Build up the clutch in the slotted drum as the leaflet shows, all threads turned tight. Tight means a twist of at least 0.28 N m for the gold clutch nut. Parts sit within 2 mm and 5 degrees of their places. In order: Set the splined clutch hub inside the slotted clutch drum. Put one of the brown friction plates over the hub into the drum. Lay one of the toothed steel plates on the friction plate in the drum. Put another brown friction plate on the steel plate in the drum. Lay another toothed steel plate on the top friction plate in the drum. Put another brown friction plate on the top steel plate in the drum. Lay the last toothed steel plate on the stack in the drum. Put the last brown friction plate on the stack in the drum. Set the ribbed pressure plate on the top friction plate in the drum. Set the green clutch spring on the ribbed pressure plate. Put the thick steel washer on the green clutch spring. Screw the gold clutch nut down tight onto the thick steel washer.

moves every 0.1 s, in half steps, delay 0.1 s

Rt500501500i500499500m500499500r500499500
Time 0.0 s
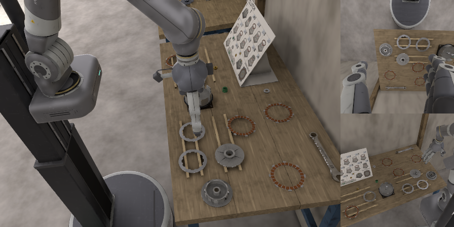C544 R496658415500600500495500600152t500408676i530590678m500590678r470590678e419532441

R502512497t500509500i500491500m500491500r500491500
R506532490t500512500i500488500m500488500r500488500
R510556480t500511499i500489499m500489499r500489499
R514572473500498500500t500508499i500490499m500490499r500490499
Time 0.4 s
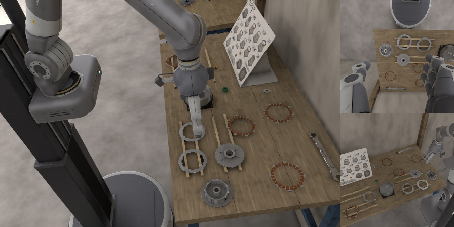C544 R497662414500600500495500600139t500417677i530580679m500580679r470580679e422533441

R516584470t500507500i500489500m500489500r500489500
R517592468t500507500i500488500m500488500r500488500
R517596466t500507500i500488500m500488500r500488500
R518596467t500507499i500495500m500495500r500495500
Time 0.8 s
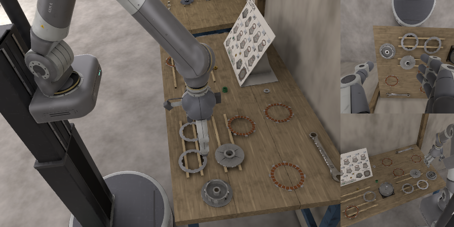C544 R500681407499600500494500600118t500426676i530567678m500567678r470567678e435541435

R515596467499498497500t500508499i500495500m500495500r500495500
R517596468t500508499
R518596467t500501500i500497500m500497500r500497500
R518596467t500515501i500489500m500489500r500489500
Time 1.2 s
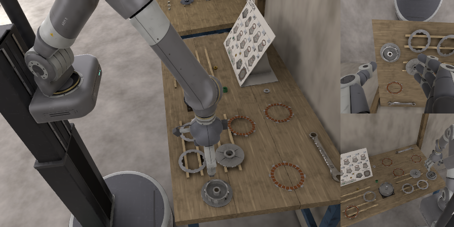C544 R504703400499600500493500600103t500434676i530561678m500561678r470561678e448553426

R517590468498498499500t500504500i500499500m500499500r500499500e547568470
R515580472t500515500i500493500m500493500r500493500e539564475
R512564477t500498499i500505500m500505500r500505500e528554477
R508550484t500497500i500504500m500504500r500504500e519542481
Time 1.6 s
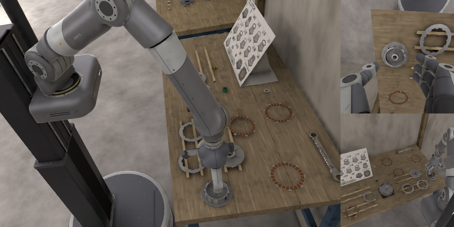C544 R508722393499600500492500600088t500443676i530555678m500555678r470555678e459569419

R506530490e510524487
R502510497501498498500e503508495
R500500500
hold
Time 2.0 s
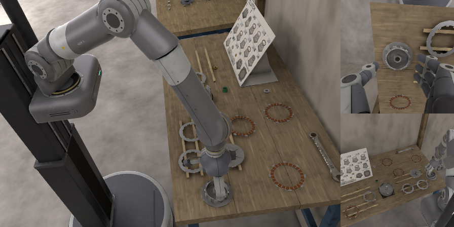C544 R509727392500600500491500600097t500439676i530559678m500559678r470559678e462575416

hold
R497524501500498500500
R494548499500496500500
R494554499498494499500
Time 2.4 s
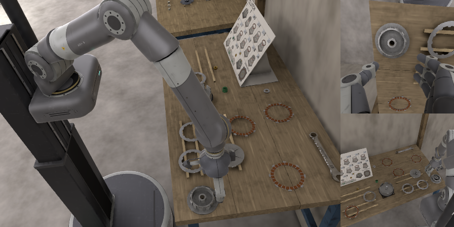C544 R508731392500600500490500600097t500439676i530559678m500559678r470559678e462576416

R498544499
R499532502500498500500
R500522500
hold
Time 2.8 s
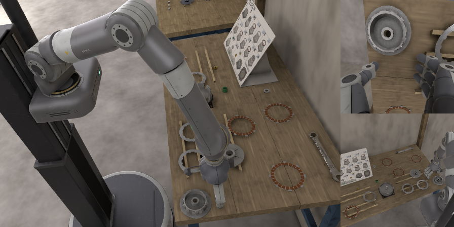C544 R508739392500600500488500599097t500439676i530559678m500559678r470559678e465584414

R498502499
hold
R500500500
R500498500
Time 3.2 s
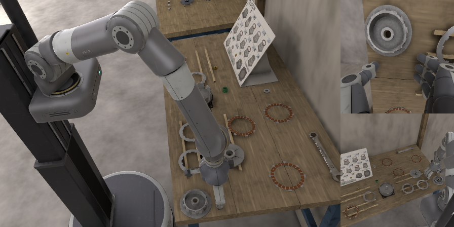C544 R508740391500600500488500599097t500439676i530559678m500559678r470559678e465585413

R500484500
R500466500
R492448498500502500500
R481444493500506500500
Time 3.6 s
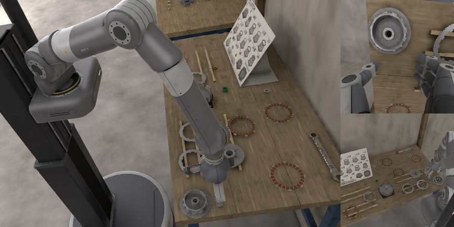C544 R508735391500600500488500599097t500439676i530559678m500559678r470559678e464582414

R459458482500508500500
R440480472500508500500
R434492469500508500500
R441496473502508501500
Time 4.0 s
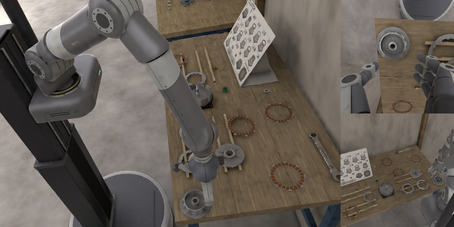C544 R497728387500600500494500600097t500439676i530559678m500559678r470559678e458572412

R453500481502508501500
R466500486500508500500
R484500492
hold
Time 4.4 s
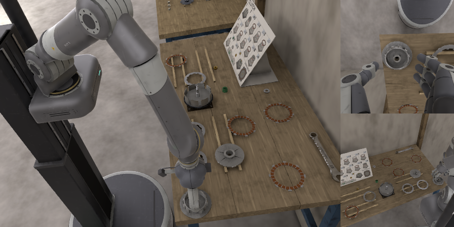C544 R488727383501600500499500600097t500439676i530559678m500559678r470559678e453569407

hold
R500500500
R499504502
R500524500499494502500
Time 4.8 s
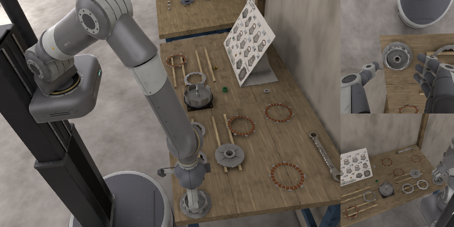C544 R488727383501600500499500600097t500439676i530559678m500559678r470559678e453569407

R500544500499486502500
R501550498500484500500e517540487
R501542498501488498500
R499532502500492500500
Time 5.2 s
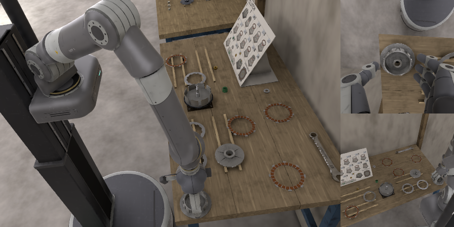C544 R488736382500600500490500600097t500439676i530559678m500559678r470559678e456575405

R500522500
R500510500
hold
hold
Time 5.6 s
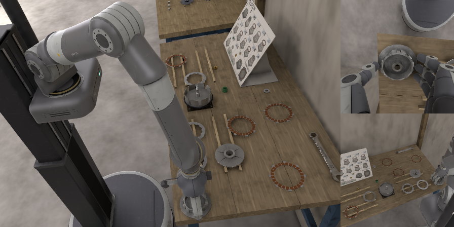C544 R488740382500600500488500599097t500439676i530559678m500559678r470559678e458580404

R500500500
Rt500505500i500496500m500496500r500496500
Rt500513500i500488500m500488500r500488500
Ri500488500m500488500r500488500
Ri500488500m500488500r500488500
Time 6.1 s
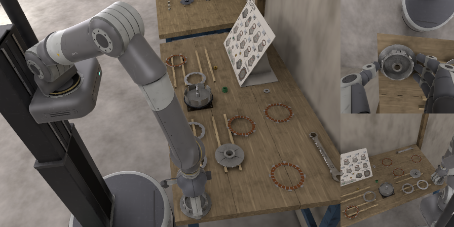C544 R488740382500600500488500599090t500443676i530556678m500556678r470556678e458580404

Rt500495500i500501500m500499500r500501500
Rt500500499i500501500m500496500r500501500
Rt500507500i500499500m500494500r500499500
Rt500513499i500494500m500492500r500494500
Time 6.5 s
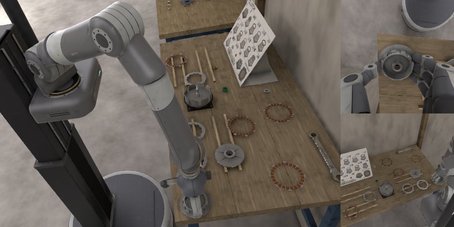C544 R488740383500600500488500599085t500444676i530549678m500553678r470549678e458580404

hold
R500492500t500515498i500492499m500487499r500492499
R500482500t500515498i500492499m500485499r500492499
R500466500
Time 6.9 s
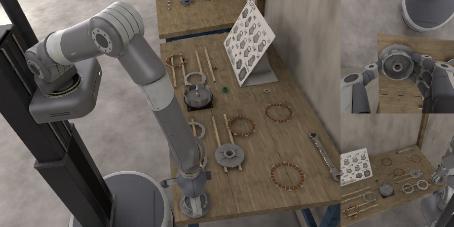C544 R488740382500600500488500599082t500447676i530545678m500553678r470545678e457579404

R500454504
R502442523
R504440547500502500500
R508456575
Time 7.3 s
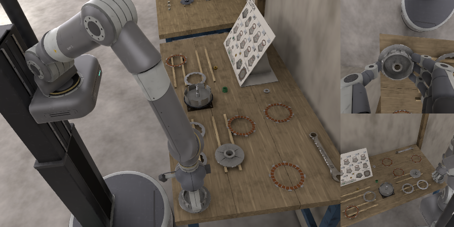C544 R488731384500600500488500599081t500447676i530544678m500552678r470544678e454571407

R509476597
R510484605
R511484608e517480579
R509486607e514482581
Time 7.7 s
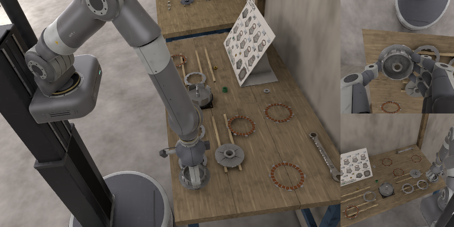C544 R490724404500600500489500599081t500447676i530544678m500552678r470544678e455563421

R509486607
R509484607500502500500
R509484607
R509484607502500501500
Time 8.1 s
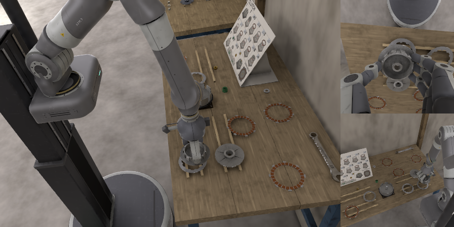C544 R491721425500600499489501599081t500447676i530544678m500552678r470544678e457559439

R509486604502500501500
R510486605
R509484607e490494581
R509484607
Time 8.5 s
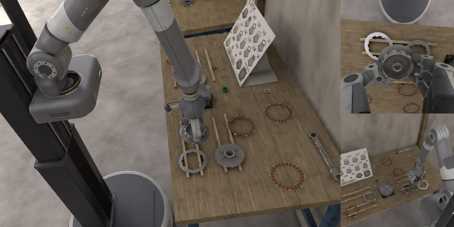C544 R494718451500600500490500600081t500447676i530544678m500552678r470544678e456557455

R509484607
R510486605
R509486607500502500500
R509486607
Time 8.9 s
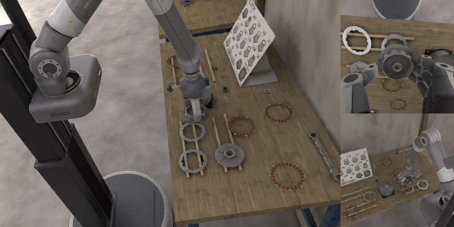C544 R495714474500600500490500600081t500447676i530544678m500552678r470544678e452556472

R509488607
R509492607503500499500e482514564
R509496604e482518564
R508498594e485520554
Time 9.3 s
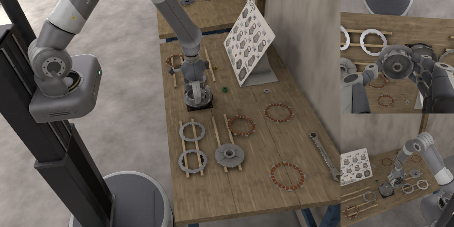C544 R497712498500600500491500600081t500447676i530544678m500552678r470544678e448558487

R506500581e488520542
R506502560e493518531
R504504540e499514521
R504500521e501506510
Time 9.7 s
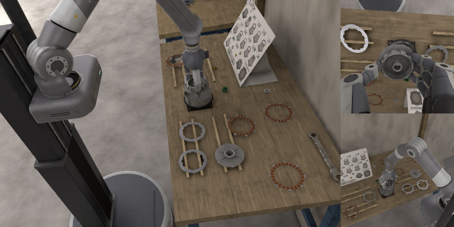C544 R498713516500600500491500600081t500447676i530544678m500552678r470544678e445563497

R501500506500502500500e502502501
hold
hold
R500504500
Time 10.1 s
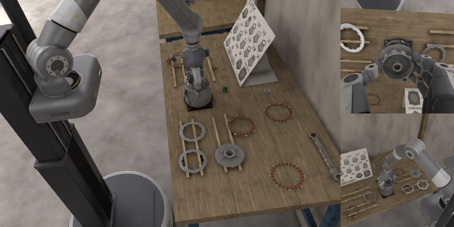C544 R499713519500600500492500600081t500447676i530544678m500552678r470544678e445564498

R502510501
R502514501
R502514501
R500514500
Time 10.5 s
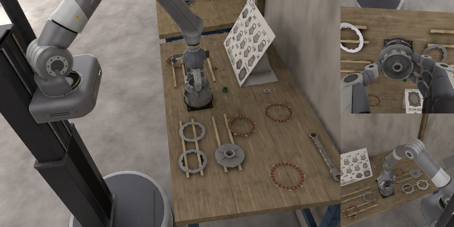C544 R499715519500600500492500600081t500447676i530544678m500552678r470544678e446565499

R498514499
R498516499
R500518500
R500516500
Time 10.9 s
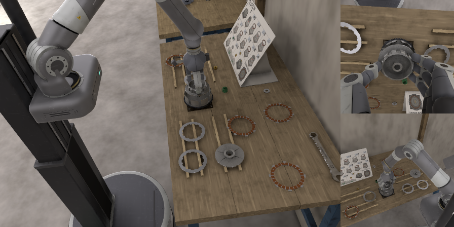C544 R499718519500600500492500600081t500447676i530544678m500552678r470544678e448568499

R500514500
hold
hold
R500498500
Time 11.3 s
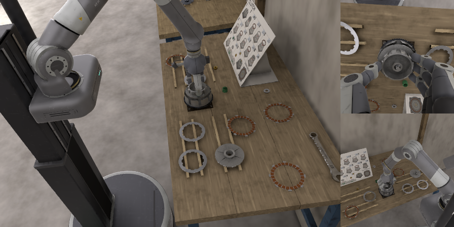C544 R499722519500600500492500600081t500447676i530544678m500552678r470544678e449570500

hold
R500500500
R500508500
R501516498
R501518498
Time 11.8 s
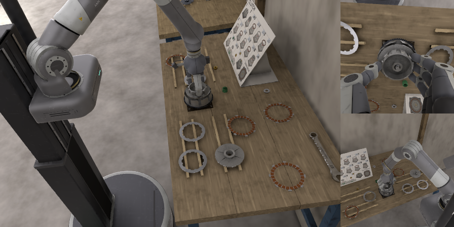C544 R499723519500600500492500600081t500447676i530544678m500552678r470544678e449571500

R498514499
R498506499
hold
R500500500
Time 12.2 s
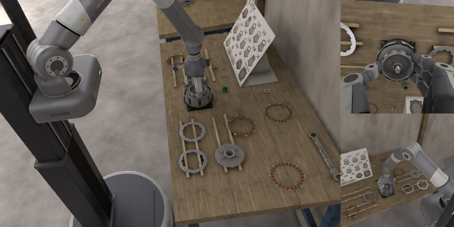C544 R499726519500600500492500600081t500447676i530544678m500552678r470544678e451573500

hold
R500502500t500512499i500495499m500490499r500495499
R499500497t500504500i500498500m500496500r500498500
R501498498t500499500i500501500m500501500r500501500
R500496500t500498500i500502500m500502500r500502500
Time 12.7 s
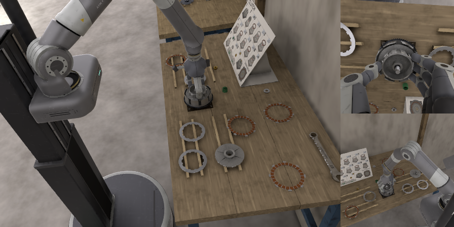C544 R499726519500600500492500600082t500447676i530545678m500552678r470545678e451573500

R500496500t500497500i500503500m500503500r500503500
R500496500t500494500i500508500m500506500r500508500
R500494500t500490500i500515500m500510500r500515500
R500478500500502500500t500493500m500506500
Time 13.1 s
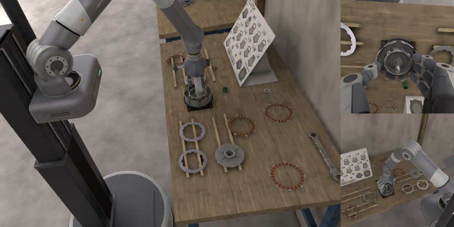C544 R499726519500600500492500600088t500444676i530548678m500556679r470548678e451573500

R497460505500504500500
R490450527
R483452555500502500500t500499500
R476472584498502499500
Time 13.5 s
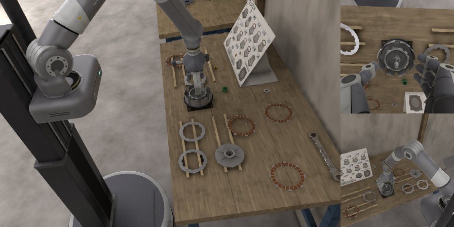C544 R498718521500600500494500600101t500438676i530561678m500562679r470561678e447567500

R471492600498504499500e459514559
R468504605e462526561
R470506606500502500500e466528555
R469512603502502501500e470534552
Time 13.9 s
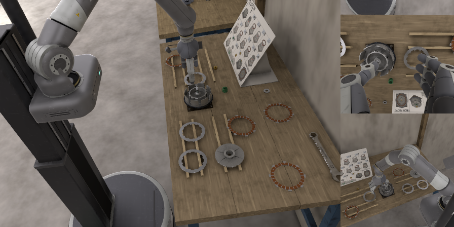C544 R492715541500600500496500600101t500437676i530561678m500562679r470561678e438569511

R471516604502502501500e473540551
R471520604500502500500
R469520603501502498500
R468520602501504498500
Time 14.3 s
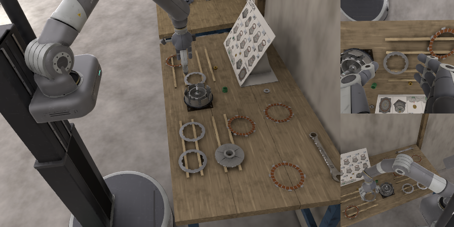C544 R485718564500600499498501600101t500437676i530561678m500562679r470561678e432578523

R469518603
R469520603502502501500
R470520602502502501500
R474518592503502499500
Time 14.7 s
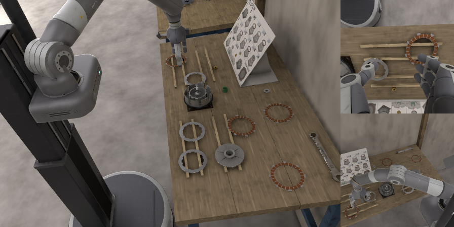C544 R478722587500600499501501600101t500437676i530561678m500562679r470561678e426591532

R476514581503502499500
R482512564501502498500
R488510547501504498500
R494504525
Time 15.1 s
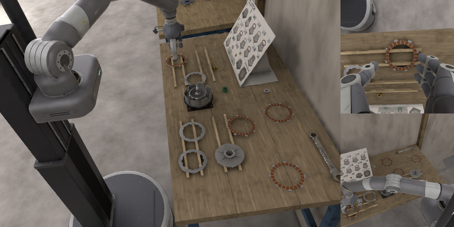C544 R473726605500600499502501600101t500437676i530561678m500562679r470561678e423605538

hold
hold
hold
R499526502
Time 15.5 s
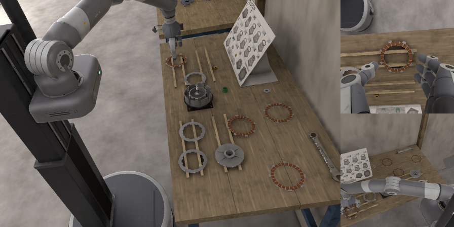C544 R472726608500600500504500600101t500437676i530561678m500562679r470561678e422608538

R499548502
R499552502
R501542503502500501500
R500532500
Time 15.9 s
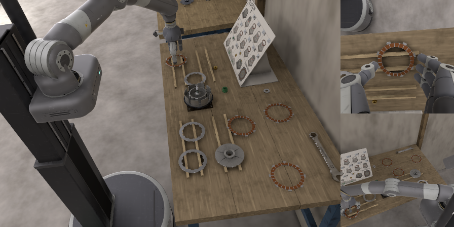C544 R472734609500600499504501600101t500437676i530561678m500562679r470561678e423615538

R501522498
R501512498
hold
hold
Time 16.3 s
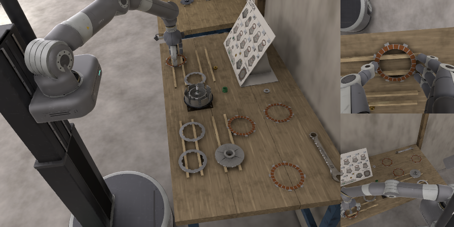C544 R472739609500600500504500600101t500437676i530561678m500562679r470561678e424619538

Rt500504500i500496500m500497500r500496500
Rt500512500i500488500m500489500r500488500
hold
Ri500488500m500502499r500488500
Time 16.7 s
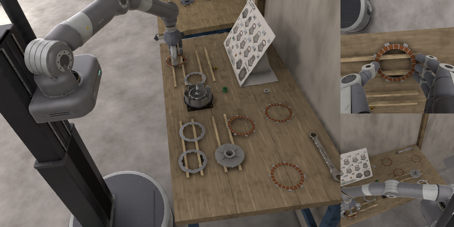C544 R472739609500600500504500600092t500442676i530555678m500557679r470555678e424619538

Rt500496500i500499500r500499500
Rt500501500i500498500m500499500r500498500
R499504497t500506500i500496500m500493500r500496500
Rt500510500i500494500m500491500r500494500
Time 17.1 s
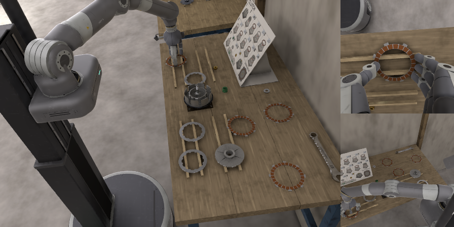C544 R472739609500600501504500600092t500441676i530553678m500557678r470553678e424619538

Rt500510500
R499496497
R499486497
R500468500e488476504
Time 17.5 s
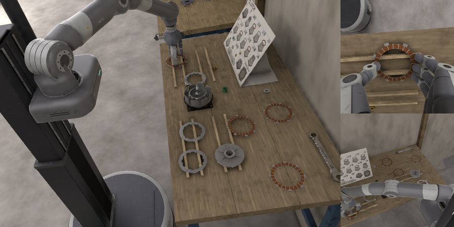C544 R472739609500600500504500600087t500442676i530553678m500552678r470553678e424619538

R502454497e488464504
R505444480500504500500e493436496
R512440458500506500500
R520454430500508500500
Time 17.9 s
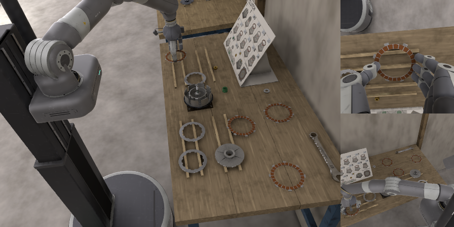C544 R473728606500600501506499600087t500442676i530553678m500552678r470553678e422609538

R527470411498508499500
R530480401497508501500
R531482400499506502500
R530482401499506502500
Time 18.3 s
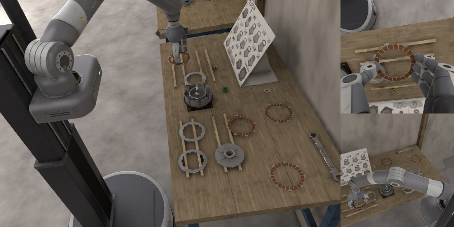C544 R479722586500600501511499599087t500442676i530553678m500552678r470553678e425591533

R530482401497508501500
R530482401497508501500e517454466
R531482400500508500500e519456462
R530480401500508500500
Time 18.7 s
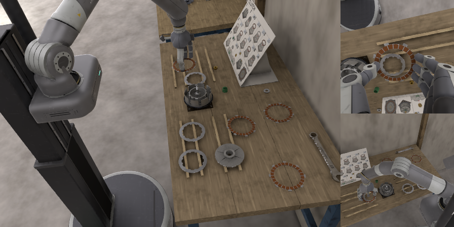C544 R486718565500600501517499599087t500442676i530553678m500552678r470553678e430579524

R529482400497508501500
R529486400497506501500
R531492400499506502500
R531496400500508500500
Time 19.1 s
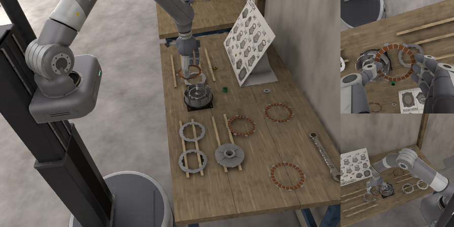C544 R492714543500600500522500598087t500442676i530553678m500552678r470553678e435570514

R530502401498508499500
R524516419497508501500
R518532441499506502500e531516484
R511540467500506500500
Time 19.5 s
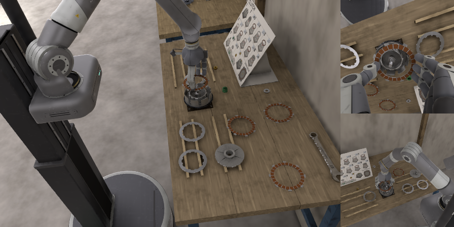C544 R499716523500600500527500596087t500442676i530553678m500552678r470553678e443567505

R503538488498508499500
R499522497
hold
hold
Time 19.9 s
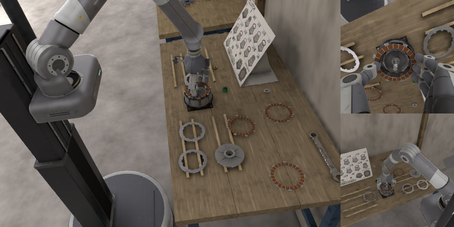C544 R499723520500600499531501595087t500442676i530553678m500552678r470553678e446572505

hold
R501508503
R501516503502502501500
R502516501
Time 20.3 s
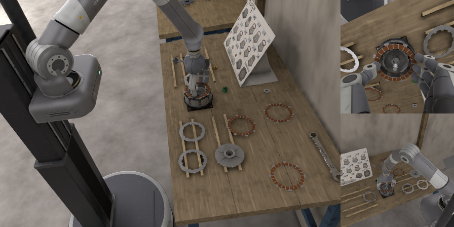C544 R499723521500600499531500595087t500442676i530553678m500552678r470553678e447572505

R500512500
hold
hold
hold
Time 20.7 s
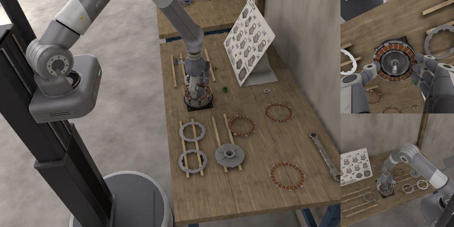C544 R499726521500600500532500595087t500442676i530553678m500552678r470553678e448574505

hold
Rt500508500i500495500m500498500r500495500
R500500500t500504500i500499500m500502500r500499500
Rt500498500i500504500m500506500r500505500
Rt500496500i500506500m500507500r500506500
Ri500506500r500506500
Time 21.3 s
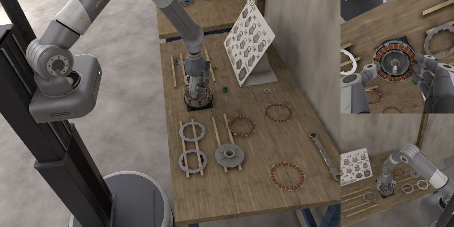C544 R500726521500600500532500595087t500442676i530553678m500553678r470553678e448574505

Rm500507501
Rm500507501
Rm500508500
Rm500509500
Rm500510500
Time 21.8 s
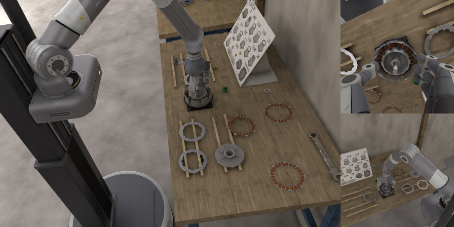C544 R499726520500600500532500595093t500439676i530559678m500555679r470559678e448574505

Rm500510500
Rm500511499
Rm500512499
R501490503500496500500t500501500i500499500r500499500
R501468503500490500500m500512499
R497452486500486500500m500499500
R494446461500484500500m500494500
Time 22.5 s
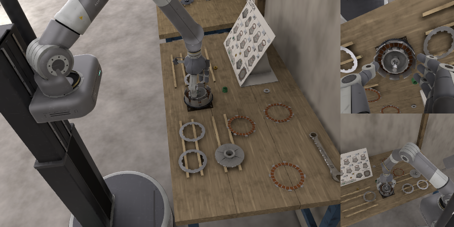C544 R499723521500600500529500596103t500439676i530559678m500566678r470559678e447572504

R487460433500486500500m500493501
R482482411500486500500m500495500
R477498399500486500500e510472445
R477504396499486502500e514480443
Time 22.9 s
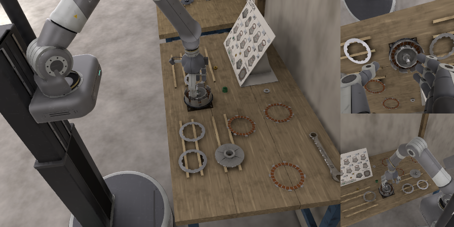C544 R497715508500600501517499598097t500440676i530559678m500560678r470559678e446562494

R477516399499486502500
R478532402500484500500
R478542409500484500500
R481540420499486502500
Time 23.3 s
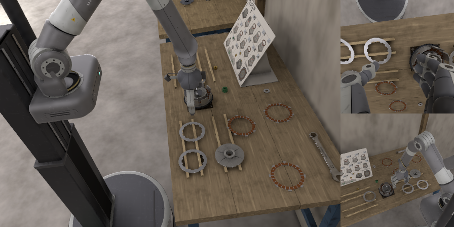C544 R493717488500600501507499600096t500439676i530559678m500559678r470559678e452559480

R486532435498486499500
R490526452498486499500
R493516470500490500500
R497506486
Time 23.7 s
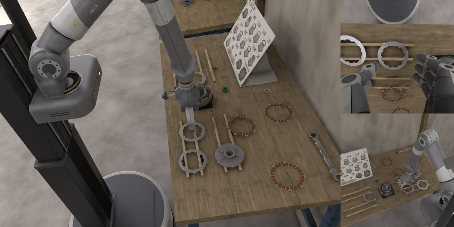C544 R489725472500600500496500600096t500439676i530559678m500559678r470558678e458563469

R499502497500498500500
R499500502
hold
R500512500
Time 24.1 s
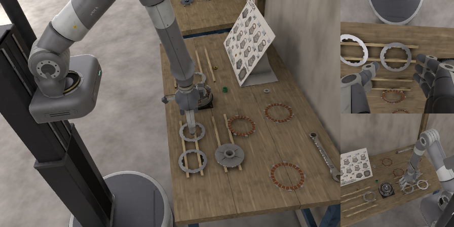C544 R489727469500600500492500600096t500439676i530559678m500559678r470558678e459563467

R500536500
R502550501
R502546501
R501536498
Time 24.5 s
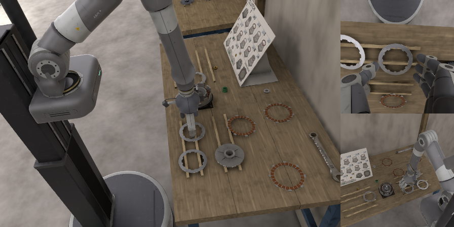C544 R489732469500600500492500600096t500439676i530559678m500559678r470558678e463569467

R498526499
R500516500
hold
hold
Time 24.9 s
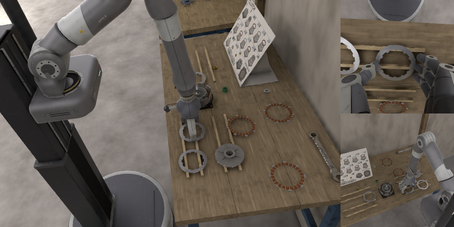C544 R489739469500600500492500600096t500439676i530559678m500558678r470558678e466574467

Rt500507500i500492500m500491501r500492500
Rt500511500i500489500m500487501r500488500
Ri500489500r500488500
Rt500496500i500495500m500488500r500495500
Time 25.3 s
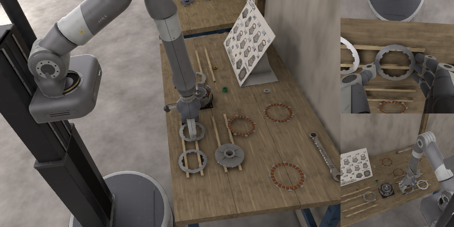C544 R489739469500600501492499600089t500443676i530553678m500555678r470553678e466574466

Ri500495500m500500499r500495500
Rt500502500i500499500m500499500r500499500
Rt500509500i500497500m500499500r500497500
Rt500514499i500496499m500496500r500496499
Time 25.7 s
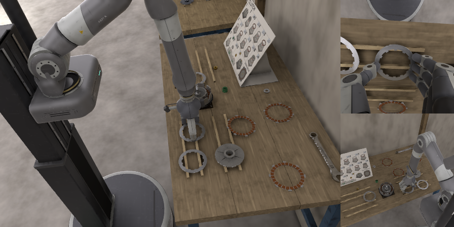C544 R489739469500600501492499600085t500442676i530546678m500551678r470546678e466574466

R500500500t500514499i500495499m500495500r500495499
R499492502
R499476502
R500462500
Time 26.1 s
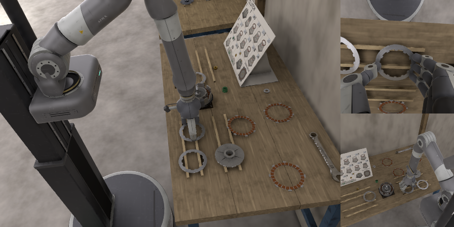C544 R489739469500600501492499600084t500445676i530547678m500552678r470546678e466573466

R503448507
R505436519
R509432543e454452544
R514442569e455464562
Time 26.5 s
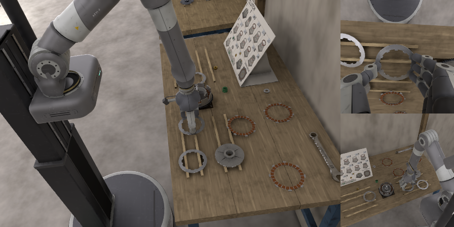C544 R489728471500600501492499600084t500445676i530547678m500552678r470547678e460564468

R517452588
R519458591499502502500
R521468593
R520482597
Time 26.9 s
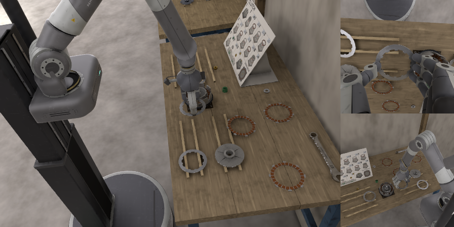C544 R492717486500600500492500600084t500445676i530547678m500552678r470547678e450558481

R521494600
R523500601
R520510590
R515526568
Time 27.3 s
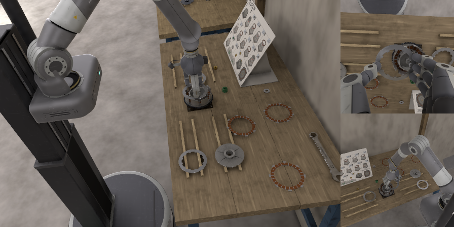C544 R497714510499600500493500600084t500445676i530547678m500552678r470547678e447562493

R510538541
R504540517
R501528503e507520511
R500512500e500508507
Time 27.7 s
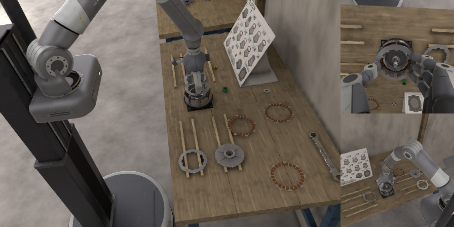C544 R499721521499600500493500600084t500445676i530547678m500552678r470547678e449570500

R500502500e499500502
Re501498498
hold
R498504499
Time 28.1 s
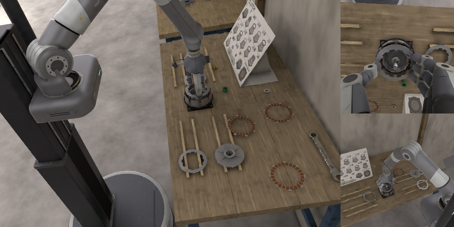C544 R499723520500600500493500600084t500445676i530547678m500552678r470547678e449571501

R498512499
R501516498
R501514498
R501508498
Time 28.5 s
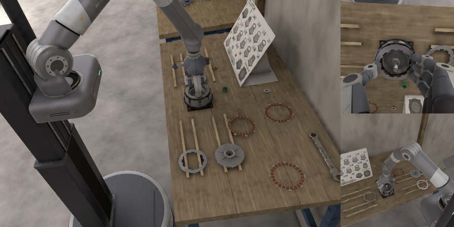C544 R499725520500600500493500600084t500445676i530547678m500552678r470547678e450572501

hold
R500502500
hold
hold
hold
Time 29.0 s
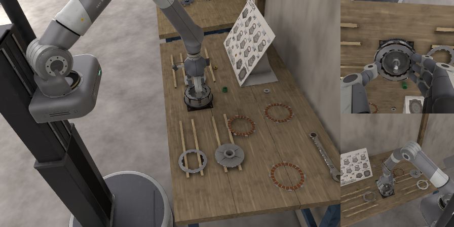C544 R499726520500600501493499600084t500445676i530547678m500552678r470547678e451573501

hold
R501500503
hold
hold
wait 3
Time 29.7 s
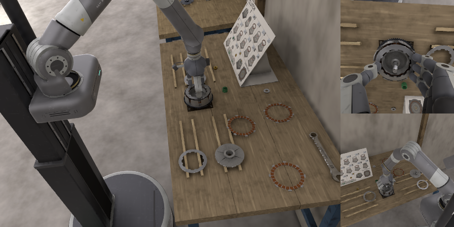C544 R499726521500600500493500600084t500445676i530547678m500552678r470547678e450573501

R499502497
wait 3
Rt500511499i500495499m500495500r500495499
Rt500506500i500501500m500498500r500501500
Rt500499500i500506500m500502500r500507500
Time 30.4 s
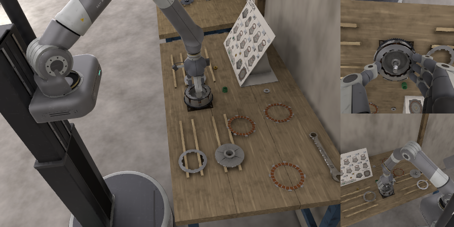C544 R499726520500600501493499600084t500445676i530548678m500553678r470547678e451573501

Rt500497500i500508500m500503500r500509500
Rt500496500i500509500m500503500r500509500
Rt500497500i500507500r500508500
Ri500505500
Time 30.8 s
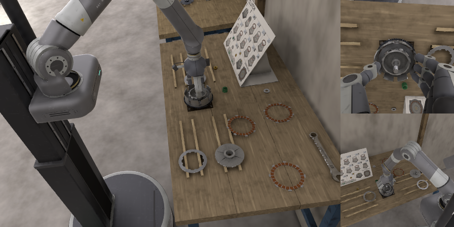C544 R499726520500600501493499600089t500443676i530555678m500555678r470555678e451573501

Ri500501500r500501500
Ri500499500r500498500
Ri500498500
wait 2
R500478500500504500500t500493500i500506500m500507500r500506500
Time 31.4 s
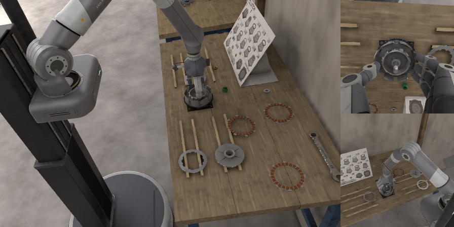C544 R499726520500600500493500600090t500442676i530557678m500556678r470556678e451573501

R504456498500508500500
R519444481500510500500
R534450460500510500500m500502500
R554470442500508500500
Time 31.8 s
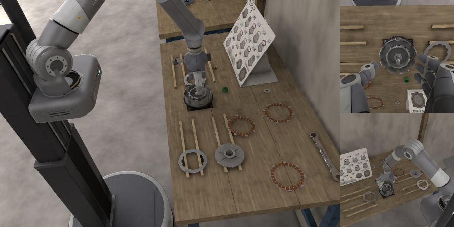C544 R502717518500600500499500600102t500436676i530562678m500562678r470562678e448568499

R567492426500508500500
R570504421499510502500
R572508422500510500500
R570518424500508500500e541536464
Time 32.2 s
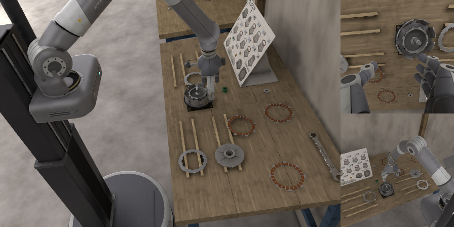C544 R516715502500600500506500600103t500436676i530562678m500562678r470562678e454568490

R568528424500508500500
R568534427498508499500
R567534429499510497500
R560530433501510498500
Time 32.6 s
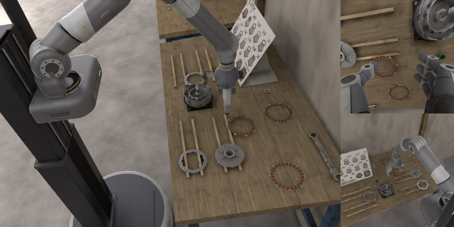C544 R532721486499600500512500599103t500436676i530562678m500562678r470562678e464578482

R554526439501508498500
R543522453500508500500
R529516468500508500500
R514508485499506497500
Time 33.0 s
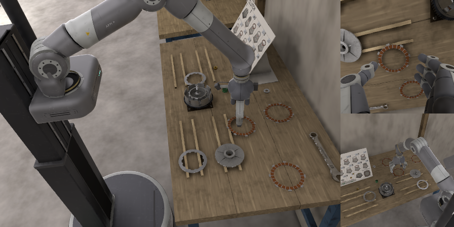C544 R542727474499600500519500598103t500436676i530562678m500562678r470562678e471588474

R504500493
hold
hold
R502516501499500506500
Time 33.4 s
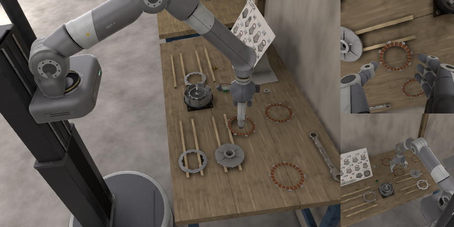C544 R544727473500600500521500598103t500436676i530562678m500562678r470562678e472590473

R503532502500500512500
R504544500499500513500
R504546500500500512500
R502538501500500507500
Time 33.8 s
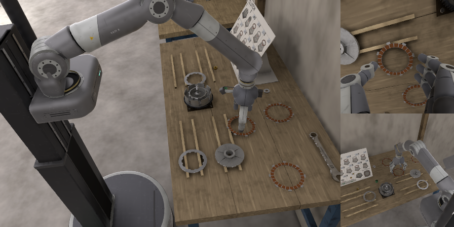C544 R544734473492600499521503598103t500436676i530562678m500562678r470562678e475598473

R500528500500500504500
R500520500
R500516500
hold
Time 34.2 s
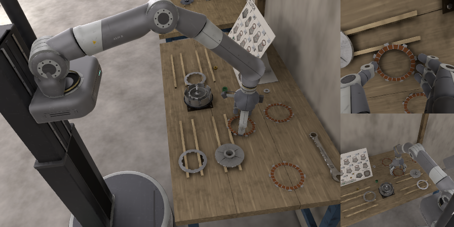C544 R544740473489599499520503598103t500436676i530562678m500562678r470562678e477607472

hold
hold
Rt500506500i500496500m500496500r500496500
Rt500514500i500488500m500488500r500488500
Rt500513500m500488500
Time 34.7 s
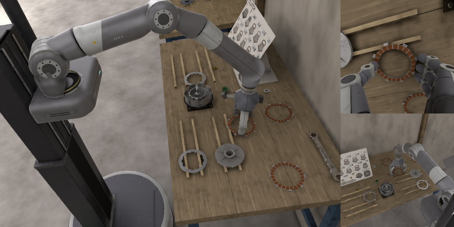C544 R544741473489599499520503598100t500438676i530560678m500561678r470561678e477608472

Rt500504500i500496500m500499500r500488500
Rt500498500i500502500m500501500r500501500
Rt500503500i500499500m500500501r500499500
R498504499t500508500i500497500m500496500r500498500
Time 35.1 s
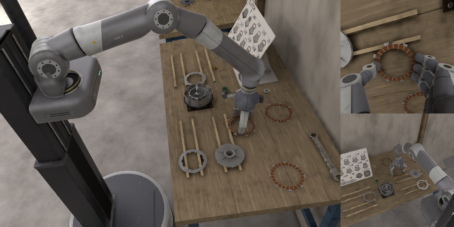C544 R545740473489599499520503598090t500441676i530555678m500555678r470553678e477608472

Rt500512500i500492500m500492500r500494500
R498502499
R500496500
R500486500
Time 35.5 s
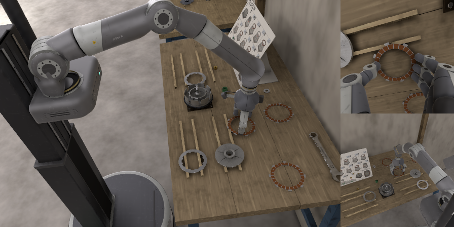C544 R544740473489599499521503598086t500442676i530553678m500552678r470553678e477607472

R500468500e493474507
R498454503501502498500e490460513
R489442514e483442513
R476436528499502497500
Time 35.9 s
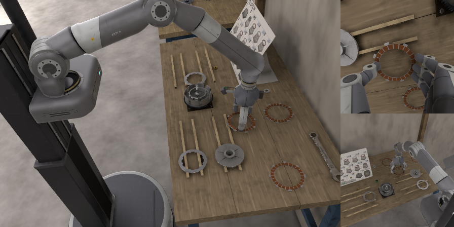C544 R544733473490599500521503598086t500442676i530553678m500552678r470553678e476602473

R457444547499504497500
R441456565499504497500
R435464571499502497500
R434466572499502497500
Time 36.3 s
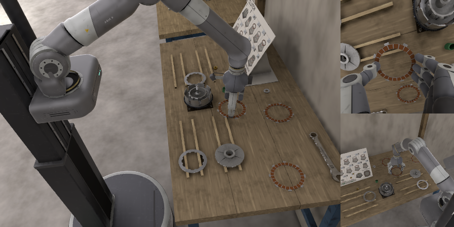C544 R534721485493600500524502597086t500442676i530553678m500552678r470553678e469586480

R433466571501504498500
R432470573501504498500
R433480574499504497500e451464550
R432490576e451474552
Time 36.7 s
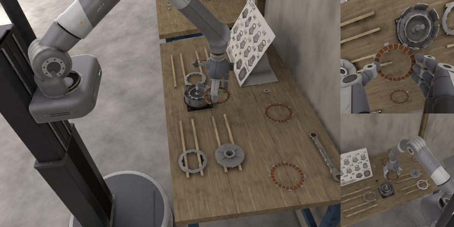C544 R519715500496600500526501596086t500442676i530553678m500552678r470553678e458573488

R431496577498502499500
R434502572499502497500
R444518560501504498500
R458534545501504498500
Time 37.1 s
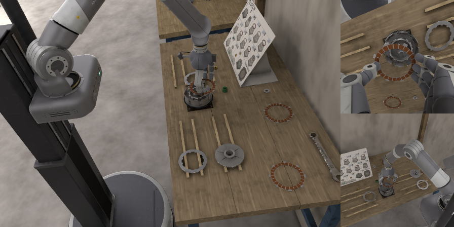C544 R504715516498600500528501596086t500442676i530553678m500552678r470553678e448568499

R478540524499502497500
R492536509499502497500
R497520501501502498500
hold
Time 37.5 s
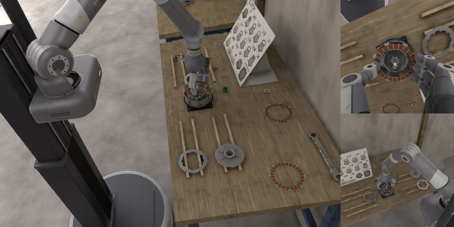C544 R500722521499600499530501595086t500442676i530553678m500552678r470553678e446571504

hold
hold
R501508498
R501516498500502500500
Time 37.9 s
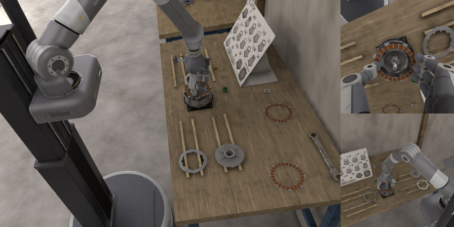C544 R499723521500600500531500595086t500442676i530553678m500552678r470553678e447572504

R501518498
R503512499
R501506498
hold
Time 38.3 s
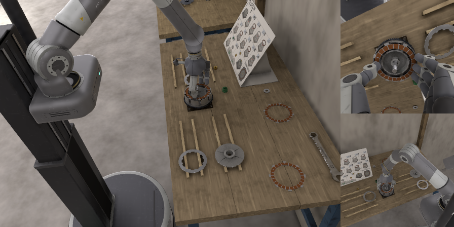C544 R500726521500600500532500595086t500442676i530553678m500552678r470553678e448574505

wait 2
Ri500494500
R500500500t500508500i500497500m500498500r500497500
Rt500501500i500502500m500503500r500502500
Rt500496500i500506500m500507500r500506500
Rt500495500m500507500r500506500
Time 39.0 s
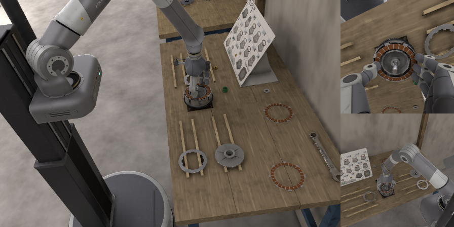C544 R500726521500600500532500595087t500443676i530554678m500553678r470554678e448574505

Rm500507500
Rt500498500m500508500
Rm500508500
Rm500509500
Rm500510500
Rm500511500
Rm500511499
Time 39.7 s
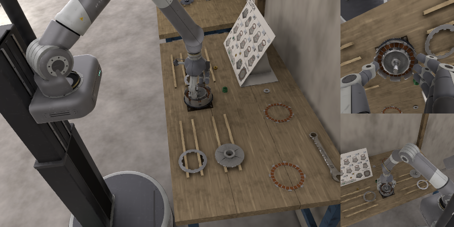C544 R500726520500600500532500595093t500439676i530559678m500556678r470559678e448574504

Rm500512499
R501498503i500499500r500499500
R501478503501496498500
R499458497500490500500m500501500
R494446471500488500500m500494501
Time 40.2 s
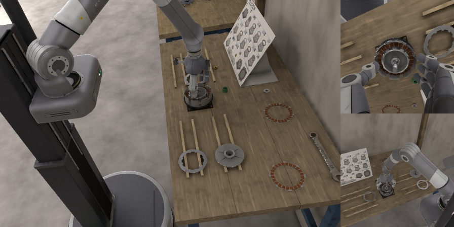C544 R500723521500600500529500596104t500439676i530559678m500566678r470559678e448572504

R492452441500490500500m500493501e489452465
R490472417500490500500m500495500
R486492400499490502500
R483502393499490502500
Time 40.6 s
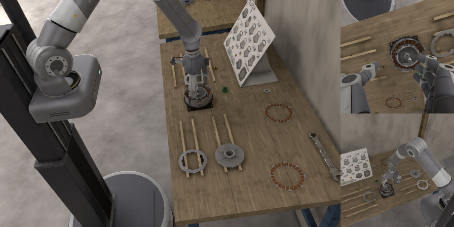C544 R498715506500600500521500598097t500439676i530558678m500560678r470558678e446563496

R484504392500490500500
R483512393500490500500
R485518395499490502500
R485520395499490502500
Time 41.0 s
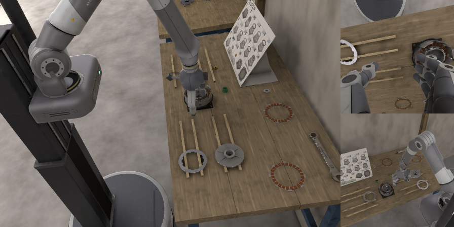C544 R495716486501600501514499599096t500439676i530558678m500559678r470558678e451558480

R483520393500490500500
R483520393500490500500
R485520395500490500500
R484520396500490500500e515510427
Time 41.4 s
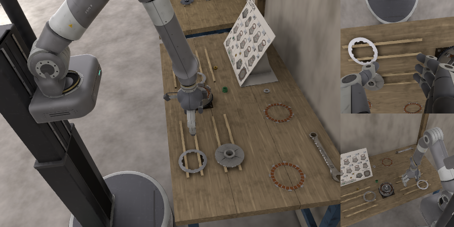C544 R492721459500600500505500600096t500439676i530558678m500559678r470558678e457559463

R484518396498490499500e512512427
R486516404498490499500e508512425
R489516415500490500500
R490514435500490500500
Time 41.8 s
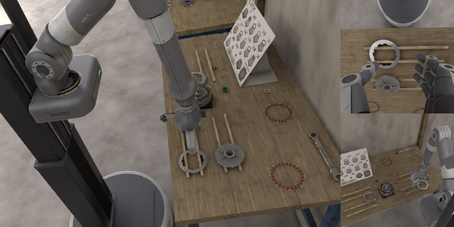C544 R489724440500600500498500600096t500439676i530558678m500559678r470558678e459561446

R493508454500492500500
R497502475499494502500
R500500493
R502500501498500499500
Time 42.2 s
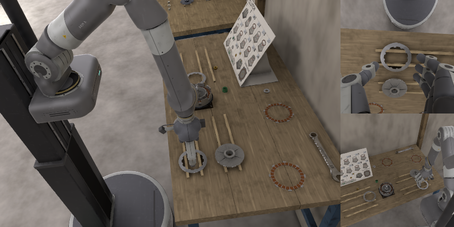C544 R488726429500600500492500600096t500439676i530558678m500559678r470558678e460563436

hold
hold
R500524500
R502548501
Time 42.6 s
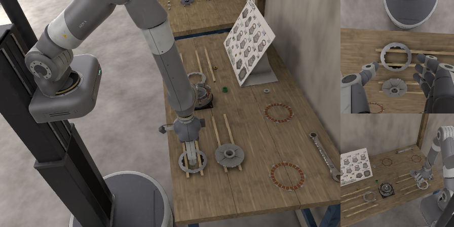C544 R488727429500600500492500600096t500439676i530558678m500559678r470558678e460563436

R502552501
R500542500
R497530501
R500522500
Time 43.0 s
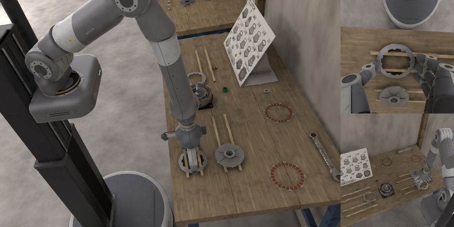C544 R488737429500600500492500600096t500439676i530558678m500559678r470558678e465571435

hold
R500504500
hold
Rt500500499
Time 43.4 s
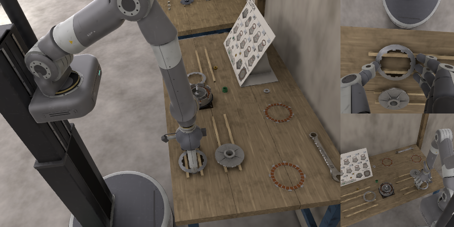C544 R488739429500600500492500600097t500439676i530558678m500559678r470558678e466574434

Rt500503500i500496500m500496500r500496500
Rt500511500i500488500m500488500r500488500
Rt500512500m500488500
Ri500488500m500488500r500488500
Rt500496500i500495500m500499500r500495500
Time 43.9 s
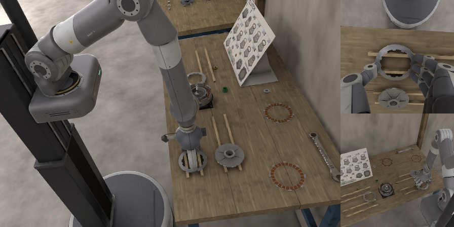C544 R488739430500600501492499600084t500444676i530552678m500551678r470551678e466574434

Ri500495500m500499500r500496500
Rt500502500i500499500m500499500r500499500
Rt500509500i500497500m500497500r500497500
Rt500514499i500495500m500495500r500495500
Rt500514499i500494500m500494500
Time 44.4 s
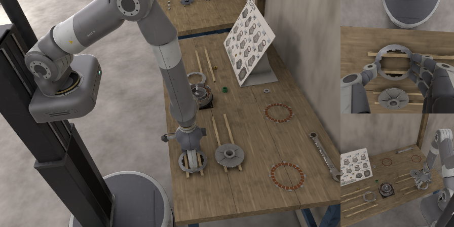C544 R488739430500600501492499600083t500444676i530547678m500551678r470546678e466574434

R499502497
R499496497r500494499
R500486500t500512499
R500468500i500494499
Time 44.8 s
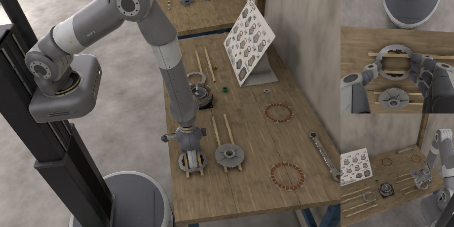C544 R488739429500600500492500600083t500446676i530547678m500552678r470547678e466573434

R500454504
R502444520500502500500
R507440542500504500500
R510454572499504502500
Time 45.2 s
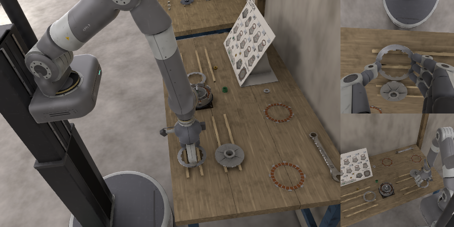C544 R488730431501600500493500600083t500445676i530547678m500552678r470547678e462565437

R513472593499504502500
R515480601e491488586
R514480603500504500500e487490586
R514480603e485492582
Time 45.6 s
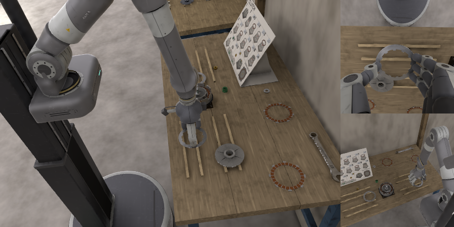C544 R490722449500600500495500600083t500445676i530547678m500552678r470547678e458559453

R513482602502504501500e483494577
R514482603502504501500
R515482601500504500500
R514480603
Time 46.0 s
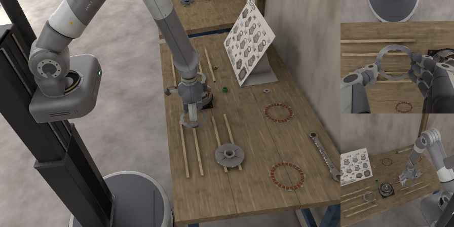C544 R493718472500600500499500600083t500445676i530547678m500552678r470547678e454558471

R513482602500502500500
R514488603500504500500
R514494603501504498500
R513498604501504498500
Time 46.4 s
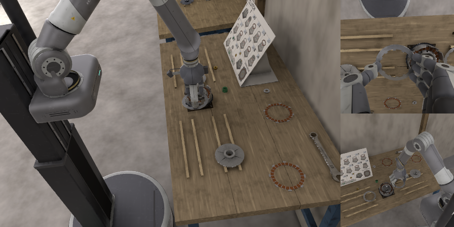C544 R496714495500600500501500600083t500445676i530547678m500552678r470547678e449559485

R514502600e484526561
R511518585502502501500
R509532562502504501500
R506538532501504498500
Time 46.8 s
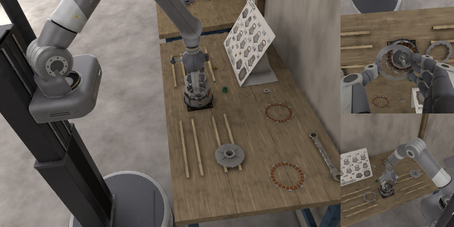C544 R498715514500600500503500600083t500445676i530547678m500552678r470547678e446565498

R503536511501504498500
R500522500
hold
hold
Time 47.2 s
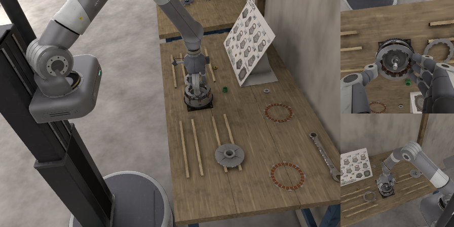C544 R499723521500600500506500600083t500445676i530547678m500552678r470547678e448571502

hold
R498508499
R498516499500502500500
R500516500
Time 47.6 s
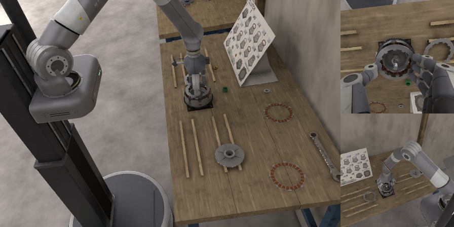C544 R499723520500600500506500600083t500445676i530547678m500552678r470547678e449571502

R500512500
R500506500
hold
hold
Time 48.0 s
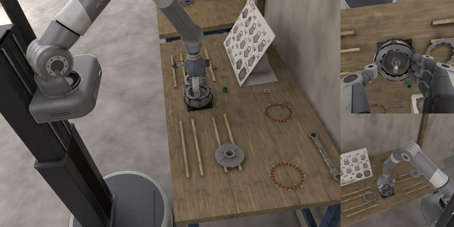C544 R499726520500600500507500600083t500445676i530547678m500552678r470547678e450573502

Rt500511499i500495499m500494499r500495499
Rt500505500i500501500m500498500r500501500
Rt500499500i500506500m500502500r500507500
Rt500497500i500508500m500503500r500508500
Rt500496500i500508500m500503500r500508500
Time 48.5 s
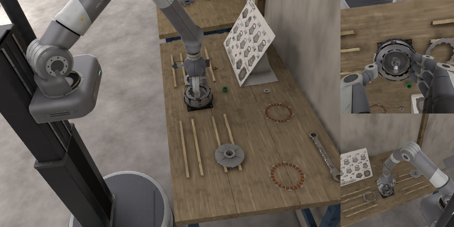C544 R499726520500600500507500600083t500446676i530548678m500553678r470548678e450573502

hold
Ri500502500r500502500
hold
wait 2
R500480500500496500500t500493500i500507500m500507500r500507500
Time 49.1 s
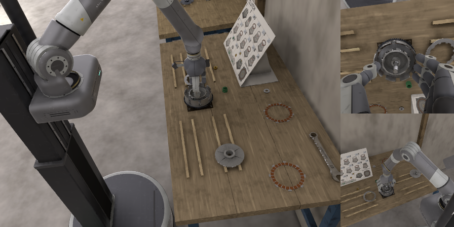C544 R499726520500600500507500600089t500443676i530556678m500555678r470555678e450573502

R504460498500492500500
R520448494500492500500
R540450485499492502500i500502500
R566468477499492502500
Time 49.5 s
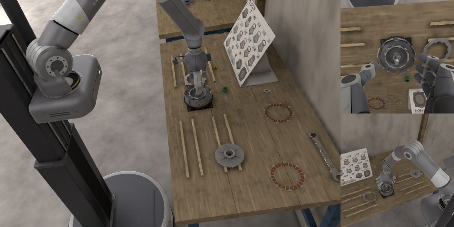C544 R501719520500600500503500600101t500437676i530562678m500561678r470562678e448568500

R583488469500492500500e533524480
R588500467500492500500
R588500467500492500500
R589500466500492500500
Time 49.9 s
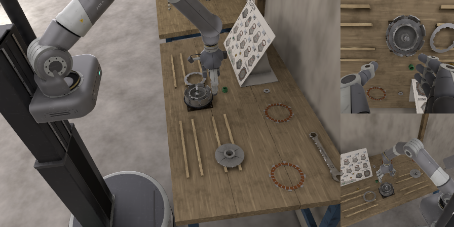C544 R520715513500600500496500600102t500436676i530562678m500562678r470562678e454572495

R589500466501492498500
R582502470501492498500
R570500475500492500500
R554500481500490500500
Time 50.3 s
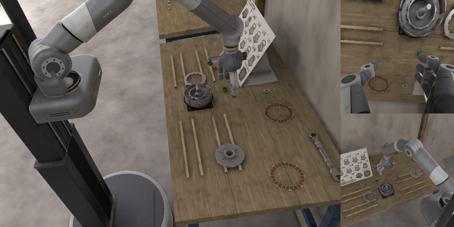C544 R538715506499600500489500599102t500436676i530562678m500562678r470562678e463582488

R539500486499492497500
R521500492499496497500
hold
hold
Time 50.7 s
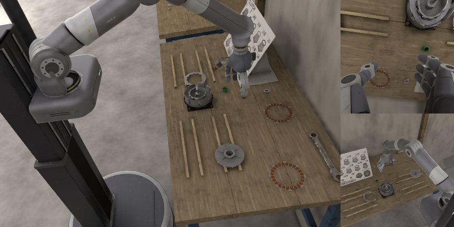C544 R545715504500600500485500599102t500436676i530562678m500562678r470562678e467588485

B501500500
B509500497
B522500492
B537500487
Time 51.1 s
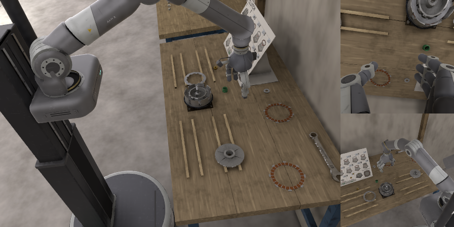C544 R548714503500600500485500599102t500436676i530562678m500562678r470562678e469588485

B548499483
B554499481
B554499482
B548499485
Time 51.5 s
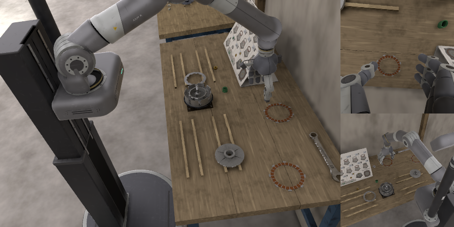C544 R572715494500600500490500600102t500436676i530562678m500562678r470562678e490588481

B537500487
B524500493
hold
hold
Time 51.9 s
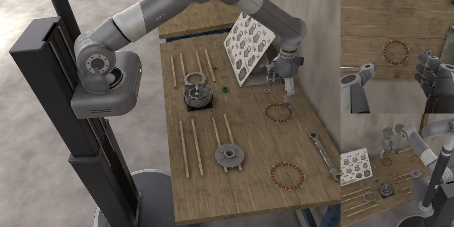C544 R588715489500600500493500600102t500436676i530562678m500562678r470562678e508588477

hold
hold
hold
hold
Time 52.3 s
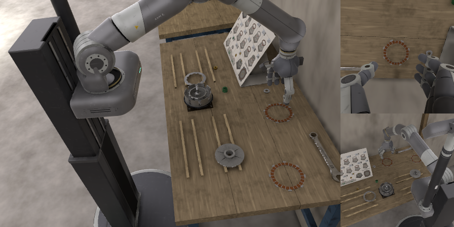C544 R587715488500600500494500600102t500436676i530562678m500562678r470562678e508588477

hold
R500520500
R500544500
R500566500
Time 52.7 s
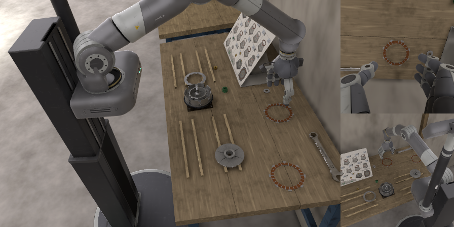C544 R587718488500600500493500600102t500436676i530562678m500562678r470562678e508589477

R499574502
R499576502
R500568500501500498500
R500552500
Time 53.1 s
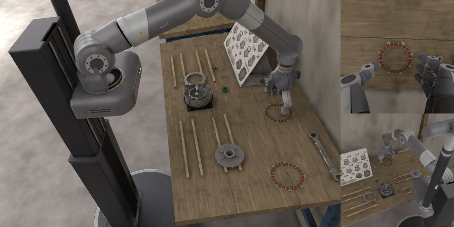C544 R587733489499600500494500600102t500436676i530562678m500562678r470562678e512600477

R500538500
R500526500
R498520499
R500508500
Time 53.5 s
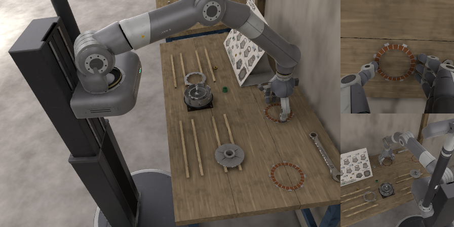C544 R587741489500600500494500600102t500436676i530562678m500562678r470562678e513608477

hold
Rt500499500
R500502500
hold
Rm500501500
Rt500509500i500492500m500492500r500492500
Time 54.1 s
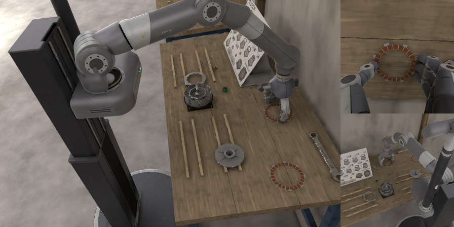C544 R587742489500600500494500600103t500435676i530562678m500562678r470562678e513608477

Rt500512500i500488500m500489500r500488500
Ri500488500m500489500r500488500
Rt500508500i500489500m500489500r500489500
Rt500499500i500501500m500500499r500499500
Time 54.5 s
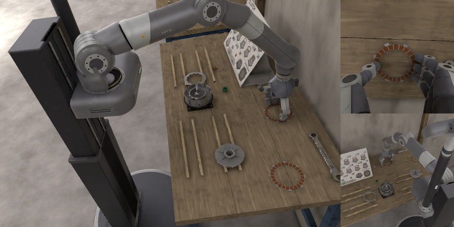C544 R587742489500600500494500600088t500442676i530553678m500553678r470553678e513608477

Rt500505500i500499500m500501500r500498500
Rt500509500i500497500m500499500r500496500
hold
R500498500
R500490500
R500476500
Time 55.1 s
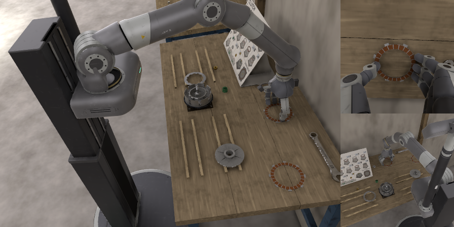C544 R587742489500600500494500600087t500442676i530553678m500552678r470553678e513608476

R500460500500502500500
R491448504500504500500
R472440511500508500500
R445442520500510500500e469420528
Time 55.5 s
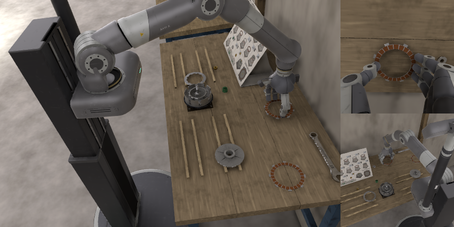C544 R586734489500600500495500600087t500442676i530553678m500552678r470553678e512601477

R420458531499510502500
R404472537499508502500
R403476536499508502500
R403476536499510502500
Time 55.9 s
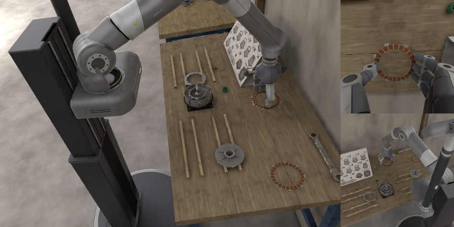C544 R570724495501600500502500600087t500442676i530553678m500552678r470553678e504583483

R403476536499510502500
R401478538499510502500
R403478536501510503500
R403476536501510503500e446452530
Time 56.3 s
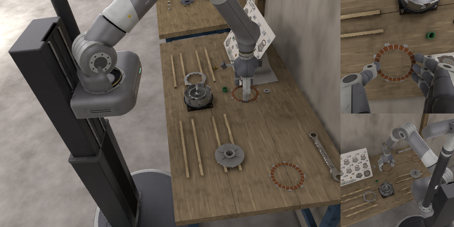C544 R549719503501600500510500600087t500442676i530553678m500552678r470553678e493569489

R404476537500510500500
R403482539500508500500
R401490538499508502500
R401494535499510502500
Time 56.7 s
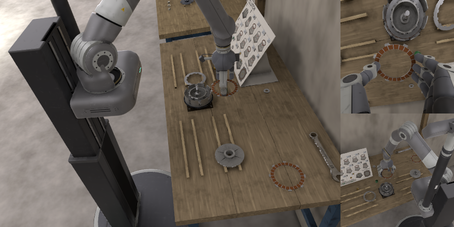C544 R527714511501600501517499599087t500442676i530553678m500552678r470553678e480559495

R399498539499510502500
R410508536499508502500
R429526527501508503500
R455538517501510503500
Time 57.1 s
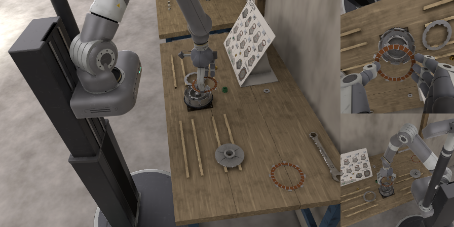C544 R506714519501600500524500597087t500442676i530553678m500552678r470553678e469555502

R479540508500510500500
R493530503500506500500
hold
R501502498
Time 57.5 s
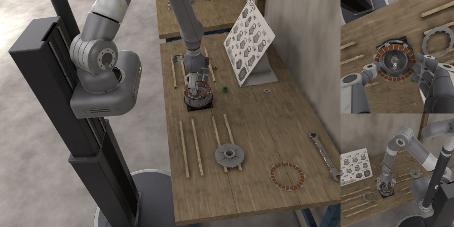C544 R499722521500600500530500595087t500442676i530553678m500552678r470553678e470560506

hold
hold
R498508499
R498516499500502500500
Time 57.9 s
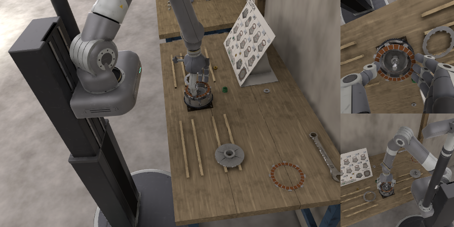C544 R499723521500600500530500595087t500442676i530553678m500552678r470553678e471560506

R498516499
R500512500
hold
hold
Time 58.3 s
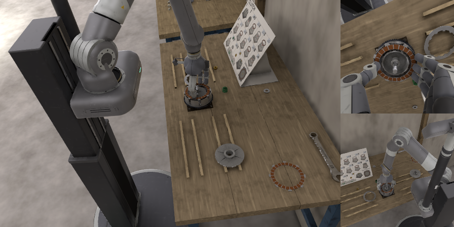C544 R499725521500600500531500595087t500442676i530553678m500552678r470553678e473562507

R500500500
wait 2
Rt500505500i500499500m500499500r500498500
Rt500500499i500503500m500504500r500503500
Rt500496500i500506500m500507500r500506500
Ri500506500
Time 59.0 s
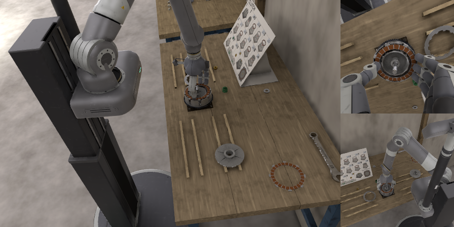C544 R499726521500600500531500595087t500443676i530554678m500554678r470555678e473563507

Rm500506500
Rt500498500
Rm500501500
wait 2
R500478500500484500500t500501500i500499500m500499500r500499500
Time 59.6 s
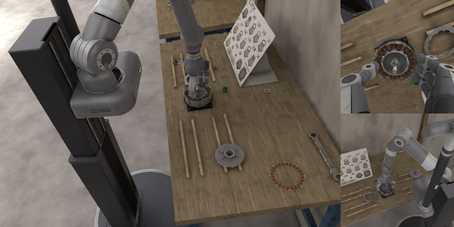C544 R499726521500600500531500595097t500439676i530559678m500559678r470559678e473563507

R500454504500468500500e473466486
R499446528500464500500e459464494
R496452556500464500500e457476509
R494472586500464500500
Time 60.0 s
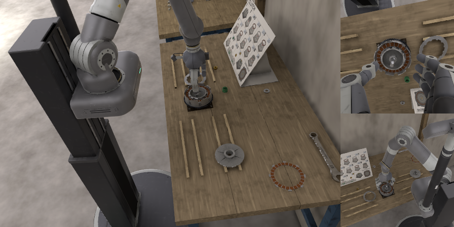C544 R499717525500600500510500600096t500439676i530558678m500559678r470558678e468557505

R494492605500464500500
R494510609500464500500
R494522605500464500500
R494534590500464500500
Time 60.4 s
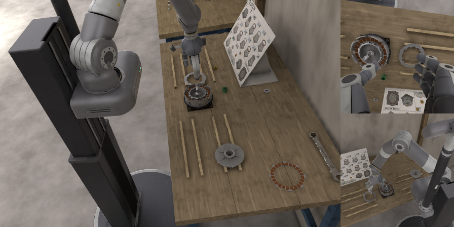C544 R497716547500600500482500598096t500439676i530558678m500559678r470558678e462560512

R494540574500464500500
R497540550503466499500
R499536528503468499500
R501522510503480499500
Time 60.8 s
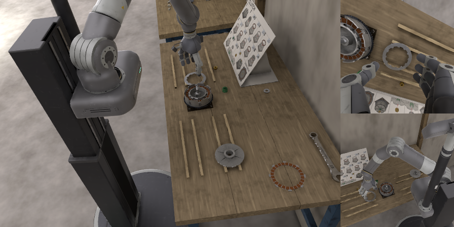C544 R496724561500600500456500590096t500440676i530558678m500559678r470558678e463570520

hold
hold
R501498498500500500500
hold
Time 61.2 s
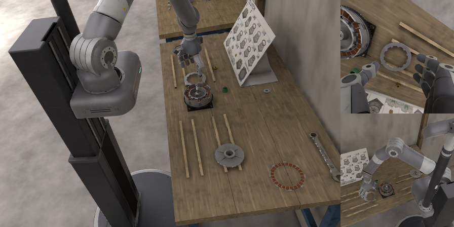C544 R496726562500600500451500587096t500440676i530558678m500559678r470558678e465573521

R500500500
R498504499
R498524499e497518512
R500546500
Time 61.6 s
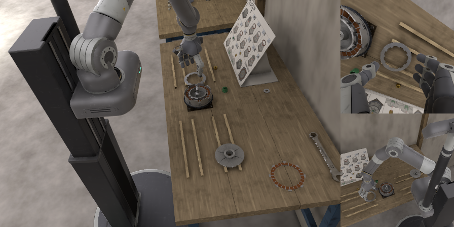C544 R496727562500600500451500587096t500440676i530558678m500559678r470558678e465573521

R500552500
R500544500
R500532500
R500522500
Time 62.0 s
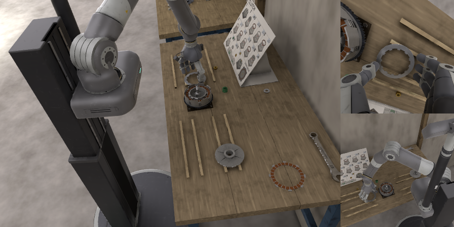C544 R496737562500600500451500587096t500440676i530558678m500559678r470558678e466581525

hold
R501502498
Rt500499500
Rt500499500
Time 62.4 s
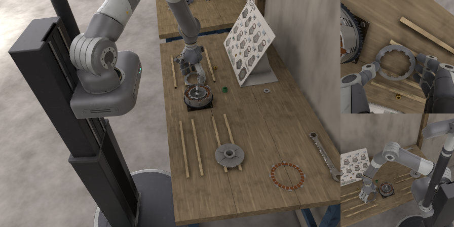C544 R496739562500600500451500587096t500440676i530559678m500559678r470558678e468583525

Rt500503500i500496500m500496500r500497500
Rt500511500i500488500m500488500r500489500
Rm500488500r500489500
Rt500510500i500488500m500489500r500489500
Rt500496500i500495500m500499500r500495500
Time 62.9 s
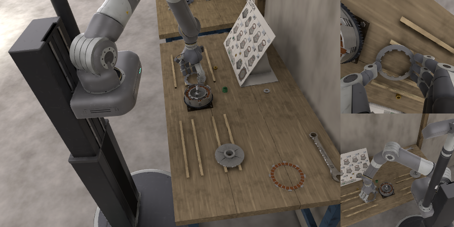C544 R496739562500600500451500587083t500445676i530550678m500551678r470549678e468583525

Ri500495500r500496500
Rt500504500i500499500m500498500r500499500
Rt500510499i500497500m500496500r500497499
Rt500514499i500495500m500494500r500495499
R500494500
R500484500
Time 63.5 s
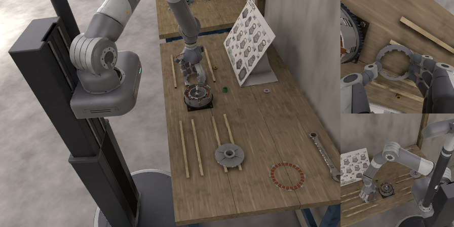C544 R496739562500600500451499587083t500445676i530547678m500551678r470546678e468583525

R500468500i500495499
R499454497500502500500
R500434493500508500500
R502422482500512500500
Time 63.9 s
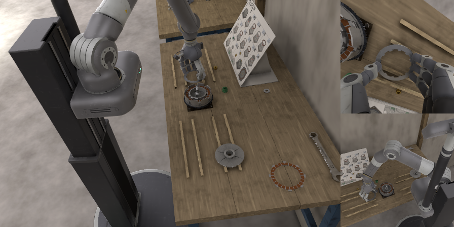C544 R496734562500600500451500587082t500445676i530547678m500551678r470546678e466578523

R502424454500512500500
R504436425498512499500
R504456406498512499500
R504476399499512502500e509456451
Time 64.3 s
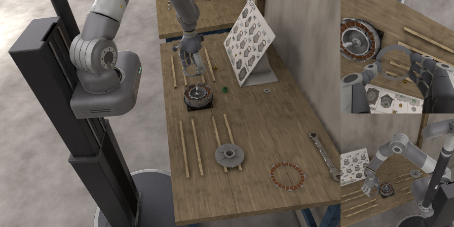C544 R497717552501600501459500591082t500445676i530547678m500551678r470546678e463563514

R504490394499512502500e517468454
R506500395499512502500e523478455
R505518412499512502500e529496468
R504532437498512499500e533512485
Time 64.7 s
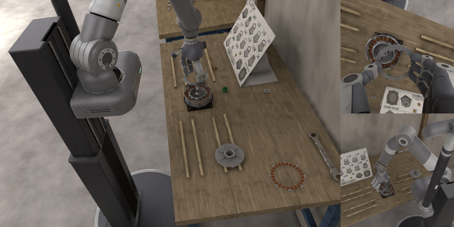C544 R498714532500600501467500594082t500445676i530547678m500551678r470546678e466555503

R502540466498512499500e529524502
R500538488500510500500e520526513
R499522497499506502500e510518511
R500506500e502506504
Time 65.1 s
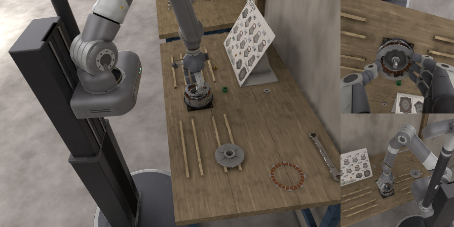C544 R499722520500600501476500597082t500445676i530547678m500551678r470546678e473559502

Re499500502
hold
hold
R500508500
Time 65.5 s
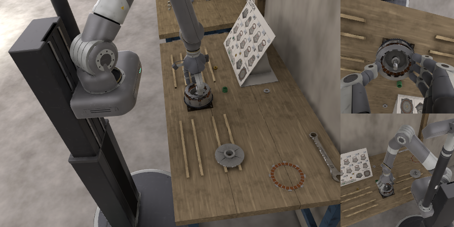C544 R499723520500600500477500597082t500445676i530547678m500551678r470546678e473560503

R500516500
R502516501
R501512498
hold
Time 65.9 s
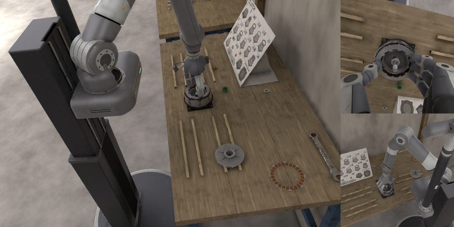C544 R499725521500600500477500597082t500445676i530547678m500551678r470546678e475562504

R500502500501500498500
hold
R500500500
hold
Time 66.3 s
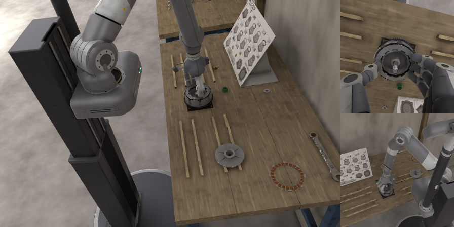C544 R499726520500600501477500597082t500445676i530547678m500551678r470546678e475562504

Rt500509500i500498500m500496500r500498500
Rt500502500i500504500m500501500r500504500
Rt500498500i500508500m500504500r500508500
Rt500496500i500509500r500509500
Rr500508500
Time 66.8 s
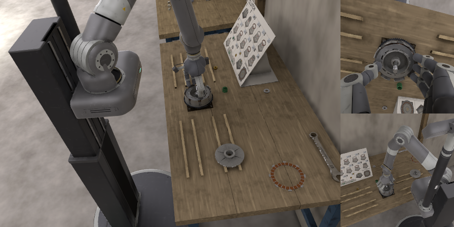C544 R499726520500600500477500597084t500446676i530549678m500553678r470551678e475562504

Ri500507500r500504500
Rt500499500i500502500r500501500
hold
Ri500499500r500499500
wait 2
R500478500t500493500i500507500m500509500r500507500
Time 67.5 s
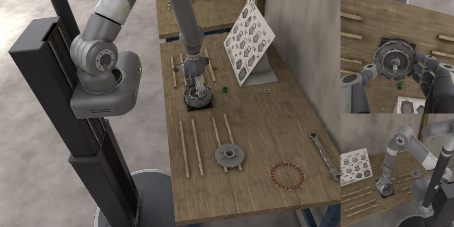C544 R499726520500600500477500597089t500443676i530556678m500555678r470556678e475562504

R502456497
R515446476i500506500m500507500
R528452454500498500500m500502500
R545470431
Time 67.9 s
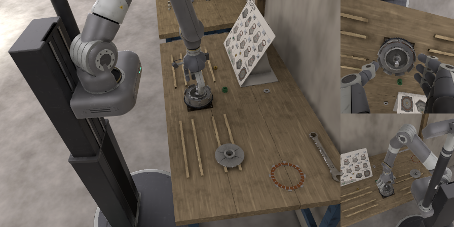C544 R500718518501600500477500597102t500437676i530562678m500563678r470562678e472556500

R553490418
R557502411t500499500
R558506409499498502500
R557508411
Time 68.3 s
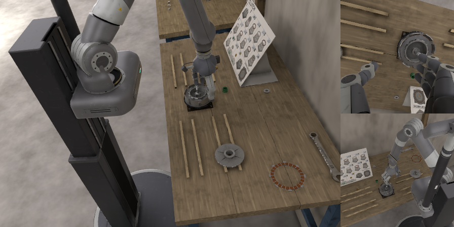C544 R509714504500600501476499597103t500436676i530562678m500563678r470562678e479553486

R558512414
R557514411498500499500
R557514411
R556514412500498500500
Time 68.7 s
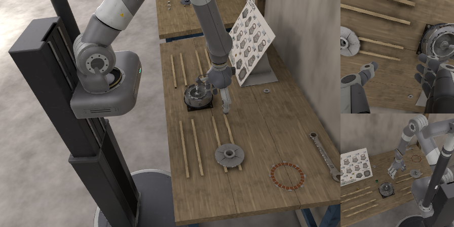C544 R524717482500600500475500597104t500436676i530562678m500563678r470562678e489556472

R556514412e533522443
R557514411
R557514411499500497500
R556514412499498497500
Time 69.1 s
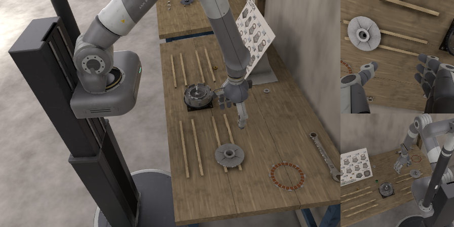C544 R535720465499600500474499597104t500436676i530562678m500563678r470562678e497561459

R556514412
R556514412
R557514411
R557514411500498500500
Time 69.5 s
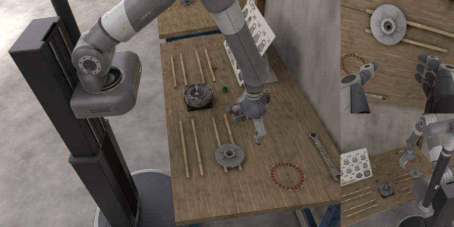C544 R550723444500600500473500596104t500436676i530562678m500563678r470562678e502568445

R556514412e518542452
R556514412
R555514414
R552512419499498497500
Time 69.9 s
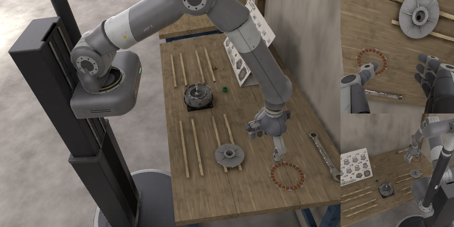C544 R562726424499600501472499596104t500436676i530562678m500563678r470562678e506577434

R546512430
R535508447
R526506462
R513502480
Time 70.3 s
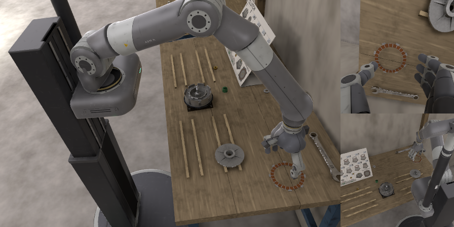C544 R572729409500600501471499596104t500436676i530562678m500563678r470562678e508586425

hold
R500500500
hold
R500504500
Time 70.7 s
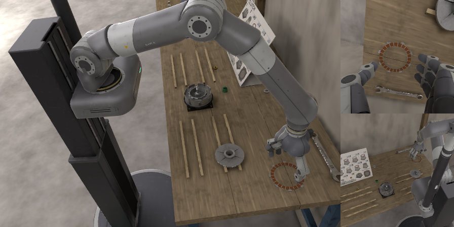C544 R574729406500600500471500596104t500436676i530562678m500563678r470562678e508588423

R502524501
R502544501
R502550501
R503542499
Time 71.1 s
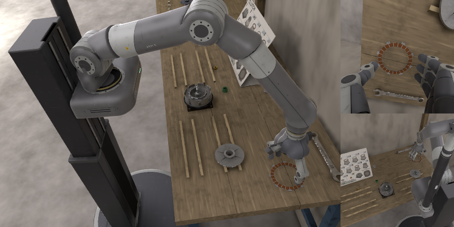C544 R574734406500600500471500596104t500436676i530562678m500563678r470562678e510592423

R500532500
R500522500
R500512500
hold
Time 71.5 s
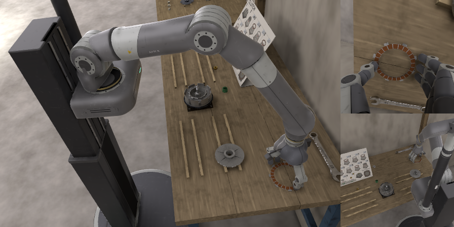C544 R575742406500600500471500596104t500436676i530562678m500563678r470562678e511598422

hold
Rt500504500i500496500m500496500r500496500
Rt500511500i500488500m500489500r500488500
Rt500511500m500489500
Ri500488500m500488500r500488500
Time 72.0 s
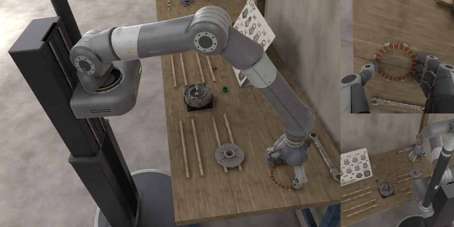C544 R575742406501600500471500596094t500440676i530557678m500557678r470556678e512598422

Rt500501500i500495500m500490500r500495500
Rt500498500i500499500m500499500r500499500
Rt500503500i500497500m500499500r500497500
Rt500509500i500496500m500498500r500496500
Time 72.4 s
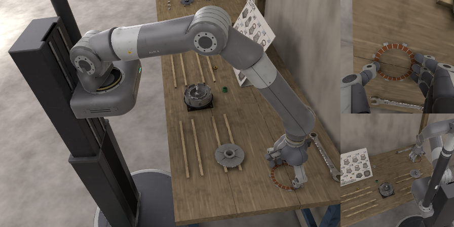C544 R575742406501600501471500596087t500441676i530552678m500551678r470551678e511598422

R497502501t500510500i500495500r500495500
R497496501
R498486499t500509500
R500468500
R498454503499498502500
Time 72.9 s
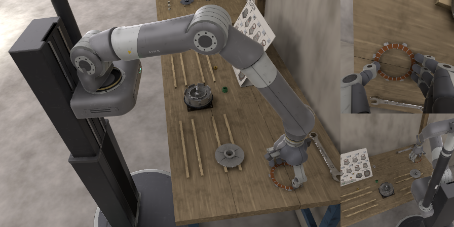C544 R574741406500600500471500596086t500442676i530553678m500551678r470552678e511597422

R490444517
R478442536500496500500
R462456559e483434539
R447476578500498500500
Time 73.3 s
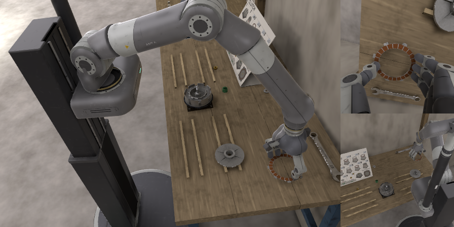C544 R573731409500600500470500595086t500441676i530553678m500551678r470552678e508586425

R444486588499496502500
R446486589
R444486588502496501500
R444486588502496501500
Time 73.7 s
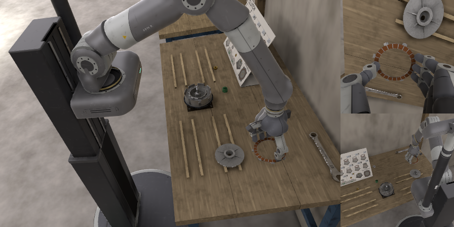C544 R560725428501600500467501595086t500441676i530553678m500551678r470552678e505574436

R445486586
R445486586499498502500
R442486586499496502500
R442486586502496501500
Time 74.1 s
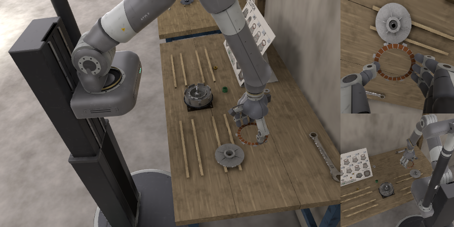C544 R549722444501600500466500594086t500441676i530553678m500551678r470552678e500566447

R444486588502496501500
R444488588
R444488588500496500500e472478568
R444486588
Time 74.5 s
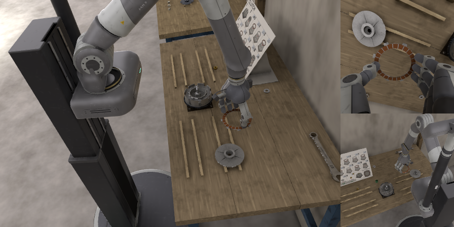C544 R535719466500600500463500593086t500441676i530553678m500551678r470552678e495559460

R443486585501496503500
R445486586
R445486586500496500500
R444488588500496500500
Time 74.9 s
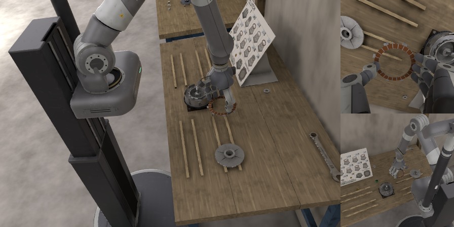C544 R522716485500600500461500592086t500441676i530553678m500551678r470552678e488555473

R443492589
R444494588502498501500
R444498588502496501500
R443502585500496500500
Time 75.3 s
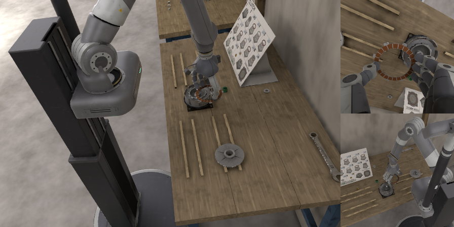C544 R509714504500600500459500591086t500441676i530553678m500551678r470552678e479552486

R454518570500496500500
R468532553500496500500
R483540527502496501500
R495536509502496501500
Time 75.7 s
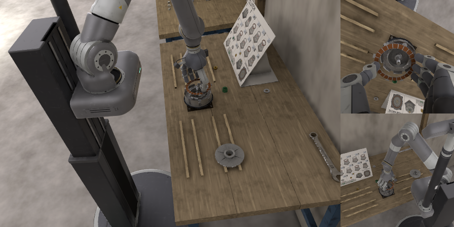C544 R499718520500600500456501590086t500441676i530553678m500551678r470552678e473556499

R500522500
hold
hold
hold
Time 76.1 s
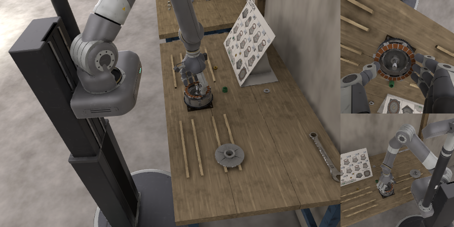C544 R498723521500600500454500589086t500441676i530553678m500551678r470552678e475560501

hold
R501508498500502500500
R501516498
R502516501500502500500
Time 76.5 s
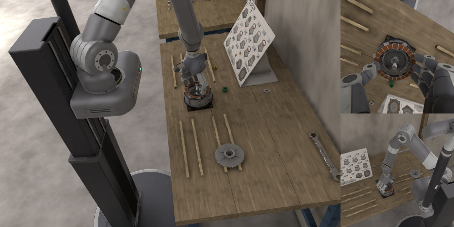C544 R498723521500600500455500589086t500441676i530553678m500551678r470552678e476560501

R500512500
hold
hold
hold
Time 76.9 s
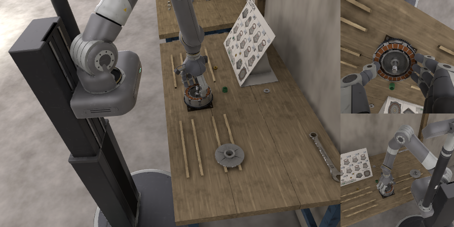C544 R498726521500600500456500590086t500441676i530553678m500551678r470552678e477562502

R500500500t500508500i500496500m500498500r500496500
Rt500503500i500501500m500502500r500501500
Rt500499500i500505500m500506500r500506500
Rt500497500i500506500m500508500r500507500
Rt500496500i500506500r500507500
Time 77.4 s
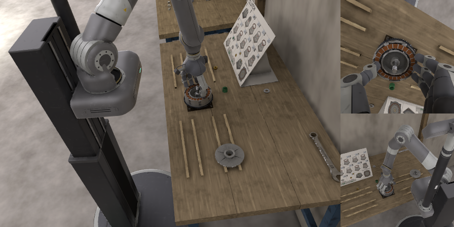C544 R498726521500600500456500590087t500442676i530554678m500553678r470553679e477562502

Ri500503500m500507500r500503500
Rm500506500
Rm500501500
hold
hold
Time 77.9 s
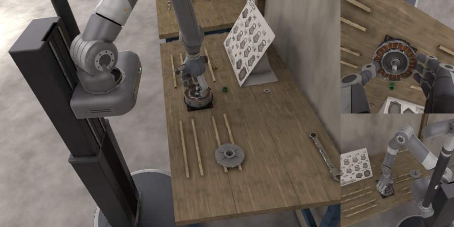C544 R498726521500600500456500590098t500439676i530559678m500560678r470559679e477562502

R500478500498504499500t500498500i500502500m500501500r500502500
R501454494498508499500m500501500e469464490
R508446472500510500500e477456469
R516452444500510500500e492458453
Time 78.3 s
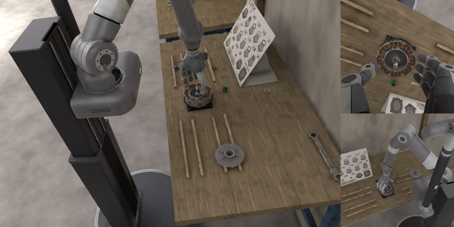C544 R499720520500600500459500591099t500438676i530560678m500561678r470560679e474558501

R524472419500510500500e514470443
R529492403499510502500e532486437
R531502397499510502500e538496434
R529506396500510500500e536498433
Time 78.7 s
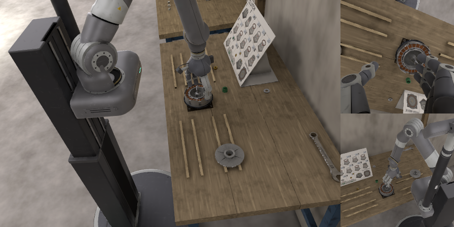C544 R504715501500600500466500594100t500437676i530561678m500561678r470561679e476552489

R529510396500510500500e539504433
R529514396500510500500e539510433
R529518396500510500500e539512430
R530518398498510499500e537516429
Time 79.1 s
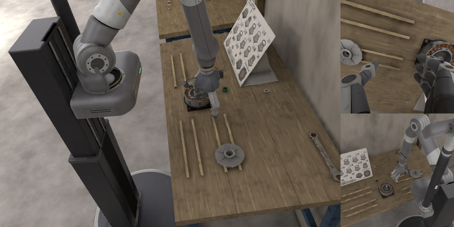C544 R510717481500600500473500596100t500437676i530561678m500561678r470561679e485552473

R530518398498510499500e531516427
R530518398500510500500e527518425
R529518396500510500500
R529518396498510499500
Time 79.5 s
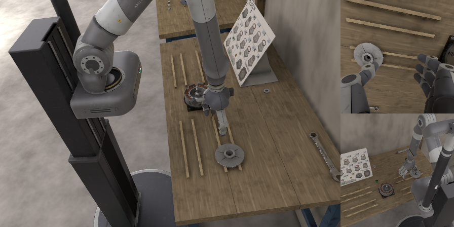C544 R518721456500600500481500598100t500437676i530561678m500561678r470561679e492556456

R525516405498510499500
R523512420500510500500
R517510438500510500500
R514508455498510499500
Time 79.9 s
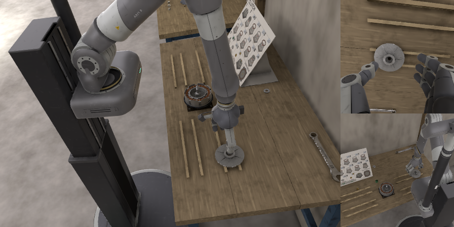C544 R523724438500600500488500599100t500437676i530561678m500561678r470561679e496560440

R507504476
hold
R500500500500500500500
hold
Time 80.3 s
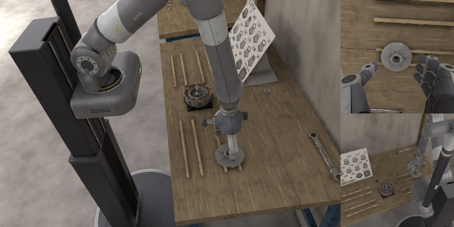C544 R525725432500600500492500600100t500437676i530561678m500561678r470561679e497562436

hold
R501524503
R501548503
R502552501
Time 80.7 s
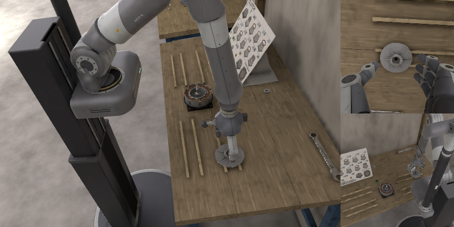C544 R525729432500600500492500600100t500437676i530561678m500561678r470561679e498563436

R501542498
R498530499
R500522500
hold
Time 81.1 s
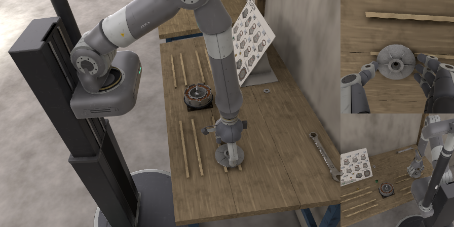C544 R525737432500600500492500600100t500437676i530561678m500561678r470561679e503571435

hold
hold
R500502500
Rt500505500i500497500m500496500r500497500
Rt500513500i500489500m500488500r500489500
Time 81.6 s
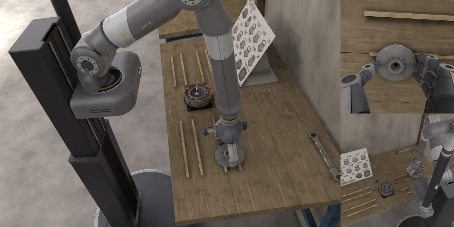C544 R525738432500600500492500600100t500437676i530561678m500561678r470561679e504573436

hold
Ri500489500m500502500r500489500
Ri500495500m500505500r500496500
Rt500494500i500495500r500495500
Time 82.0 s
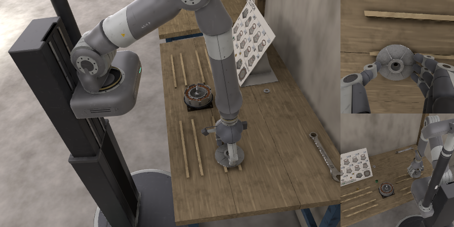C544 R525738432500600500492500600085t500445676i530550678m500553678r470550679e504572436

Ri500495500r500495500
hold
Rt500503499i500499499m500498500r500499499
Rt500511499i500497499m500495500r500497499
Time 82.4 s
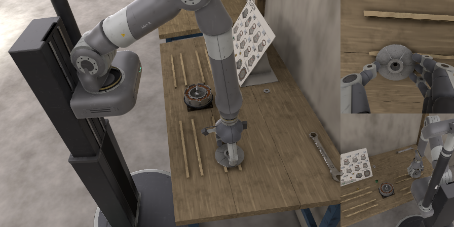C544 R525738432500600500492500600094t500441676i530547678m500559678r470547679e504572435

Rt500517499i500494499m500492500r500494499
Rt500517499i500492499m500492500r500492499
R500502500
R500494500
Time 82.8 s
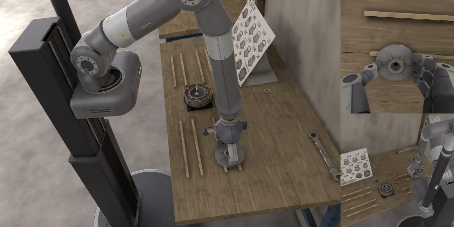C544 R525738432500600500492500600085t500445676i530547678m500554678r470547678e504572435

R500484500
R499466502
R499454506
R494444525
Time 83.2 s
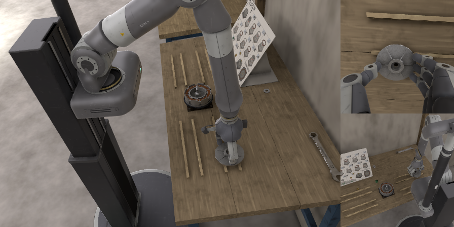C544 R525734432500600500492500600084t500445676i530547678m500553678r470547678e502569435

R486444550
R478456578
R474470596
R471478604
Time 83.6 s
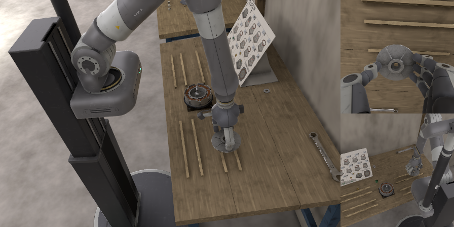C544 R522723442500600500492500600084t500445676i530547678m500553678r470547678e495559444

R471480604
R469480603e470480587
R471478604e465480587
R470478606
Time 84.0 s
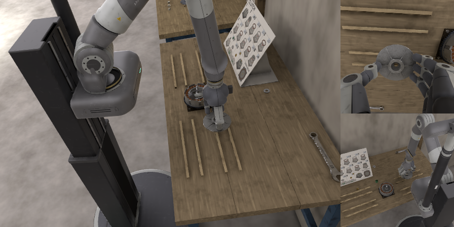C544 R516719465500600500492500600084t500445676i530547678m500553678r470547678e490554463

R470478606
R469482603
R469484603
R472490607
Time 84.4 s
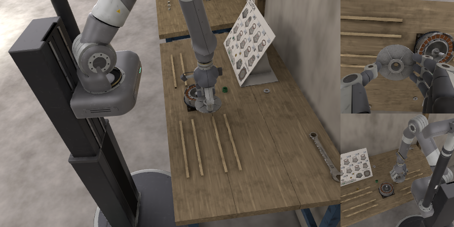C544 R508714488500600500492500600084t500445676i530547678m500553678r470547678e480551480

R471496604
R473500594
R479500581
R482502559
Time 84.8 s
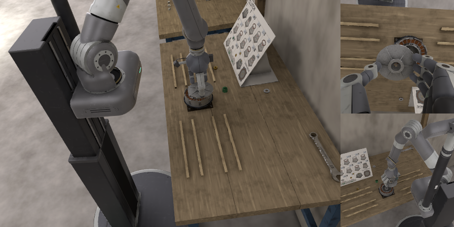C544 R502713511500600499492501600084t500445676i530547678m500553678r470547678e471551494

R487504541
R495502520
hold
R500498500
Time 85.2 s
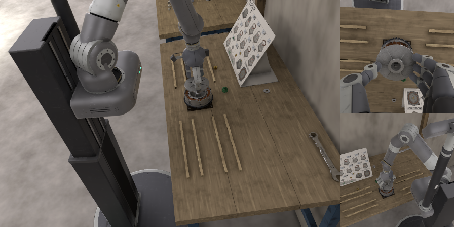C544 R499714520500600499492501600084t500445676i530547678m500553678r470547678e468553500

hold
R500500500
hold
hold
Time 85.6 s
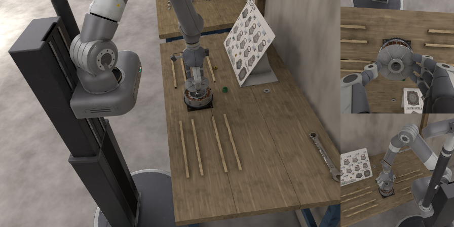C544 R499714520500600500492500600084t500445676i530547678m500553678r470547678e468553500

R501498498
hold
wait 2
R498506499
R499512497
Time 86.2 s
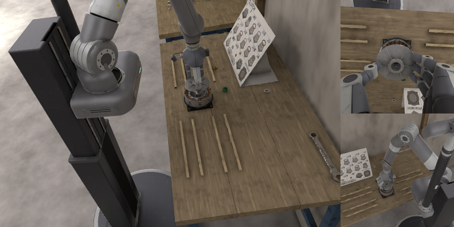C544 R499714520500600500492500600084t500445676i530547678m500553678r470547678e468553500

R501516498
R500514500
R498514499
R500516500
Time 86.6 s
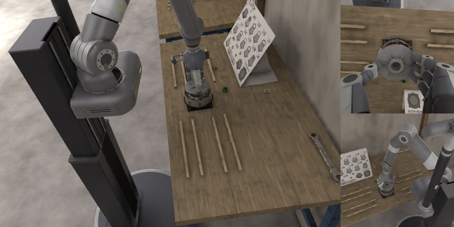C544 R499717520500600500492500600084t500445676i530547678m500553678r470547678e470555501

R501518498
R500518500
R500516500
R500514500
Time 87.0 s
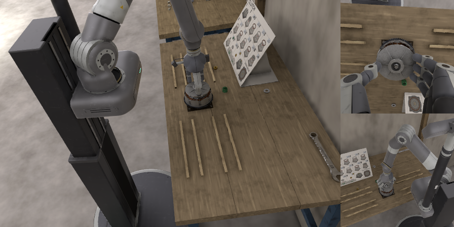C544 R499721520500600500492500600084t500446676i530548678m500553678r470547678e472558502

R500508500
hold
hold
hold
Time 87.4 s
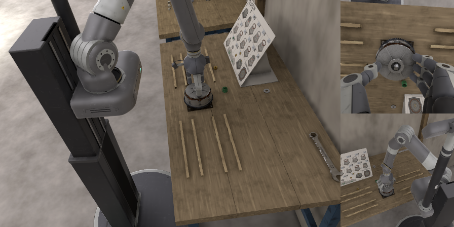C544 R499723520500600500492500600084t500446676i530548678m500553678r470548678e474560503

R500506500
R500512500
R500514500
R500510500
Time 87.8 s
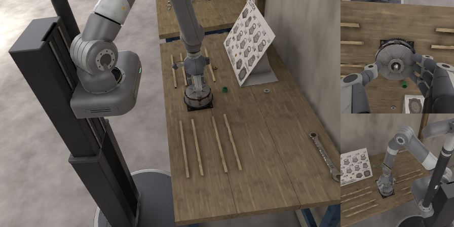C544 R499725520500600500492500600084t500446676i530548678m500553678r470548678e474561503

R500506500
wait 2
Rt500514499i500493499m500496500r500493499
Rt500506500i500499500m500499500r500499500
R500498500t500498500i500507500m500503500r500507500
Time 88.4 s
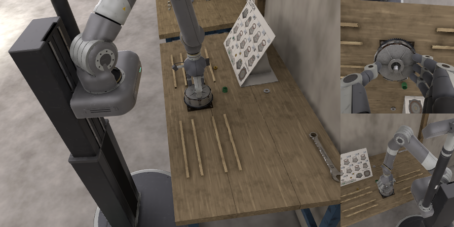C544 R499726520500600500492500600084t500446676i530548678m500553678r470548678e475562504

R500496500t500495500i500510500m500504500r500510500
Rt500493500
R499494497
R501480498
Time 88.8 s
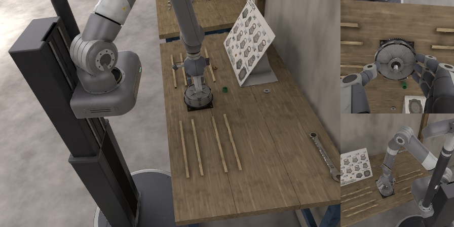C544 R499725520500600500492500600091t500442676i530556678m500557678r470556678e475562504

R500468500e475476494
R497476501
hold
hold
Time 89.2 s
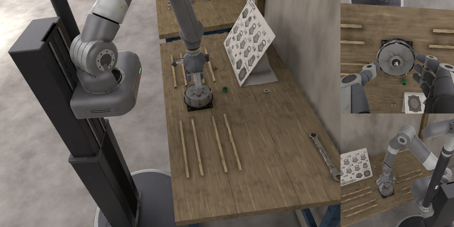C544 R499720520500600500492500600093t500441676i530557678m500557678r470557678e472558503

hold
Rt500499500m500501500r500501500
Rt500494502i500509501m500506501r500510501
Rt500485503i500530498m500516502r500530498
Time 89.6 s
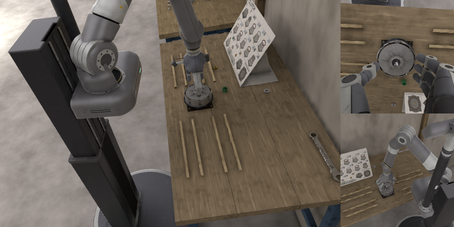C544 R499721520500600500492500600093t500441676i530557678m500557678r470557678e472558503

Rt500476502i500548491m500526501r500547491
Rt500473499i500549484m500527499r500549484
Rt500481498i500534485r500533485
Rt500488497i500519488r500519488
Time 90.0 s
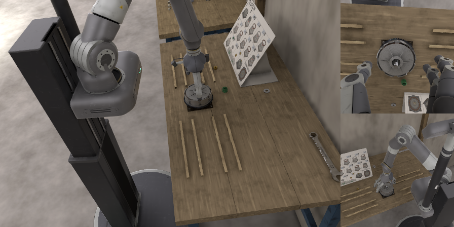C544 R499721520500600500492500600140t500419678i530602672m500582680r470602672e472558503

Ri500510493r500510492
Rt500497499i500507494r500507494
R503498499t500503500m500496500r500505496
R506488501500502500500t500512500m500488500
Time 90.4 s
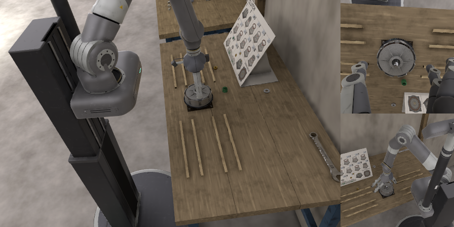C544 R499721520500600500492500600152t500408676i530622659m500590678r470622659e472558503

R511480505500506500500
R519478507500506500500t500510499m500490499
R527482510500506500500t500508499m500490499
R537490513500506500500t500507500m500489500
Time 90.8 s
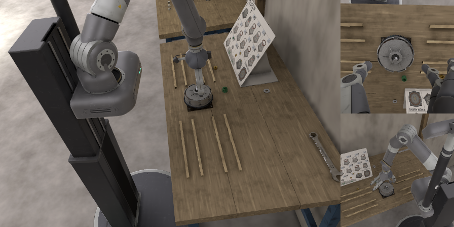C544 R502717521500600500495500600135t500420676i530624657m500578678r470625657e470556502

R548496518500506500500t500506500m500488500
R554500519500506500500t500507500m500488500
R557500521500506500500t500507500m500488500
R560500521500506500500t500508500m500488500
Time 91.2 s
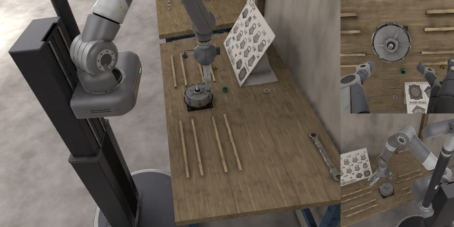C544 R513716525500600500500500600110t500428676i530624657m500562678r470625657e472558502

R560500521500506500500t500508500m500488500
R560506521501506498500t500509499m500488497
R556512520501506498500t500509500m500488492
R546520517500506500500t500509500m500487486e520536517
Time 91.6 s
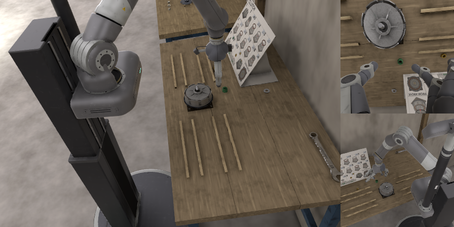C544 R524716529500600500504500600090t500436676i530624657m500549677r470625657e477564504

R538526514500506500500t500510500m500488485
R524538510501504498500t500510500m500496493
R512544503501502498500t500509497m500497495
R503542499501502498500t500512490m500498498
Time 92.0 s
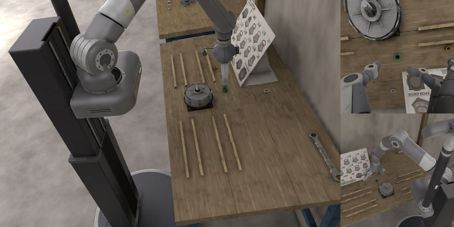C544 R533722533500600499509501600064t500446676i530624657m500534662r470625657e482573508

R500536500t500512486m500497498
R499530502t500512485
R500526500t500509494i500500501m500495499r500499501
R498516499t500509501i500496504m500484494r500495505
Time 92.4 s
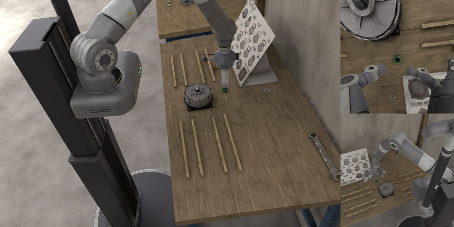C544 R533731533500600500509500600046t500463662i530624657m500532660r470625657e485579509

Rt500497502i500501500m500501500r500501500
Rt500499496i500501499m500505501r500501499
Rt500499495
R500504500t500501497
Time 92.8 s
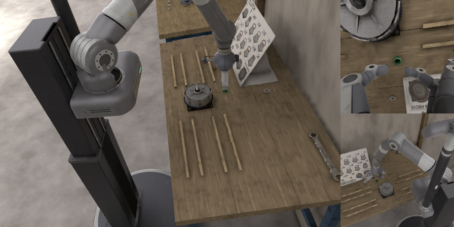C544 R533733533500600500509500600041t500465660i530624658m500530659r470623659e485580509

R500524500i500503497r500503497
R499544502r500504496
R499550502
R500544500
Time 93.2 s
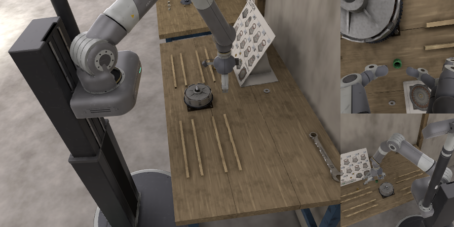C544 R533739533500600500509500600042t500466658i530622659m500532660r470622660e487584510

R500532500
R500522500
R500510500
hold
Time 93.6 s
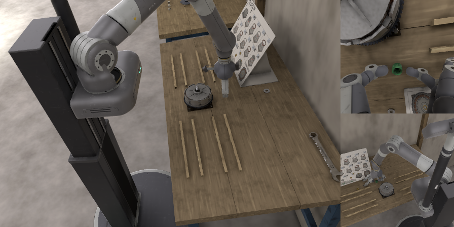C544 R533745533500600500509500600042t500466658i530622659m500532660r470622660e489590511

hold
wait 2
Rt500510500i500502498m500492501r500503497
R500500500t500513500m500489501
Rt500512500m500488500
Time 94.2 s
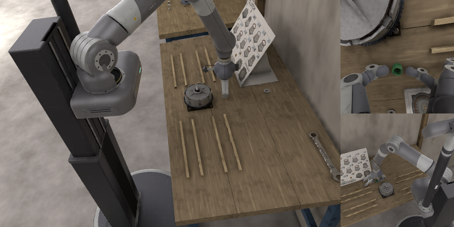C544 R533745533500600500509500600035t500470658i530622659m500529660r470621660e489590511

Rt500509500i500503497m500488500
Rt500496499m500499499
Rt500497498i500502498m500494496r500502498
Rt500502496i500498501m500489493r500499501
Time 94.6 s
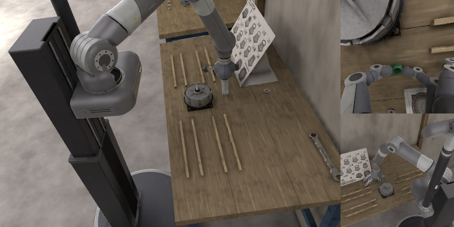C544 R533745533500600500509500600022t500476659i530621660m500522662r470621660e489590511

Rt500506496i500494504m500487493r500495504
R500494500t500507496i500493505m500490495r500493506
R500486500t500509496i500495504m500488495r500492506
R500476500t500509497i500498501r500493505
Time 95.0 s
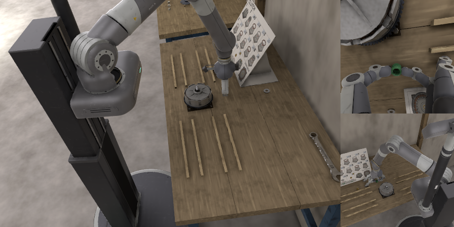C544 R533745533500600500509500600020t500475657i530612668m500518658r470616664e489590511

R500462500i500500499
R500444500m500487495r500499501e480458497
R500426500e474446493
R497412498t500507498i500504497m500488495r500501499e468434487
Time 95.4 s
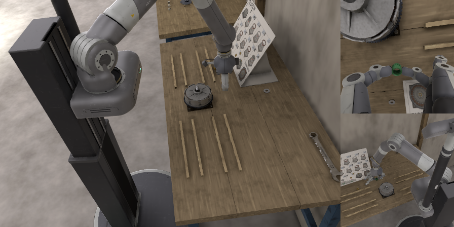C544 R533735533501600500509500600020t500476657i530604673m500519660r470607671e487583510

R490402496t500506498m500489495e464428482
R468418487t500507497i500505497m500488494e459430482
R436454475m500486493r500497502e460440485
R410484463t500508497r500496502e462450489
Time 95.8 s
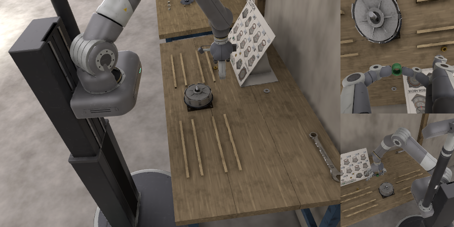C544 R528717531501600500509499600020t500476657i530604673m500519660r470607670e479568506

R402496461499500502500e464458490
R407500464t500505498m500491496
R417500468t500504498m500492496r500496502
R436504475t500503499m500494497r500495502
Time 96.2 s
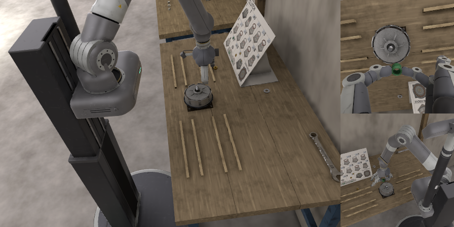C544 R508716523501600500509499600020t500476657i530608671m500519660r470603673e471558503

R457510483r500495502
R476512490r500496502
R490506496r500496502
hold
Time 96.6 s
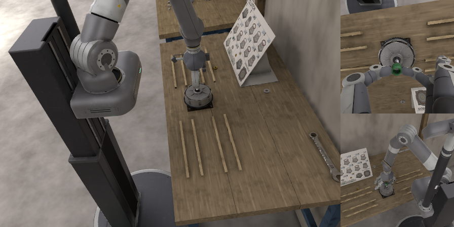C544 R499717519500600500509500600021t500475657i530608671m500519660r470597675e469555502

hold
hold
R503508499
R502518501
R502520501
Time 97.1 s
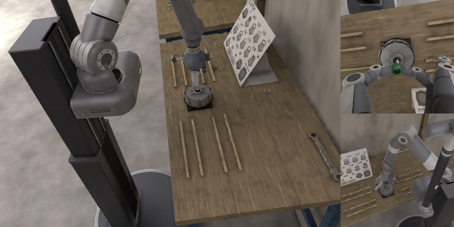C544 R499717519500600500509500600021t500475657i530608671m500519660r470595676e469556502

R500518500
R500520500
R500524500
R500524500
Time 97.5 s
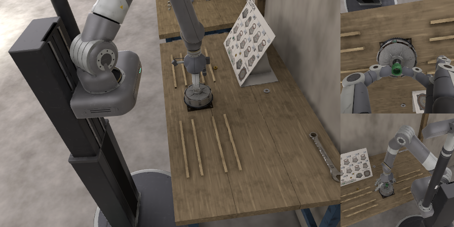C544 R500722519500600500509500600021t500475657i530608671m500519660r470595676e472560504

R500522500
R498512499
hold
R500500500
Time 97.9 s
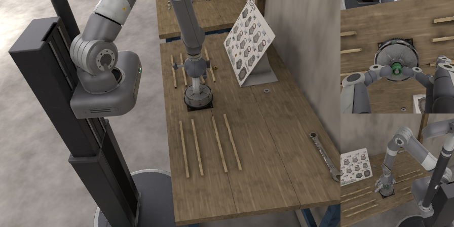C544 R499727519500600500509500600021t500475657i530608671m500519660r470595676e475563505

hold
hold
R500502500
R500504500
R500506500
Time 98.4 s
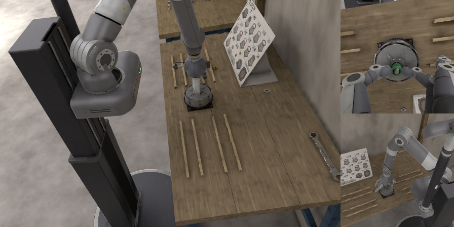C544 R500727519500600500509500600021t500475657i530608671m500519660r470595676e475563505

R500508500
R500506500
R500502500
hold
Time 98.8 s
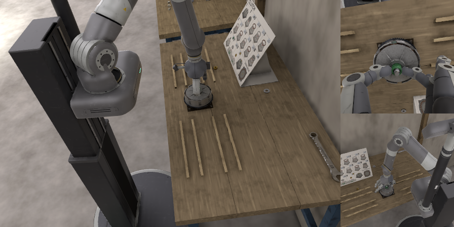C544 R500729519500600500509500600021t500475657i530608671m500519660r470595676e476565506

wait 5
R500498500t500502499m500496498
Rt500501500m500499500
R500498500t500498500m500501500
R500494500500504500500t500497500m500503500
R500476500500522500500t500496500m500504500
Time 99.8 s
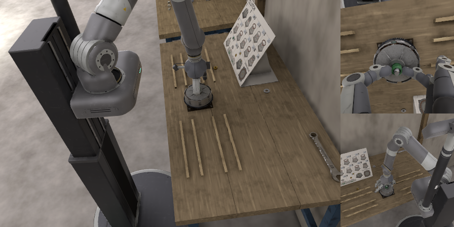C544 R500728519500600500509500600023t500475658i530608671m500521661r470595676e476564505

R503458499500542500500t500492500i500505497m500509499r500508496
R520444494500562500500i500511492m500509499r500517491
R542442486500576500500t500495500r500519489
R575464478500582500500i500506495r500516489e486496508
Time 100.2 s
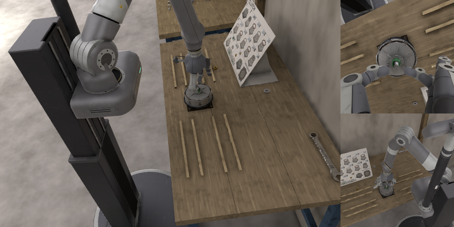C544 R500722519500600500531500595033t500470657i530609670m500526660r470598675e470558505

R598490471499582502500i500505495r500512491
R608502470499582502500i500507494r500511491
R609502471500582500500i500508493
R607508474501582498500
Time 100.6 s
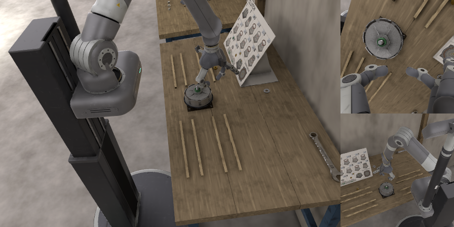C544 R521716514499600500586501552042t500466657i530619661m500531660r470620661e471561507

R608518477499582497500r500502498
R606530481498582499500
R604538487501582498500e543592526
R604542491501582498500
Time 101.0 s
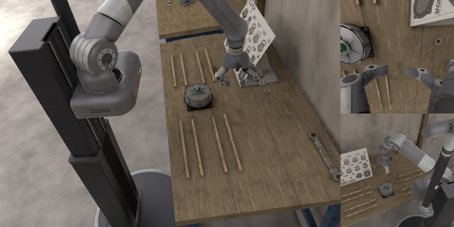C544 R544719509499600499600501491042t500466657i530624657m500531660r470624657e480576512

R603544497501582498500
R602546506499582497500
R601542515500578496500
R592532526500562496500
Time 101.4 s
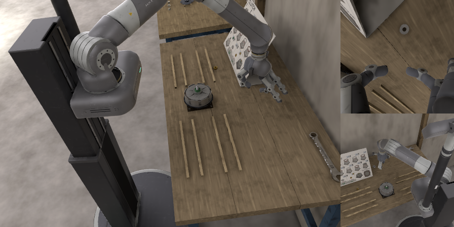C544 R564727508498600500580501439042t500466657i530625657m500531660r470624657e490600514

R579522532502544497500
R559512534502524497500
R540504530
R520500517
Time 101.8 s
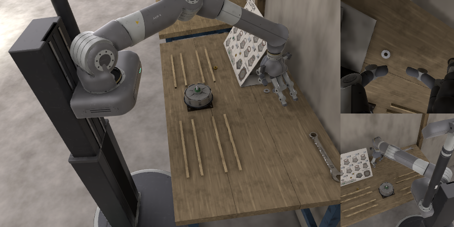C544 R583734514499600500547500412042t500466657i530625657m500531660r470624657e497619509

R507500504501498498500
hold
R500498500
R499500502
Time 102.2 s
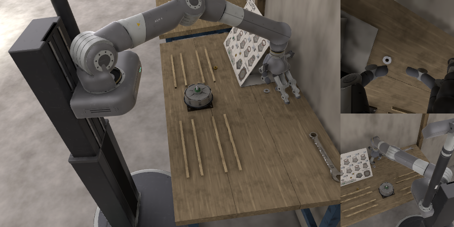C544 R587734517500600500547500412042t500466657i530625657m500531660r470624657e498621508

R495512509
R491526518
R489538526
R485542528
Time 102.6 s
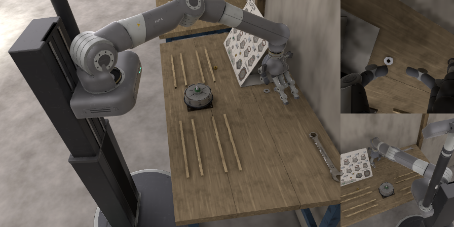C544 R586736519500600500547500412042t500466657i530625657m500531660r470625657e498623508

R486538522
R492530514
R498522508
R501516503
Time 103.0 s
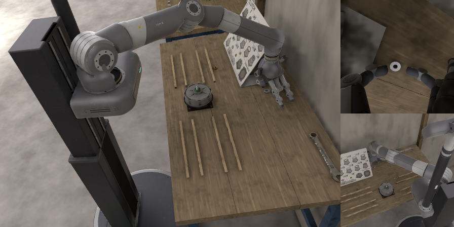C544 R583745524500600500547500412042t500466657i530625657m500531660r470625657e497629509

R500508500
R500502500
hold
hold
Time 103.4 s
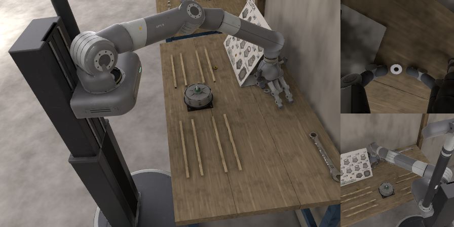C544 R583747525500600500547500412042t500466657i530625657m500531660r470625657e497631508

Rt500505500m500496500
Rt500513500m500488500
hold
Rt500510500m500488500
Rt500507500m500495500
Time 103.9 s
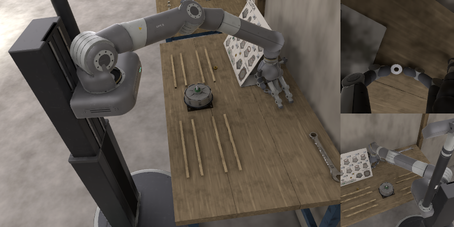C544 R583747525500600500547500412025t500475658i530625657m500523660r470625657e497631508

Rt500496499i500499501m500497498r500499501
Rt500497498i500494505m500495497r500494505
Ri500493506r500493506
R500500500t500503499i500492506m500495499r500492506
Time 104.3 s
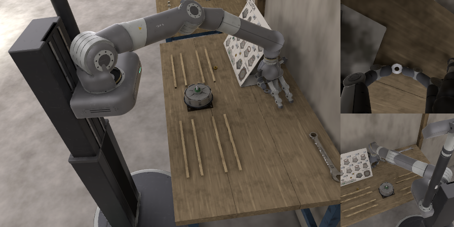C544 R583747525500600500547500412022t500474658i530623658m500520659r470623658e497631508

R499492497t500504499i500492506r500492506
R500484496i500492506r500492506
R499478486i500492505m500495499r500492505e494482510
R497474470i500492505m500495498r500492505e494472510
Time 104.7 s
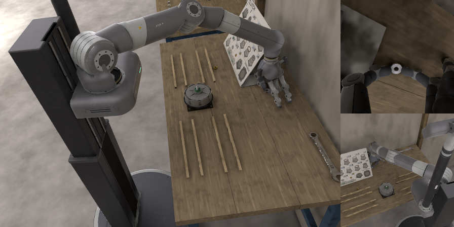C544 R583745524500600500547500412022t500474658i530614665m500519660r470614665e497629509

R497468456t500504499i500492505r500492505
R493462442i500494504r500493504
R471454440i500494504r500493504
R447446449499498502500
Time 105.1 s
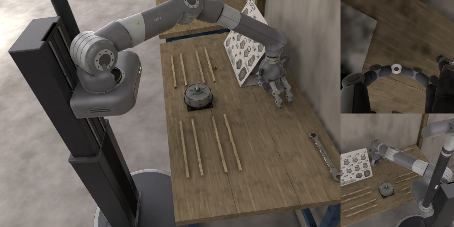C544 R582738515500600500547500412021t500474658i530605671m500519660r470604671e496620511

R424448474499486502500
R411456497497472501500
R406460508497462501500
R404460511499458502500e445420520
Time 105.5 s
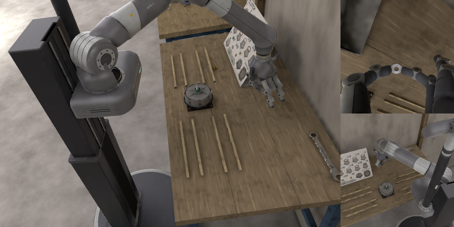C544 R567728508501600501556500417021t500475658i530601674m500519660r470600674e488600516

R403464513499456502500
R403470516499456502500
R403476520498456503500
R401480519498456503500
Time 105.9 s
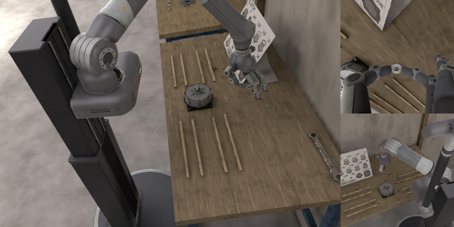C544 R549721510501600501577499436021t500475658i530601674m500519660r470600674e476581518

R400484521499456502500
R401488524499456502500
R401494524499456502500e453458499
R402500522499456502500e457464497
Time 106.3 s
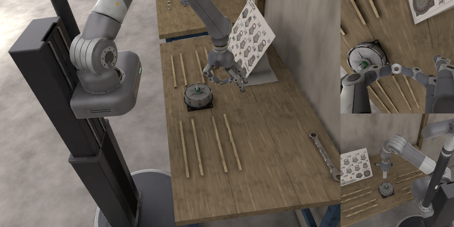C544 R525716515501600500595499469021t500475658i530601674m500519660r470600674e465568517

R411506518499458502500e469472493
R424510512499460502500e482478491
R443510509499470502500e490486494
R460506508501484503500e492492498
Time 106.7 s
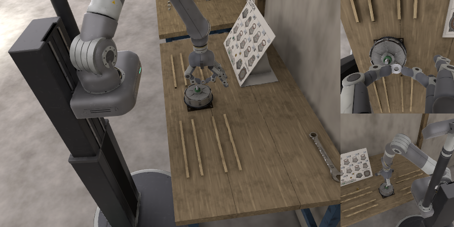C544 R507717518501600500600499497021t500475658i530601674m500519660r470600674e458561516

R479504504
hold
hold
R500500500500500500500
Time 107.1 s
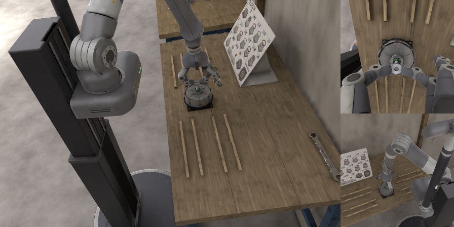C544 R500718519500600500600500508021t500475658i530601674m500519660r470600674e457560515

hold
hold
R500508500
R501516503
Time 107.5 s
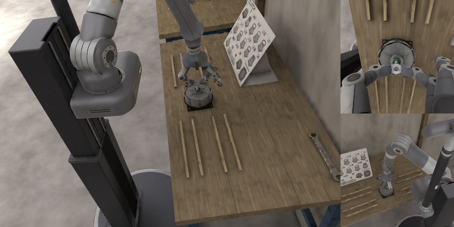C544 R500718519500600500600500509021t500475658i530601674m500519660r470600674e457560515

R501516503
R500514500
R500514500
R500514500
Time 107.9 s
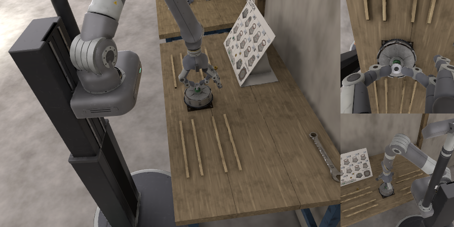C544 R500721520500600500600500509021t500475658i530601674m500519660r470600674e459562516

R500512500
R500510500
R500506500
hold
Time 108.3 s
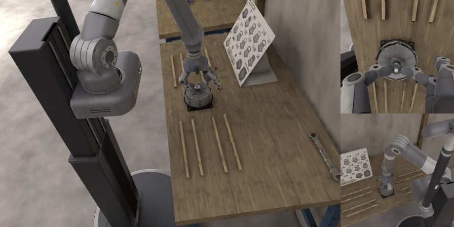C544 R500724520500600500600500509020t500475658i530601674m500519660r470600674e461564517

hold
Ri500499500m500496499
R500498500t500501500i500499500m500499500
Rt500499500i500501500m500501500
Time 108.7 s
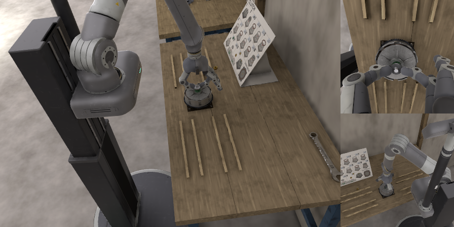C544 R500725520500600500600500508020t500475658i530600674m500519660r470600674e462564517

R500494500500498500500t500497500i500501500m500502500
R501478503500488500500t500496500m500504500
R504462509500474500500t500496500i500510494m500507500r500511494
R517460534500462500500i500515490r500518489
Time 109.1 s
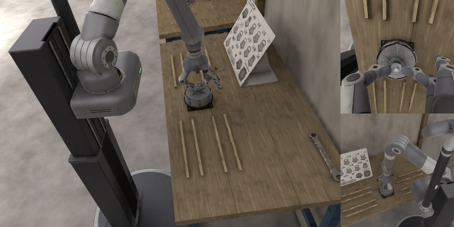C544 R500722520500600500599500512024t500473658i530601674m500520660r470600674e460563516

R528468564500454500500i500515490r500518488
R538484587498452499500i500514490m500502500r500514490
R544496597498452499500i500510492r500509493
R544502600500450500500i500507494e503542533
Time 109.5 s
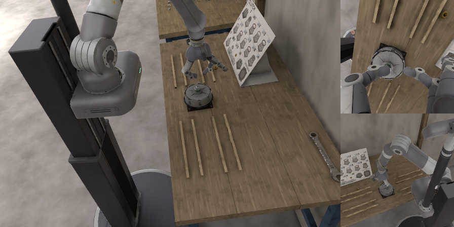C544 R505715532500600500590500544031t500471658i530617663m500526660r470619662e456562517

R542504599502450501500r500502498
R542518596500452500500t500501500i500502498r500501499
R543532594501452498500
R540544591503452499500r500503497
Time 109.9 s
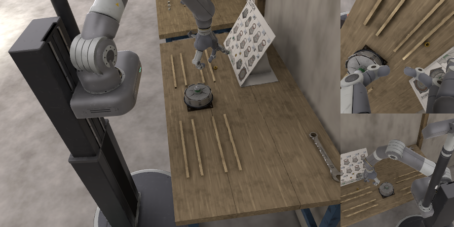C544 R514717554500600499567501574032t500471658i530624657m500526660r470623659e459572524

R540550588503452499500
R534550578503450499500
R531544568503452499500
R524534552503460499500
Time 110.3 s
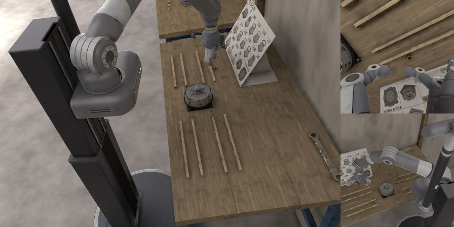C544 R523727573500600499535501594031t500471658i530624657m500526660r470622659e467590529

R516526536503470499500
R507514519503484499500
hold
R503500499501500498500
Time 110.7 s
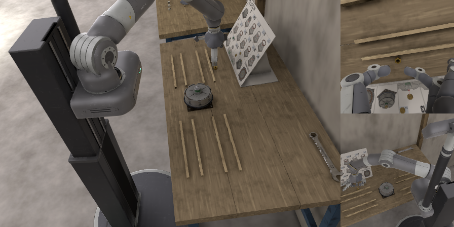C544 R526733582499600499513501599031t500471658i530624657m500526660r470622659e471601530

R501500498
R500504500
R501524503e499522506
R501546503e502542508
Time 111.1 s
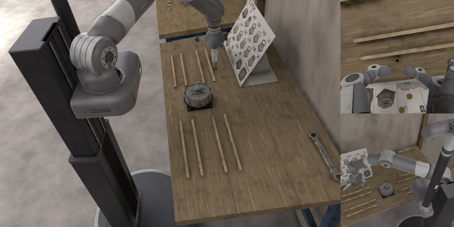C544 R526734582500600500512500599031t500471658i530624657m500526660r470622659e471601530

R501552503500498500500e504544505
R501544503
R500530500
R498522499
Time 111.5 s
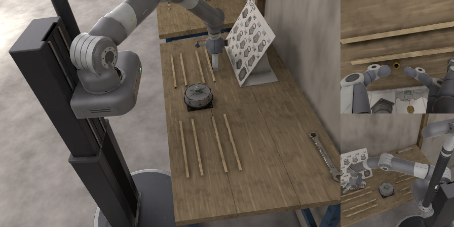C544 R527743583500600499511501599031t500471658i530624657m500526660r470622659e472610531

R500512500
hold
hold
hold
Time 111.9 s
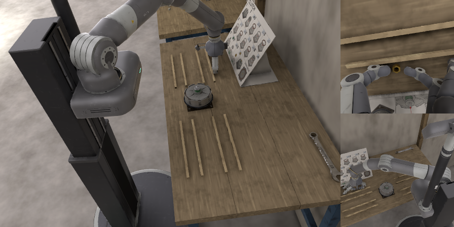C544 R527746583500600500511500599031t500471658i530624657m500526660r470622659e472613531

Rt500504500m500496500r500502498
Rt500505500m500495500
Rm500495500
Rt500504500m500495500r500503497
Rm500495500
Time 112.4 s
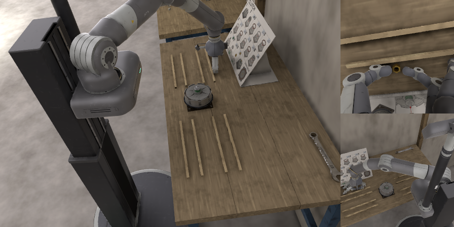C544 R527746583500600500511500599024t500475658i530624657m500522660r470621660e472613531

Rt500503500m500495500
Rt500503500m500495500
Rt500504500m500495500
Rt500500499m500498499
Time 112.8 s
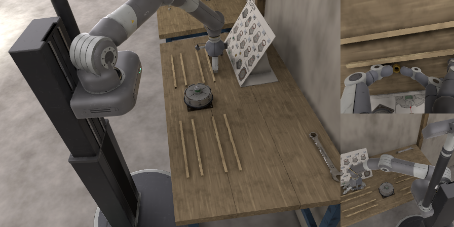C544 R527746583500600500511500599016t500478658i530624657m500517660r470621660e472613531

Rt500502498i500496503m500495497r500502498
Rt500504497i500493506m500492495r500497502
Rt500505497i500492506m500491495r500494505
R500498500t500506497i500492506r500493505
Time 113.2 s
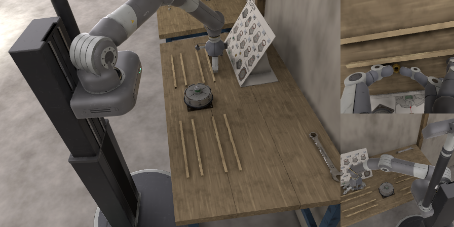C544 R527746583500600500511500599013t500479658i530621660m500515660r470619662e472613531

R498494499t500503499i500492506m500496499
R498484499i500493505r500498501
R500470500500494500500t500504498i500493505m500495498r500496502
R499456497500486500500t500505498i500492505m500493497r500495503
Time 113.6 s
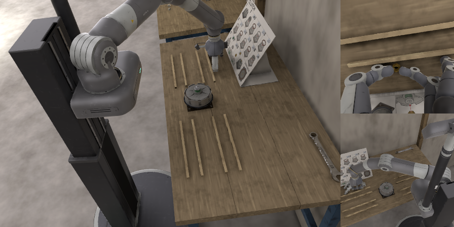C544 R526745583500600500511500599012t500479658i530612667m500514660r470612667e472611531

R496438488499468502500t500506498i500492505r500493504
R488428474499448502500t500506497i500493504m500492496r500492505
R478434449500438500500t500507497i500493504m500490496r500492504
R466444425498438499500i500494503m500490495r500492504
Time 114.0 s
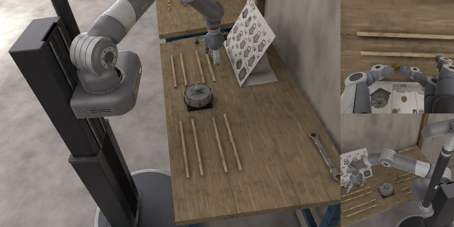C544 R525732580500600500487500599011t500480658i530603672m500514660r470606671e472597528

R463450416497438501500
R461454415499438502500i500496502r500495502e501412449
R461460410499438502500
R458468408497438501500
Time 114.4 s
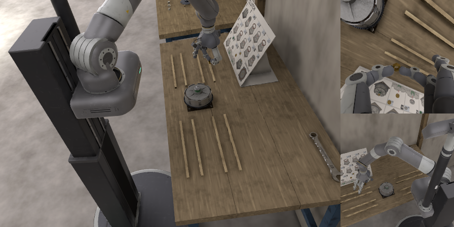C544 R518721563501600501443500582011t500480658i530597675m500514660r470598675e473576518

R457480406497438501500
R457492406499440502500
R458500404499440502500
R459500407497438501500
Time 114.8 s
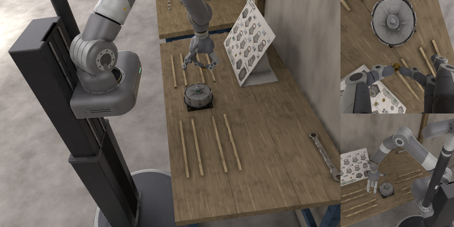C544 R510716545501600500414500552011t500480658i530596676m500514660r470596675e474562504

R461500415497438501500
R467502428499440502500
R478510449499450502500
R486514466499462502500
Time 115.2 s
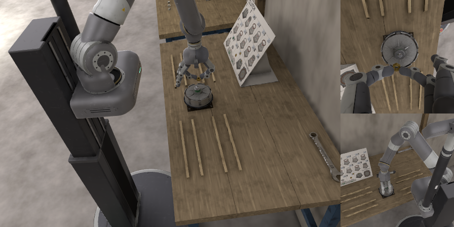C544 R500716524501600500400501501011t500480658i530596676m500514660r470596675e477556494

R492510486499480502500
hold
R500500500
hold
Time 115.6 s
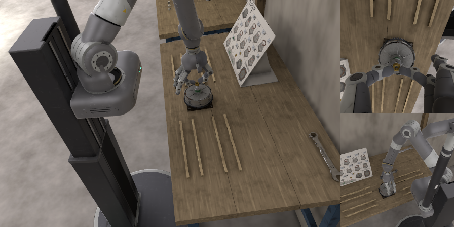C544 R499718519500600500401500483011t500480658i530596676m500514660r470596675e479556492

hold
R500506500
R499512502
R499512502
R500510500
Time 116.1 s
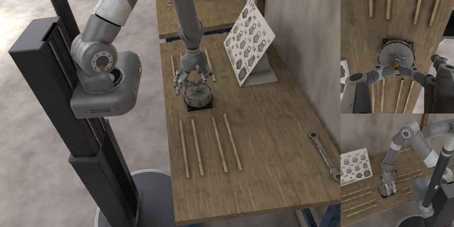C544 R498720519500600500401500483011t500480658i530596676m500514660r470596675e480557493

R500508500501500498500
R500506500
hold
hold
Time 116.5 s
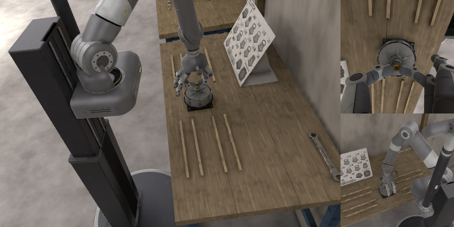C544 R498721519500600500401500483011t500480658i530596676m500514660r470596675e480558494

R502502501500514500500
R503502499500536500500
R503502499500568500500e485502521
R504502500500594500500
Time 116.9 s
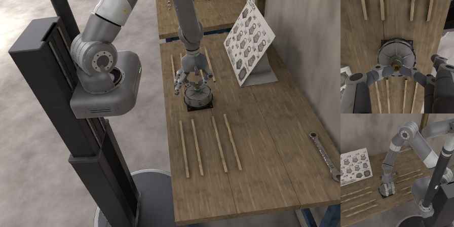C544 R499721520500600500400500496011t500480658i530596676m500515660r470596675e479558495

R504502500500608500500
R504502500500610500500
R503502499500610500500
R503502499500610500500
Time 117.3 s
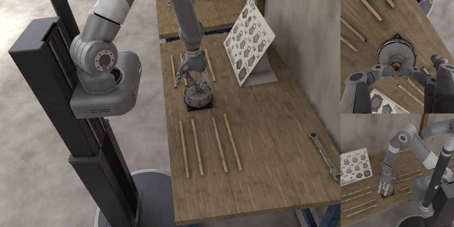C544 R499721520500600500432500573011t500480658i530596676m500515660r470596675e475558500

R504502498500610500500e476506528
R504502498500608500500
R504502498500608500500
R502502497500610500500
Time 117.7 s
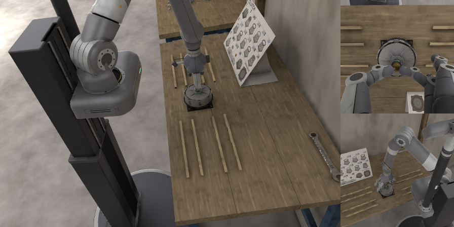C544 R499721520500600500508500600011t500480658i530596676m500515660r470596675e470559505

R502502497500610500500e470508533
R502502497500610500500
R502502497500608500500
R502502497500608500500
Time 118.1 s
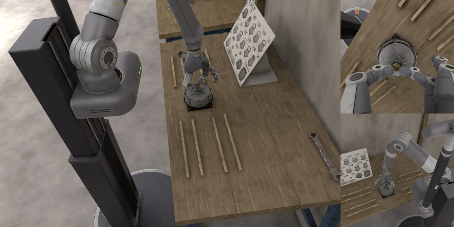C544 R500721519500600500579500561011t500480658i530596676m500515660r470596675e464561512

R499502497500608500500e459518540
R499502497499610497500
R499502497499610497500
R499502497500608500500
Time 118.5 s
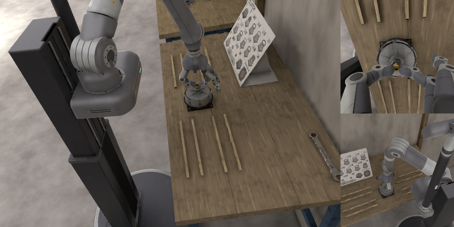C544 R499721519500600500599500483011t500480658i530596676m500515660r470596675e455564520

R499502497500608500500
R498502499500608500500e458530538
R498502499500608500500
R500502500500608500500
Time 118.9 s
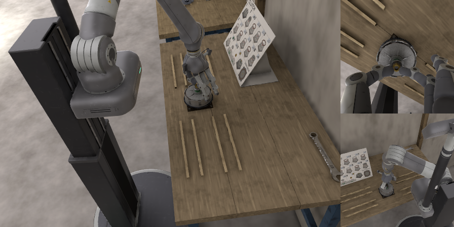C544 R499721518500600500563500422011t500480658i530596676m500514660r470596675e447569527

R500502500500606500500
R499502502498604499500e459536529
R501502503498602499500
R502502501500598500500
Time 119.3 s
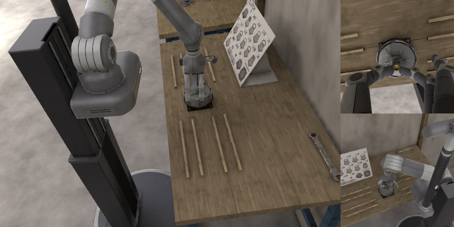C544 R499722519500600500477500403011t500480658i530596676m500515660r470596675e438576533

R502502501500568500500
R502502501500526500500
hold
hold
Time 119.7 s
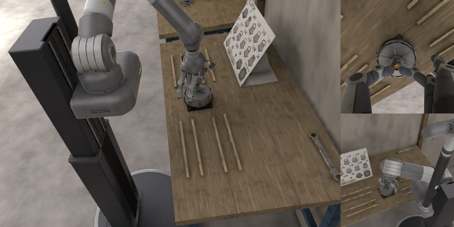C544 R498722519500600500440500420011t500480658i530596676m500515660r470596675e434580536

R503502499t500504498i500499500m500493497
R504502498500494500500t500501500i500499500m500499500
R504502498500484500500t500499500i500501500m500501500e504502500
R504502498500468500500t500497500i500501500m500503500
R503502499500438500500t500495500m500504500
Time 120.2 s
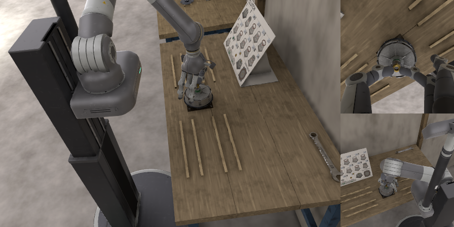C544 R499722519500600500445500417012t500480658i530595676m500515660r470596675e434580536

R503502499500410500500t500495500i500505497m500507500r500505498
R501500498500398500500t500498500i500516491m500505500r500515492
R500500500500396500500i500517490r500517491e530474478
R499500502500398500500i500516490r500516490
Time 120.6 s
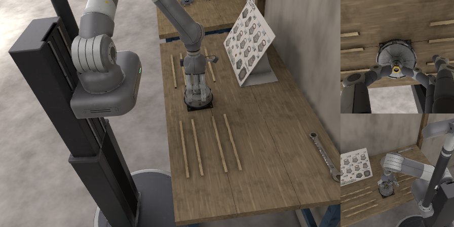C544 R499722518500600500502500400022t500475658i530601673m500521660r470601673e440575532

R501500503499398502500i500514489r500514490
R503500499499398502500i500511491r500512491
R503500499500398500500i500508493
R500500500500398500500r500504496
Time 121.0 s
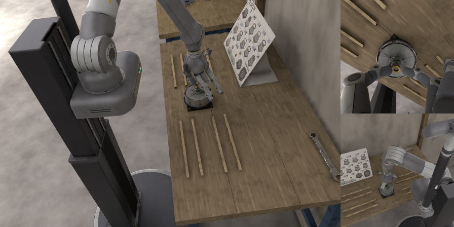C544 R500722519500600500572500431023t500476658i530620661m500522660r470620661e448569527

R499500502500398500500e535480470
R501500503500398500500r500501499
R501500503500398500500r500503497
R500500500500398500500r500503497
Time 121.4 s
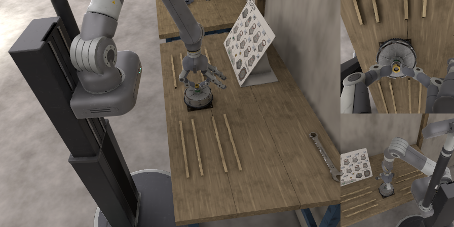C544 R500722519501600500600499502023t500476658i530624657m500522660r470620661e456564520

R500500500499398502500r500505496
R497500501499398502500r500503497e528490473
R499500502500400500500
R497500501500400500500r500504496
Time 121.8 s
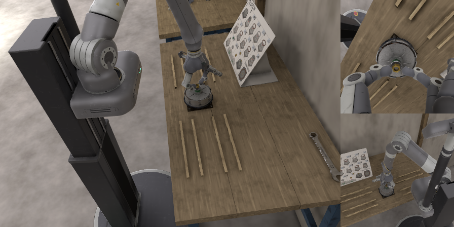C544 R500722519500600500569500573023t500476658i530624657m500522660r470621660e464561512

R498500499500398500500r500503497
R498500499500398500500i500501500
R498500499500400500500
R498500499500400500500r500503497
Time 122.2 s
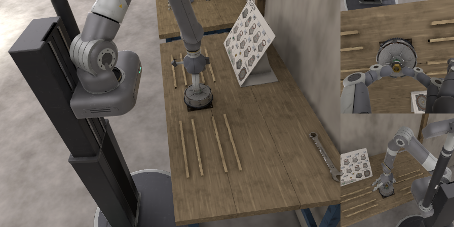C544 R499722520500600500497500600023t500476658i530625657m500522660r470620661e471559506

R498500499499398502500e516500482
R498502499499398502500r500503497
R498502499500400500500r500503497
R499500497500400500500r500503497
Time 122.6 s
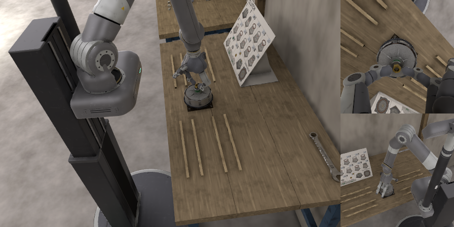C544 R499722519500600500434500575023t500476658i530625657m500522660r470618663e475559501

R501500498500406500500
R500500500500442500500
R500500500500482500500
hold
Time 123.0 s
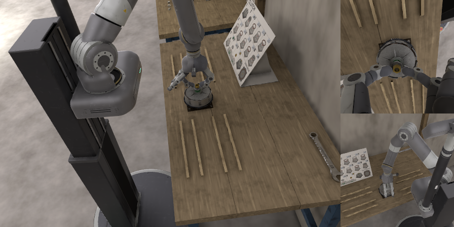C544 R499723519500600500401500511023t500476658i530625657m500522660r470616665e479559496

Rr500506495
Rt500505500m500495500r500509492
hold
Rt500505500m500495500
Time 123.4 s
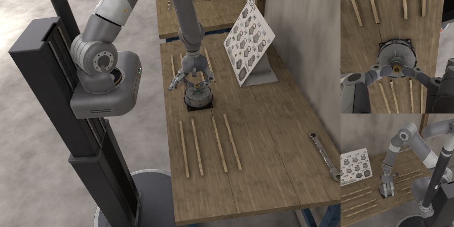C544 R499722519500600500401500511023t500476658i530625657m500522660r470617664e479559496

Rt500504500m500494500
Rt500499499m500499499
Rt500501498i500498501m500495497r500504497
R500502500500508500500t500504496i500494505m500491494r500499500
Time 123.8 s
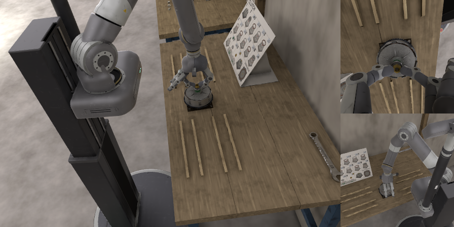C544 R499722519500600500401500511014t500479659i530625657m500517661r470620661e479559496

R500502500500546500500i500493506m500492496r500495504
R502500501500586500500t500502499i500492506m500497499r500493505
R501500503500602500500i500492506r500492506e478500529
R502502501500604500500t500501500r500496503
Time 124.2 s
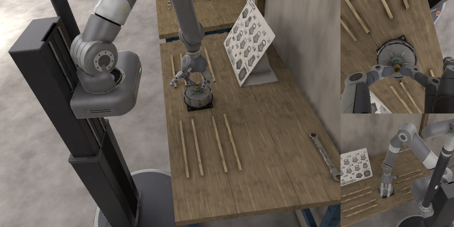C544 R499723519500600500410500544012t500480657i530618663m500516659r470617664e477559498

R502502501500604500500t500502499i500496503m500496498r500497502
R502502501500604500500
R502502501500604500500
R503502499500604500500
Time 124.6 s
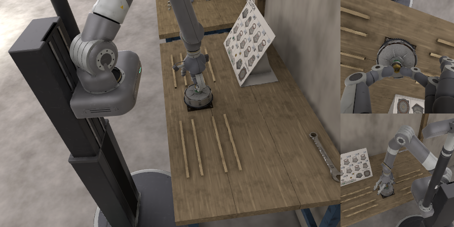C544 R499723519500600500469500595012t500480657i530612667m500516659r470612667e472559504

R503502499500604500500e472506530
R503502499500604500500
R503502499500604500500
R503502499500604500500
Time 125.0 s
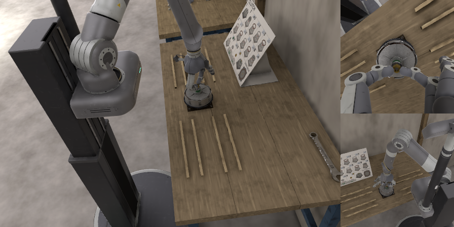C544 R499723519500600500556500583012t500480657i530611667m500516659r470611667e467561510

R503502499500604500500
R502502497498604499500e460516539
R502502497498604499500t500504499i500498501m500495499r500498501
R501502498500604500500i500497502r500497502e459522540
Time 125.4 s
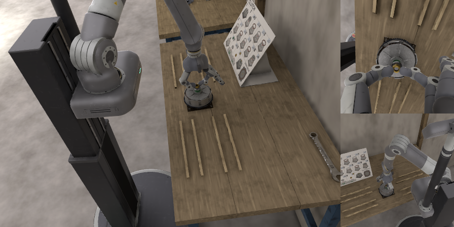C544 R500723519500600500599500517012t500479657i530611667m500515659r470611667e459563517

R501502498501604498500t500505499i500496502m500494498r500496503
R501502498500604500500t500506498i500495503m500493497r500495503
R501502498500604500500i500495503r500495503
R501504498500604500500t500506497i500495503e457530535
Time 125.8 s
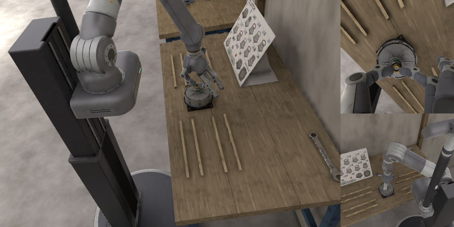C544 R499722519500600501580500441012t500480658i530606670m500515659r470606670e451568525

R499504497500602500500i500496502r500496502
R498504499498604499500
R498504499499604502500i500497501m500492496r500496502
R498504499499604502500e467534527
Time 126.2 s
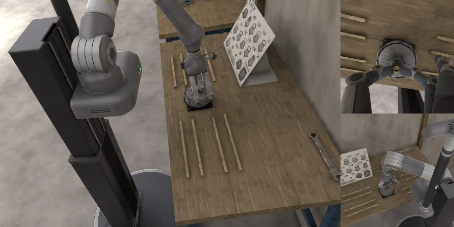C544 R499722519501600500523500403012t500480658i530602673m500515659r470603672e442574531

R498504499500604500500t500507497i500497502m500490495r500496502
R500504500500596500500i500496502r500496502
R500504500500560500500i500496502r500496502
hold
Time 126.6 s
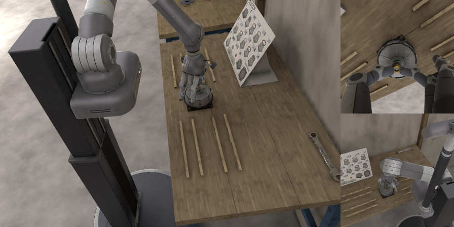C544 R499723519501600501448501414012t500481658i530599674m500516660r470599674e435580536

R500504500499502502500i500498501r500497501
hold
hold
R500504500500496500500t500504497m500492496
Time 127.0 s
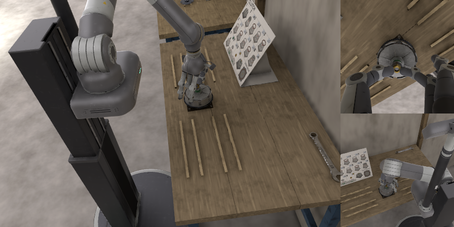C544 R499723519500600500440500420012t500481658i530595676m500516660r470595676e434581536

R500504500500494500500t500502499m500497499
R501504498499482502500t500499500i500501500m500501500r500501500
R501502498499466502500t500497500m500502500e506498499
R501502498498436499500t500496500m500503500
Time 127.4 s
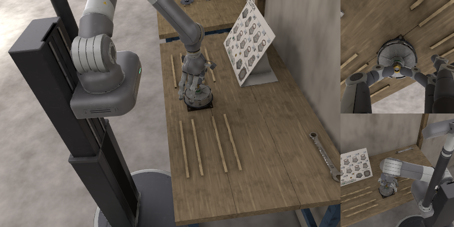C544 R499723519500600500447500415013t500481657i530596676m500517659r470595676e435580536

R499502497498410499500t500496500m500503500
R499502497499398502500m500503500
R501500498499396502500
R502500501500396500500t500499500e534472476
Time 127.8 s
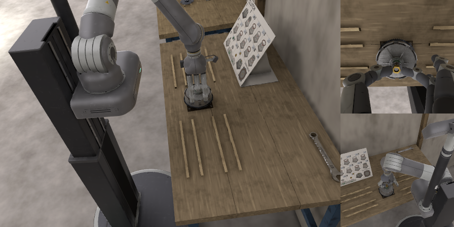C544 R499723519500600500511500401020t500477657i530596676m500520659r470596676e440576533

R500500500500398500500
R500500500500398500500i500511494r500512494
R502500501500398500500i500517490r500517491
R502500501499398502500i500516490r500517490e536478473
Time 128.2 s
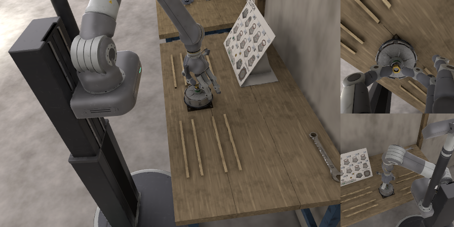C544 R500723519501600500579500438021t500476657i530601673m500521659r470601673e448570527

R500500500499398502500t500500501i500513491r500512491
R500500500500398500500
R500500500500398500500i500506495m500501501r500506495e535482465
R499498502500398500500i500506495r500507495
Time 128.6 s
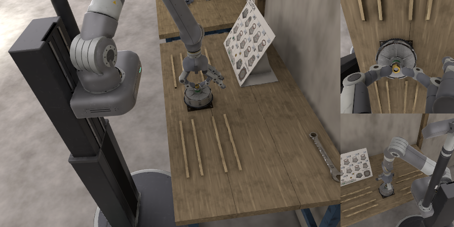C544 R500723519501600500600499502022t500476658i530616664m500521659r470615664e457565520

R499498502500398500500
R500500500499398502500
R500502500499398502500i500502499
R499500502500400500500i500502499r500501499
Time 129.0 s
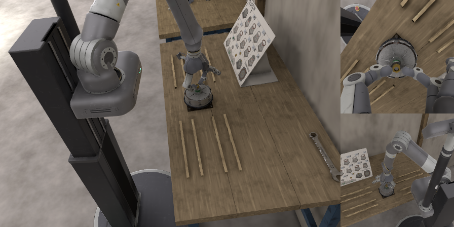C544 R500723519500600500561500579022t500476658i530622659m500522660r470623659e464562512

R497500501500400500500i500502499e524494477
R498500499500398500500r500502498
R498500499500398500500
R498500499500400500500
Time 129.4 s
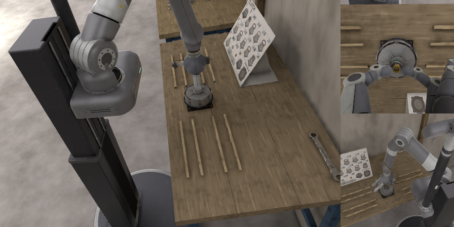C544 R499723520500600500487500599022t500476658i530624657m500522660r470624658e470560507

R498500499500400500500
R498500499500398500500i500500499
R498500499500398500500
R498500499500400500500i500501499e512500484
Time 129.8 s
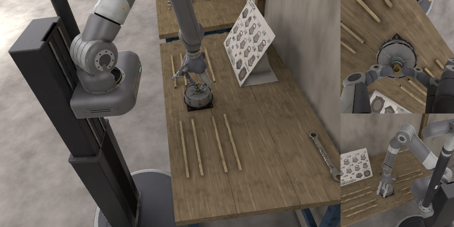C544 R499723519500600500421500561022t500476658i530623659m500522660r470625657e475560501

R501500498500406500500i500505496
R500500500498442499500i500505496
Ri500503497
R500500500500500500500
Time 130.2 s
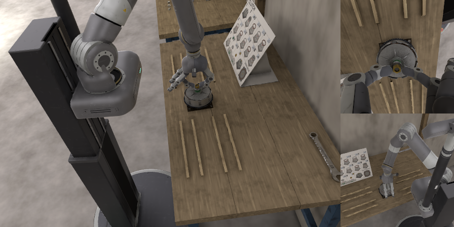C544 R499723519501600500401501510022t500476658i530625657m500522660r470625657e478560498

hold
Ri500503497
Rt500504500i500502498m500495500
Rt500505500
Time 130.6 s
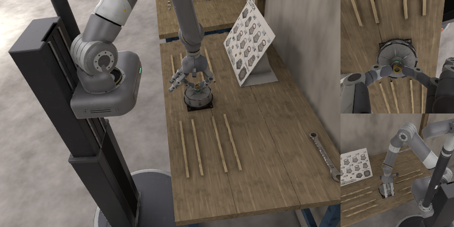C544 R499723519500600500401500511022t500476658i530622659m500522660r470625657e478560498

Rt500505500m500495500
Rt500504500i500503497m500495500
Rt500500499m500497499
Rt500502498i500501499m500493496r500495504
Rt500505496i500497503m500489493r500493506
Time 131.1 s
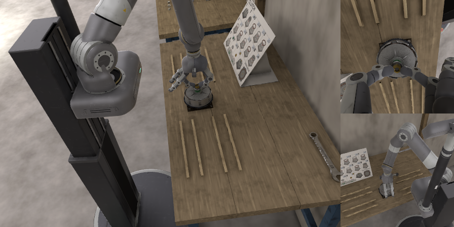C544 R499723519500600500401500511014t500480658i530621660m500517661r470624657e478559498

Rt500506496i500493505r500493506
Rt500505498i500493506m500492497r500492506
Ri500494505r500492506
Rt500505498i500492505m500491496r500492506
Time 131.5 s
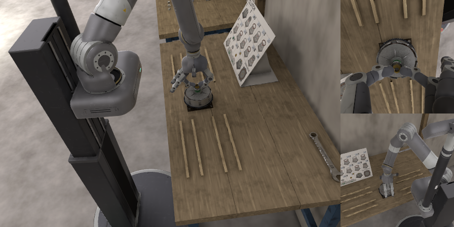C544 R499723519500600500401500511012t500480657i530614666m500516659r470615664e478559498

Rt500506497i500495503m500490495r500492505
R500502500500508500500i500499501r500492505
R500502500500546500500
R500502500500586500500i500505496m500489495r500494503
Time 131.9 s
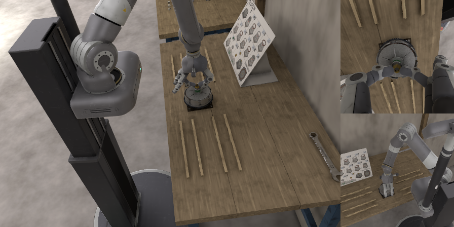C544 R499723519501600500402500518012t500481657i530605672m500516660r470606671e478559498

R502502501500602500500t500507497i500503498m500488495r500494503
R502502501500606500500
R502502501500606500500i500502499r500494503
R502502501500606500500
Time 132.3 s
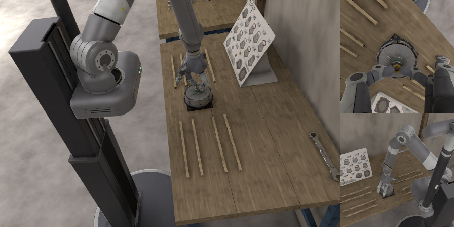C544 R499723519500600500442500582012t500481658i530607671m500516660r470600674e474560502

R502502501500606500500e479504527
R502502501500606500500
R503502499500606500500e474508531
R503502499500604500500
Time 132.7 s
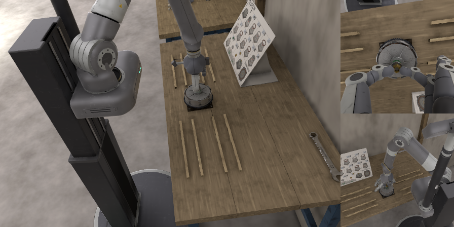C544 R499723519500600500519500598012t500481658i530608670m500516660r470596676e469560507

R503502499501604498500
R503502499501606498500e467512534
R503502499500606500500
R503502499500606500500
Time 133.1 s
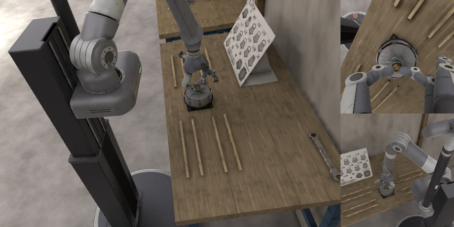C544 R499723519500600500584500555011t500480658i530608670m500515660r470596676e463562514

R504502498500606500500
R504502498500606500500e460524539
R501502498501604498500
R501502498499604497500
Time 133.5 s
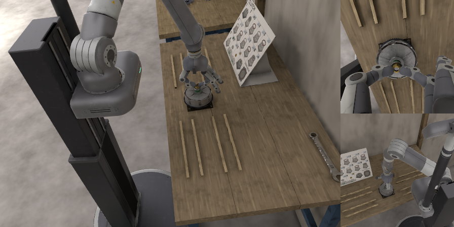C544 R499723519500600500597500478011t500480658i530608670m500515660r470596676e454566522

R501504498500606500500e458530538
R501504498500606500500
R501504498500606500500
R501504498500606500500
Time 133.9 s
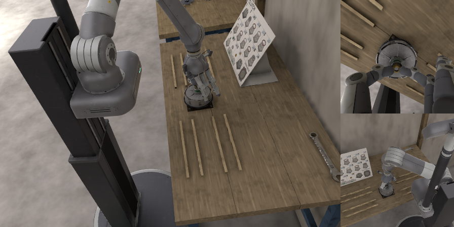C544 R499723519500600500551500414011t500480658i530608670m500515660r470596676e446571529

R500502500500604500500e462534528
R500502500500604500500
R500504500500604500500
R500504500500596500500
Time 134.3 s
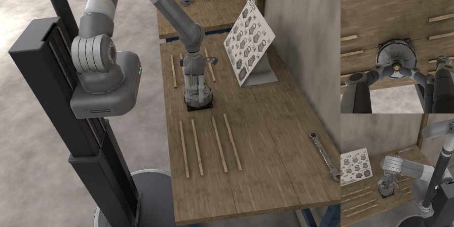C544 R499723519500600501474501403011t500480658i530608670m500515660r470596676e438578534

R500502500499562502500
hold
hold
hold
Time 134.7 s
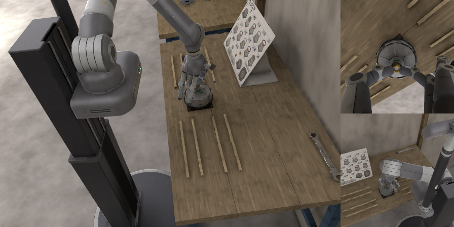C544 R499723519500600500440500420011t500480658i530608670m500515660r470596676e435581537

Rt500504498m500494497r500499500
R503502499500496500500t500501500m500499500r500499500
R503502499500484500500t500499500m500501500r500501500e498504503
R501502498498468499500t500497500m500503500r500501500
R501504498498438499500t500495500m500504500
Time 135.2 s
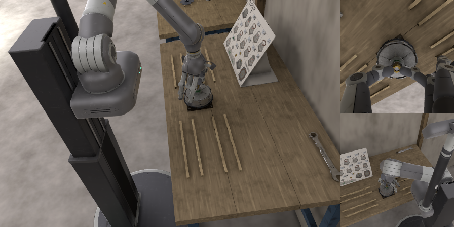C544 R499723519500600500444500417012t500480658i530608670m500516660r470595676e434581537

R501502498500410500500t500495500m500504500
R503500499500398500500t500495500m500504500
R501500498500396500500t500497500m500502500
R499500502499396502500t500499500i500503498m500502500r500505497
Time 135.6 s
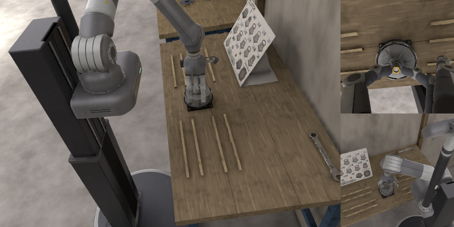C544 R499723518501600500501500400021t500475658i530608670m500520660r470596676e440577533

R502500501499398502500t500502500i500509494r500516491e531476477
R502500501500398500500i500508494r500518489
R502500501500398500500r500518488
R500498500500398500500i500505496r500514489e537476471
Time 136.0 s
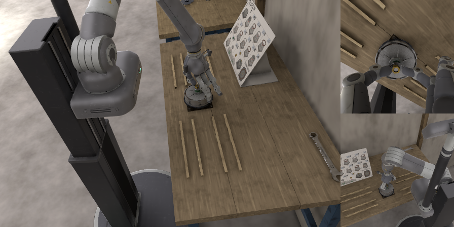C544 R500723519500600500572500431023t500475658i530613667m500522660r470609669e447571528

R500500500500398500500i500505496
R499500502499398502500
R502500501499398502500i500505496r500503498
R502500501500398500500i500505496
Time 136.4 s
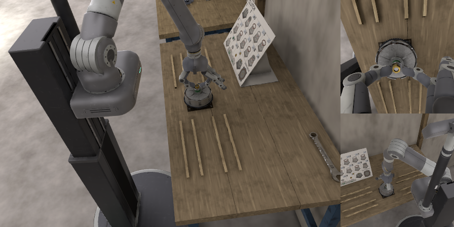C544 R500723519500600500600500502023t500476658i530616665m500522660r470622659e456566521

R500500500500398500500i500505496r500501499e534486467
R499500502500398500500i500505496
R497500501499398502500i500505496
R498500499499400502500
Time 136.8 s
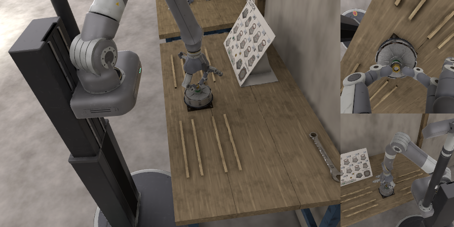C544 R500723520501600500569500573023t500476658i530621661m500522660r470624658e464562513

R500500500500400500500
R497500501500400500500
R496500500500398500500i500501499e521496478
R498500499500398500500
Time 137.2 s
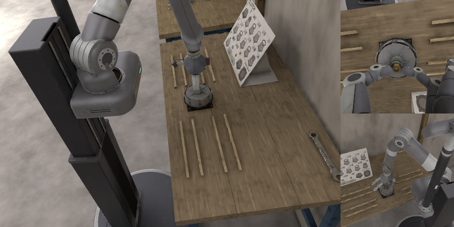C544 R499723520500600500508500600023t500476658i530624658m500522660r470624657e470561507

R498500499500398500500
R498500499500400500500
R498500499500400500500
R500498500500400500500
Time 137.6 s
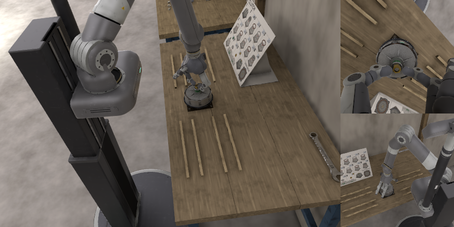C544 R499723519500600500434500576023t500476658i530625657m500522660r470624657e475560502

R501498498500406500500
R501500498500442500500
hold
hold
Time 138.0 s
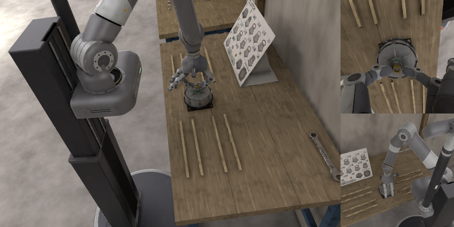C544 R499723519500600500401500514023t500476658i530625657m500522660r470624657e479560497

hold
Rt500504500m500495500
Rt500505500
Rm500495500
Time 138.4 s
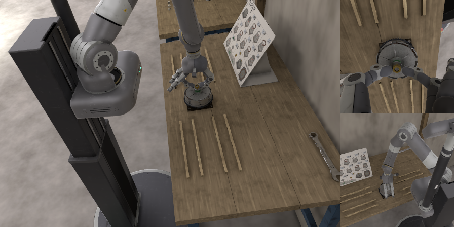C544 R499723519500600500401500511022t500476658i530625657m500522660r470624657e479560497

Rt500504500m500494500
R500500500500502500500t500499499m500499499
R500500500500510500500t500501498i500498502m500495497r500498502
R500502500500546500500t500504497i500493506m500491495r500495504e487502518
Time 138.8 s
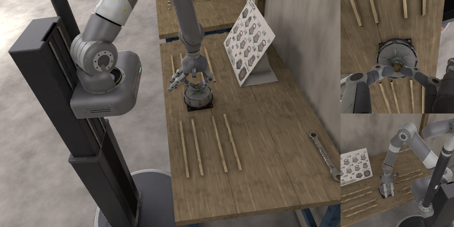C544 R499723519500600500401500512014t500480658i530625657m500517661r470624657e479560497

R500502500500584500500t500506497m500489494r500492506
R501500503500602500500t500503499i500493506m500494497r500492506
R502500501500604500500i500492506r500493505
R502502501500604500500i500493506r500494504
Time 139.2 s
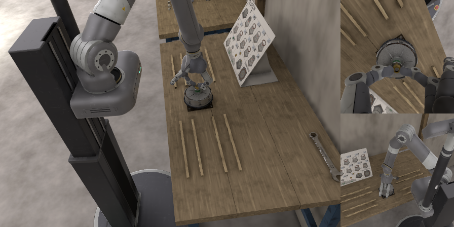C544 R499723519500600500421500561013t500480657i530618662m500516659r470617662e475560501

R502502501500604500500t500504498i500496503m500493497r500494504
R502502501500604500500i500496502r500495504
R503502499500604500500e472506530
R503502499500604500500i500497502r500495503
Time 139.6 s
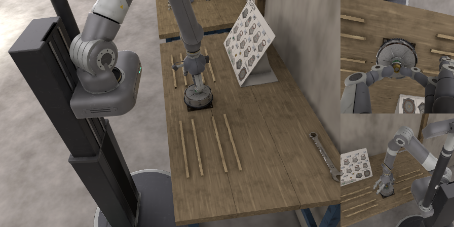C544 R499723520500600500490500599012t500480657i530612668m500516659r470610667e471560506

R503502499500604500500i500495503r500494504
R503502499500604500500
R503502499500604500500e466512536
R503502499500604500500i500497501r500498501
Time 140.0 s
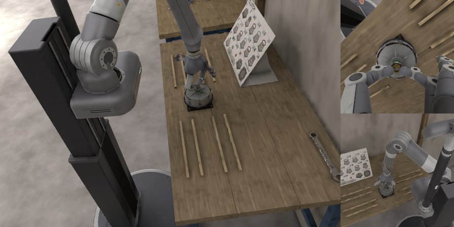C544 R499723519500600500565500576012t500480657i530606671m500515659r470605671e464562513

R501502498500604500500e463518538
R501502498500604500500
R501502498500604500500
R501502498500604500500e459524536
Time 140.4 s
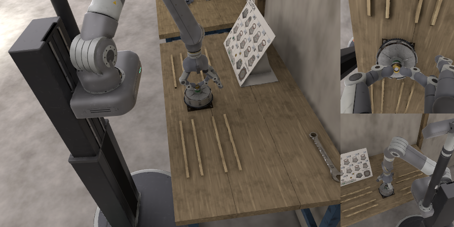C544 R500723519500600500600500506012t500479657i530603672m500515659r470603672e456566521

R501502498500604500500
R499502497498604499500
R499502497498604499500
R499502497500604500500e461532532
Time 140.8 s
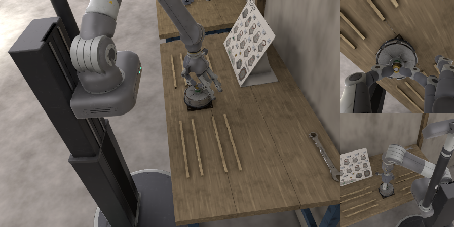C544 R500723519500600500574500433012t500479657i530603672m500515659r470603672e447571528

R498504499500604500500t500506498i500499501m500493497r500499500
R498504499500604500500t500507498i500498501m500492497r500498501
R498504499500604500500t500507497i500497502m500491496r500497502
R498504499499602502500t500507497i500496502m500490496r500496502e468534522
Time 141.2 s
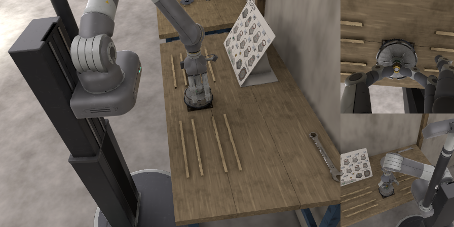C544 R499723519500600501503501400012t500480657i530602672m500515659r470602672e440577534

R498504499499596502500i500495503m500489495r500495502
R500504500500560500500
R500504500500522500500i500496502r500497501
hold
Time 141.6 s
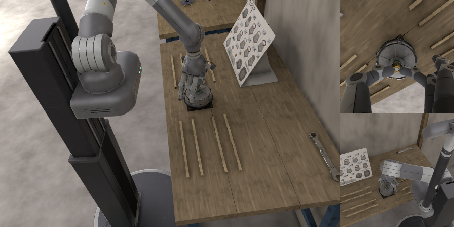C544 R499723519500600500441501419011t500481658i530598675m500515660r470597675e434582537

hold
Rt500505497m500491496r500499501
R502504501499494502500t500502499m500496499r500500501
R502504501499482502500t500499500i500501500m500501500r500501500
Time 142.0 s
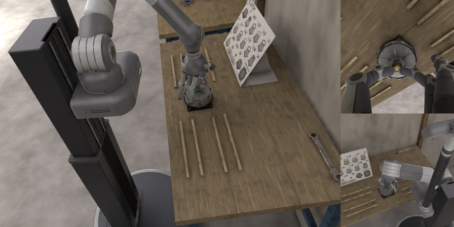C544 R499723519500600500440501420012t500481658i530595676m500516660r470595676e433582537

R502504501500466500500t500498500m500502500r500500499
R502504501500436500500t500496500m500503500
R500504500498408499500t500495500m500503500e526480485
R500502500498396499500i500501499m500503500r500503499
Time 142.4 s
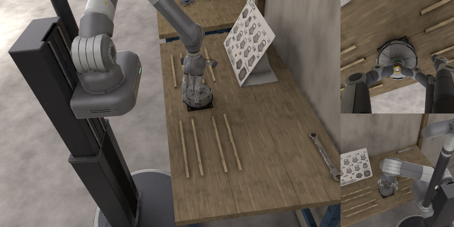C544 R499724519500600500471500404017t500478657i530597676m500519660r470595675e436580536

R498500499499396502500t500498500m500503500
R501500498499398502500m500502500e532474478
R501500498500398500500i500513493m500501500r500512494
R500500500500398500500i500519489r500519489
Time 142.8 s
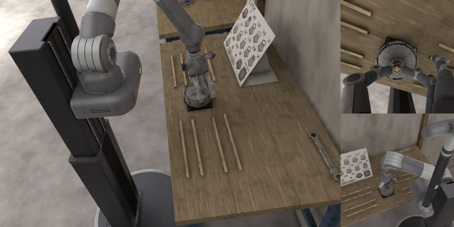C544 R500724519500600500548500412023t500476657i530598675m500522660r470598674e443575532

R498500499500398500500i500519488r500519488e535476474
R500500500499398502500i500515489r500514490
R500500500499398502500i500510492r500509493
R500500500500398500500r500506495
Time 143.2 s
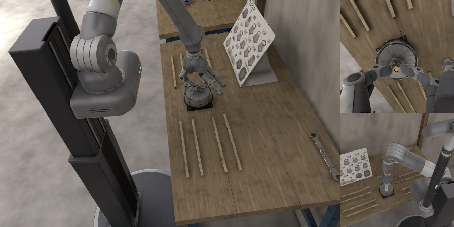C544 R499724519500600500596500472023t500476657i530619661m500522660r470619661e450569526

R498500499500398500500i500503497r500504497
R498500499500398500500i500502498e535484465
R500500500499398502500
R500500500499398502500
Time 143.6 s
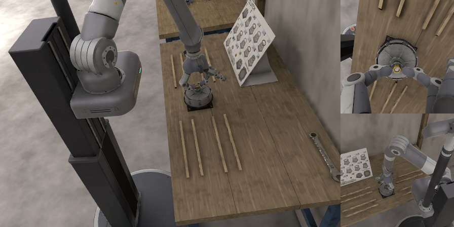C544 R499724519501600500588500548023t500476657i530624657m500522660r470625657e459564518

R500500500500398500500
R499500497500400500500
R500500500500400500500
R500500500500398500500
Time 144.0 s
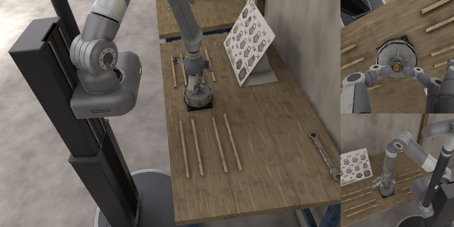C544 R499724519501600500528500596023t500476657i530624657m500522660r470625657e467562510

R500500500499398502500e521496480
R500500500499400502500
R497500501500400500500
R499500497500398500500
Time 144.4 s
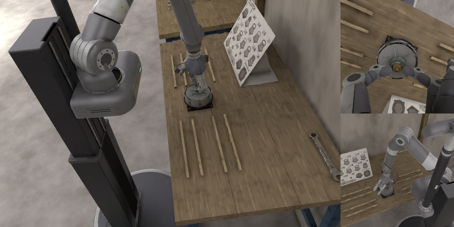C544 R499724519500600500452500588023t500476657i530625657m500522660r470625657e473561505

R501500498500398500500
R502500501500400500500
R500500500500406500500e514500485
R500500500500442500500
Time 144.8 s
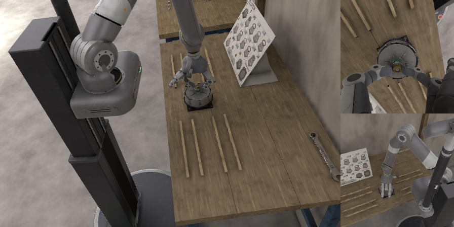C544 R499724519500600500404500528023t500476657i530625657m500522660r470625657e477560500

R500500500500482500500
hold
hold
R498500499500494500500t500505500m500495500
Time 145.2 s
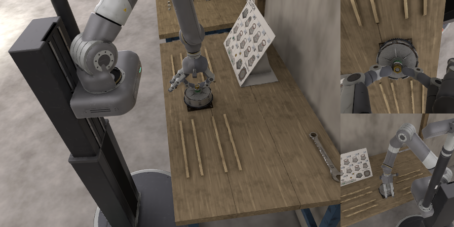C544 R499724519500600500401500511023t500476657i530625657m500522660r470625657e478560499

R498500499500488500500
R500500500500492500500m500495500
Rt500503500m500495500
Rt500502499i500499501m500493497
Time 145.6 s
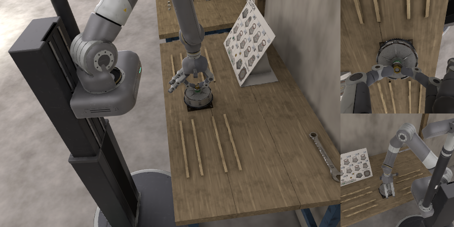C544 R499724519500600500400500506015t500480657i530625657m500518660r470625657e478560499

R501502498500508500500t500512493i500494505m500478486r500497503
R501502498500546500500t500520486i500493506m500466474r500493506
R502502501500584500500t500523485i500492506m500464471r500492507
R502500501500602500500t500524484i500492506m500462470r500492506
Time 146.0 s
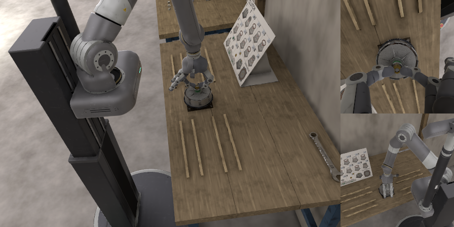C544 R499724519500600500404500529012t500481657i530619661m500516659r470620661e478560499

R502500501500606500500i500492506r500492506
R502502501500606500500i500492505r500492506
R502502501500604500500i500492505r500492505e477504526
R503502499500604500500i500492505r500493504
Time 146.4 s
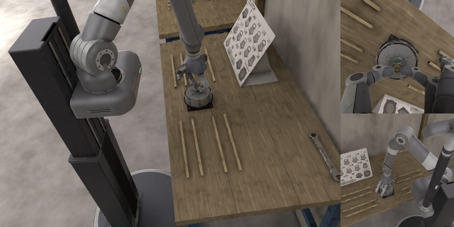C544 R499724519500600500454500589011t500482657i530609668m500516660r470611668e474561504

R503502499501604498500i500492505r500496502
R503502499501604498500i500492505r500494503
R503502499500604500500i500493504r500493504e470510533
R503502499500604500500
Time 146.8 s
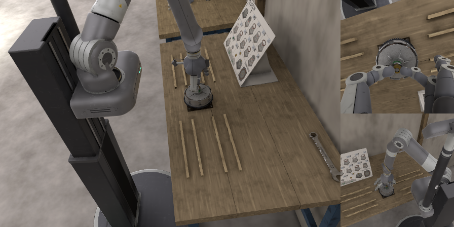C544 R499724519500600500532500595011t500482657i530600674m500516660r470604672e469561509

R503502499500604500500r500495502
R503502499500604500500e464516536
R503502499500604500500
R501502498501604498500i500499500m500462469r500497501
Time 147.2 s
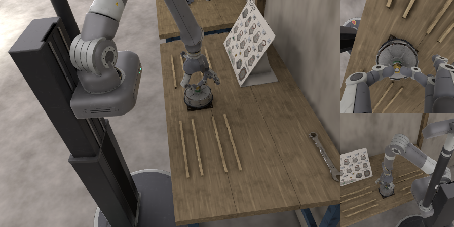C544 R499724519500600500590500543011t500481657i530597676m500516660r470597675e461564517

R501504498501604498500e459522540
R501504498500604500500
R501504498498604499500i500498500
R501504498498604499500
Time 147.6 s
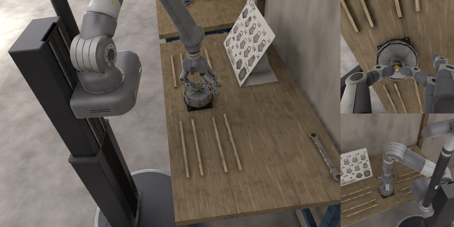C544 R499724519500600501594500465011t500481657i530596676m500516660r470595676e452568524

R501504498500604500500
R501504498500604500500e462532531
R501504498500604500500
R501504498500606500500
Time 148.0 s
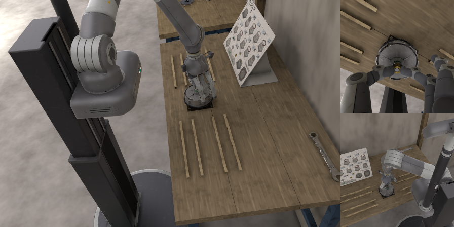C544 R499724519500600500542500409011t500481657i530594676m500516660r470595676e444574531

R501504498500606500500e465534526
R503504499499606502500
R502504501499598502500
R502504501500562500500
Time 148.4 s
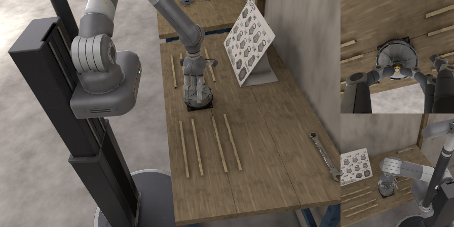C544 R499724519500600500465500407011t500482657i530594676m500516660r470595676e437580536

hold
hold
hold
R502504501500526500500
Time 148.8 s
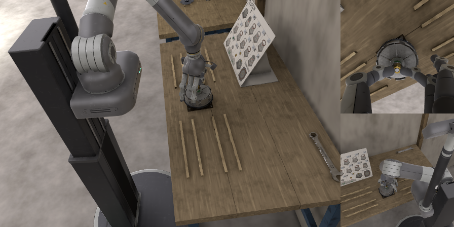C544 R499724519500600500449500414011t500482657i530594676m500517660r470595676e435582537

R502504501500546500500e487520510
R502504501500534500500
hold
hold
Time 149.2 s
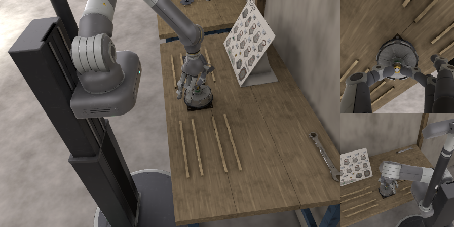C544 R499724519501600500432501427012t500482657i530594676m500517660r470595676e433584538

R502502501499502502500t500518488m500469478
Rt500507496m500488494
R502500501t500499500m500500501
R500498500t500498500m500502500
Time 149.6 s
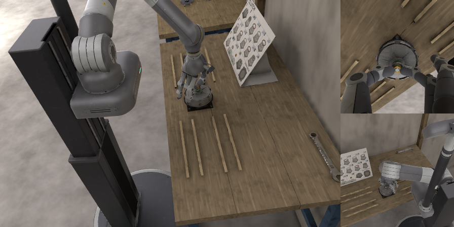C544 R499724519500600500431500427012t500482657i530594676m500517660r470595676e433584538

R500494500t500496500m500503500
R500486500t500495500m500503499
R500468500t500488501i500514493m500512499r500514493
R498452499t500488501i500517491r500517491
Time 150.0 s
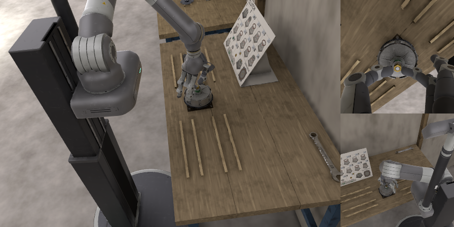C544 R499722519500600500431500428019t500478657i530595676m500520661r470595676e432583538

R498438499t500491501i500521488r500517490
R499430497i500515490r500516489
R500434500i500512491r500514490
R500442500i500509493r500510492e475466483
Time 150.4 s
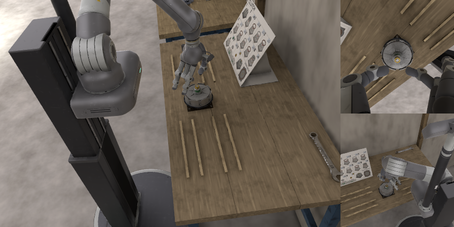C544 R499709519500600500431500428039t500468658i530616664m500530660r470614666e428573533

R500454500r500505495e478476486
R500468500
R500484500r500502498
hold
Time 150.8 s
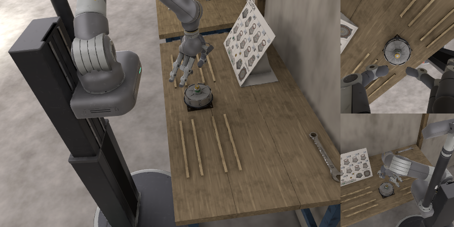C544 R499699519500600500431500428040t500467658i530625657m500531660r470623657e424567530

hold
hold
hold
hold
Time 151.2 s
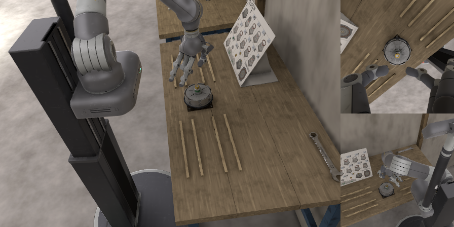C544 R499698519500600500431500428040t500467658i530625657m500531660r470625656e424566529

hold
hold
hold
hold
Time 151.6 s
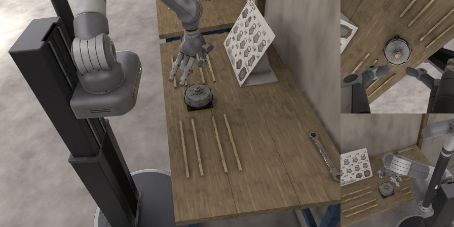C544 R499698519500600500431500428040t500467658i530625657m500531660r470625656e424567529

done
